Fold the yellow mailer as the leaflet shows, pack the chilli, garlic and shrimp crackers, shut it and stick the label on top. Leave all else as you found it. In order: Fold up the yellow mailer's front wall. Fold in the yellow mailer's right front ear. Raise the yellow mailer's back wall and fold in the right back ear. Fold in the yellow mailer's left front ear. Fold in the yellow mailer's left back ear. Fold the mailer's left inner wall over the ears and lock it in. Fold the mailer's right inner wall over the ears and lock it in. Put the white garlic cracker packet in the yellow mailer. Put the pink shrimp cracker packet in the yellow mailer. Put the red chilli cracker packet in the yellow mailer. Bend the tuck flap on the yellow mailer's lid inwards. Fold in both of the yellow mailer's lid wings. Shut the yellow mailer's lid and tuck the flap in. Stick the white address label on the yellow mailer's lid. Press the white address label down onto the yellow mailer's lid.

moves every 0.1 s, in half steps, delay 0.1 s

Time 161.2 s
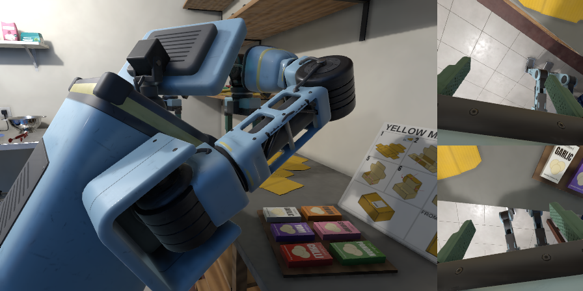C514 R516544436500600500561500421110e550504368 L448549519500600500561500421110e375510499

hold
R500496500e502504504 L500496500
R500484500e506510508 L500484500e498480496
R500472500e506506512 L500470500e498462492
R498460498e504496512 L500458498e498450490
R498448498500500498500e500486512 L498450498e498444488
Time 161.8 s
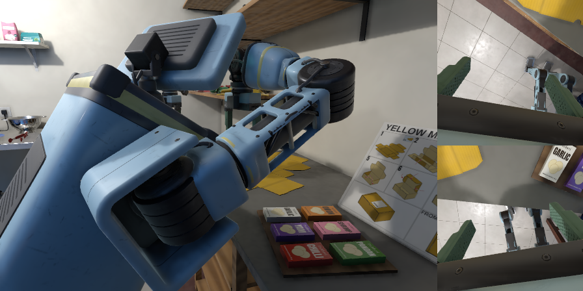C514 R516538436500600500561500421110e551505370 L448543518500600500561500421110e375503498

R500448500e496478510 L498448500e500444488
R500458500e498476504 L500458500500500498500e500452492
R500462500e498476502 L502462500e498454494
R500460500e498472502 L500460500e500452494
R500456500e496470502 L500456500e500450494
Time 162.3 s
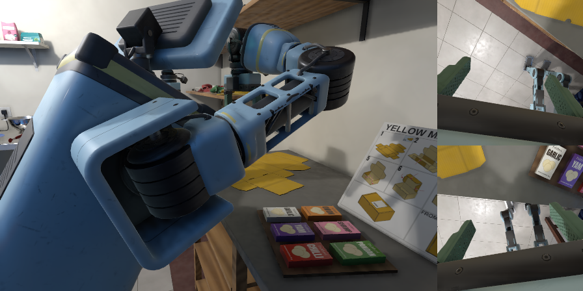C514 R516525436501600500561500421110e550498372 L448530518501600500561500421110e375489496

R500458500e496468500 L500456500e500450494
R500458500e494466500 L500458500e500448492
R500460500e494468500 L500460500e500450492
R500462500e494470500 L500460500e500452494
R500462500e494472500 L500462500e500450494
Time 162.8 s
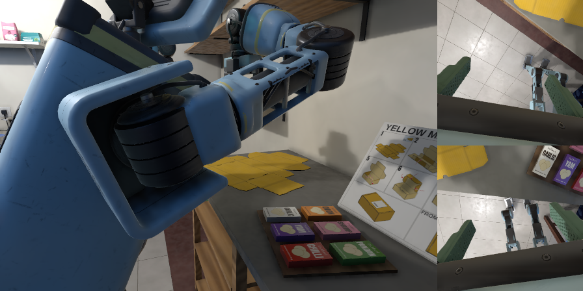C514 R516514436501600500561500421110e548489372 L448518518501600500561500421110e375475494

R502468502e494474498 L500468502e502450494
R502482502e496480498 L500480502500500502500e502456498
R502498502500500502500e500498500 L502496502e504476502
Re502506500
L500504500
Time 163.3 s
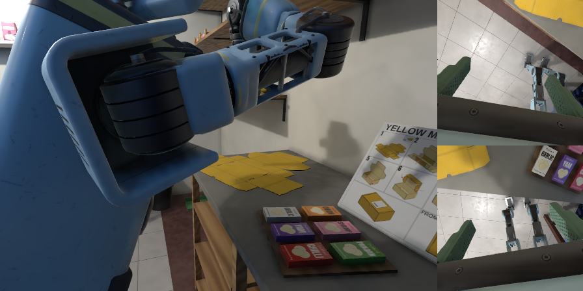C514 R516510437500600500561500421110e548486372 L448515519500600500561500421110e376466493

hold
hold
hold
B500502500
R500500500 B501506500
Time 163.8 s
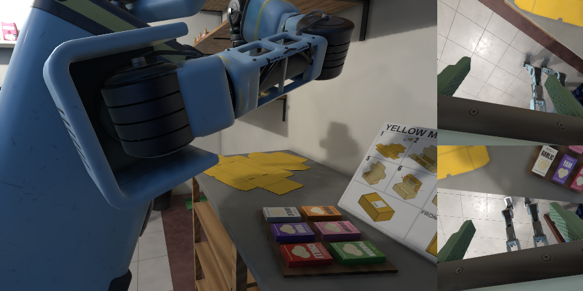C514 R516510437500600500561500421110e547486372 L448514519500600500561500421110e375467494

B503511500
B504515500
B504520500
B505524500
B506527500
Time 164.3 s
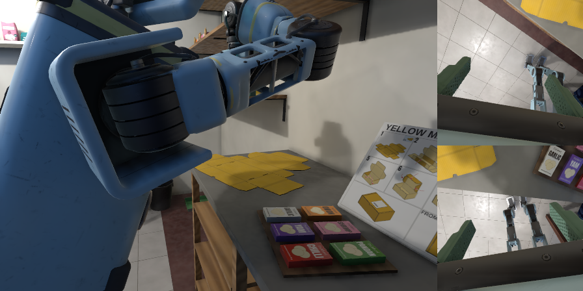C514 R512510445500600500561500421110e544486381 L444514527500600500561500421110e371467502

B507530500
B507532501
B507534501
B508536500
B508537500
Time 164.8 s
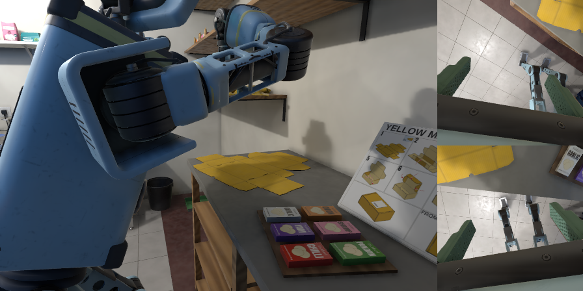C514 R505510462500600500561500421110e536486398 L436514544500600500561500421110e364467519

B508537500
B508537500
B508536500
B508535500
B507533500
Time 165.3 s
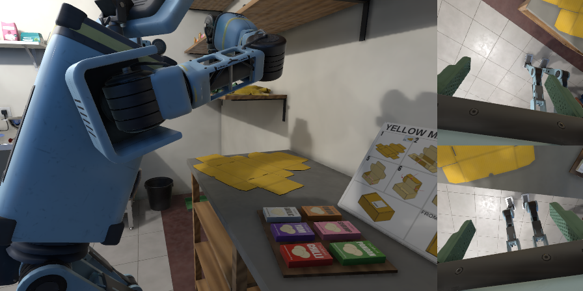C514 R496510481500600500561500421110e527486416 L427514563500600500561500421110e355467537

B507531500
B506527501
B505523501
B504520500
B504516500
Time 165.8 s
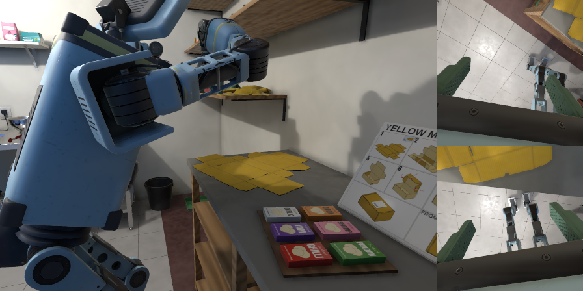C514 R490510494500600500561500421110e521486430 L421514576500600500561500421110e349467550

B503512500
B501507500
hold
hold
hold
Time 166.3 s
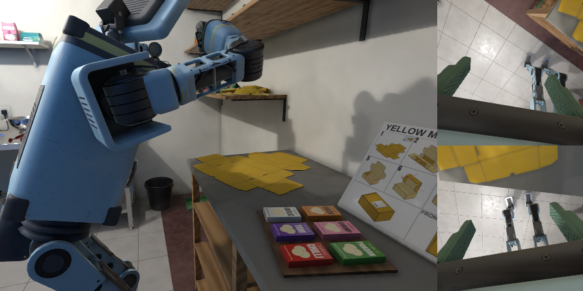C514 R488509497500600500561500421110e520486433 L420514579500600500561500421110e347467554

hold
L500502502
hold
hold
hold
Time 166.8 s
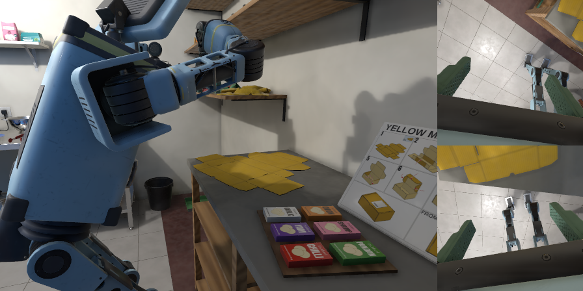C514 R488510497500600500561500421110e520486433 L420514579500600500561500421110e347467554

hold
R496500502500500502500
R490502502502500506500
R486502504502500510500e502502498
R480502504504500514500e504500494
R474502506504500518500e504500494
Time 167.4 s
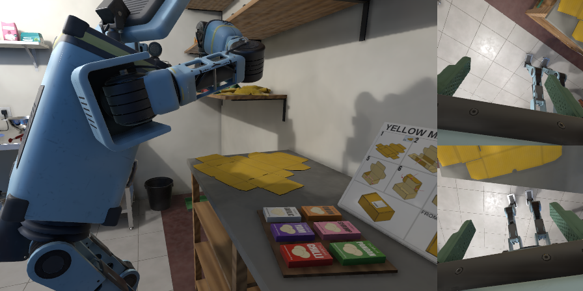C514 R486510498495600502561504421110e520486432 L420514579500600500561500421110e347467554

R468502506504498522500e506504492
R462500508506500524500e506506494
R456496508506502528500e506510496
R450490508506502534500e506506494
R446486508506504538500e508506490
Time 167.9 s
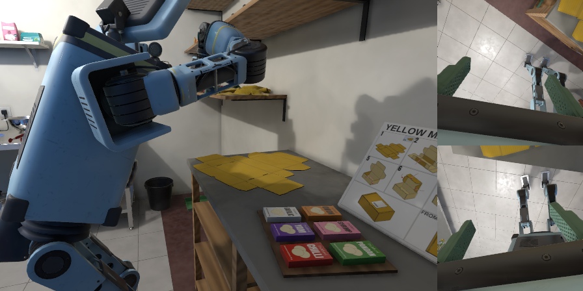C514 R474509500468595507557525421110e522487431 L420514579500600500561500421110e347467554

R444482508506506542500e510508488
R442472510506508546500e510508488
R442464512504510548500e510510488
R442452512504512552500e510510488
R448444514502516556500e512512484
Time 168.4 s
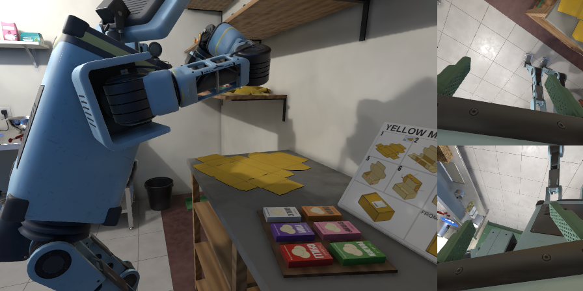C514 R460502502436576514537546419110e524490428 L420514579500600500561500421110e347467554

R456432516498518560500e510512488
R466426520495520562500e510512488
R478420526493524564500e512516484
R492416530489526564500e512516482
R508414534485530566500e512516482
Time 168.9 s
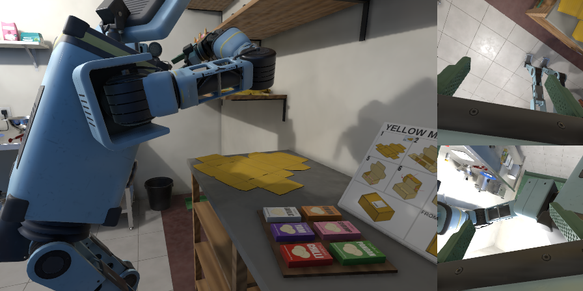C514 R450480509408525530486549414110e527493424 L420514579500600500561500421110e347467554

R528418540481532568500e512516482
R544422544479534570500e512516480
R562434551475536570500e512518480
R578448555469536568500e510516482
R592468557465536568500e510516482
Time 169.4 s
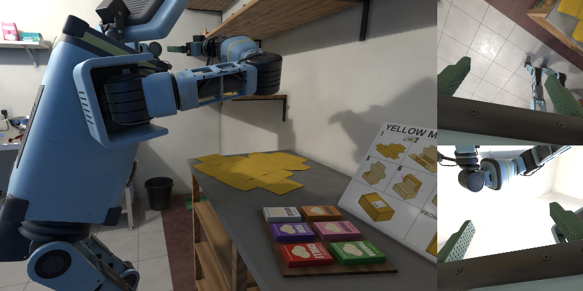C514 R461462520419482556442510419110e530496419 L420514579500600500561500421110e347467554

R602486557463538568500e510516480
R610512553457540566500e510518480
R616532549455540564500e510518478
R624554541453540562500e510520478
R626574533452540558500
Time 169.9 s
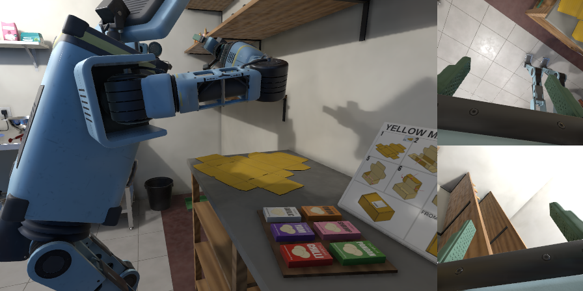C514 R491464534462473588432443453110e533501413 L420514579500600500561500421110e347467554

R624586519452540558500
R612600505452538556500e508520478
R600614493450538554500e506524482
R586622479450536552500e506520482
R572622465450534548500e506514478
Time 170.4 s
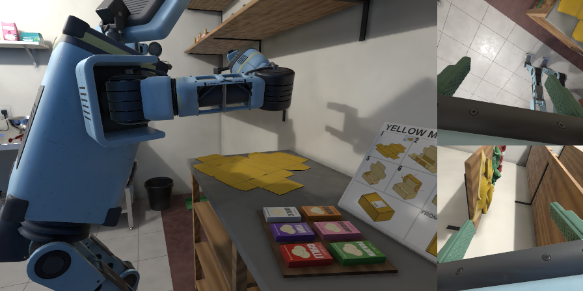C514 R521490536503509600467406510110e535506407 L420514579500600500561500421110e347467554

R560628454450532546500e506514478
R552622442450532544500e504512480
R553630430450536544500e504516478
R551626420450536540500e504516478
R545624412450536536500e504518476
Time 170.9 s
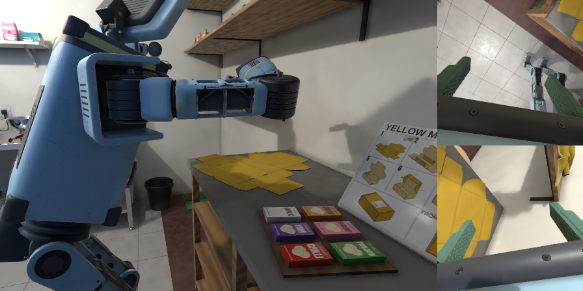C514 R537525521518558579518419555110e536510401 L420514579500600500561500421110e347467554

R533610410454534532500e502516478
R523596408456532530500e502514480
R515584408458530530500e502514480
R509576410460526526500e500514482
R503560414464524522500e500510484
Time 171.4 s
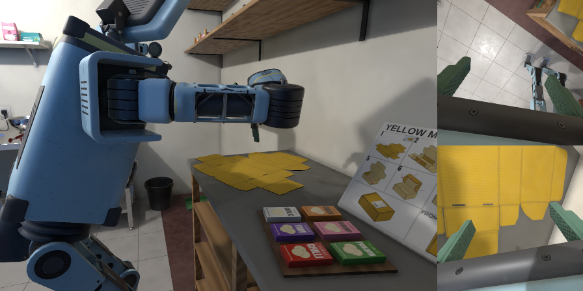C514 R544553496515589542557457571110e537515395 L420514579500600500561500421110e347467554

R497552418466522520500e500510484
R495546426468518520500e500512488
R495532434472516516500e500508490
R492528440474514514500
R492522448478512512500
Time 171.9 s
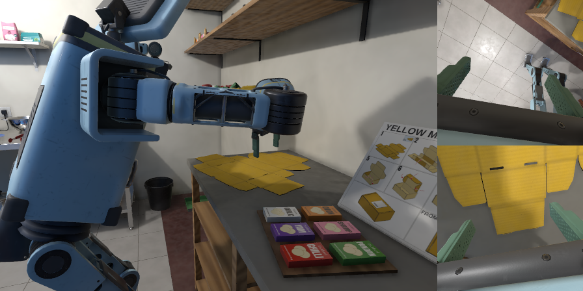C514 R543565475503599512574489567110e537517391 L420514579500600500561500421110e347467554

R494516458482510510500
R496512466486508506500
R496508474488506506500
R496506484
R498504494496500502500
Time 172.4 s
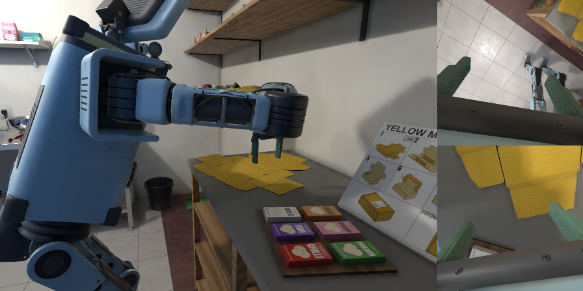C514 R542568465496600498579505561110e537518389 L420514579500600500561500421110e347467554

R500502498498500500500
R500500500
hold
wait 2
L498502504500500498500
L496504510500500496500
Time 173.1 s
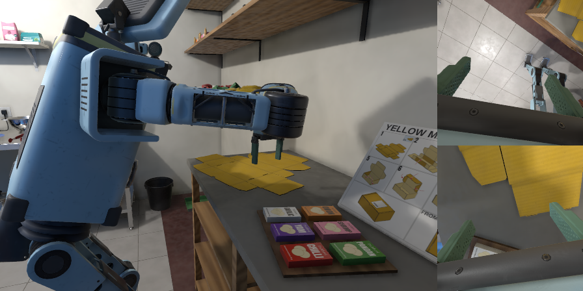C514 R542569465496600497579505561110e537518389 L420514579500600500561500421110e347467554

L494508516498500494500
L492514522498500490500e482518502
L488518528498498486500e474524500
L486522532498498484500e470532502
L486530536498500482500e468542506
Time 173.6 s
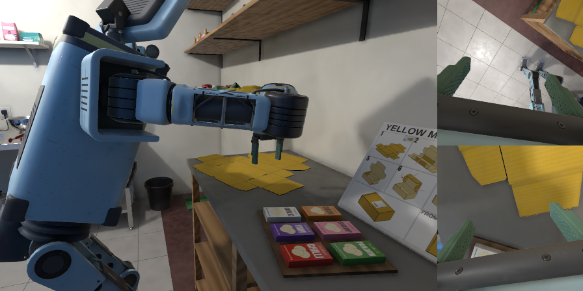C514 R542569465496600497579505561110e537518389 L417518585510600499561493421110e341473554

L488538540498502480500e468548506
L490546542498502478500e468556506
L494552542498502476500e470566508
L500560542500504474500e476574510
L510570538500506474500e482580510
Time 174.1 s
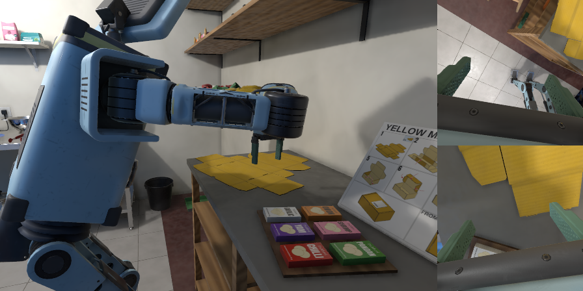C514 R542569465496600497579505561110e537518389 L415530596530595496557479421110e333490557

L522576532500508472500e492584512
L536580528502512472500e500586512
Re500500500 L550586520504514474500e512592514
L566588511506516474500e524592514
L588588499508520472500e540594516
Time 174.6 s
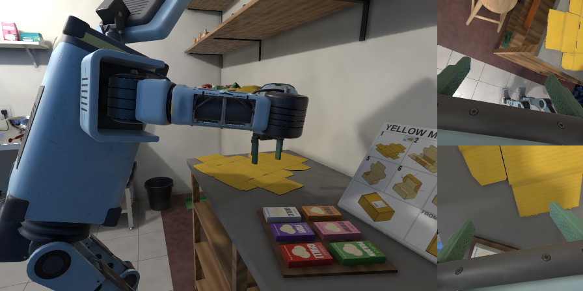C514 R542569465496600497579505561110e537518389 L423551603552585493541468415110e335514560

L592588483508526480500e552586516
L586570471508532490500e562568517
L582560459508536498500e570556517
L584548453510540500500e576544517
L588540449512542500500e584534517
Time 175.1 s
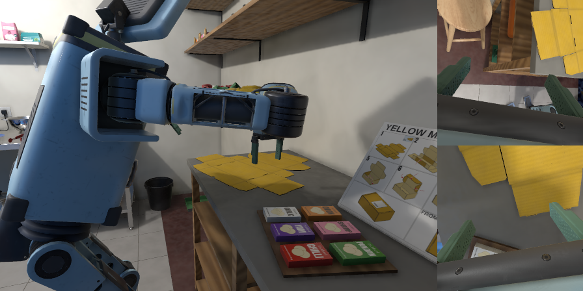C514 R542569465496600497579505561110e537518389 L447572596559579482510470405110e353533565

L590532445512544502500e590524515
L588526441514546506500e596514513
L584520441516546508500e598504511
L578512445518546510500e598492507
L570504449520546510500e596484503
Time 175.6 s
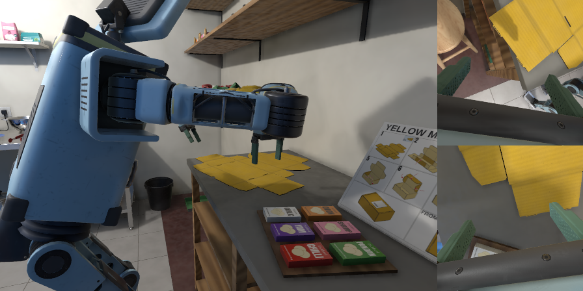C514 R542569465496600497579505561110e537518389 L471580581544584469470482406110e379536568

L564496455520544510500e592476499
L558492460522542512500e586470497
L552484466524540512500e580466493
L546480472526536510500e572460491
L540476480524532510500e564458489
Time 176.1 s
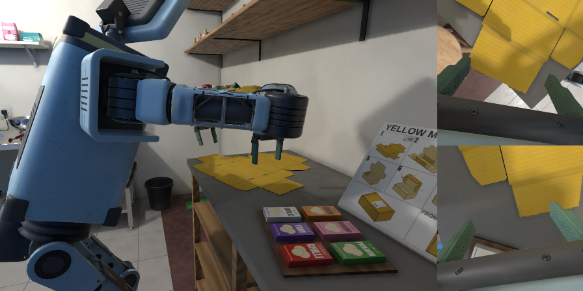C514 R542569465496600497579505561110e537518389 L488577570522594474435494424110e402527566

L532476486524530512500e560460486
L526476490522524512500e554464484
L518474494520518514500e546464484
L504482496516510518500e540476484
L496488496512502518500e530488486
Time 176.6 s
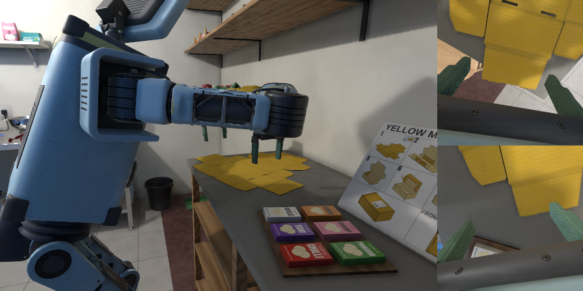C514 R542569465496600497579505561110e537518389 L495571567506599491420499440110e416518562

L496490498508498514500e520494488
L496494500506498510500
L496496500
L498498500502500502500
hold
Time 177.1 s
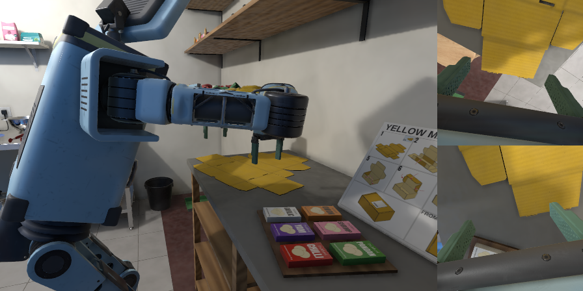C514 R542569465496600497579505561110e537518389 L494569566496600497421495439110e419517560

hold
R518522514 L504534502
R536546530 L506568504
R548564540 L508592506
R554566544 L510592508500498500500
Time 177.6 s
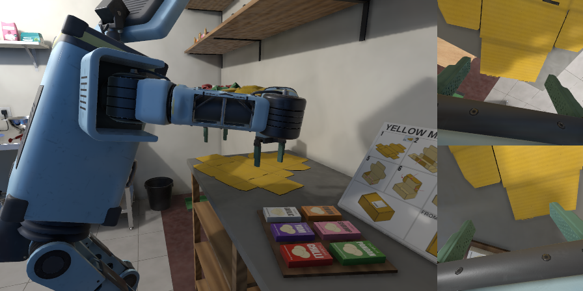C514 R547575469496600497579506561110e536522396 L494578567496600497421495440110e421522558

R556570544 L508582506
R554568542 L506564504
R544560532500498498500 L502546504
R530546524 L500532500
R516536512 L500514500
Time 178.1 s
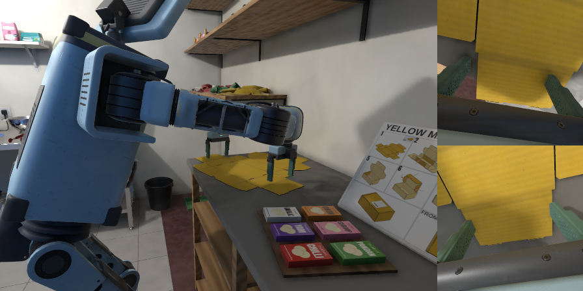C514 R560592480495600496579506561110e531529412 L496596568495600497421495439110e424530555

R506528504
R502516502
hold
hold
R492506494 L490504490
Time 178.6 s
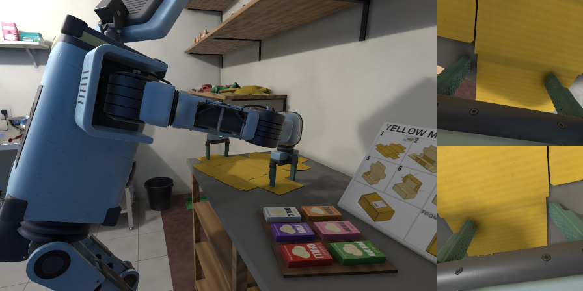C514 R561596481497600498579504561109e530530413 L496597568497600498421496439110e424530555

R482500486 L480502482e476496518
R470498478 L470500476
R464498472 L462500472
R462498472e508496464 L462500472496500502500
R466498474e508494464 L464500474
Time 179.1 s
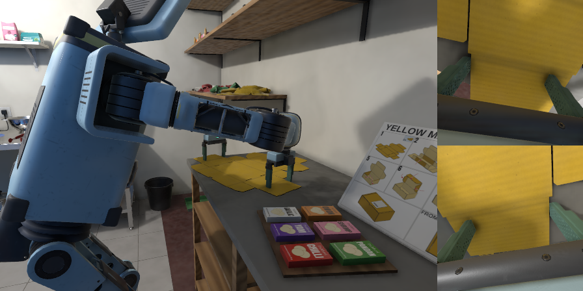C514 R555596476497600497579504561110e533530404 L490597563497600498421496439110e415530560

R468500476e506498466 L466500474
R468502474 L466500474
R470500478 L470502478
R476496482 L476498482
R486476492500502502500 L488478488
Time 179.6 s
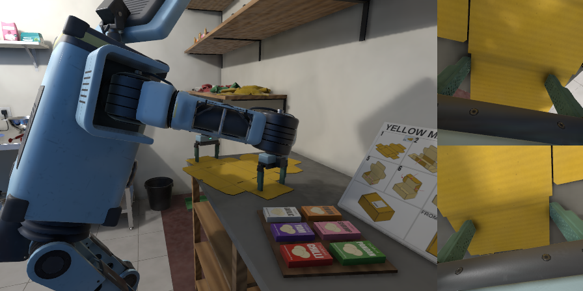C514 R547596470496600497579505561110e534530395 L482597557497600497421496439110e407531564

R494458504500506500460 L498456492500500500500
R490462518502522500500 L498456480504500494500
R480476532504540500500 L494470458510500486500
R470492542506556498500 L491480432516500478500
R466502546506564496500e494506526 L487488410520500472500e478500506
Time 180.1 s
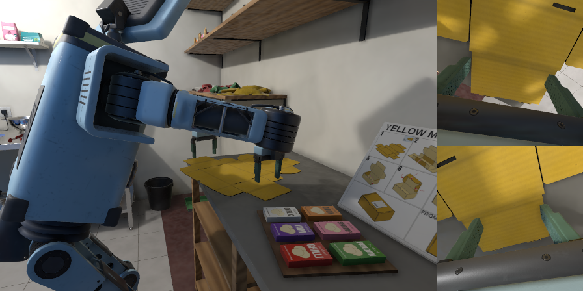C514 R543588474496600500590503543071e534529398 L480588550504600503421505439110e402528566

R466506546506568496500e494508530 L483492400522500470500
R466506548506570496500e492510532 L483490396524500468500
R464510548506570498500 L483490394524500468500
R466506548508568498500 L485486396522500470500
R466506546508568498500 L485490402522500472500
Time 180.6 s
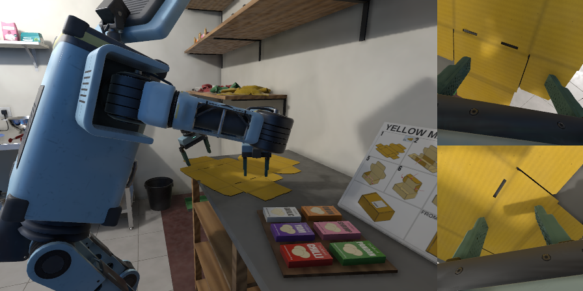C514 R533590487502600506598499480070e532532406 L475585522532591525428541444110e406533563

R466506546506568496500 L487492412520500472500
R466506546506568496500 L491504436518500476500
R466508544506564498500e482512542 L494520462516500480500
R476516532506548498500e484510532 L500534482514500482500
R488524520504528498500e488512520 L502540496510500484500
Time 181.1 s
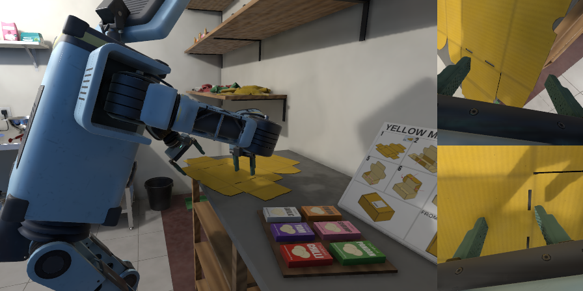C514 R524592499510599509566500425070e527536417 L473588504553574541441567455110e418543554

R494530508502514500500 L502528500506500490500
R496532500500504500500
R500518500
R500520498
hold
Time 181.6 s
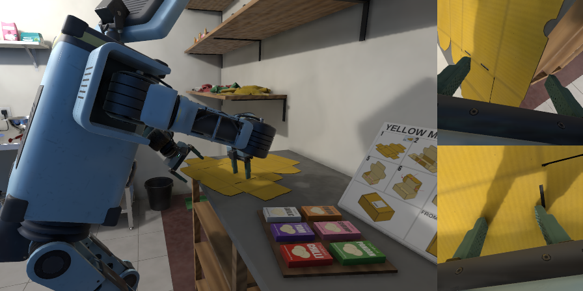C514 R523596500512599509561500421070e526538419 L473591504556570543444571457110e417545553

hold
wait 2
L504500502
L504500504
hold
hold
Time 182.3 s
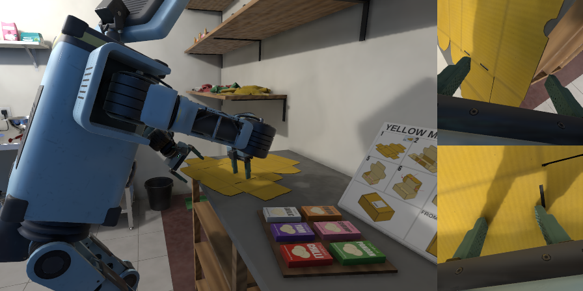C514 R523596500511599509561500421070e526538419 L473591504556571543444571457110e417545553

hold
L516494512e504484506
L530486524500500502500
L530470524496500504500
L526458520492500508500
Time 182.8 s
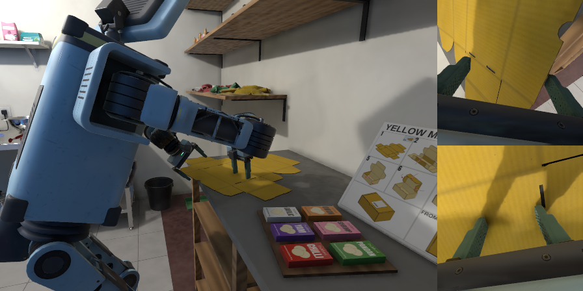C514 R523596500512599509561500421070e526538419 L477588508555572542443569456110e417541555

L534458526490500514500
L546466534486500518500
L548478534480500524500
L544492530476498532465
R496520496 L532504524474498536500
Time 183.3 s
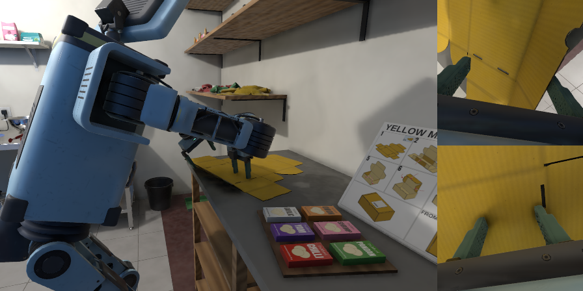C514 R523595501512599509560500420070e526538419 L486581514536589528429546446110e417531558

L520514514472500536460
L510524506470500536460
L500534500472498536460e514506490
L494542496480498528500
L490548492488500516460
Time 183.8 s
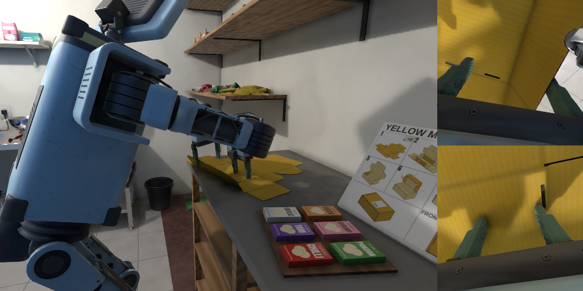C514 R523595501512599509560500420070e526538419 L487587515504600503421505439088e421532556

L488548492494500508460
L490542494498498504460
L496528498500498502460
L500516500500500500460
L502506502500500500470
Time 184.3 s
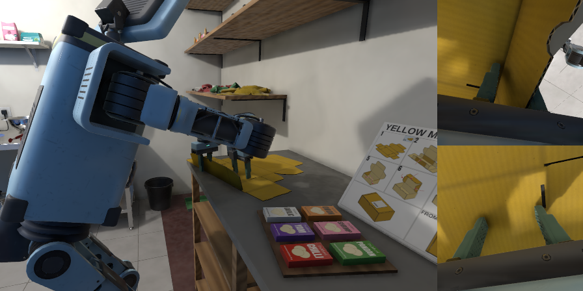C514 R523596501512599509560500420070e526538419 L484595513500600500421500439017e420536555

hold
hold
hold
hold
R498498496500502502460 L496504504500500504500
R500478490500504502460 L498504508500502504500
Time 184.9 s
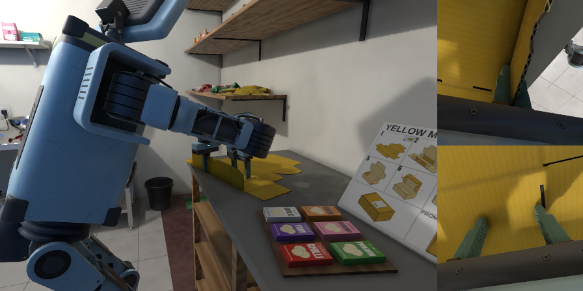C514 R522595500511599508561500421065e526538419 L485595513501600500420501440003e420536555

R506470474502504504460 L498504508500502502500
R512478452504502506460
R521490424506500510464
R527496404506500512500e527498388
R527496394508500514500e521494378
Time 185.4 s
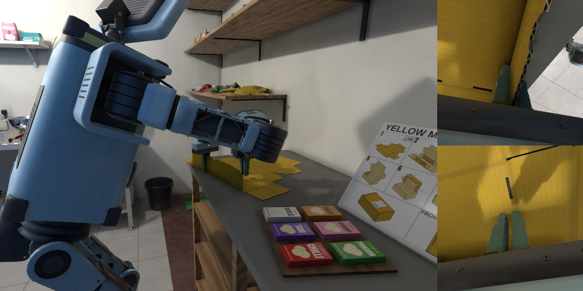C514 R527590484505599512559507419000e531537400 L485595514501600500419501441003e419536556

R521496394508498516500e509492378
R503500400506498516500
R485502410506498516500
R467506426504498516500
R456506448502498514500
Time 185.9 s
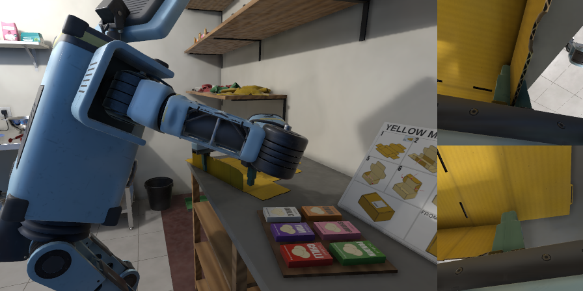C514 R525590459490598519558521421000e531535371 L485595514501600500419501441003e419536555

R450506480502500510500
R450508504
R466506526
R488504538
R518502548
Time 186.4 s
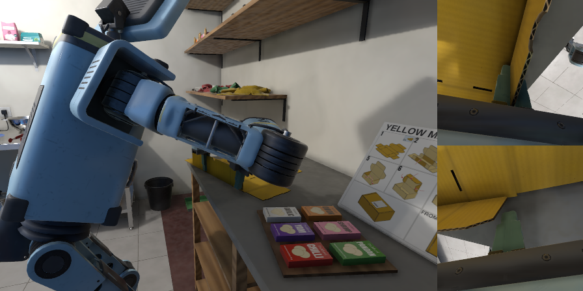C514 R516592461486597520557524422000e530538372 L485595514501600500419501441003e420536555

R540502554e510500552
R539500564e507498562
R527502574e503502572
R505502578
R481502574
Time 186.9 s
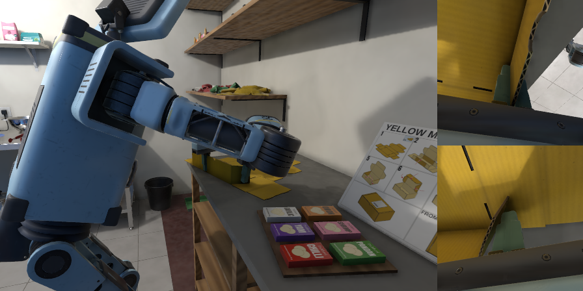C514 R523592478485597519557524422000e531539390 L485595514501600500420501440003e420536555

R457500564
R442500550
R440500530
R448500512
R470500502
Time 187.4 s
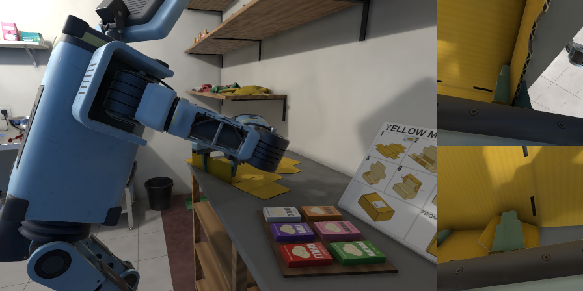C514 R509592489486597519557524422000e529542402 L485595514501600500420501441003e419536555

R494500498
R528496490
R556494480
R564494467e514482460
R556494456500500500540
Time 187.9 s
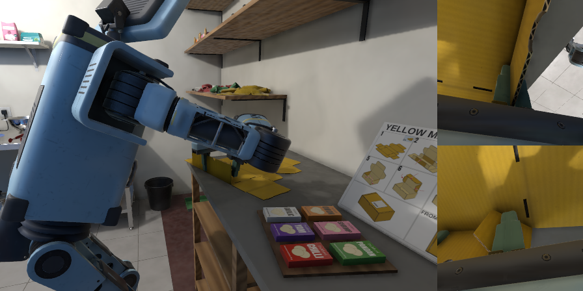C514 R517591485486597519557524422000e531540397 L485595514501600500419501441003e419536555

R550494462498500498540
R548490476494500496540
R560484502488500492540
R576480529484500490540
R578486551486500490540
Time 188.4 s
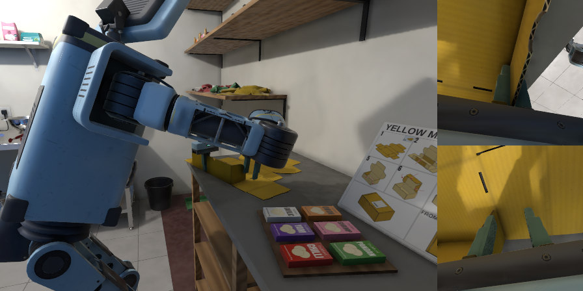C514 R534587483491599512558515420057e532535398 L485595514501600500420501441003e419536555

R572498561488500490540
R560508558490500492539
R546514550492500494500
R528530530e482496550
R512544512
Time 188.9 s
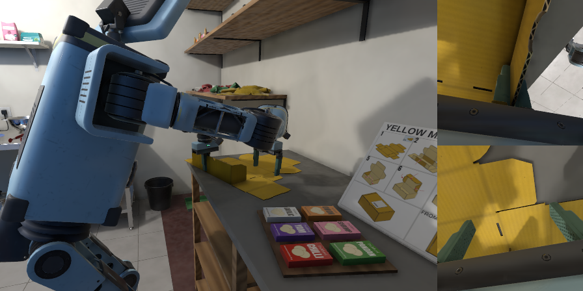C514 R548589496496600504559505419110e528531419 L485595514501600500419501441003e420536555

R504542502
R500532502
R500516502
hold
hold
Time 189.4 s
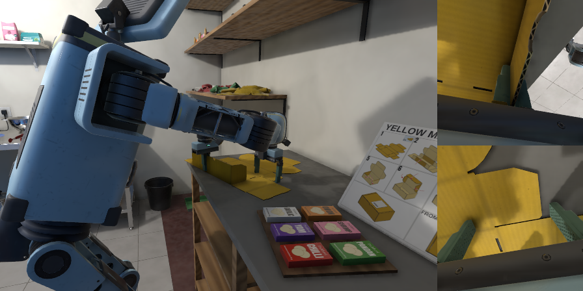C514 R548596496497600504559505419110e526534421 L485595514501600500419501441003e420536555

R496504506500500500497
R492502512
R488500516502498502500
R488500514502498502497
hold
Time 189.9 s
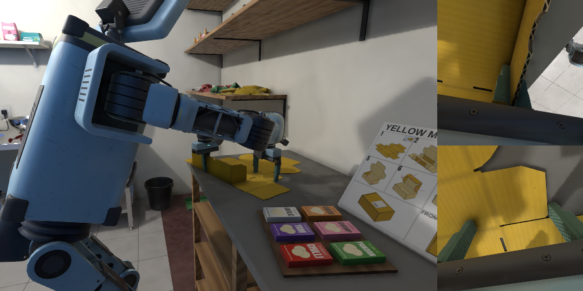C514 R547596498498600503559504420105e525534423 L485595514501600500420501441003e419536555

R494500508502500502497
hold
R494498506502500502497
R494488506
R492478508502500502497
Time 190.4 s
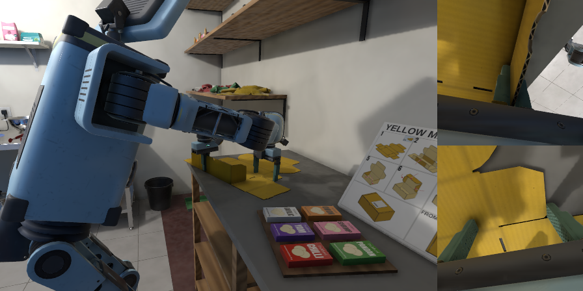C514 R547595498498600503560504420101e525533423 L484595514500600500420500440003e419536556

R490468510
R486462514
R482458518502500502497
R480458524
R478464528502500504497
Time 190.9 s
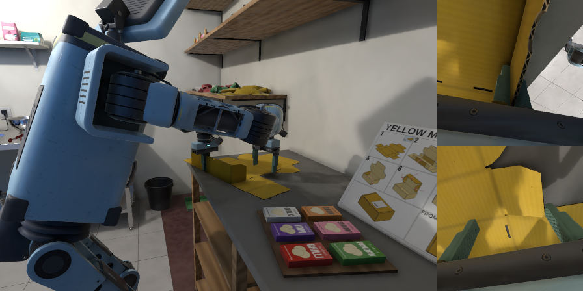C514 R545584501498600503560504420098e526529424 L484595514500600500420500440003e419536556

R478474528
R484486520502500502497
hold
R496504502502500502497
hold
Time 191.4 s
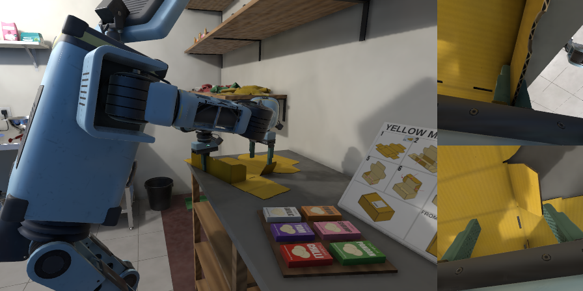C514 R542580505498600503560504420091e525527427 L484595514501600500420500440003e419536556

R496506502502500504497
hold
R496508502502500502497
hold
R496508504502502504497
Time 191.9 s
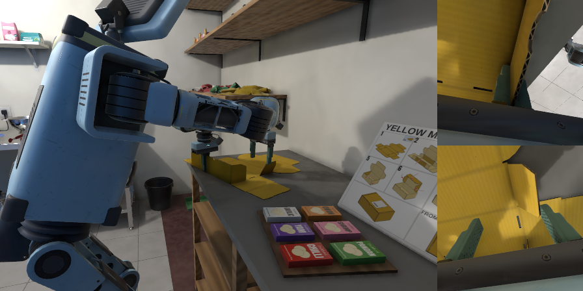C514 R542580504498600504560504420086e525527427 L484595514501600500420500440003e419536556

hold
R496508504502500502497
R508506494508500504500e512502476
R532500478522500510500e528508442
R552498464532502514469e533518416
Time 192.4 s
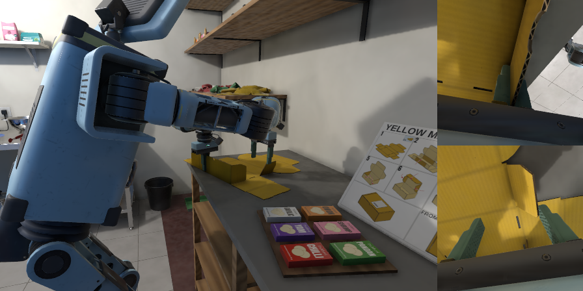C514 R545580503495599510559511420081e528527422 L484595514501600500420501440003e419536556

R560500460536504514500
R554516466538504512500
R548532474538504510500
R536540488534504508500
R518542510526504506500
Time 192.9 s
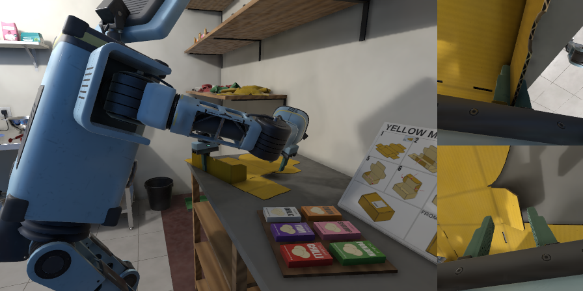C514 R559585495485589543554543428050e531537402 L485595514501600500420501440003e419536555

R498526528516504504500
R482496540
R474474544496500494500
R470470546482500486500
R468478544470500478500
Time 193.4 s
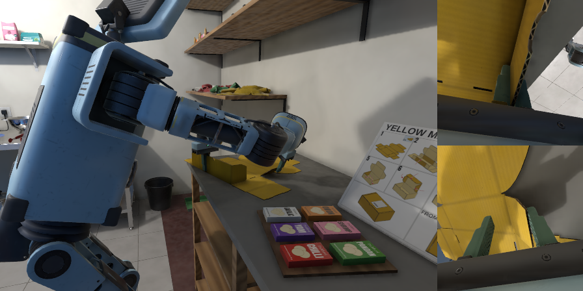C514 R554584505489589544554543428050e529537409 L485595514501600500420501440003e419536555

R472492536460500472500e487452580
R486502520458500470460
R506504498462500470460
R514504488474500476467
R510502494488500488500
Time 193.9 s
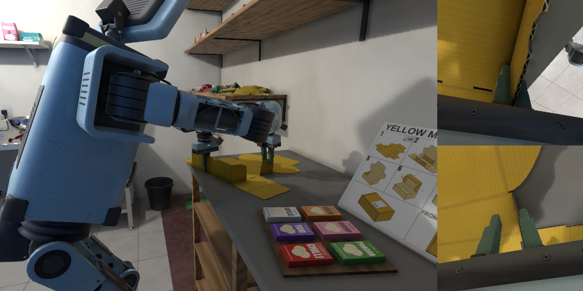C514 R552583508514598513560502420013e526528426 L485595514501600500420501440003e420536555

hold
R500500500
hold
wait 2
R500502500500500500497
hold
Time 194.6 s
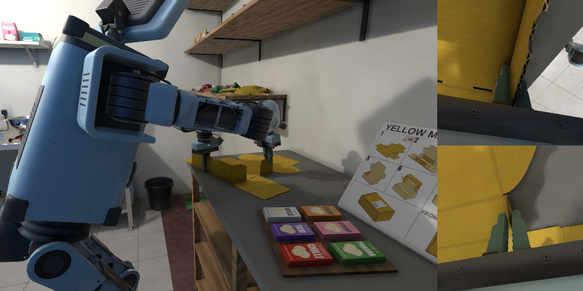C514 R552583508515598512560500420008e525527426 L485595514501600500420501440003e420536555

hold
hold
R492494494
R478482486500502498500
R462474478500502496500
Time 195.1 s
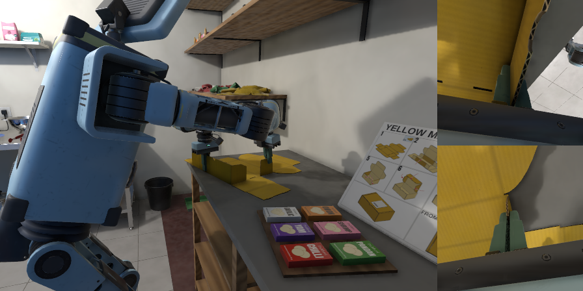C514 R552583507516598512559500420003e527527424 L484595514500600500419500441003e419536555

R452476474498504494500
R446486474496506496500
R440496474496508498500e508498480
R438506475498512498500
R440512478500518500500
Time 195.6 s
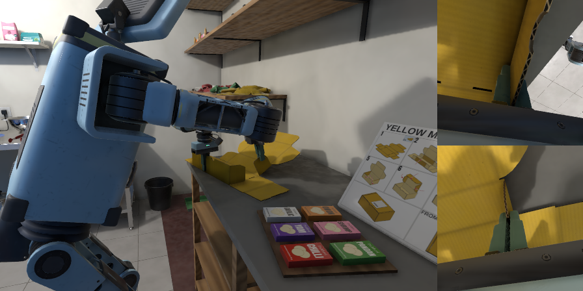C514 R539579499525596508552493415004e530527417 L484595514500600500418500442003e419536555

R442522480506522502500
R446532484510526504507
R456542488512524504500
R474548494512518500507
R490554498510510494500
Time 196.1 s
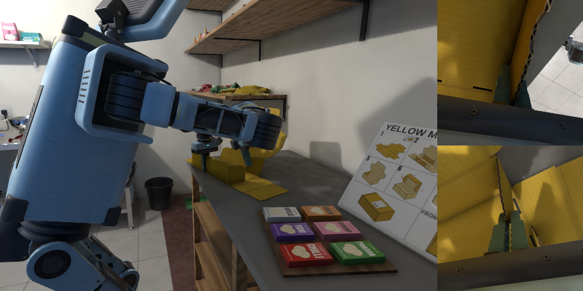C514 R528584495529595510535499406006e529534414 L484595514500600500418500442003e419536555

R504556500506504490500
R510554504504500488500e494518498
R512546506506500484500
R510536506506500488507
R506522504504500496507
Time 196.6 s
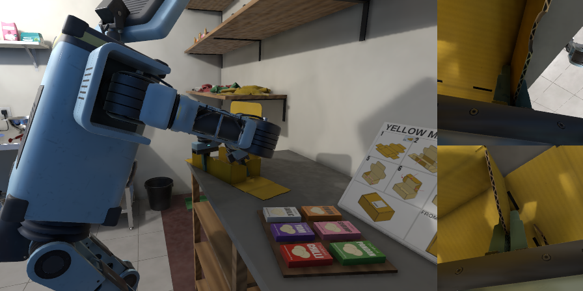C514 R528594495541591513532499405003e528538414 L485595514501600500420501441003e420536555

hold
R504520502
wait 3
R504520502504502498490 L500504502500500502521
hold
L500504502
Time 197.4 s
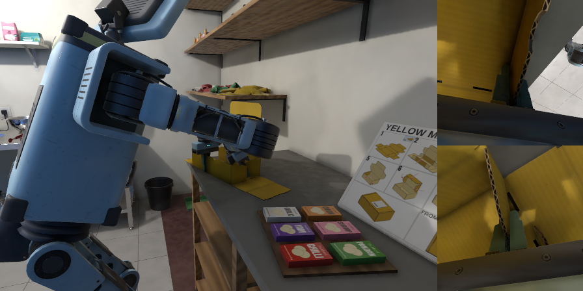C514 R528594495541590513533498405003e527538414 L484595514500600500420500440019e420536555

hold
L498484508
L490456520498500498500
L482428532
L474412540496500498500
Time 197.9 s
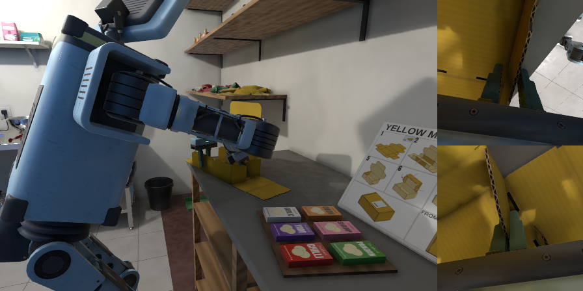C514 R528594495541590512532498405003e527538414 L482586518501600499420500441024e416532559

L472414540494490498476
L468436534494474500500e456466528
L464462526492456500500e452480524
L460486518488436500500e442500522
L458500514484424500500e436510519
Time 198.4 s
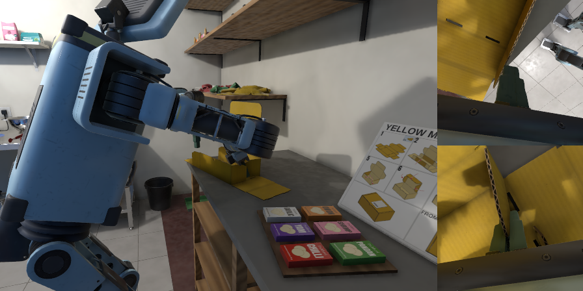C514 R528594495541590512532498405003e527538414 L472571526504600493443497418000e403526566

L460508514484422500500e436510515
L468522514484422502500
L480540512484422506500
L490558508484422508500
L496570508484422508500
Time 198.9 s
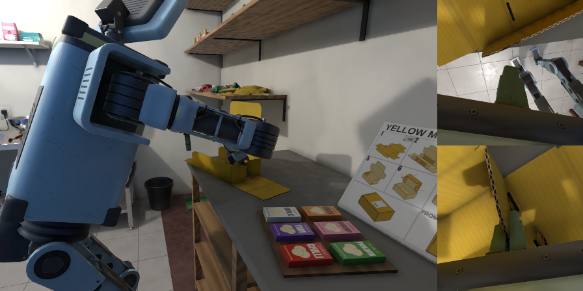C514 R528594495541590512532498405003e528538414 L464579528511598484513483402000e388531568

L502570510484428508500
L506562510486438506500
L522544520492456504500
L546520534496480502500e528504494
L568506535e552498492
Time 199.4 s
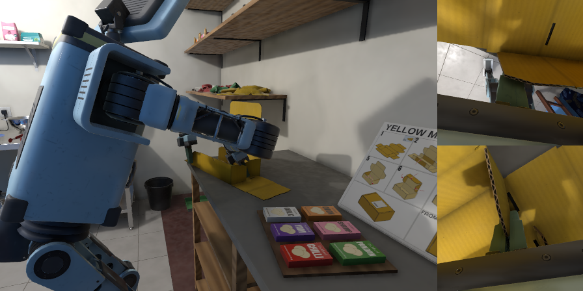C514 R528594495541590512532498405003e527538414 L468593533514597480558476422000e387538566

L580502527500500500500e568500489
L582502505
L580500479
L568500453
L549500432
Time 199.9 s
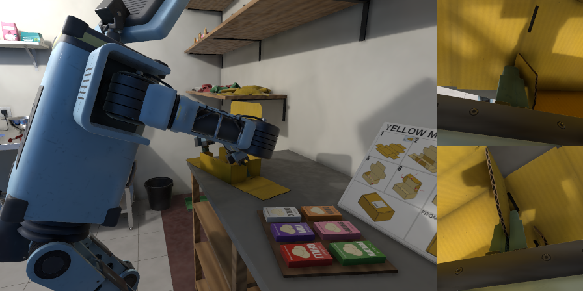C514 R528594495541590512531498405003e527538414 L489593531514597480558476422000e406539561

L525500428
L505500436
L494502458
L496502482
hold
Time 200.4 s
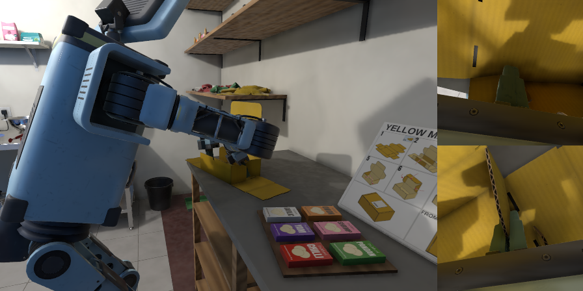C514 R528594495541590512531498405003e527538414 L491593517515597481558476422000e412542557

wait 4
L502504500
hold
hold
L500502502
hold
L502500518
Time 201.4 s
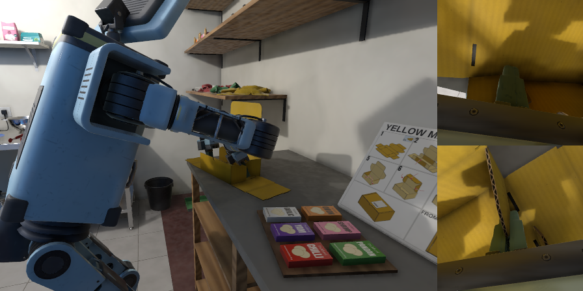C514 R528594495541590512531498405003e527538414 L491593517515597481558476422000e412542557

L504496546
L495494564e478480518
L481494568
L475494566498500498500
L478496560494498492500
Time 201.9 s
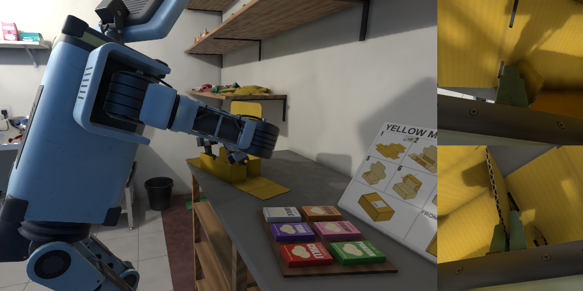C514 R528594495541590512531498405003e527538414 L487592532515597480557475422000e404538562

L491492562484496480500
L505486574472496466500
L515484586464492458500
L515486590462488454500
L515492586466488456500
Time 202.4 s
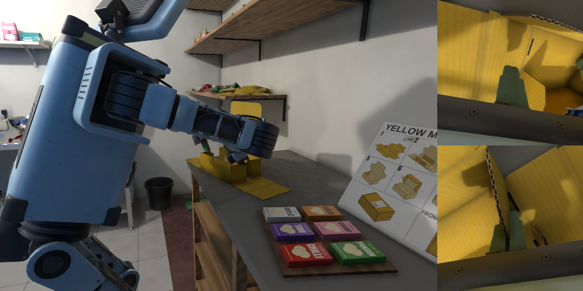C514 R528594495541590512531498405003e527538414 L488588553546579459548439437000e387542564

L521498578474488462500
L537500564480490472500
L556500548486494482500
L562500527492496488500
L554502498496498494500
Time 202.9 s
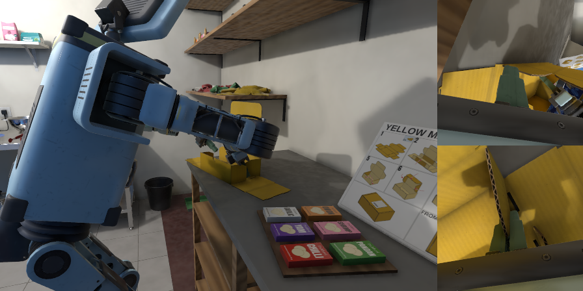C514 R528594495541590512531498405003e527538414 L499587568566557451535419453000e394548560

L542502474498498498500e528500492
L534500458e510502496
L512500452502496498500e480508502
L478504456502492496500
L460500452504490494500
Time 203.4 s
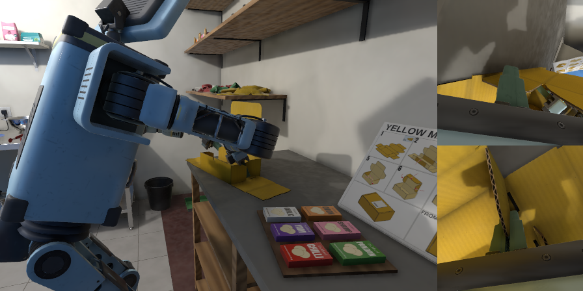C514 R528594495541590512531498405003e527538414 L503587558569555453534418454000e392550560

L458502442504490494500
L475502428502492496500
L497502422500498498500
L523498426
L545500438e540504494
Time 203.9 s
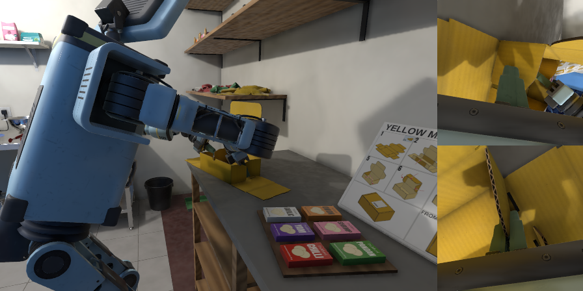C514 R528594495541590512532498405003e527538414 L499587540573554459534418454000e382552560

L556500456
L556502478
L542502490
L520502498
L490502506
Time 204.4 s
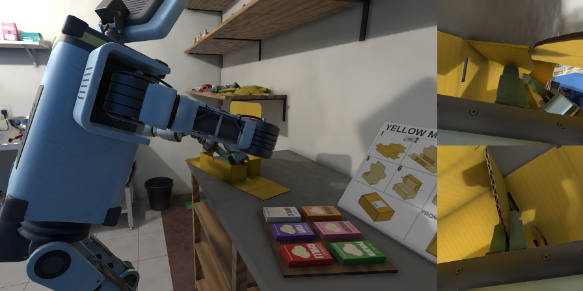C514 R528594495541590512532498405003e527538414 L510587533573554458534418454000e393553558

L460502516
L442502532
L442502550502500502500
L446502558510504514540
L448500556522510532540
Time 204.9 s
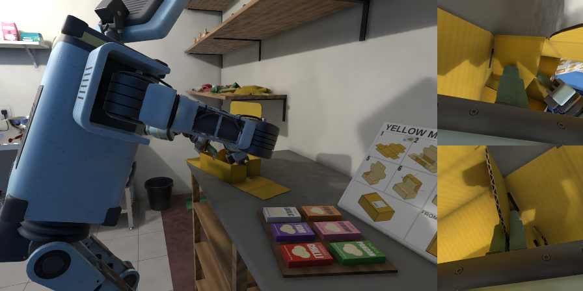C514 R528594495541590512532498405003e527538414 L496587542570558459537421451000e381550561

L448498552532514544540
L448500548536516550540e524438526
L448504542536514552540e532444520
L450508536536510552540
L452514528536508552540
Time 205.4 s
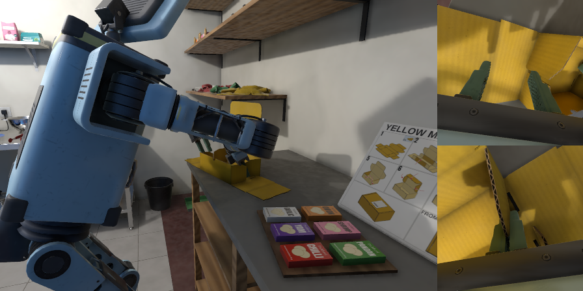C514 R528594495541590512532498405003e527538414 L481587554532592477556462426071e387535567

L454520522536506552539
L464528514528504540500
L482540508516504522500
L494544504506502510500
L498538500502500504500
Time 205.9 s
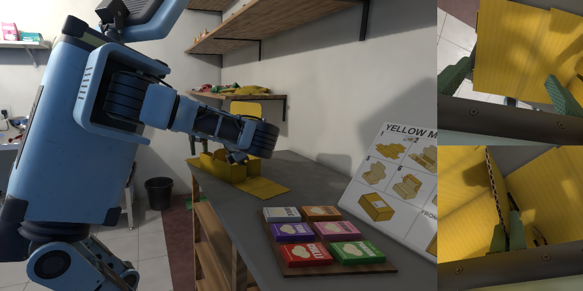C514 R528594495541590512532498405003e527538414 L473595558503600496559495420110e395534566

L502524500
L502512500
hold
hold
L504506502498500498497
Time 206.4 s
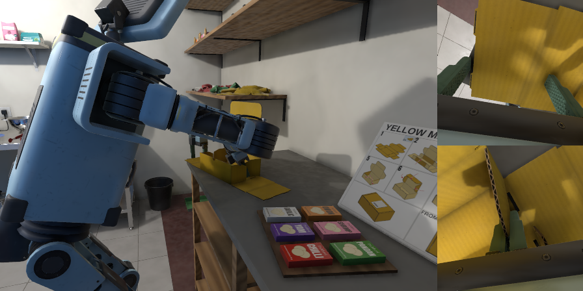C514 R528594495541590512532498405003e527538414 L473597558502600498560497420110e396535566

L506504502496502498500
hold
L506504502498502498497
hold
L506502500498500498497
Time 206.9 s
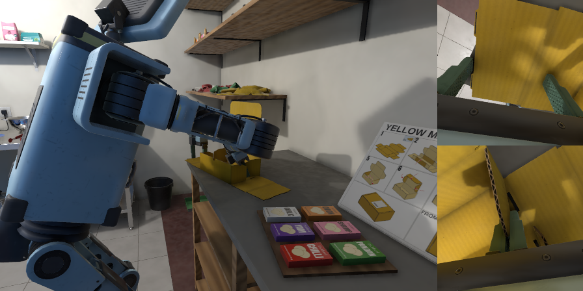C514 R528594495541590512532498405003e527538414 L473597558501600497559497420104e396535566

L506492500
L506480498498502498497
L508466494
L510458490500500498497e506478506
L516452484
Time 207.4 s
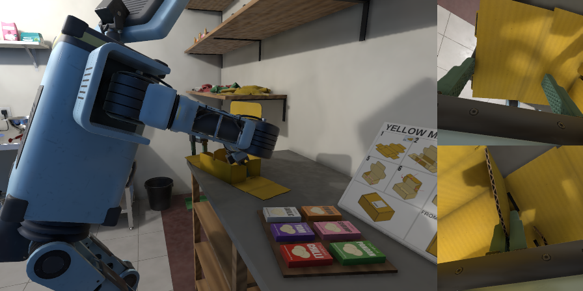C514 R528594495541590512532498405003e527538414 L473590558502600497560497420097e396532567

L520454476498502498497
L522460470
L524468470498502498497
L518484480
L510496490496500500497
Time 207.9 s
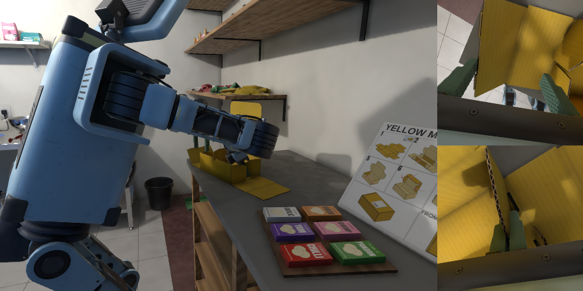C514 R528594495541590512532498405003e527538414 L477580552502600498559497420093e401529566

hold
L506504496498502498497
hold
L506506494498500498497
hold
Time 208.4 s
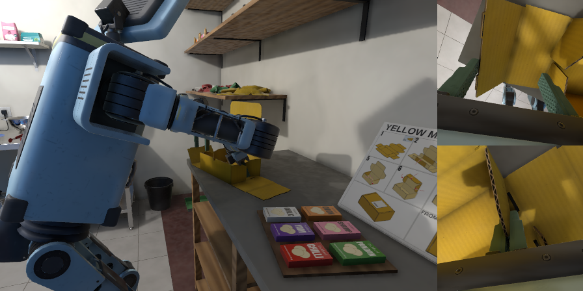C514 R528594495541590512532498405003e527538414 L477580553502600498560498420086e401529566

L506506494496502498497
hold
L506508494496500498497
hold
L506508494496502498497
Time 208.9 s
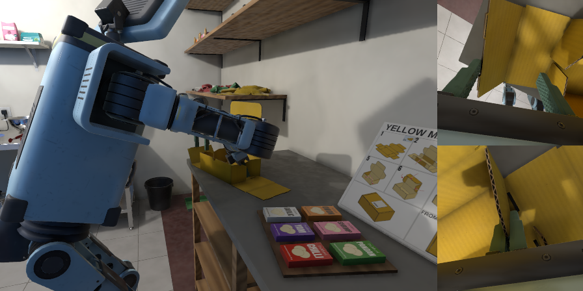C514 R528594495541590512532498405003e527538414 L477580553501600498560498420080e401528566

hold
L508508494496500498497
hold
L506510494496502498497
L506510494
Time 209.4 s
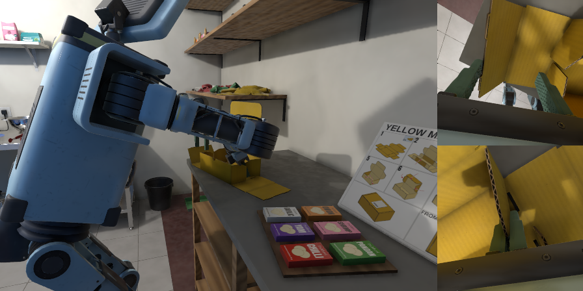C514 R528594495541590512532498405003e527538414 L477580553501600498560498420077e401528566

L508510494496502496497
hold
L508510494496500498497
hold
L508512492494502496497
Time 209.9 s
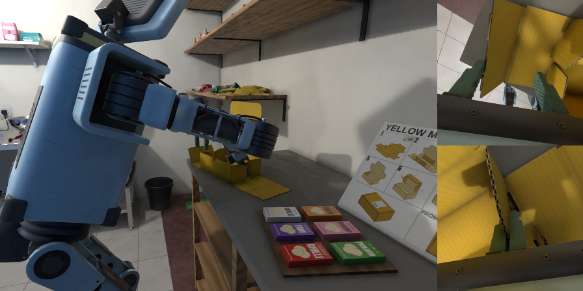C514 R528594495541590512532498405003e527538414 L477579553501600499560498420071e401528566

L508512492494502496500
hold
hold
hold
L506512498494502496460
L498514520490502494460
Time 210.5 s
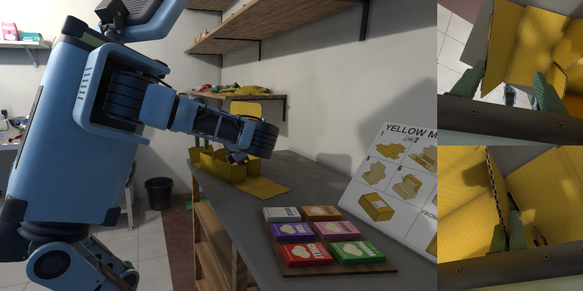C514 R528594495541590512532498405003e527538414 L477579553501600498560498420058e401528566

L490518546484502488460
L481522574478500484460
L475522588476500482472
L471524580476500482500e444506506
L471534564476500482500e454510502
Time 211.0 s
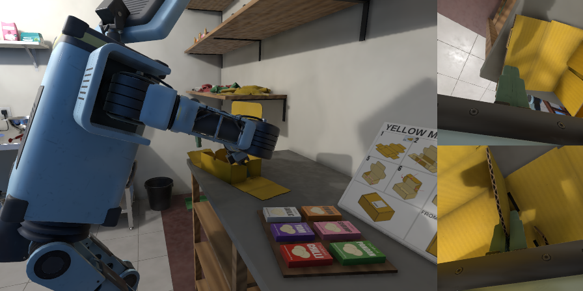C514 R529594495541590512531498405003e527538414 L471583571514597480558476422000e388530569

L484548538476500482500e468522496
L496556516478500482500
L510544492480500484500
L520530474482500488500
L538516450484500488500
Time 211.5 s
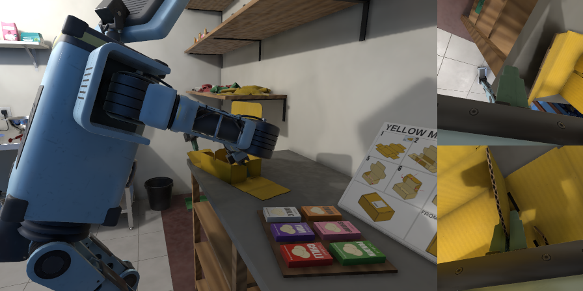C514 R529594495541590512531498405003e527538414 L470594573528588461552452429000e384537567

L551506434484498488500
L547500436484500490500
L540500446486500490500
L526480468484500490500
L516460482484500488540e496496502
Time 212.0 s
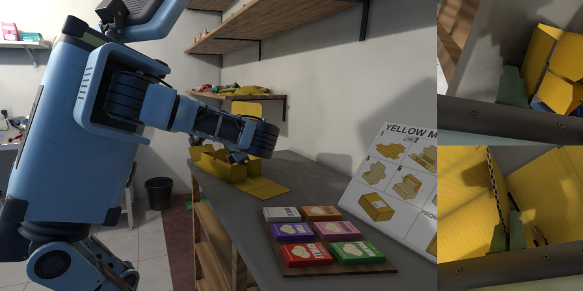C514 R529594495541590512531498405003e527538414 L481593559537578450546437437000e387542564

L516454482484498484540e488494504
L520462476484494482540
L524470470486494482533
L526478468488494484500
L524490470490492486500
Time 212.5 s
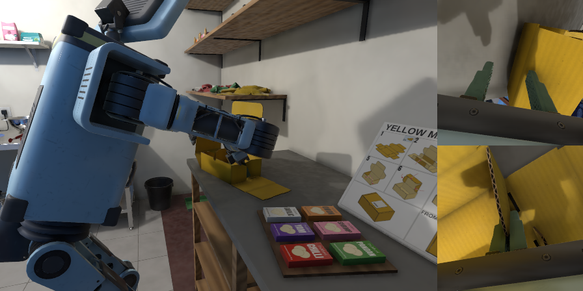C514 R529594495542590511531498405003e527538414 L486582552552563442537422449053e384543564

L522494472494492490500
L526490468502494496500
L532482462510496502500
L534478456520494506500
L536482454528492510500
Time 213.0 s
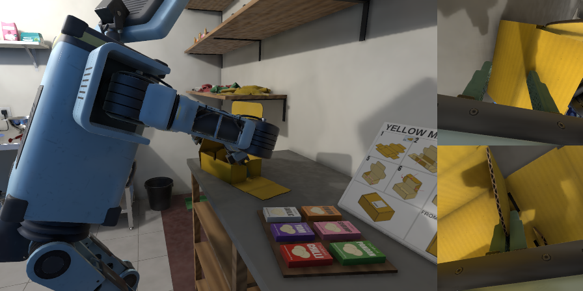C514 R529594495542590512531498405003e527538414 L492578543556566449539425446052e385543564

L532492456536490516500
L528502464544490520500
L522512472546494520500
L512520486548494520500e562470495
L506524496550494522500
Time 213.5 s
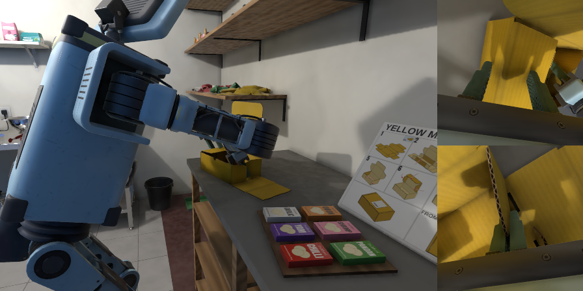C514 R529594495542590511531498405003e527538415 L498578534546587484553458426053e400535565

L504526498550496522500
L504534500546496520500
L502540500542498516500
L500546502528500512500
L500550504514500508500
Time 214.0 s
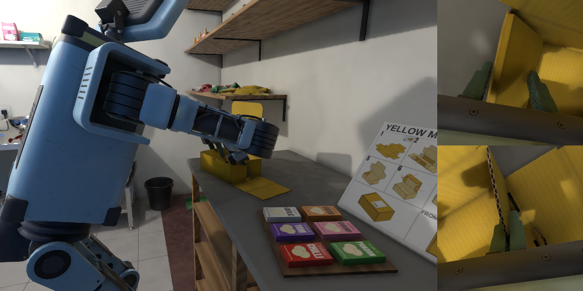C514 R529594495542590511531498405003e527538415 L499587534532593520559497419053e414533559

L496540510
L492526514500500500460
L488512518500500500460e484496510
L488504518500500502460
L494498512500500500470
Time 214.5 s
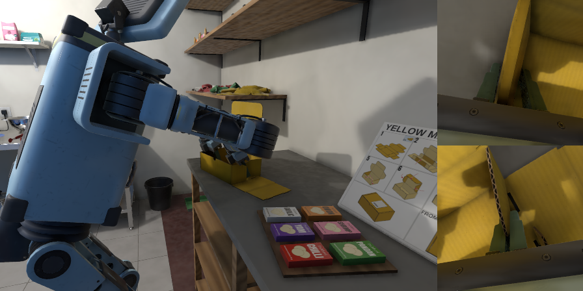C514 R529594495542590512531498405003e527538414 L496593537530593522559500419016e412535560

L498500506500500500500
hold
hold
L504500500
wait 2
L504512500498500500508
L502524502500500500500
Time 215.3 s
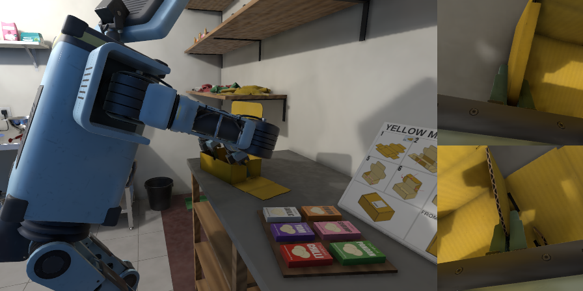C514 R529594495542590512531498405003e527538414 L496593538530593522559500419009e412535560

L500532504504498502500
L498538506506498506500
L496536506506498508500
L496532506506498506500
L498532506506498504508
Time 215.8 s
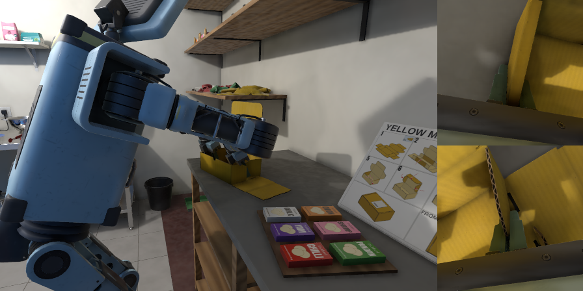C514 R529594495542590512531498405003e527538415 L496594538530593524558502419010e412535560

hold
hold
hold
hold
hold
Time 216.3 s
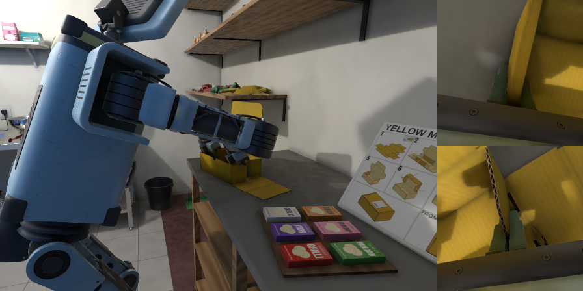C514 R529594495542590512531498405003e527538415 L496594538529593524558503419010e412536560

L496532506506498506510
L496536506508498506507
hold
hold
L500534506
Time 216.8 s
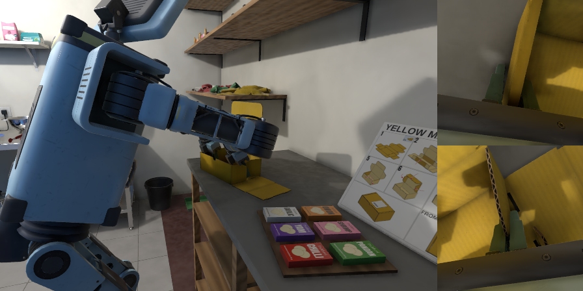C514 R529594495542590512531498405003e527538415 L496595538527593525558505419017e413535559

hold
hold
R500520502504498500522 L504526502502498496497
R498518504506496502540 L508518500498498494500
R492510512508492506540 L512510498496500494500
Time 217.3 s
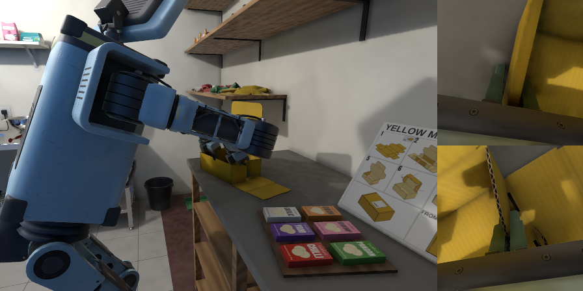C514 R528594495541590512532498405018e527538414 L496595538527593524558504419014e413536559

R484498518508484508500 L514504498496500494486
R480492526508478508500 L512506498
R482484532504476508500
R486488542498472502500
R494498550492472498500
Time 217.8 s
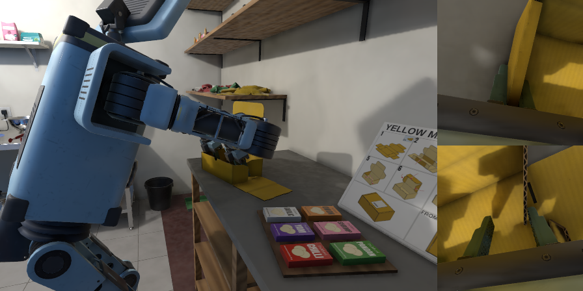C514 R524592503530593521551503414051e527537416 L498594537530593522558500419009e413536559

R504502546492482500500 L500508500500500498500
R512502538496492504500
R510502522
R502498504e500492504
R496478478e514484484
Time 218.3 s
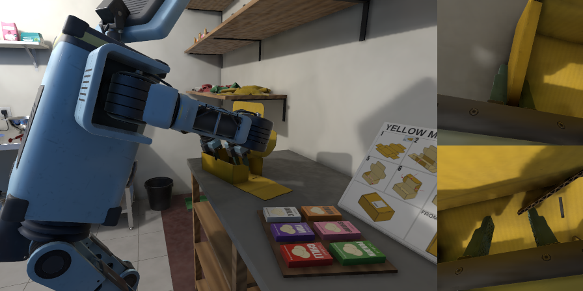C514 R525592511527594520558500419051e525535423 L498594537529593521558500419009e413536559

R492452458498502500500e524476466
R494432440494502508500e528468456
R505420430490500516540e530460448
R517428426486500520540
R525446426484500522540
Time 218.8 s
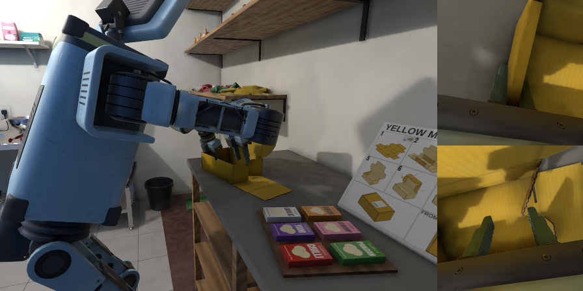C514 R525575497521596516558500419060e532526411 L498594537530593521558500419009e413536559

R541468420488500522540
R553488414490500520528
R559504410492500518500
R557514416492500516500e507498428
R547532432494500512500e502504444
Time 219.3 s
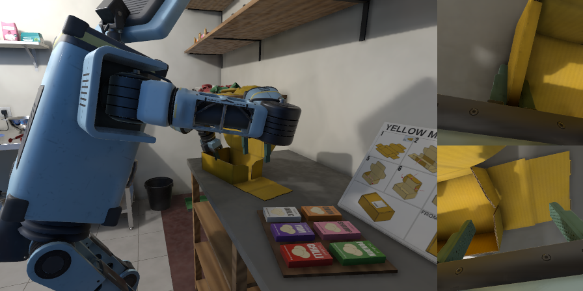C514 R537570474503600506558503419110e536524392 L498594537529593521558500418009e413536559

R532550452496500508500e498514460
R520572470
R512580484
R506578490
R504566494
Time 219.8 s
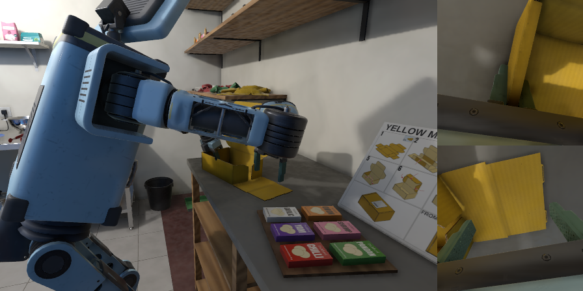C514 R544587465498600504558505419110e534531385 L498594537529593521558500418009e413536559

R502550496500500500500
R500532498
R500516500
hold
hold
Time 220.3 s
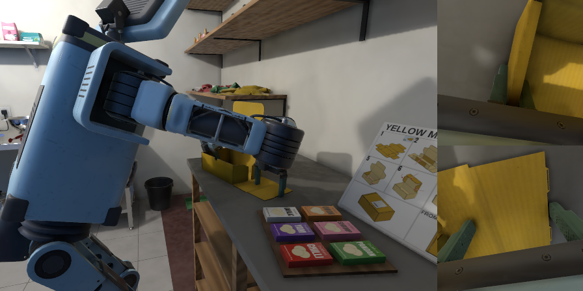C514 R545596464498600504558504418110e533534385 L498594537530593521558500419009e413536559

R504502496500500500497
R506500494
R506500494500502502497
hold
R500500500500500500497
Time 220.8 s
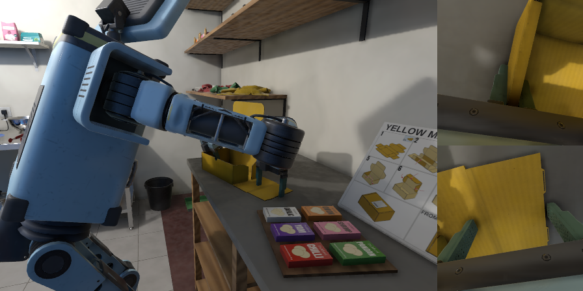C514 R545596463497600503557504418104e533534385 L498594537530593521558500419009e413536559

R500498500
R500488502500500500497
R500476502
R496466506500500500497
R494460510
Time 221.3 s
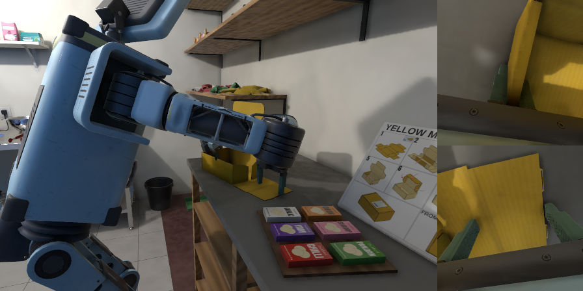C514 R545592463497600503557504418094e534532385 L498594537529593521558500419009e413536559

R490454516500500500497e506476510
R488456518
R486460522500500500497
R484468524
R488482518500500500497
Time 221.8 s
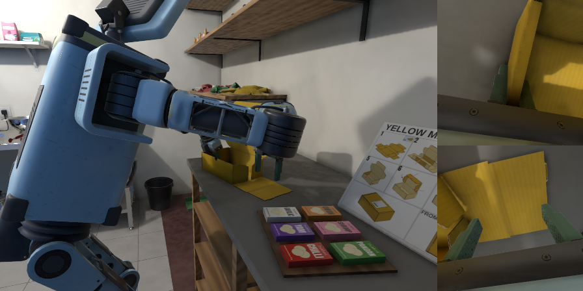C514 R542581468498600504557504418089e535527389 L498594537530593521558500418009e413536559

hold
R500500500500500500497
hold
R502500500500500500497
hold
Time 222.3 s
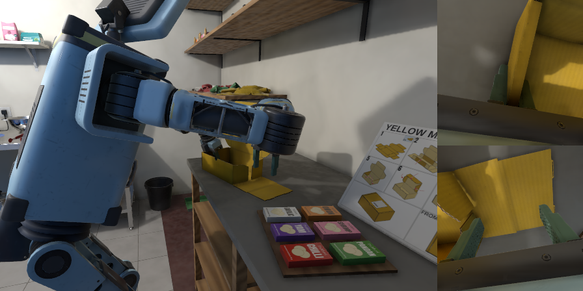C514 R541579469498600504557504418079e535527390 L498594537530593521558500419009e413536559

R500500500500500500497
hold
R500500500500500500497
hold
R500502502500500500497
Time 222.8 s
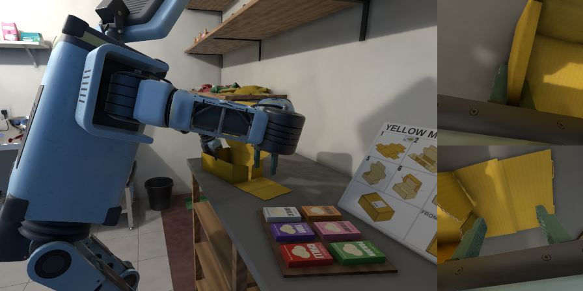C514 R541579469498600504557504418074e535527389 L498594537529593521558500419009e413536559

R502504498500500500537
R512516482
R522532468
R522546468
R516550478
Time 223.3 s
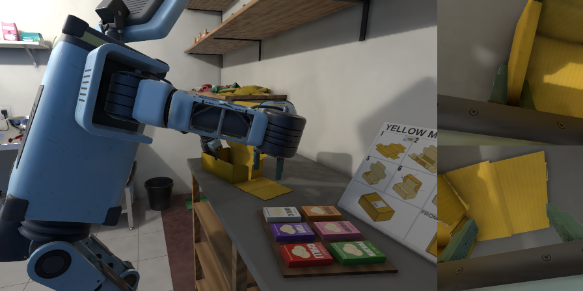C514 R544584465498600504557504418110e534530385 L498594537530593521558500419009e413536559

R508548490
R502542498
R498536500
R500526500
R500514500
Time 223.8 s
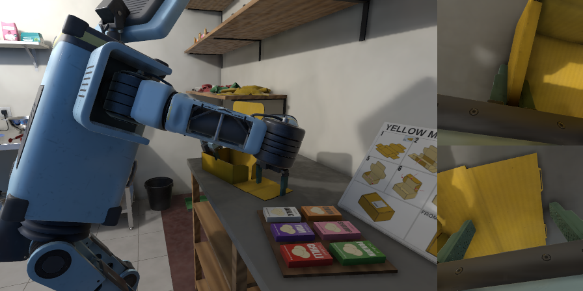C514 R545596463498600504557504418110e533534384 L498594537530593521558500419009e413536559

hold
hold
R498502506500500502497
R494500510e502494508
R494500512502502502497
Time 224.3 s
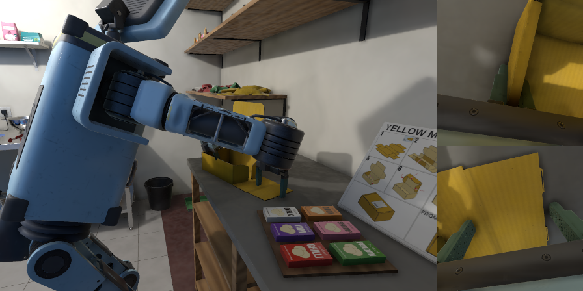C514 R545596463498600502557503418108e533534386 L498594537529593521558500419009e413536559

hold
R498500502502500500497
R498498502
R496488504502500502497 L498506498
R496476506
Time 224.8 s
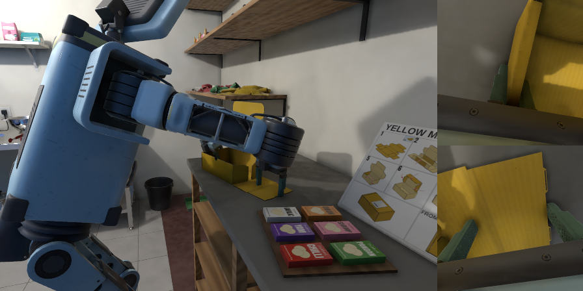C514 R545596463498600503557503418100e533533386 L498594537529593521558500419009e413536559

R494464510502500500497
R492456514
R486452520502500502497
R482452526
R480458530502500502497
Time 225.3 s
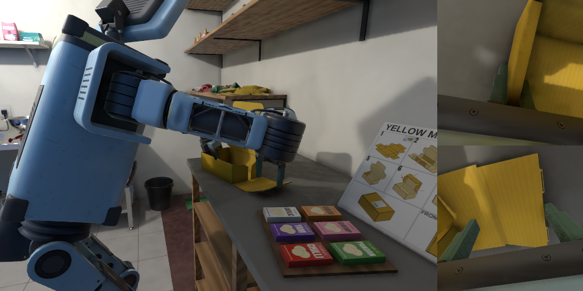C514 R544585466498600503556503417097e534529388 L497594538529593522558501419009e413536559

R480468530
R486482522502500502497
hold
R498502504502500502497
R498502504
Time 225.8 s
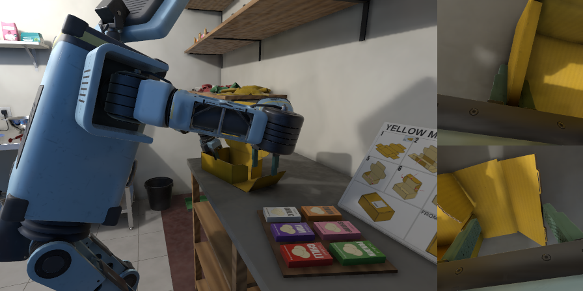C514 R541579470498600502556503417090e535528391 L497594538529593522558501419009e413536559

R498502504502498502497
hold
R498504504504500502497
hold
R498506504502500502497
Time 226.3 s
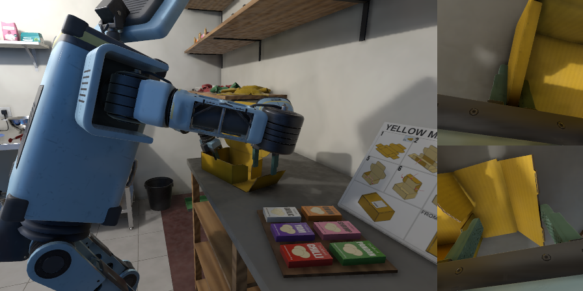C514 R541579470498600503556503418086e535528391 L497594538529593522558501419009e412536559

hold
R496504506504500502497
hold
R496506506504500502497
hold
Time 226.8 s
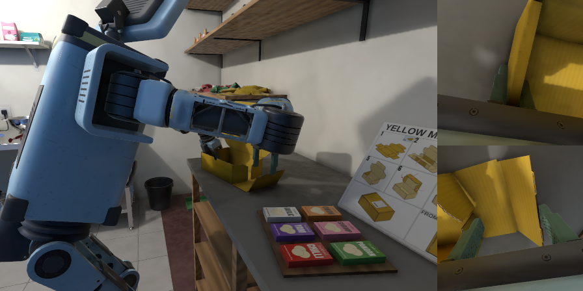C514 R541579470498600502556503417080e535527391 L497594538529593522558501419009e413536559

R498508504502498502460
R512508488508498506460
R530514468514500510460
R550518446520500512460e497504420
R565516433524500516462e493500408
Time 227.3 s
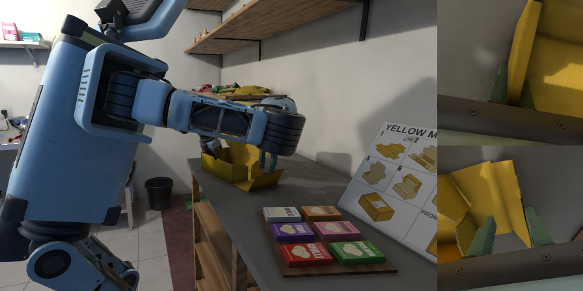C514 R545579464494600507556509418031e535528381 L497594538529593522559501419009e413536559

R561518432526500516500
R546530440526500516500
R528544462524500516500
R514554482524500516500
R498548504522500514500
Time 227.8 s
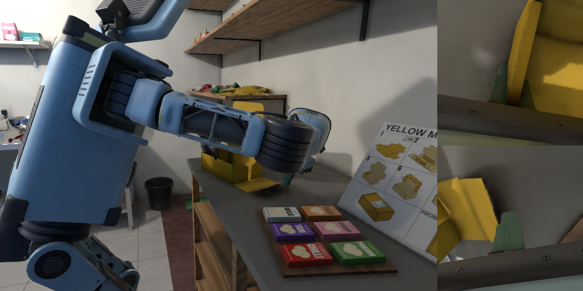C514 R557588451479593530553537423000e531532366 L498594537530593521558500418009e413536559

R486532522518500512500
R468516548516500512500
R453506568518500512500
R453502568516500510500
R458500558514500510500e500514522
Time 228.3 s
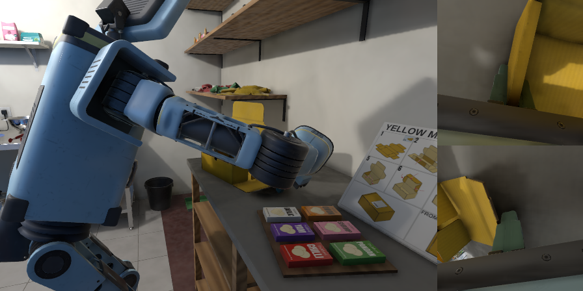C514 R551593461469583546547555431000e529539369 L497594538529593522558501419009e412536560

R462494548514500510500
R486462526516502510540
R488454518520502510540
R484458524522504508540
R480468532522506508532
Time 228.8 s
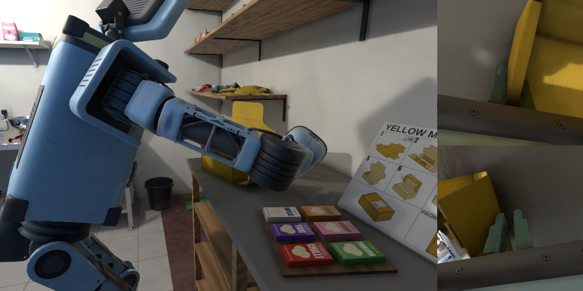C514 R544586470462572559541570441027e529540369 L497594537530593522558500419009e413536559

R478478532520506506500
R478486530516506504500
R480492528512508502500
R478490534506506498500
R474482540496504492500
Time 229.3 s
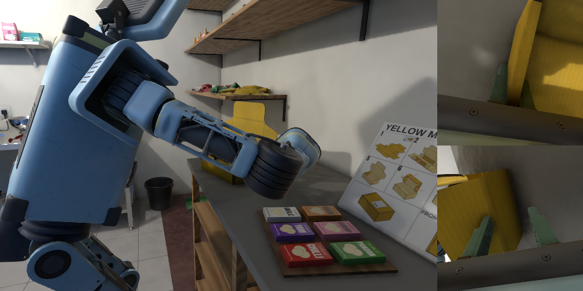C514 R538580478464560571534580450052e527543368 L498594537530593522558500419009e413536559

R470478546488506486500
R468478550484508478500e522468536
R470488546476508472500
R472498540468508466500
R476508532464508462500
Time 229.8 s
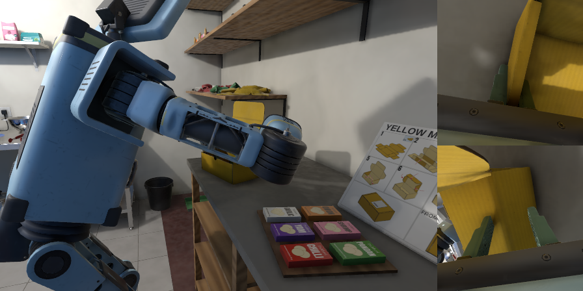C514 R530576490485579560546559434052e533535380 L497594538530593522558501419009e413536559

R488516518464508462500
R496520508464506462500
R498524504464504460500
R498530502464504462500e495484576
R500538502468504466500e491490572
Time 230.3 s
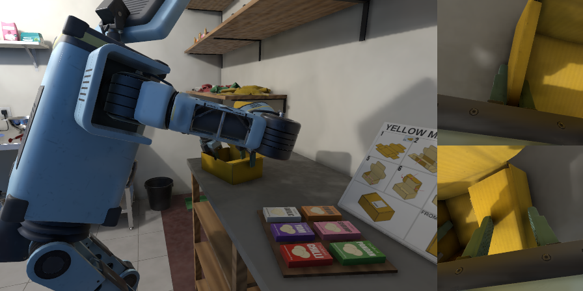C514 R528580493516592535556521420052e534530400 L497594537530593522558500419009e413536559

R502546500478502476500
R502550498486500488500
R504540492
R508526486498500498460
R512514482500500500460
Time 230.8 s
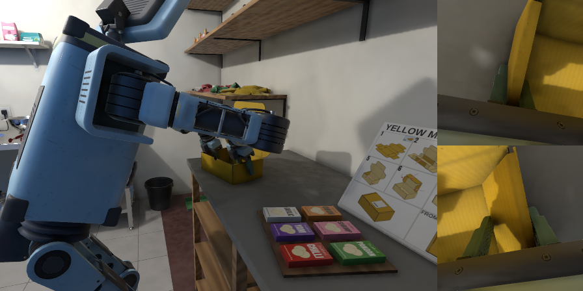C514 R528590493531593521557500418052e532533406 L498594537530593522558500419009e413536559

R512506482500500500460
R508498488500500500465
R506500490
hold
hold
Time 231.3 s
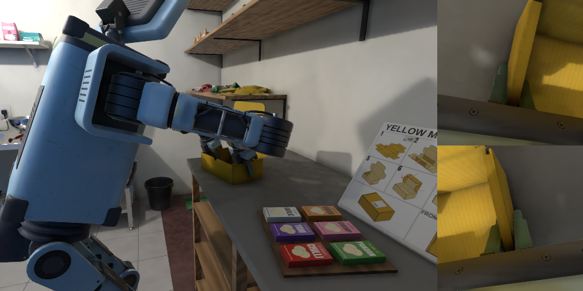C514 R530591489531593522557500418009e532533402 L498594537530593522558500418009e413536559

hold
R500512502500500500497
R500524500498500500500
R502534496494500498500
R504544494492500496508
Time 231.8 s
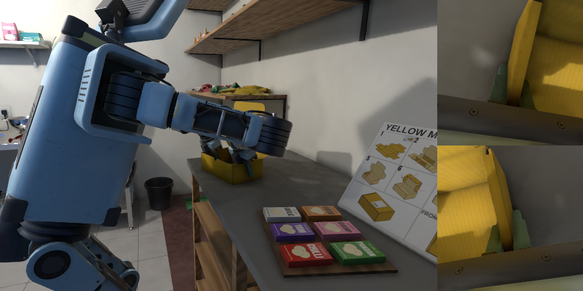C514 R530591489532593521557499418010e532533403 L498594537530593521558500418009e413536559

R504544492492502496500
hold
hold
R506526494494502496500
hold
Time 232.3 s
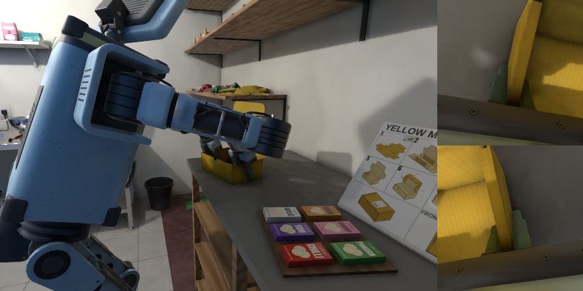C514 R530594489532593520558498418010e532534403 L498594537530593521558500418009e413536559

hold
hold
R506530494492502496510 L500506502500500498513
R506532492492502494507
hold
R506530496496502496500
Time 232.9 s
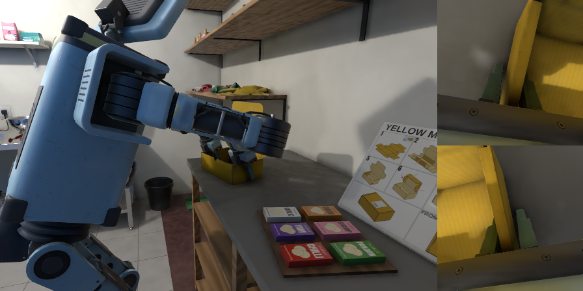C514 R531594488533593517558495418017e532534404 L498594537530593521558500418022e413536559

hold
hold
R506528498
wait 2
R504508502506502498517e502498492 L510494498500502500512
R500484504512502502500 L516476494500504502500
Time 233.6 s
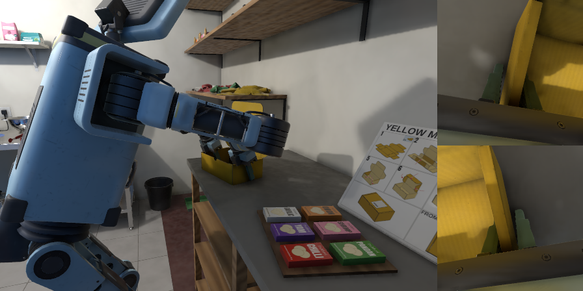C514 R530594488532593516557494418018e532533404 L498594537530593521558500418022e413536559

R492448498508502506500 L506446490498502504500e514466504
R482416490500502508500 L486422486494502508500
R476408484496502508500 L474416486494506510500
R478418476494502510540 L474424492494514508526
R492442460494506512500e510466474 L482448498496530502500
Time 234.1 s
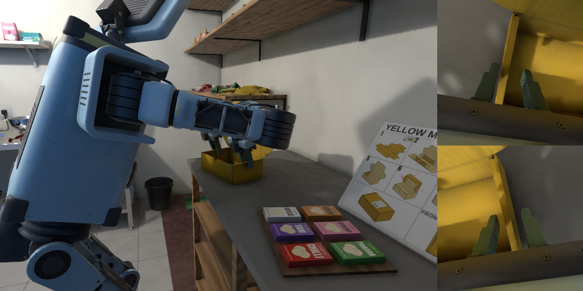C514 R526576486525595517556500417041e535525401 L496576534526595516554500416041e414526562

R506464440494514514500 L488474504498542498500
R519482408492524518500 L492490510498548494500
R529490380490532522500 L494496512498550492500
R533494366490534522500 L492498510498550494500
R533498362490534522500e487484378 L492498508498550494500e466494512
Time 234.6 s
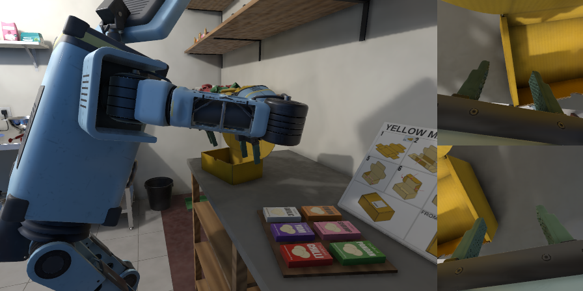C514 R530569462512599507538502408074e536522378 L493570536533594502515496401060e404525566

R533508362492532518500e475484374 L492498510500550492500
R531516364494530512500e465486378 L492498512500550492500
R529528370496526508500 L492500512498550494500
R527534378498522504500 L490500512498550494500
R521528404498516500500 L490496510500550492500
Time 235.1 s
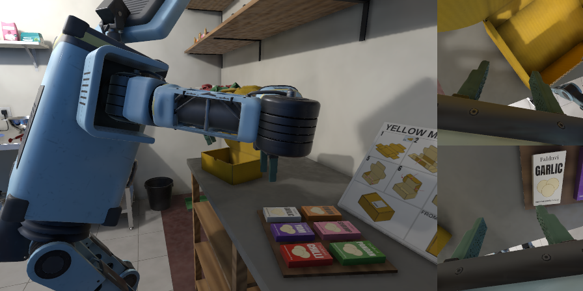C514 R539573425500600501511501401074e525518346 L491570539536592483468495405060e396524568

R515520434498510500500 L490498510500550492500
R508512468 L490498512498550492500
R504506490500502500500 L490500512498550494500
L490500512500550494500
L490498510500544492500
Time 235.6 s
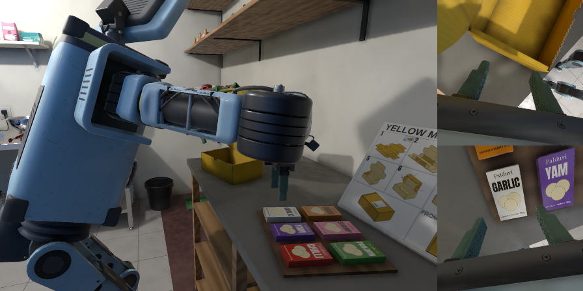C514 R541577413500600500504500400074e521516338 L488569541530589466428498430060e395526568

L492498504500526496500
hold
L500500500500502500500
hold
hold
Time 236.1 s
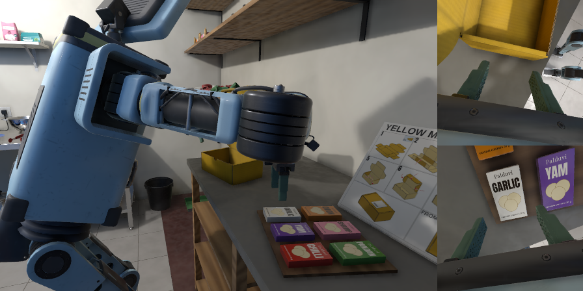C514 R541577413500600500504500400074e521516339 L487568542526588461417500444060e395526568

hold
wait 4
R506526500500500500497 L498500500
R512550498
R512560498
R510556498500500500497
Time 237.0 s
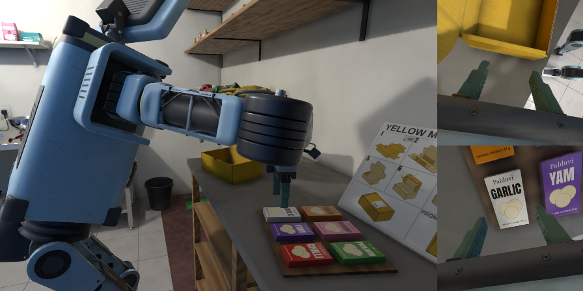C514 R543585413500600500504500400071e521519340 L486568542526588461417500444060e395526568

R508550498
R506542500500500498497
R502524500
R500508500500500500497
hold
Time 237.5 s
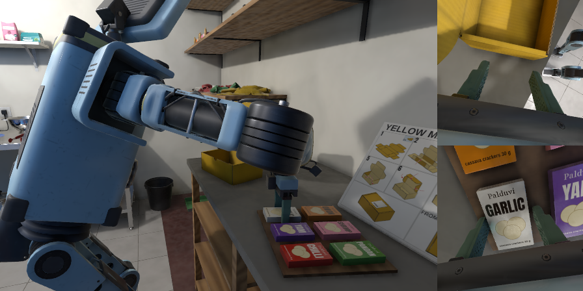C514 R545594413500600500504500400062e522521341 L486568542526588461417500444060e395526568

R500500500500500500497
hold
R500500500500500500497
R500500500500500500519
hold
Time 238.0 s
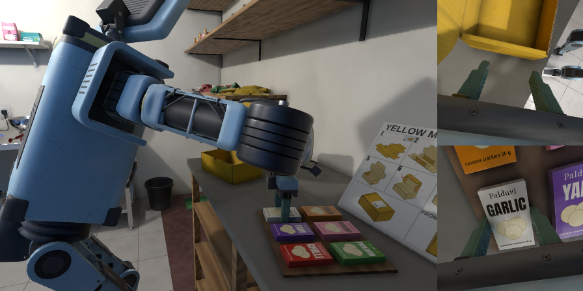C514 R545594413500600500504500400058e522521341 L486568542526588461417500444060e395526568

hold
hold
R498486500500500500496
R490452500
R484424500
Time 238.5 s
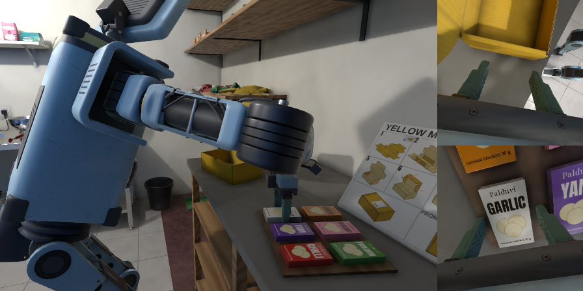C514 R544589413500600500504500400074e521520340 L486568542526588461417500444060e395526568

R484422500
R488440500
R494470500e500486498
hold
hold
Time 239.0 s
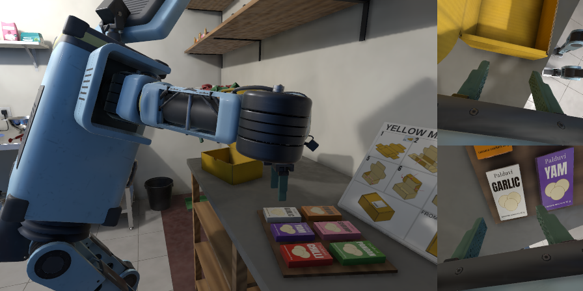C514 R541577413500600500504500400074e520516338 L486568542526588461417500444060e395526568

hold
R506526500500502500497
R514550500
R516560498500500500500
R512556498
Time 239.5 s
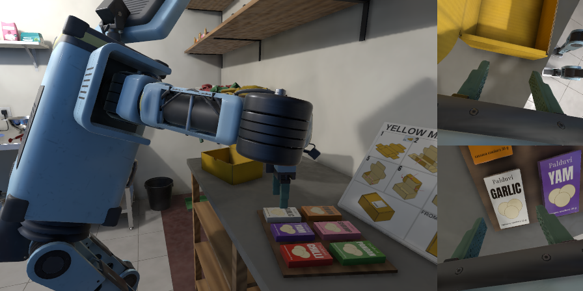C514 R543585413500600500504500400074e521518340 L486568542526588461417500444060e395526568

R508550500
R506542500500500500497
R502524500
R500508500500500500497
hold
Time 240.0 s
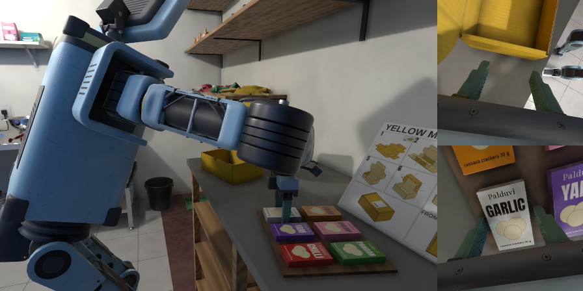C514 R545594413500600500504500400065e522521341 L486568542526588461417500444060e395526568

R500500500500500500497
hold
R500500500500500500497
R500500500500500500516
hold
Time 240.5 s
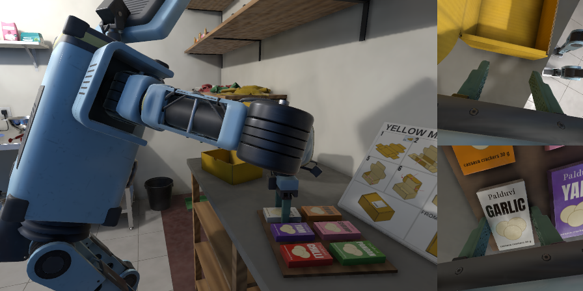C514 R545594413500600500504500400063e522521341 L486568542526588461417500444060e395526568

hold
hold
R498486500500500500496
R490450500
R486424500
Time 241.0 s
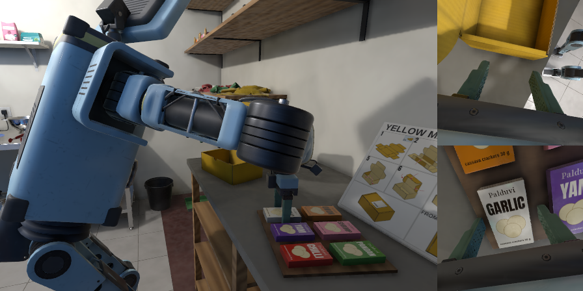C514 R544589413500600500504500400074e521520340 L486568542526588461417500444060e395526568

R484422500
R486440500500500500500
R494470500
R500492500
hold
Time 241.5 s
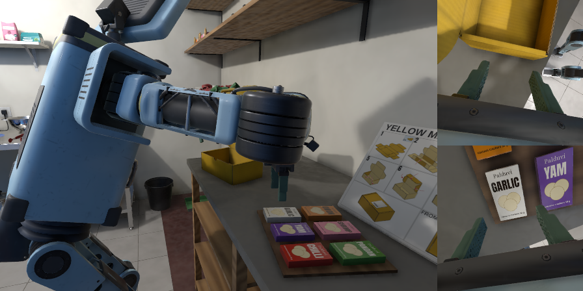C514 R541577413500600500504500400074e520517338 L486568542526588461417500444060e395526568

hold
R506526500500500500497
R514550500
R516558500
R512554500500500500497e506508510
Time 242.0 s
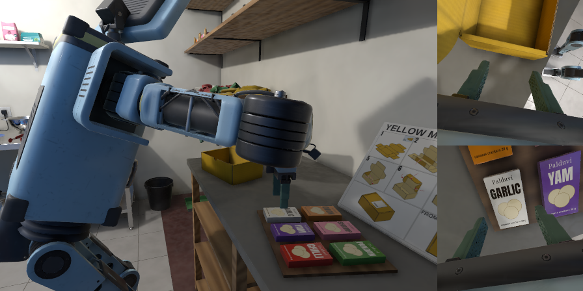C514 R544585413500600500504500400071e521519340 L486568542526588461417500444060e395526568

R508550500
R504542500500500498497
R500526500
R500508500500500500497
hold
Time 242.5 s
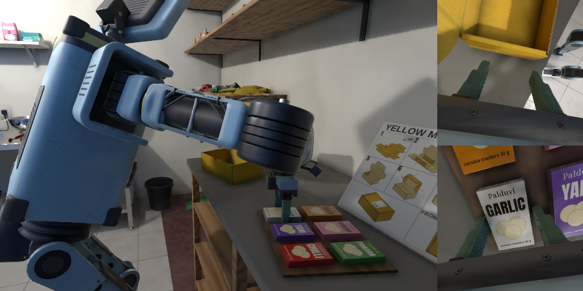C514 R545594413500600500504500400062e522521341 L486568542526588461417500444060e395526568

R500498500500500500497
hold
R502500500500500500497
hold
R500498500500500500497
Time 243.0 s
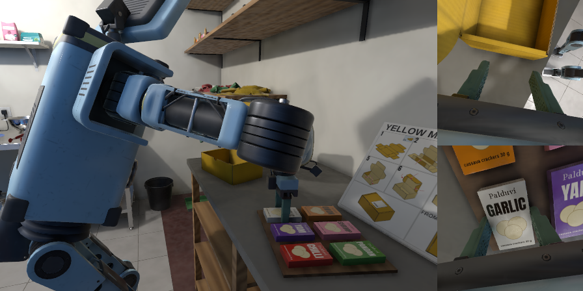C514 R545594413500600500504500400056e522521341 L486568542526588461417500444060e395526568

R496476500
R492446500
R488422506
R486414512500498500500
R484426530500496500500
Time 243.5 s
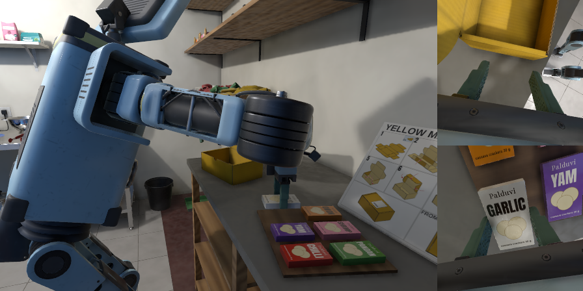C514 R542579414500600500504500400055e521517340 L486568542526588461417500444060e395526568

R482444550500492502500
R477462578500488502500
R473474604500484500500e547508592
R469484620500480500500e547510610
R465490626500480500500e541512622 L500500500
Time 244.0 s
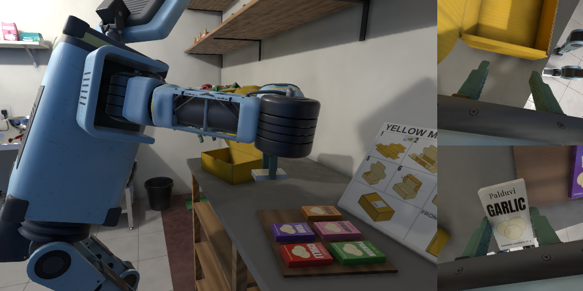C514 R536568437500600500517500402055e532519360 L486568542526588461417500444060e395526568

R461496626500482500500e529512624 Le500492502
R459498624502482500500e519510626
R457500624502480500500e507508626
R455504624500480500500e497508628
R457502624500482500500e487504626
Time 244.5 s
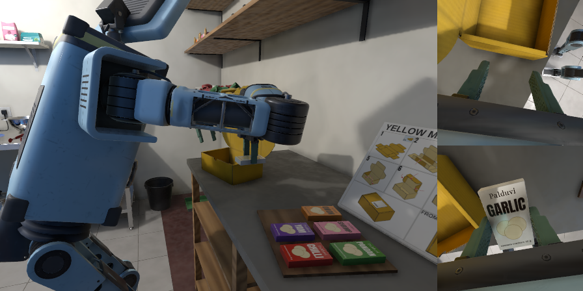C514 R525568471500600499535499406055e536521395 L486568542526588461417500444060e395525568

R455504622502482500500e477502622
R455502622502482500500e467498620
R457502622502482500500e457494620
R459502618502482500500
R461502612502484500500
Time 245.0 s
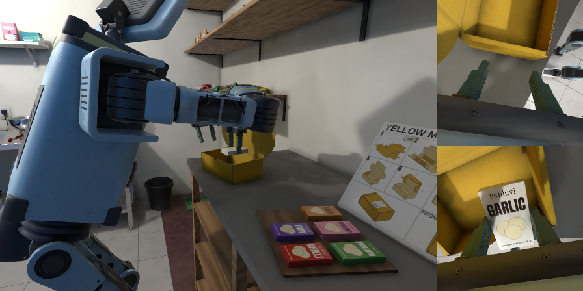C514 R513569504500600500550500414055e526521428 L486568542526588461417500444060e395525568

R467502590500488500500
R477502566500490498500
R490500536502494498500
hold
R502500500
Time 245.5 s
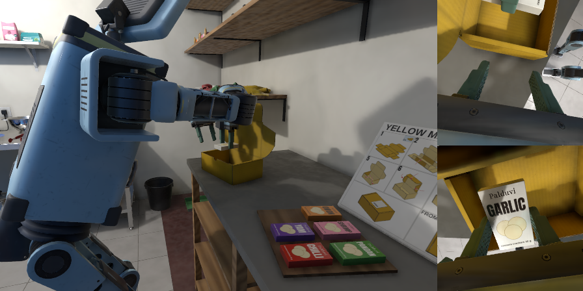C514 R507569519500600500557499418055e516519443 L486568542526588461417500444060e395525568

hold
R500502500
R500520500
R500546498500498500500
R500568498
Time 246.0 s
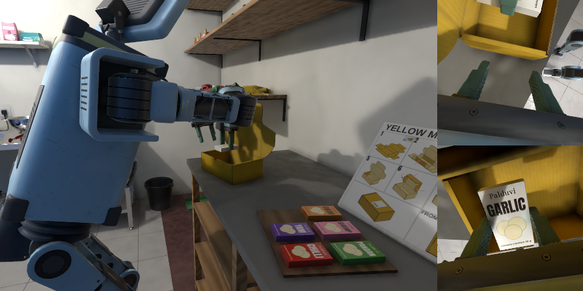C514 R507574519500600500557500418055e516522442 L486568542526588461417500444060e395525568

R502578500500498500500e494534498
R500574500e492530500
R498562498500498500500
R500550500
R500542500
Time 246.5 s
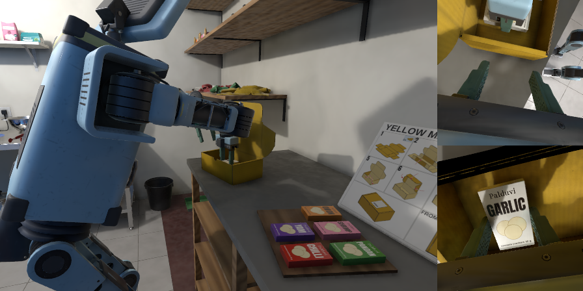C514 R507592519500600500558500419055e513531442 L486568542526588461418500443060e395525568

R500524500
hold
hold
R498502500500500500515
hold
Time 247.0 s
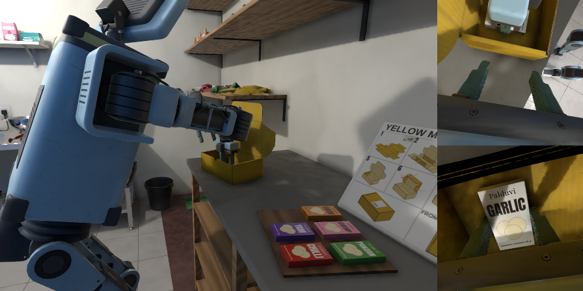C514 R507595519500600500558500419063e513532442 L486568542526588461417500444060e395525568

hold
hold
R500498500
R500472500
R502438500
R502408500
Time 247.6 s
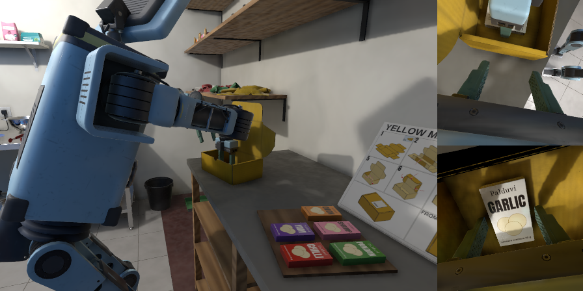C514 R507589519500600500558500419070e514530442 L486568542526588461417500444060e395525568

R502394498500500500504e516444498
R506408490e520448490
R514432476500504500500
R526464450500506502500
R543482424500508502500
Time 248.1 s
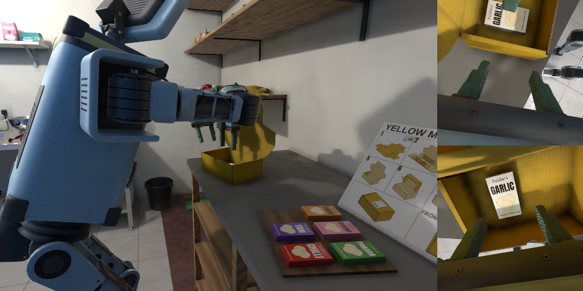C514 R510568513500600501556500417074e521519436 L486568542526588461417500443060e395525568

R555496398498512500500
R563498385500514500500e557502386
R565500379500514500500e549500376
R567502377498516500500e537500374
R567504377498516500500e525502376
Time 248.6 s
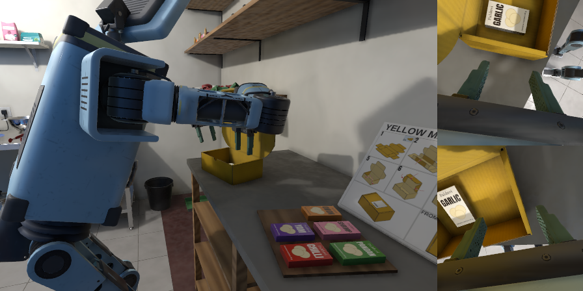C514 R527567483501600500545500411074e534520405 L486568542526588461417500444060e395525568

R567502377498514502500e517498376
R565502377500514502500e507496376
R565504377500514500500e495496380
R565506377498514498500e485494382
R563510377498516500500e479492392
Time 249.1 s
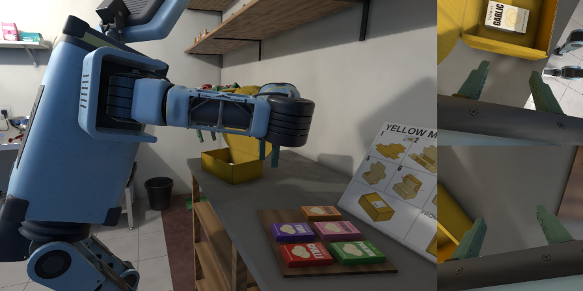C514 R545568449500600501533500406074e535519372 L486568542527588461417500444060e395525568

R561516374498516500500e473492396
R561516376500516500500e467490402
R559520374500518500500e463490412
R557520376498518500500e461488422
R557518380498516500500
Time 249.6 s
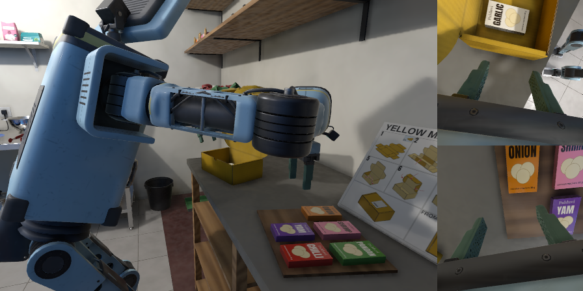C514 R561573415500600500517500401074e525517346 L486568542526588461417500444060e395525568

R555518384498514500500
R545516404500512498500
R531512432500510498500
R516506462
hold
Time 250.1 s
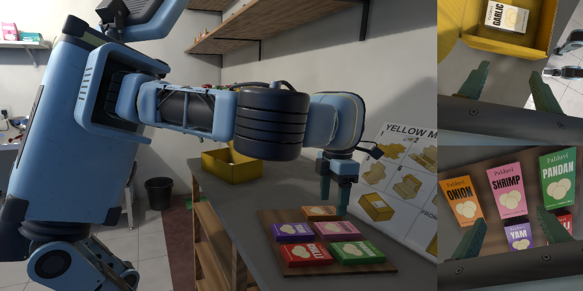C514 R571577393500600500507500400074e519515336 L486568542526588461417500444060e395525568

R502500500
hold
R500500500500500500497
R506520502
R514544506
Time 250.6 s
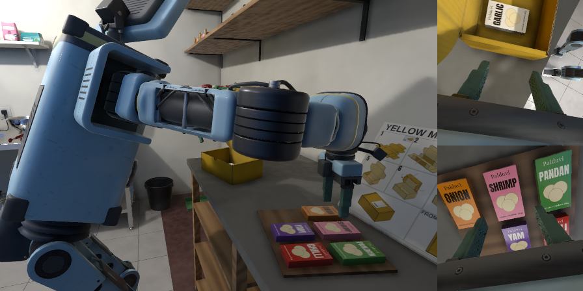C514 R572578393500600500507500400071e519515336 L486568542526588461417500444060e395525568

R514556506
R512556504500500500497
R508550502
R506544502500500500497
R504528500
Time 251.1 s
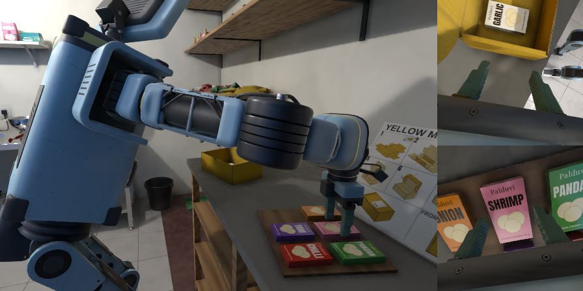C514 R575593394500600500507500400065e521520341 L486568542526588461417500444060e395525568

R500510500500500500497
hold
R500500500500500500497
hold
R500500500500500500497
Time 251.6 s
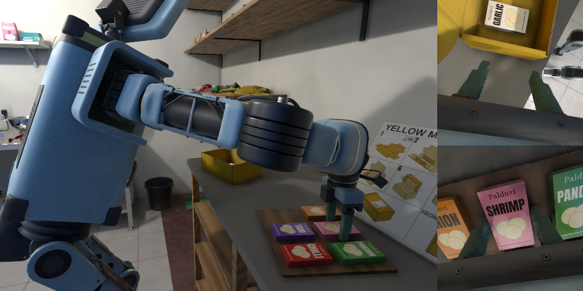C514 R575594394500600500507500400059e522520341 L486568542526588461417500444060e395525568

hold
R500496500500500498497
R496470500
R492438500500500500500
R486418508
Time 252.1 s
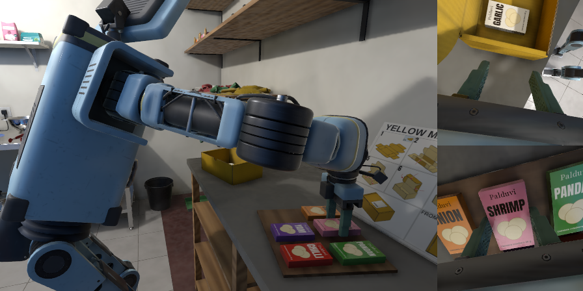C514 R574587394500600500507500400055e521518339 L486568542526588461417500444060e395525568

R480414518500498500500
R474430538500494500500e504480502
R466452558500492502500
R455472588500488502500
R447484612500486502500
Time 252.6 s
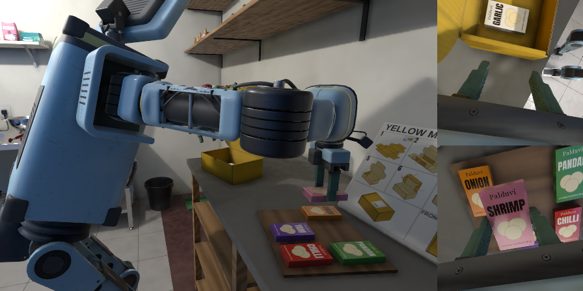C514 R566571407500600500514500401055e523515342 L486568542526588461417500443060e395525568

R441490624500484500500
R439490626500484500500
R439490626500484500500e537508590
R439492628502482500500e533506598
R439496626502482502500e527508604
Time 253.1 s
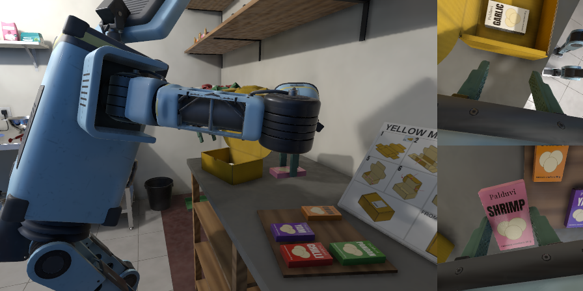C514 R548568444500600500531500405055e533518365 L486568542526588461417500444060e395525568

R439498626500482502500e521510612
R439500626500482500500e513508618
R439500626502482500500
R439502624502480500500
R437504623500480500500
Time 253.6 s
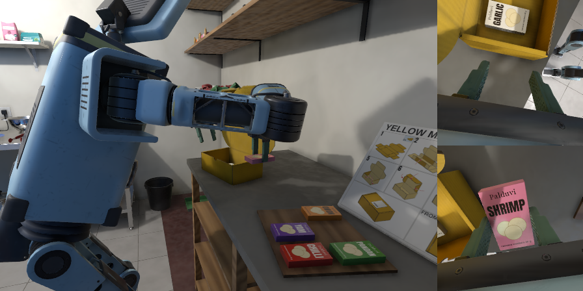C514 R533568475500600500545500411055e536521398 L486568542526588461417500444060e395525569

R439504622500482500500
R443504614502482500500e465494612
R453502592502486500500
R469500566502490500500
R484502534
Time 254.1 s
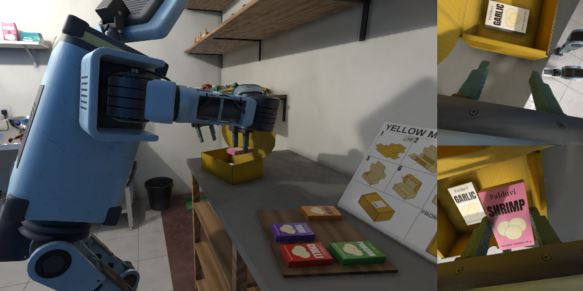C514 R519569502500600500557500418055e527521425 L486568542526588461417500444060e395525568

hold
hold
R502500500500498500500
hold
R500500500500500500500
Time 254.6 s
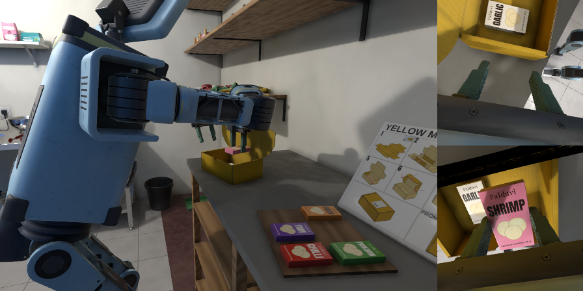C514 R519569503500600500559500419055e527521426 L486568542526588461417500444060e395525568

R500502498
R500524498
R498548500
R498570500
R498580500
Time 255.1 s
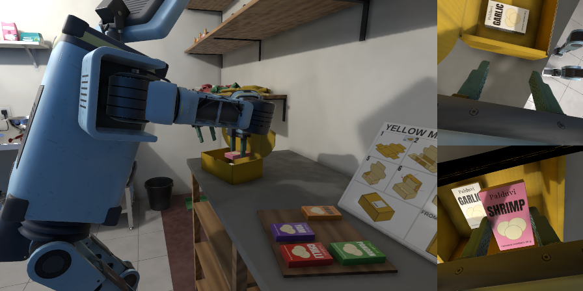C514 R518578503500600500558500419055e526526426 L486568542526588461417500443060e395525568

R498574498e494530500
R498560498
R498546500
R500538500
R500524500
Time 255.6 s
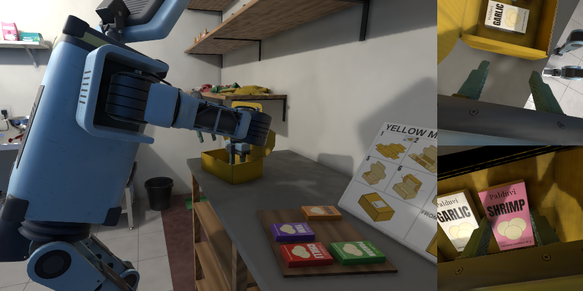C514 R518594503500600500558500419055e524533426 L486568542526588461417500443060e395525568

hold
hold
R500502500500502500515
hold
R500502500500500500500
hold
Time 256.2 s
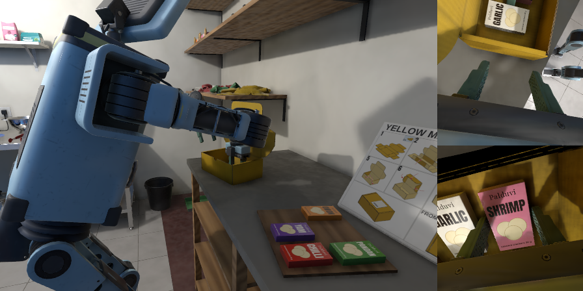C514 R518595503500600500558500418070e524533426 L486568542526588461417500443060e395525568

R500496500
R500470500
R500438500
R500408500
R500396498500500500504e514446500
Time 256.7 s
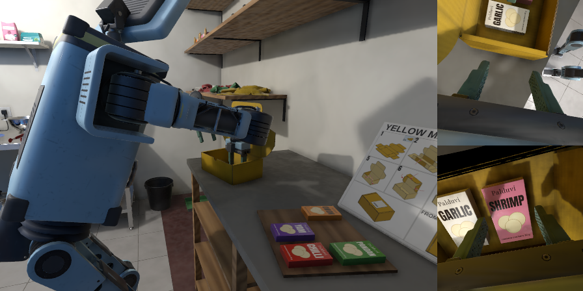C514 R518586503500600500558500419070e526528426 L486568542526588461417500444060e395525568

R502408488500502500500
R506434474500504500500
R510462448498506500500
R515482422498508500500
R521494394500512502500
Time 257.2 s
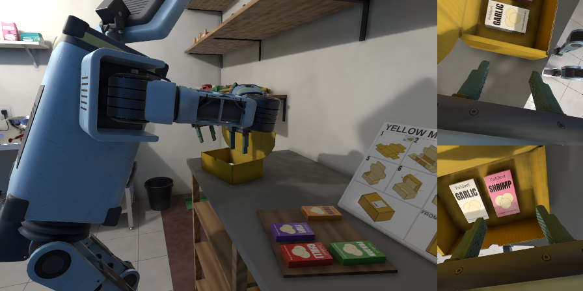C514 R519567495501600500555500417074e531521416 L486568542526588461417500444060e395525568

R525498374500516502500e531500376
R525500368500516500500e523496368
R525502366500516500500e511496364
R523504366498516502500
R525502366498516500500
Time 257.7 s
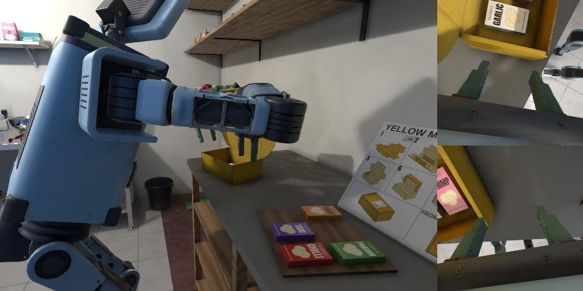C514 R526567461500600501543501410074e536521380 L486568542526588461417500443060e395525568

R527508364498514500500
R527508366500514500500
R527510366498514500500
R527514368498514500500
R527516368498514500500
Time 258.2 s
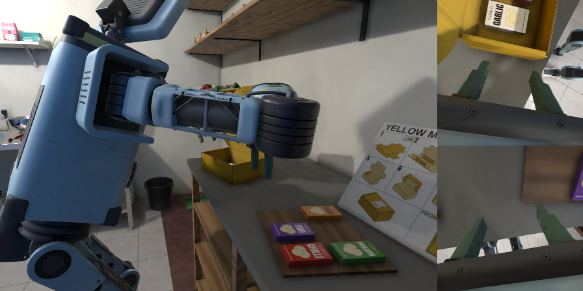C514 R533569424500600500530500405074e524517343 L486568542526588461417500444060e395525568

R527516368498514500500
R527516366500514500500
R527516368500514500500
R527516372498514500500e423466437
R527516380498512500500e430474451
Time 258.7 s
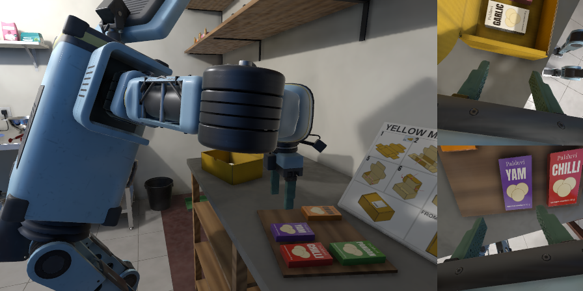C514 R540574388500600500517500401074e501506319 L486568542526588461417500444060e395525568

R521512404500510500500
R515508430498508500500
R506504464
hold
R500500500
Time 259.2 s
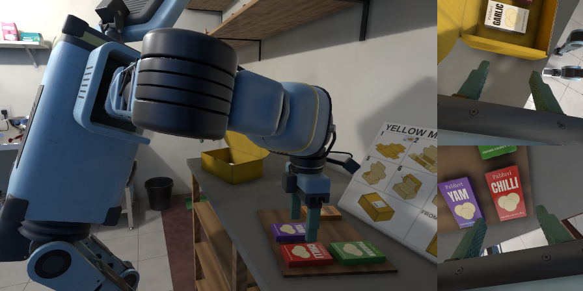C514 R544577369500600500510500400074e493503314 L486568542526588461417500444060e395525568

hold
R502504500500500500497
R506522502
R512546504500498500500
R512558504
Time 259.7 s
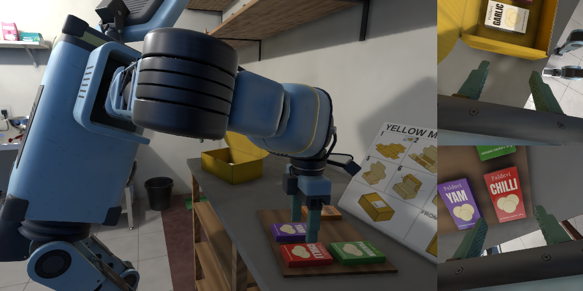C514 R545580369500600500510500400071e495504316 L486568542526588461417500444060e395525568

R510556504500500500497
R508550502
R504542500500500500497
R502526500
R502508500500500498497
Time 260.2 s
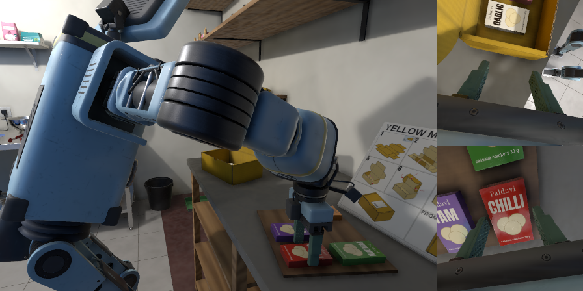C514 R548594370500600500510500401065e500506318 L486568542526588461417500444060e395525568

R500500500
R498500500500500500497
R500500500
R500500500500500500497
R500500500502500500519
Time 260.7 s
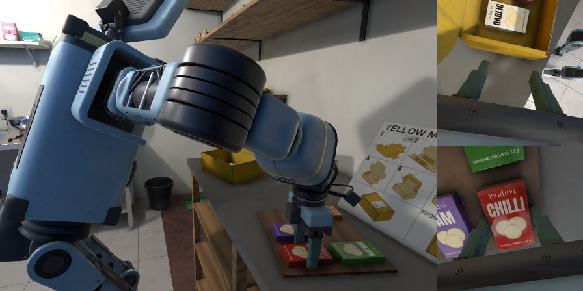C514 R548594370500600500510500401056e500506318 L486568542526588461417500444060e395525568

R500500500
R500500500500500500500
hold
R498488500500500500496
R492454500
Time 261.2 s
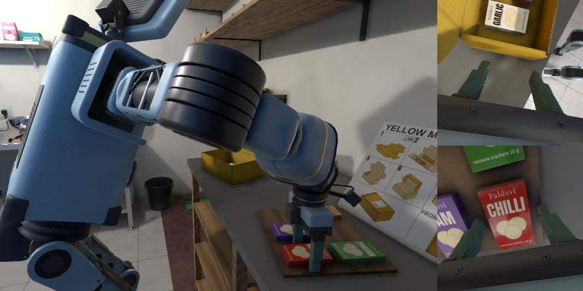C514 R548594370500600500510500401078e499506318 L486568542526588461417500444060e395525568

R486426500
R484422498e468490482
R486438498
R494468500
R498490500
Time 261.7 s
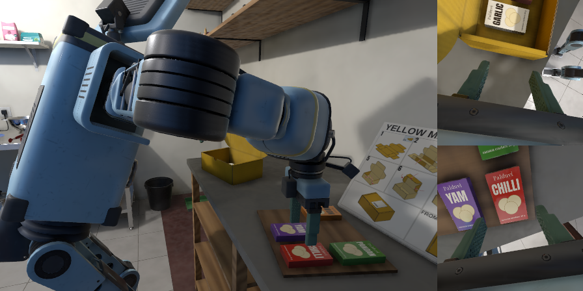C514 R544577370500600500510500401074e493503314 L486568542526588461417500444060e395525568

hold
hold
R508526500500500500497
R514552500
R516560500
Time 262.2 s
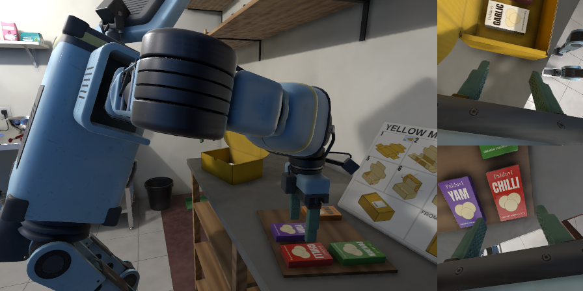C514 R545580370500600500510500401071e495504315 L486568542526588461417500443060e395525568

R514556500500500500497
R508550500
R504542500500500500497
R502524500
R500508500500500500497
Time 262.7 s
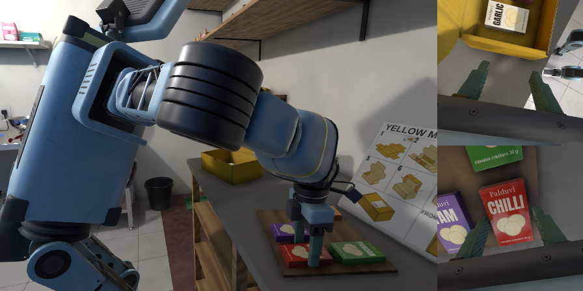C514 R548594370499600500510500401065e500506318 L486568542526588461417500443060e395525568

hold
R500500500500500498497
hold
R500500500500500500497
hold
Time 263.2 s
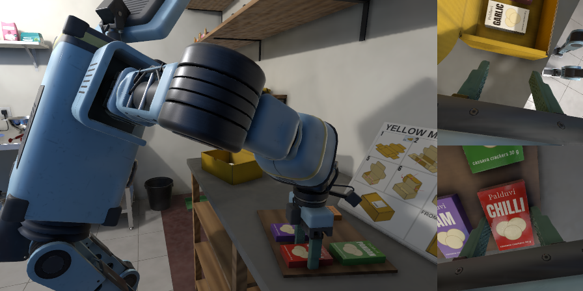C514 R548594370500600500510500401056e500506318 L486568542526588461417500444060e395525568

R498494500500500500497
R496466500
R492434500
R488418506
R484418518500498502500
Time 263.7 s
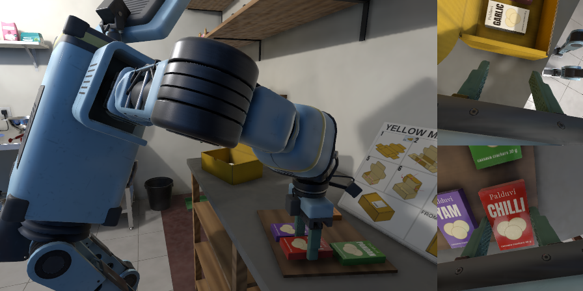C514 R546585370500600500510500401055e495503316 L486568542526588461417500444060e395525568

R482434540500496502500e502506500
R481454566500494500500e526518516
R479474598500490500500
R473488622500488502500
R473490634500486500500
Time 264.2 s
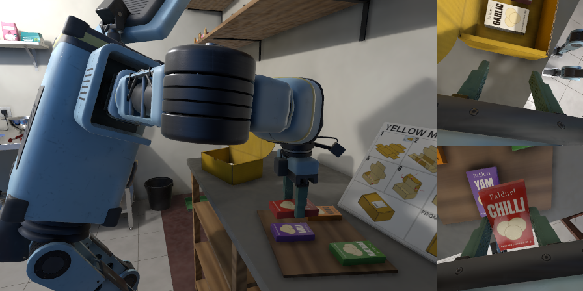C514 R541571387500600500517500401055e505508322 L486568542526588461417500444060e395525569

R471494636500486500500
R471494638502486500500e585536599
R471492638502486500500e579530611
R473492636500486500500e571524623
R471496636500486502500
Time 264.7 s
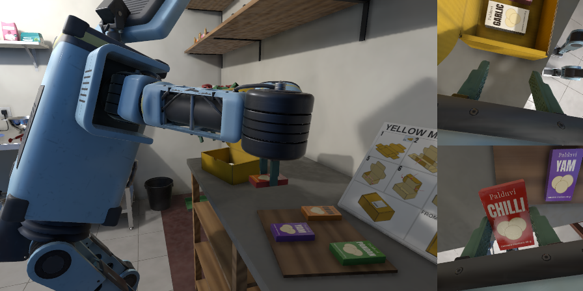C514 R533569424500600500530500405055e528518351 L486568542526588461417500444060e395525568

R473496638502484502500
R473500638502484500500
R473502638502484500500e521510640
R473504636500484500500
R475504638500484500500
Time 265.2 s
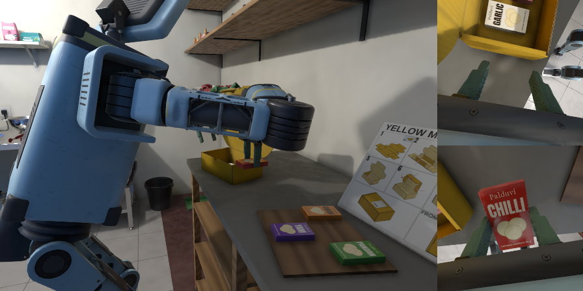C514 R526568462500600500543500410055e536522389 L486568542526588461417500444060e395525568

R475504636502484500500
R475504632502484500500
R477502624502484498500e465490618
R483502600502488498500
R489502568502492500500
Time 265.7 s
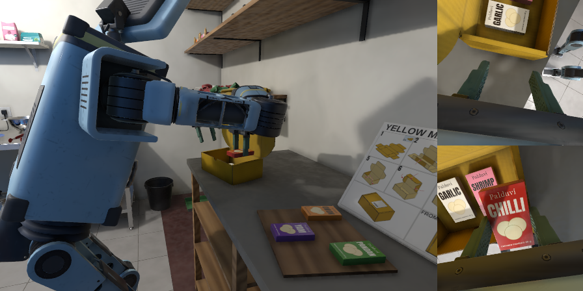C514 R519569499500600499556499417055e529521422 L486568542526588461417500444060e395525568

R496502534
hold
hold
hold
R500532500
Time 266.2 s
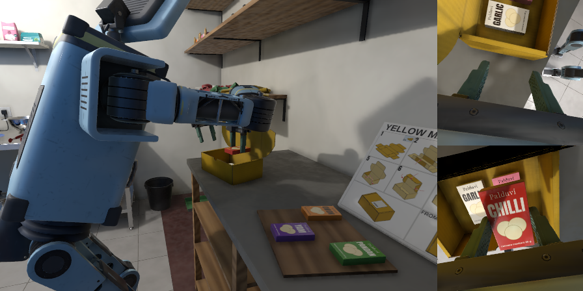C514 R518569503500600500558500418055e527521426 L486568542526588461417500444060e395525568

R502564500500498500500
R502580500
R502574500
R500564498
R498548500e496516500
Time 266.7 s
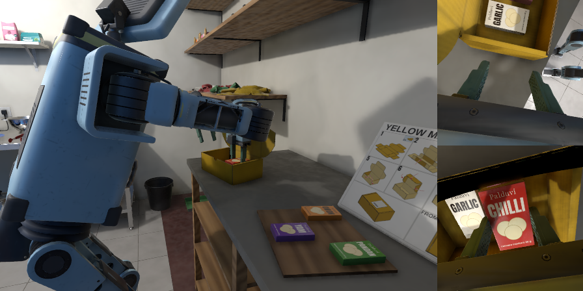C514 R519586503500600500559500419055e525531426 L486568542526588461417500444060e395525568

R500526500
hold
hold
R500502498500498500515 L510504484500498500500
R498498502 L518506468500496500500
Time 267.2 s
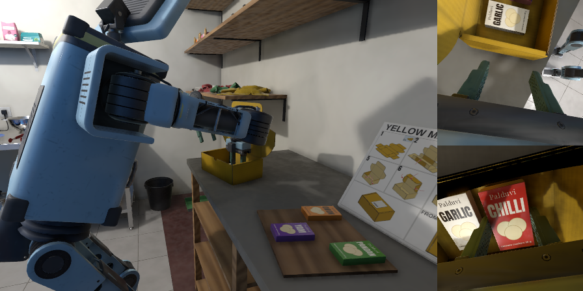C514 R519591504500600500559500419056e525531426 L486568542527588461418500443060e396525568

R486478520500500500500 L520508462500496500500
R472452540 L518506468
R460430556 L510504484500498500500
R455420562500498498500 L502500496
R466422546500486494500
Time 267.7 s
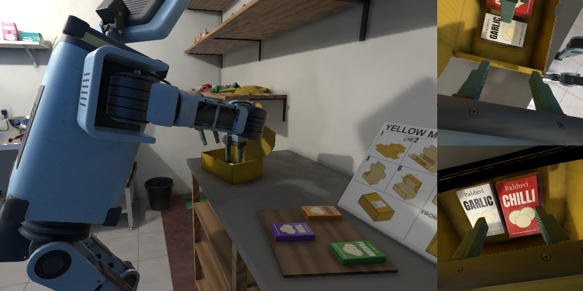C514 R512579513500600500559500419070e519525437 L491570535527588462419500441060e400527567

R482426520500472490500
R498424496502454486500e510450496
R508422480502440480500e522446478
R514422472502436478500e526448470
R514424472502436478500e526452464
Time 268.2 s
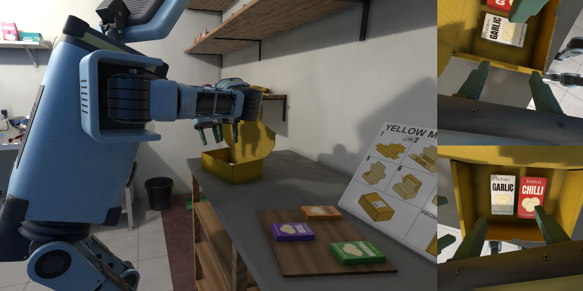C514 R510556513515599505588489453070e522511436 L491570535528588462419500441060e400526567

R514422474502436478500
R514422476500434478500
R516422482498434480500
R520420490496434480500
R526420502492436480500
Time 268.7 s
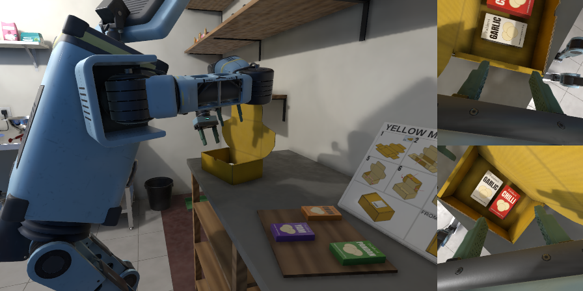C514 R514537508526595517596472506070e527499427 L491570535528588462419500441060e400526567

R530420512488436480500
R530430518486444484500
R524446518488456488500
R514470510494476492500e492476504
hold
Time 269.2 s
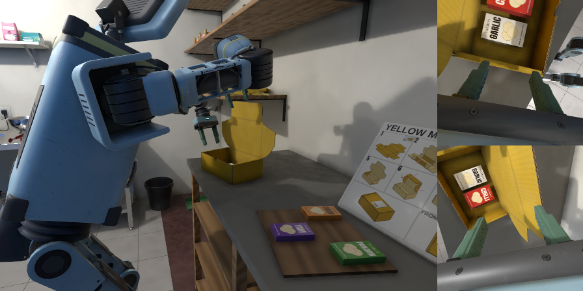C514 R520519511530593522576463554070e524489427 L491570535527588462419500441060e400526567

hold
R500500500500500500500
hold
R504500504 L502504500
R518502514500502500500 L504522492500502500500
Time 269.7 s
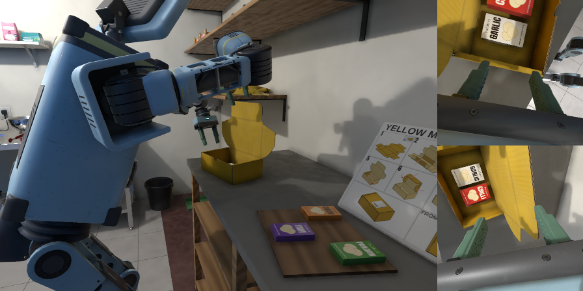C514 R521518511530593522575462554070e524489427 L491570535528588462419500441060e400527567

R532504524498504502478 L504540486500506500500
R532516524496504506500 L504544490
R526528520492502512500 L504534496
R516536512490502516500 L500520498
R510536506490500516500
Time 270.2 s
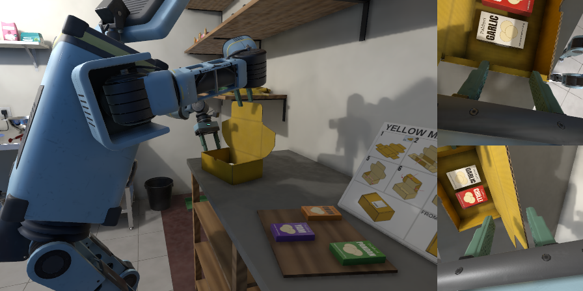C514 R528523517523596516579472554048e521492433 L492576533527588461418500443060e401530566

R506526504492500510500
hold
R500500502500500500500
R502500500500500500460
R502500500500500500460
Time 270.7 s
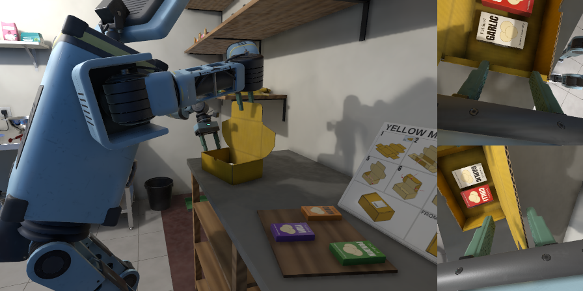C514 R528526517519597513580477555042e520494435 L492576533527588461418500443060e401530566

R502500502500500500460
R502500502500500500472
hold
hold
hold
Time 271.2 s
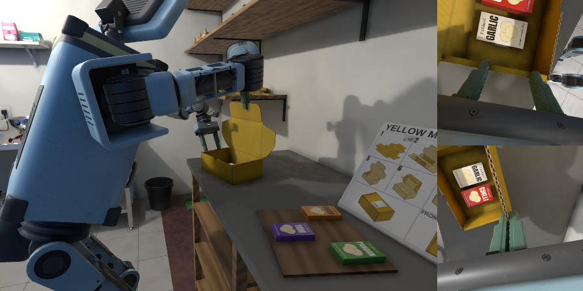C514 R528526517518598512580478556002e520494435 L492576533527588461418500443060e401530566

hold
hold
hold
R506498504
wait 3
R506502504516502478500
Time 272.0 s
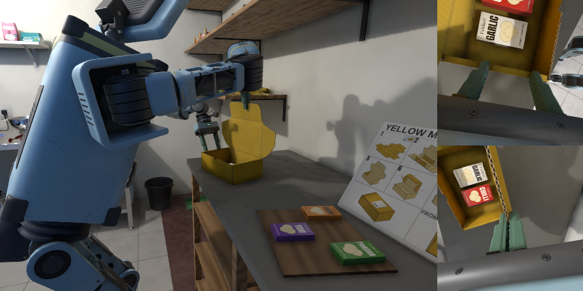C514 R528526517518598512580479556002e520494436 L492576533527588461418500443060e401530566

R506508504528502458500
R506512504534500452500e530500452 L500520498
R510516508534500452500
R512520510532502452500
R512524508532502452500
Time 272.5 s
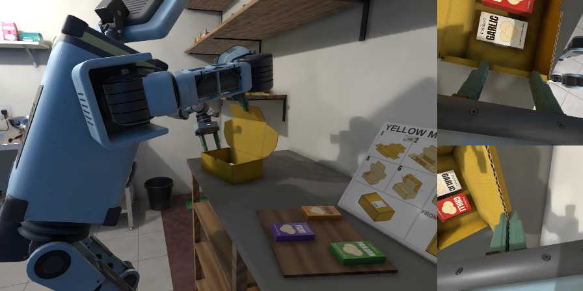C514 R530529518551579535565439545002e527496425 L492576533527588461418500443060e401530566

R510528508532502452500
R510530506532502452500
R510530506532502452500
R508532506532502452500e496538516
R510532508532502454500e490540524
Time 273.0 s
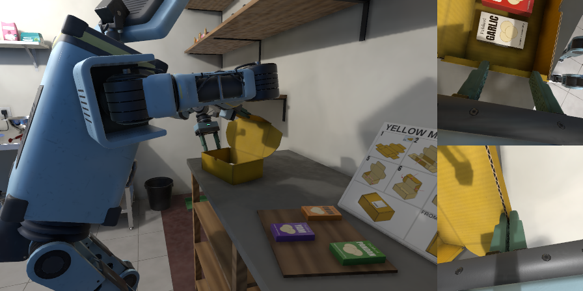C514 R532537519578530555524405517002e528504424 L492576533527588461418500443060e401530566

R510532508530504454500e486548530
R510532506530504456500e482552532
R510530506526504460500e480550532
R506520504516504476500
R500506500504504496540
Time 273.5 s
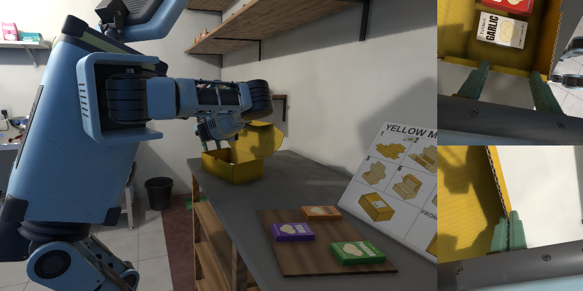C514 R533543520581487557489401493002e525516431 L492576533528588461418500443060e401530566

R484490490490504516540
R464476476482504528540
R444468462480502530539e512460482
R438468453482500530500e510462484 L496516502502502502496
R454476450486498530500 L490498512
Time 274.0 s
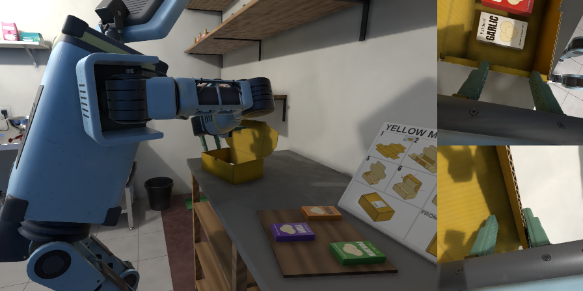C514 R522537512582510557509401505057e527508427 L492576533527588461418500443057e401530566

R482484448488498532500 L484474526500500500500
R513492438492494540500 L484442548494500496500e470470514
R535498426494490550500 L479430566490500494500
R547502416494490558500 L483432570488500492500
R551502414494490560500 L491438568488500492500
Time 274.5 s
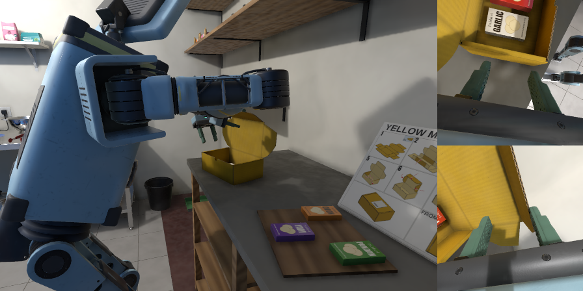C514 R524535497569542559543411514057e536506399 L487565544530585456418500443056e394525569

R549502420494488558500e503490344 L512444560488500496500
R549504428494486558500e489490362 L532450552488500498500
R548510450492484558500 L554458542486500500500
R548518472492482556500 L566462539486500502500
R552524494492480554500 L562470533490500504500
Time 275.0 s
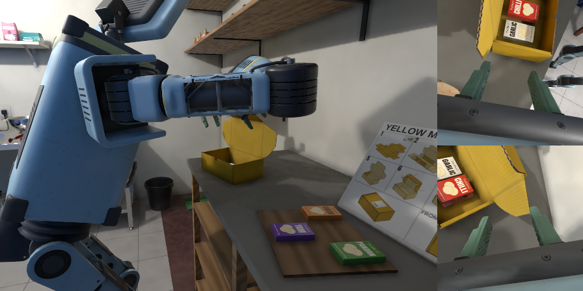C514 R537536479528574561580447528057e535505368 L495550559533578446418495443056e407520566

R554528510492476554500 L548478524492500502500
R550528516492476550500 L528488514
R544526516492478546500
R540522516492478542500
R538520516494480540500 L500502500
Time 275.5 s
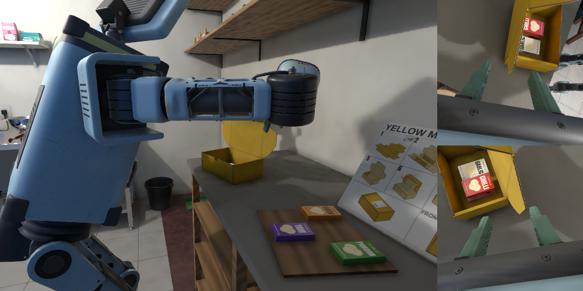C514 R551543482478580556587491548057e537511381 L503546563532575442418491444056e418516561

R534516512496484534500
R520510506498492518500
hold
hold
hold
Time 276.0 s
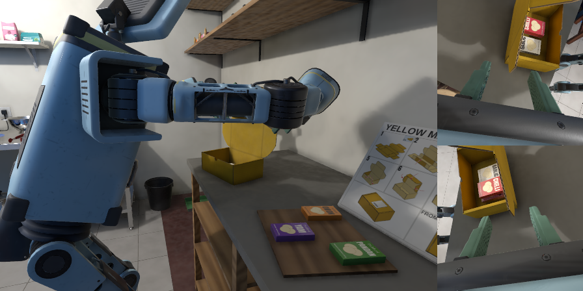C514 R556545484457575551582508557057e537513392 L504546563532575442418492444056e418516561

hold
R502502500
R500502498
hold
hold
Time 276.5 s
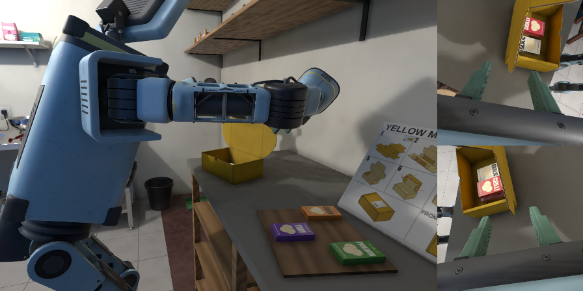C514 R556545484458575551582508556057e537513392 L504546563532575442418492444056e418516561

R498506504 L500504498
R490522516500498500500 L504520484500498500500
R480538530500496498500 L510538470502496498500
R476546534 L516546466e488522502
R478540528 L516538470e498516498
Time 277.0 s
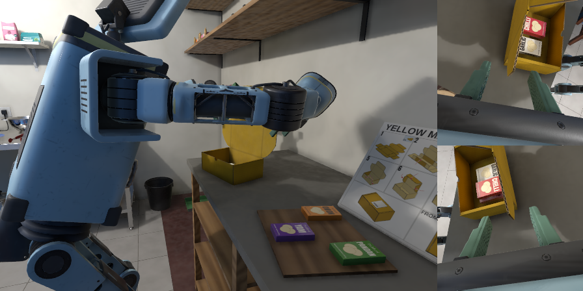C514 R553551488457575550581508558057e536516395 L505552559533575443419493442056e416520562

R486524514502500500500 L510522482
R496506504
hold
R500500500500500500460 L500500500500500500460
R500502500500500500460 L500500500500500500460
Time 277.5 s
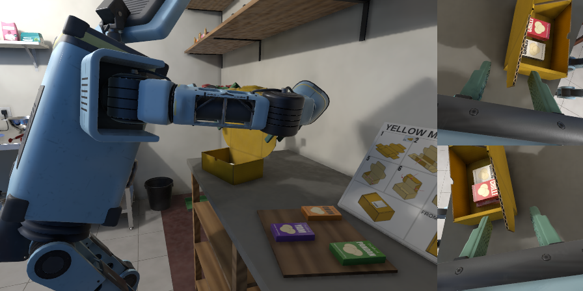C514 R551555491458575551581507558057e536518395 L507555556533575444419493442056e416522561

R500502500500500500460 L500500500500500500460
R500500500500500500462 L500500500500500500461
hold
hold
hold
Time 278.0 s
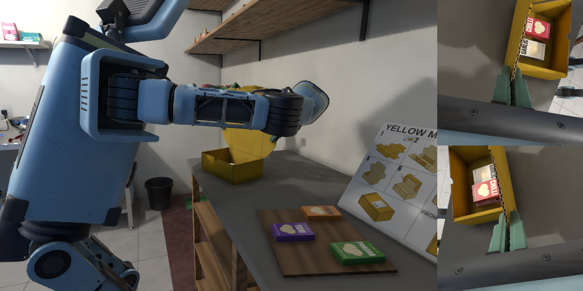C514 R551555491458575551581507558003e536518395 L507555556533575444419493442003e416522561

hold
hold
hold
R498498500
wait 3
R492498496500520498500e504490466 L494500494502478500500
R482498492500540496500e505484430 L486500486504458498500
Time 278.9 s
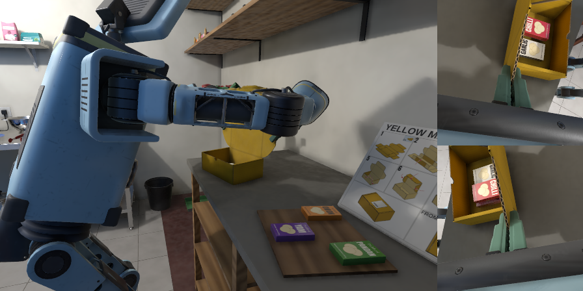C514 R551555491459575551583507556002e537517392 L507555556535576444420493441002e413522563

R474496490500548494500 L478500478504450498500
R472498490500552496500 L480500476504448498500
R474498494500552496500 L486500476504448498500
R474498496500552498500 L488500476504450500500
R472498500500550498500 L490500474502452500500
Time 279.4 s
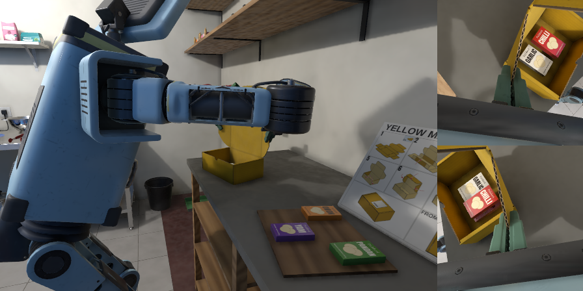C514 R545555488491577564599502512002e536512376 L502555551558576471457497410002e393523569

R472500502502548498500e498496496 L492502474502452498500
R472500506502550498500e500508508 L494502472504450498500
R474500508502550498500e504510524 L498502472502450498500
R474502510502550498500e506508540 L500504472502452498500
R476502514504550498500 L502504472502452498500
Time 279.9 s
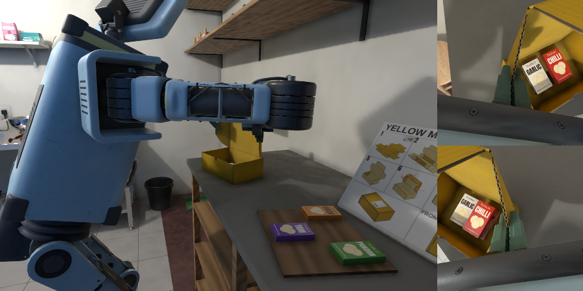C514 R538555488525575561593499464002e536513379 L500556544566575503505500400002e393522569

R478500516504548498500 L506504474500452496500e552508486
R480500516504546500500 L508504476500454496500e558508482
R482500518504546500500 L510502476500456496500e564512477
R482502518506544500500 L510504476500456496500e566514473
R478510510512532490500 L502512476508466486500e546522478
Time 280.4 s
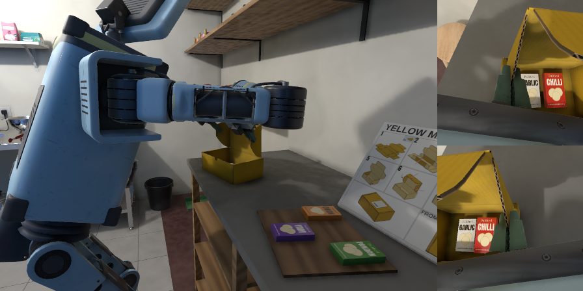C514 R532555491552573545566499425002e536515398 L501556538559573534550500413002e409525564

R474518500520518478500 L492520478516480474500
R474524492524508470500 L484528480522492466500
R476528492526502466500e492540510 L482532482524500464500
R478532492526498464500e490542510 L484536484526502462500
R480534492526496462500e488548512 L486538486526502462500
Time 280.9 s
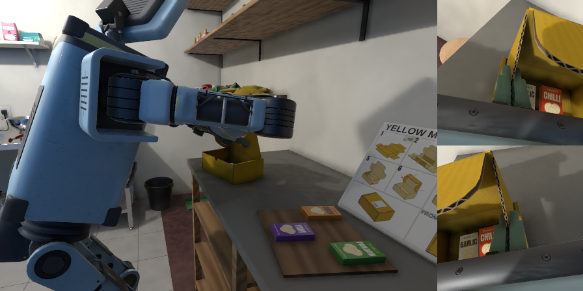C514 R527561489574546548554501416002e534526403 L497561533570546554562498421002e408536561

R480534492526496464500e484550514 L486538486526502464500
R480532492524496466500e482546516 L486536486524502468524
R484520496516496478500 L492524490516502480500
L498512494
hold
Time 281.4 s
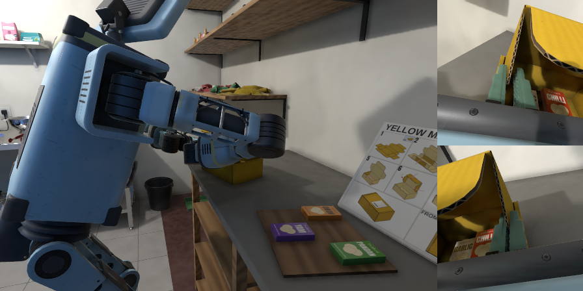C514 R522568487582514556556502417002e531535406 L494569530579514559560497420026e406546558

L500500500502500500500
L480498490502508500500
L456494474500518500500e466488520
L446490474498522502500e454478526
L450490482498524506500e444470530
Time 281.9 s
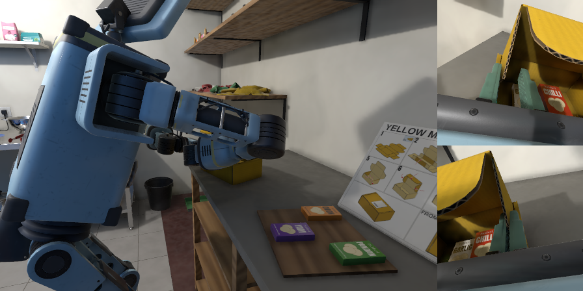C514 R522569487581514556557502418002e531535406 L488568526584514552553498415026e399544561

L456490510496528518500
L462492540494532530500
L466490556492534538500
L466488556492536542540
L476478542498532542540
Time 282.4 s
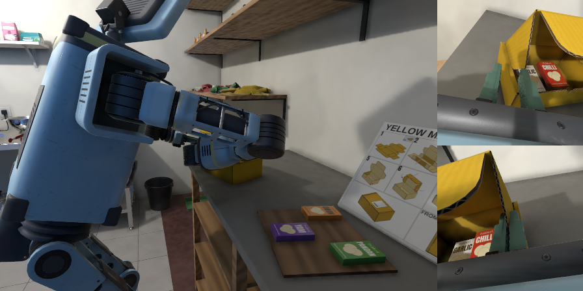C514 R522569487582514556556502417002e531535406 L476565535588542523524502403031e371521571

L490468524504528538539e468410504
L502462512510526536500
L510454504516524536500
L514446496520524538500
L518444494524524542500
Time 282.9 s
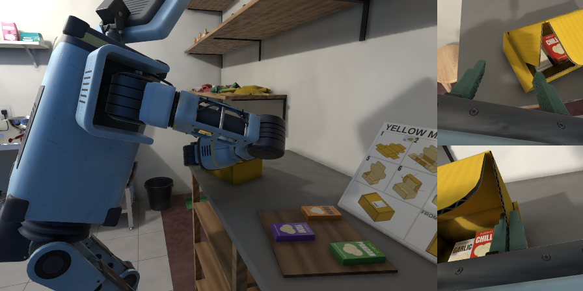C514 R522569487582514556556502417002e531535406 L476555539575566509500514401070e372498571

L522440492526526544500
L526442486524530546540
L534454478522534546500
L546472466516538546500
L562494453510542546500e628466451
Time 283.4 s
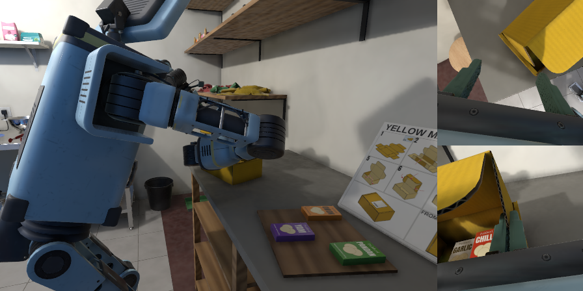C514 R522569487582514556556502417002e531535406 L484541535544589509463528411096e395476563

L572514441504546546500e640488443
L577522435502546544500
L575524439500542540500
L558520452500534532500
L540512468500524522500
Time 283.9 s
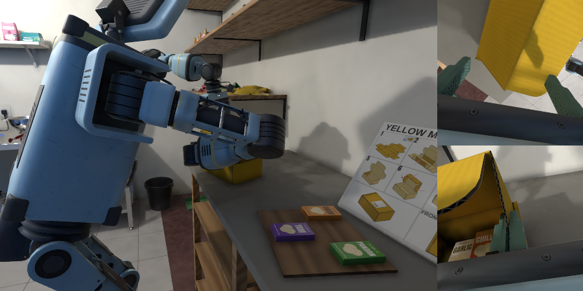C514 R522569487582514556556502417002e531535406 L503544519507600501424505435110e431479545

L520504486500512510500
hold
hold
L500500500
L500500500
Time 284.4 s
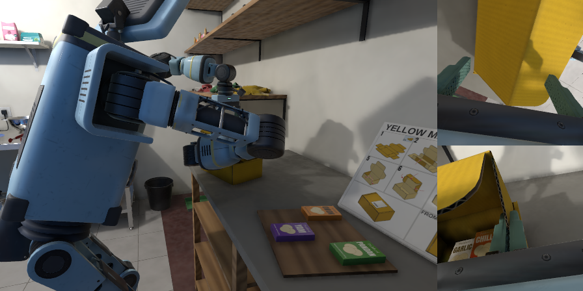C514 R522569487582514556556502417002e531535406 L506545516499600500419500442110e435481542

L500506500498500502500
L500524496490500512500
L500542492484498522493
L500550494482498526500e534546480
L500546494482498526500
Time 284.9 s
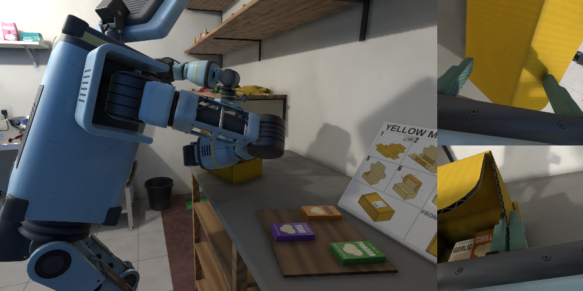C514 R522569487582514556556502417002e531535406 L506553515486598490420483442103e440489539

L498540494482500524500
L498534496486500520490
L500522500494500508500
R500500500500500500524 L502510502502500498500
hold
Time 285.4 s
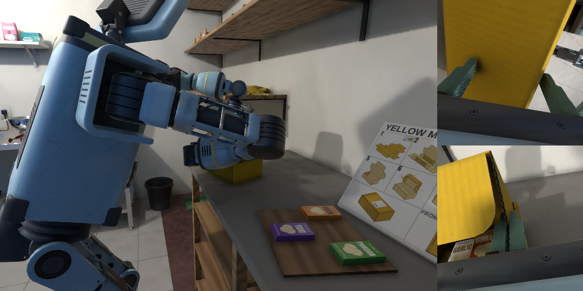C514 R523569487582514556556502417009e531535406 L506559514473594480424467444093e445497535

hold
R500500500
R492500494502498500500
R472494478502488500500
R456492464498480500500
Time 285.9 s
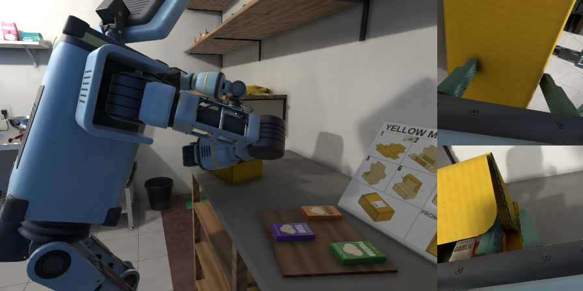C514 R520568485580514559559503419026e531536404 L506560514473594481424467444093e445497536

R460490458496476502500
R478490458492474506500e515480422
R510492454482470512500
R532492452474466518500 L502502500502500498500
R538494452474464520500 L500506498504500494500
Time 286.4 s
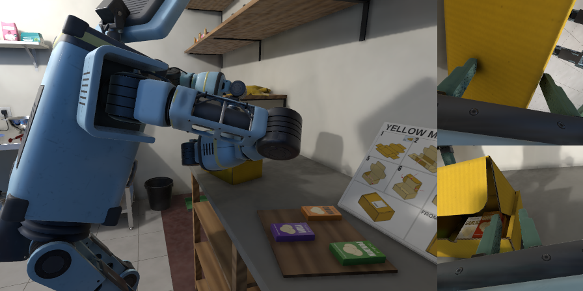C514 R518566473560529575578499438026e535524379 L506560514474595481424468444093e445497536

R534494454478464520500 L498510498506500490500
R532496452478464518503 L496512498508500488495
R533496436476472512500 L498512500510500486500
R537498418474482506500 L498514500510500486500
R537500408476488500500 L498514498510500486495
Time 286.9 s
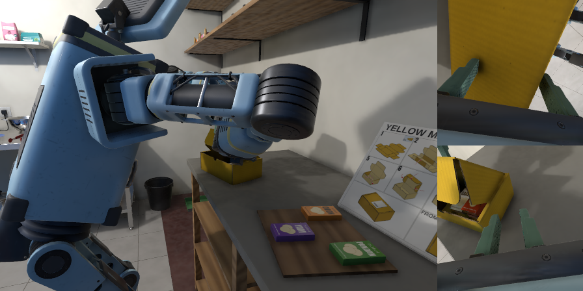C514 R527565456534553578592499461029e523508342 L506562513484598488421481442089e441494540

R535500410480494496500 L500512500510500486500
R533502412482498492500 L500512500510500488500e492486506
R535504404480500488500e407540417 L500514500510500488495e490482508
R541504384476502484500e395532423 L500516500510500484500e490484508
R545504368470506478500e389524431 L498514500508500486494
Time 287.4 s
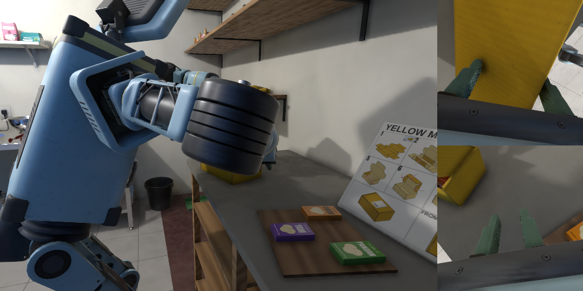C514 R537565429537563568592484464029e499515318 L505566513497600498419497441080e438490542

R545502366468510474500
R545502368468512472500
R547502368466514472500e412498469 L500504500
R549500368466512474500e420498477
R547500368468508478500e426488481
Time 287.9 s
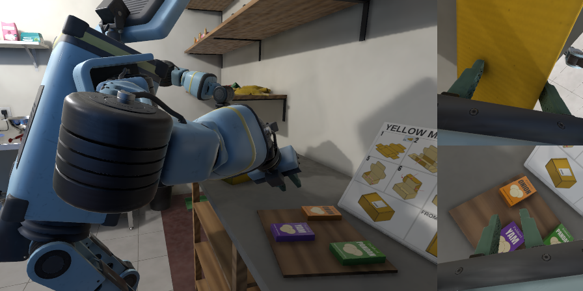C514 R549565393560568543580452464029e472517307 L505566513501600500419501441075e438489543

R545500368468504482500e440474488
R547500368468502484500e452472492
R547498368470502484500e458474494
R545498368472502484500e464476496
R545498366470504482500e474478498
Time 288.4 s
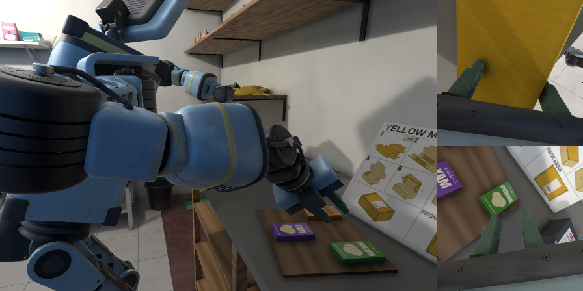C514 R562565357571566523570432479029e459509304 L505566513501600500419501441074e438489543

R545498370470504482500e486480500
R545496372470502484500e494484500
R543496376472502486500e502492500
R537496392476502486500
R527498420482502490500
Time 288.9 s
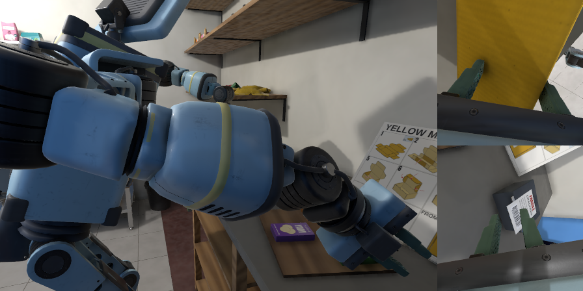C514 R573565323581558505558419497029e458505304 L505566513501600500419501441075e437489543

R516500452488502494500 L500504500500500502500
R508500478
hold
hold
hold
L498514498508500490500
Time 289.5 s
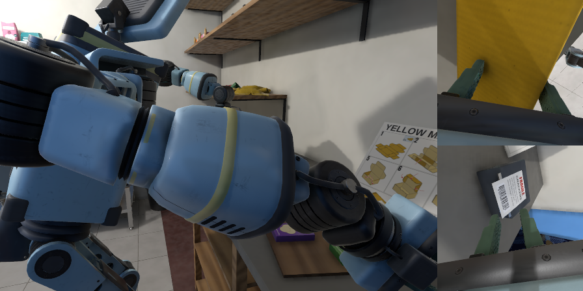C514 R576564316583556501556417501029e459505305 L505566513501600500419501441074e438489543

L494526496516500480500
L492530496516500478500
L490528494512500482534
L482518488502500498500
L474510482490500514500
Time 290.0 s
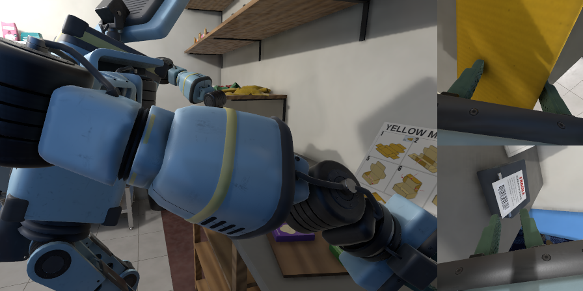C514 R576565316583556501556417501029e459505305 L503572512517598512421521442087e436486544

L482504488490500514500
L492508496
L494520496494500510500e506512498
L492534494490500516500
L494536496488500516500
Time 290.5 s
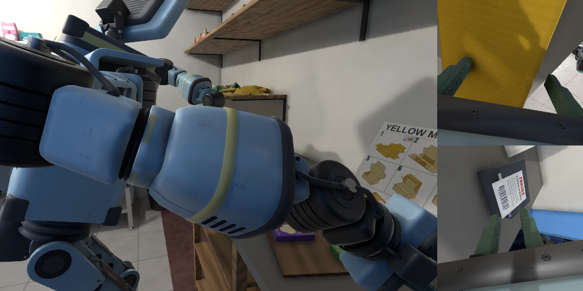C514 R576565316583556501556417501029e459505305 L500574509508600506420510441108e437490544

L496532498490500512500
L498520498494500508500
L496514498
L498494498
L500470502496500508460
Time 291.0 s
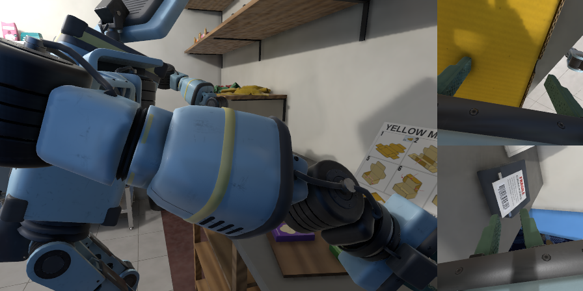C514 R575565316583556501556417501029e459505305 L500577509503600502420503441109e437492544

L508454516496500506460e492482502
L516456532496500504460e494486502
L530466556496500506460e498502502
L541472574496500508460e508514496
L537478568496500506460
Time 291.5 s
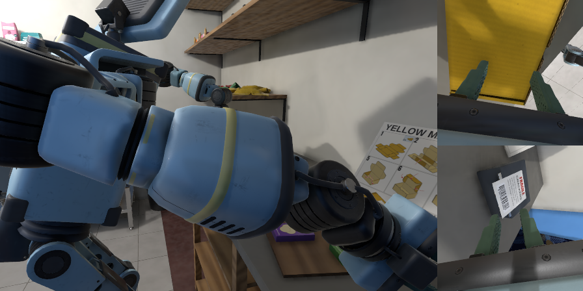C514 R576564316583556501556417501029e459505305 L504567518497600498420497441049e437491544

L528484548496500504460
L514490526
L504498508
R500500500
hold
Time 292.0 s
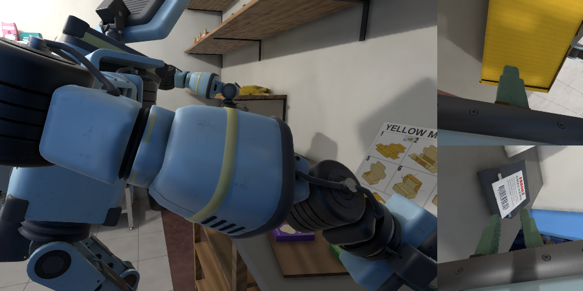C514 R576564316583556501556417501029e459505305 L509564527495600496420493441000e438493543

R502504500500500498500
R508524500500500490500e492546498
R514546500500502482500e494586502
R520552500500502482500e498600508
R524548504502500484500e500594514 Le500506502
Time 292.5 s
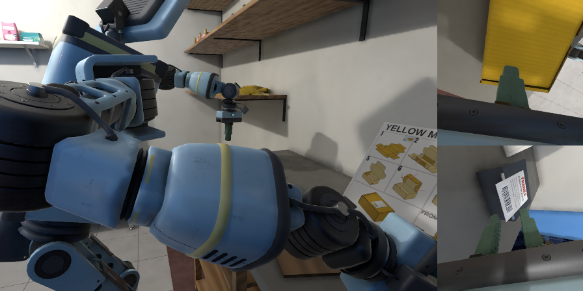C514 R579574316589546500546411500029e458520305 L509564527495600496420493441000e438494544

R530530504500500488500e512564512
R534518502 L500498502500500500500e504490494
R536512500 Le504496496
R534504500
R520502500
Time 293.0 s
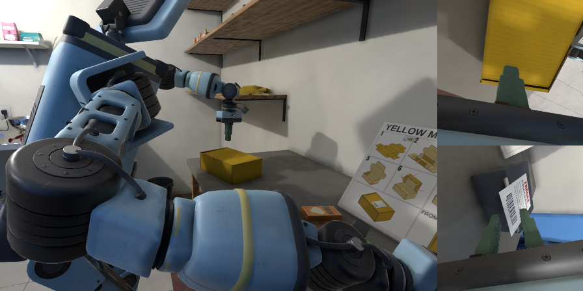C514 R588577317591542500542409501029e465529307 L509564527494600496420493441000e438493543

R506498500500500500471
R500494500
R498490500
R500490500
hold
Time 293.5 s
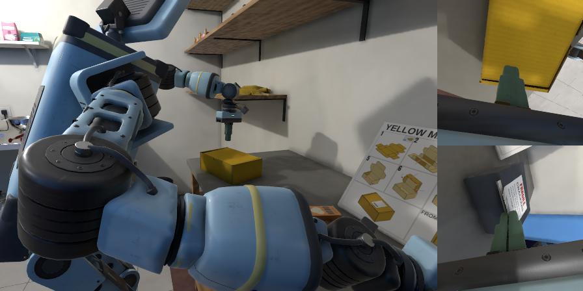C514 R589575317591542500542409500000e466528307 L509564527494600496420493441000e438493543

hold
R496502500500500500500
hold
hold
R494476498500500502500
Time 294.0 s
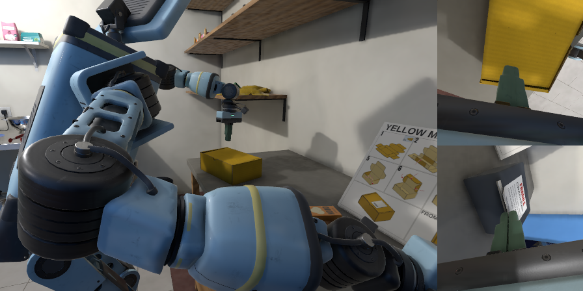C514 R589575317591542500542409500000e465528307 L509564527494600496420493441000e438493543

R488452498500500504500
R484432502500500506500e492426488
R484424506500500510500e490412490
R484430520500498510500e496416496
R484446540498494510500e496434500
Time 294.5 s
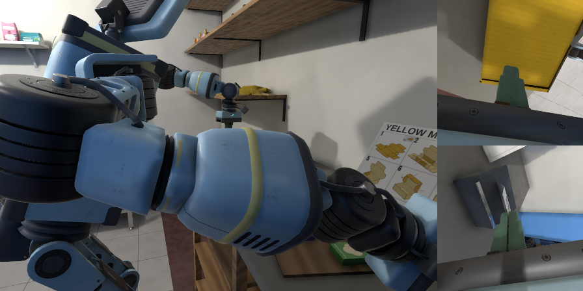C514 R584558320587549501549413501000e463509305 L509564527494600496420493441000e438493543

R481464570498492510500e500462502
R481478598498488510500e508482502 L502496500
R479490620498486510500e516496502
R479494630496484508500e528502504
R477496636496482508500e542506508
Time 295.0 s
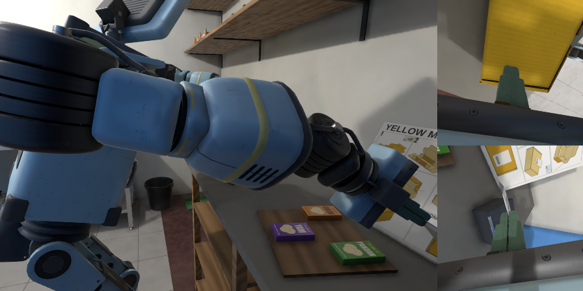C514 R579553346582556509556417509000e467504306 L509564527494600496420493441000e438493543

R477496636498482510500e552506510
R477496636498484510500e566508517
R477496636498484510500e576508523
R477496636498482510500e582512529
R477496636498482510500e590514539
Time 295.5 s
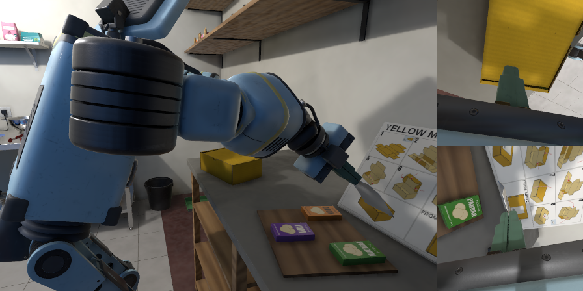C514 R572551383574564520560423520000e485506310 L509564527494600496420493441000e438493543

R477496638498484510500
R477496638498484510500
R475494636498482510500
R475496634496482510500
R475496634496484510500
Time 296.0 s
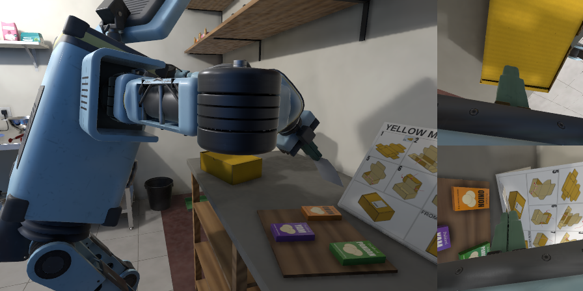C514 R565550420564571529563430533000e512510328 L509564527494600496420493441000e438493543

R475494638498484510500e587508607
R471494636500484508500e573500609
R463496632500484506500e561502613
R451498626500486504500e551506612
R439500618502488500500e539508610
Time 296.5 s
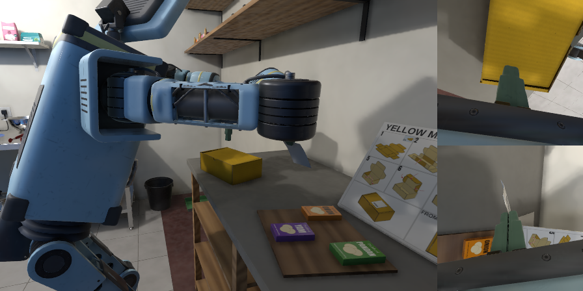C514 R556549456554576536562435543000e532512359 L509564527494600496420493441000e438493543

R425500603506492494500e529510600
R413500589510496490500e519512598
R401506575512498486500e511520604
R397504571514500482500e505518610
R401514569514500480500e497516620
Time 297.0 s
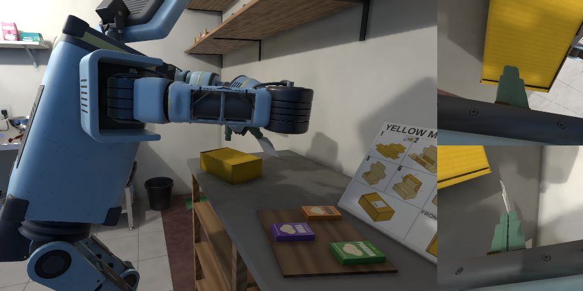C514 R532550480561566545553425539000e537516388 L509564527494600496420493441000e438493543

R409516575516500478500e485520628
R417522577516500478500e473530628
R427526577516500480500e461536620
R443524566514500484500e461530594
R460516548510500486500
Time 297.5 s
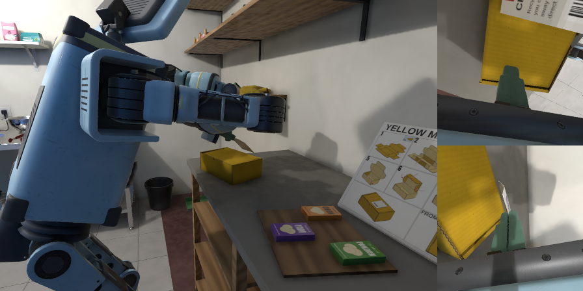C514 R511555500572546553537411527000e529523420 L509564528494600496420493441000e438493543

R476510526
hold
hold
R502500498500500500500
R500502500
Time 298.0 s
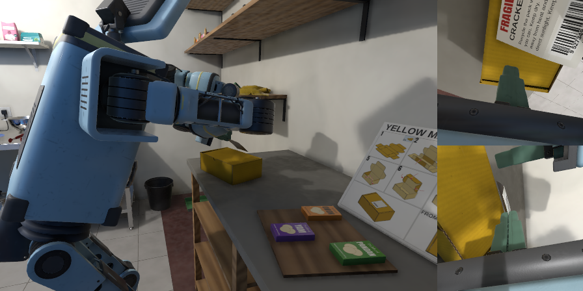C514 R508556503573542553534409525000e527525425 L509564527494600496420493441000e438493543

R494516496
R486532490
R484538490
R488538492 L502500496
R490538494 L516508478
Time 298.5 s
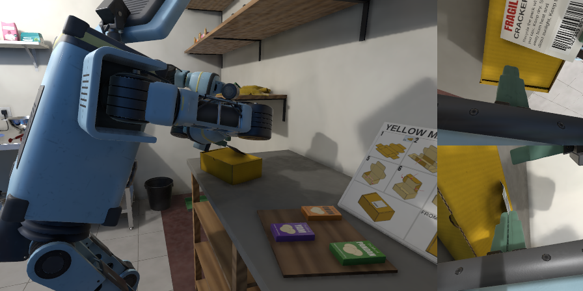C514 R505565501573542553534409525000e525530425 L510564527495600496420493441000e439493543

R490538494 L534518456
R492538494e492516504 L544526440
R494534494 L547528436
R496520496 L536532450500502500500
L520536472
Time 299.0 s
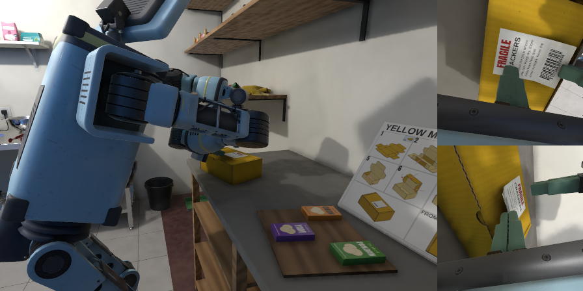C514 R503573500573542554534409525000e524534425 L520571513494600496419493441000e449500530

L508536490
L502536498
L500522498
L500514498
hold
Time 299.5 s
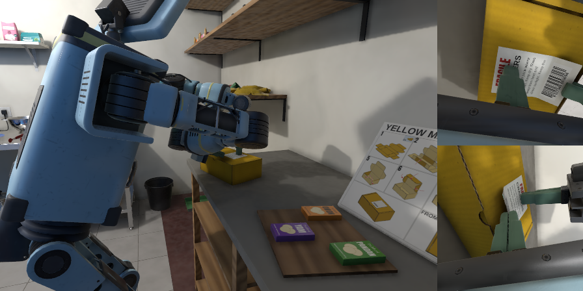C514 R503573500573542553534409525000e524534425 L521576512494600496419493442000e451504528

hold
R500500500500502500510
R500500500500502500509
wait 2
R492496494
R474490478
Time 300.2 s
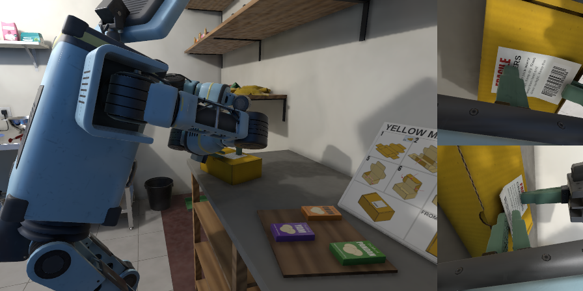C514 R503573500574542553534409525008e523535426 L521576512494600496419493442000e451504528

R472480462498500504500
R490470450494500508500
R515460436490500514500e534470450
R531450422486500520500
R547446416482502524540 L500506498
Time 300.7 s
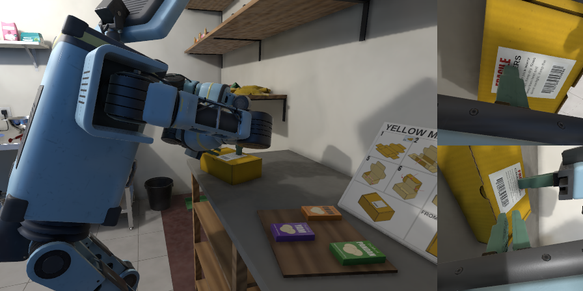C514 R500565486570551550541414530008e529530416 L521576512494600496419493442000e451504528

R565452419478504526540 L498488496e496484502
R577458425478504526540 L488476490e490470510
R583460429482500526540 L472476480
R583464431486496526540 L456488472
R583466431486498526540 L454494468
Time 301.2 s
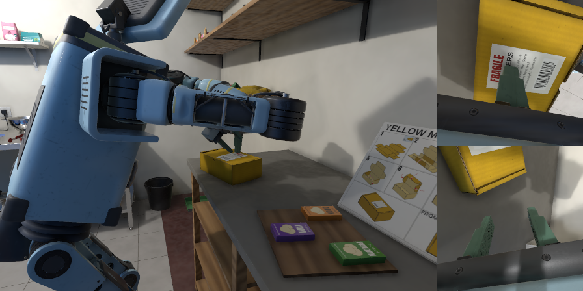C514 R519553465555575538560433544065e536517379 L517572509494600496419493442000e448498532

R575468437484500524538e483460398 L460504474500500500530
R556476452486500518500e485468436 L476516484
R536484470492500512500 L490526494
R518496486 L498534498
L500526500
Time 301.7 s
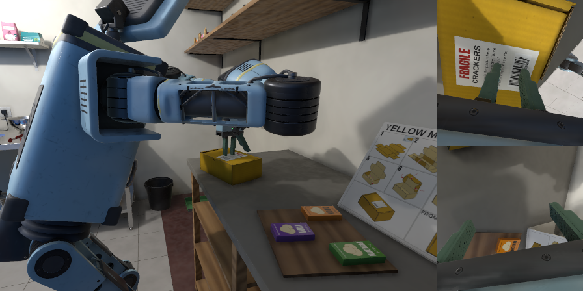C514 R534546452540587530570450551110e533511361 L510576504495600496419493442029e446498535

hold
L500504500
L500476500e498484500
L496448504498500502540e494466502
L488432512500500500540
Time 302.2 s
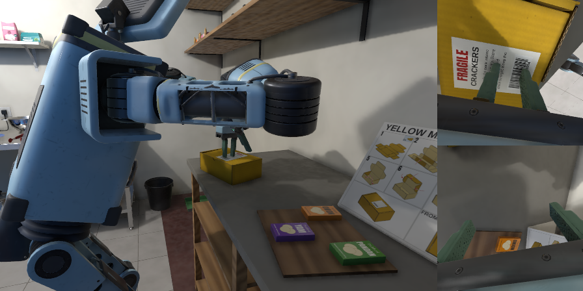C514 R535546452540587530570450551110e533511362 L510573504495600496419493442030e445494536

L474436528500500500540
R498500500 L456448550500500502540
L443450568500500502540e438464555
R500500500 L435450573498500500534e426464559
L431450573e420468555
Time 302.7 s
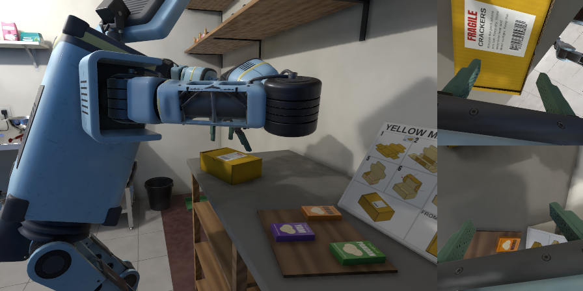C514 R534546452540586530570450550110e533511362 L499557516494600496419493442097e430484548

L433450573500500500500e420470547
L441460566e432480537
L456464550
L472480532
L488494514
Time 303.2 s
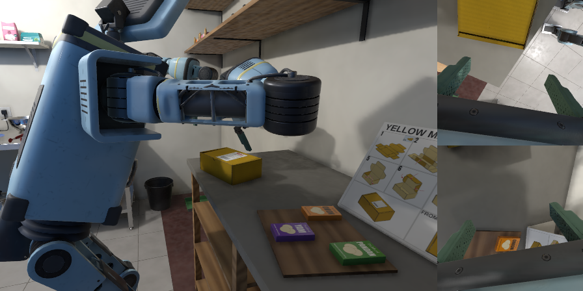C514 R534546452541586530570450550110e533511361 L484546533495600496419493442110e413479558

L498496504
hold
hold
hold
hold
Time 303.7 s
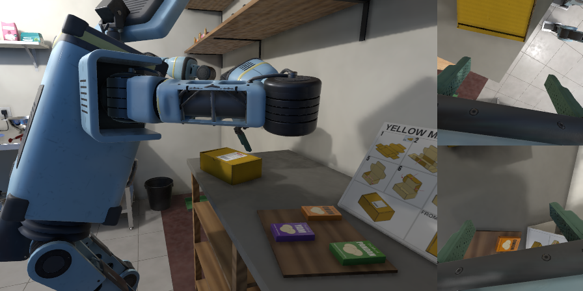C514 R534546452541586530570450550110e533511361 L483545534494600496419493442110e413479558

hold
hold
hold
hold
hold
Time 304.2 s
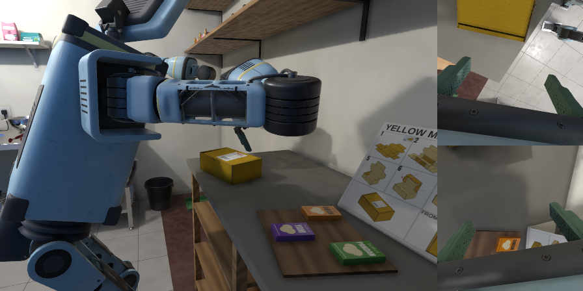C514 R534546452541586530570450550110e533511361 L483545534494600496419493442110e413479558

done
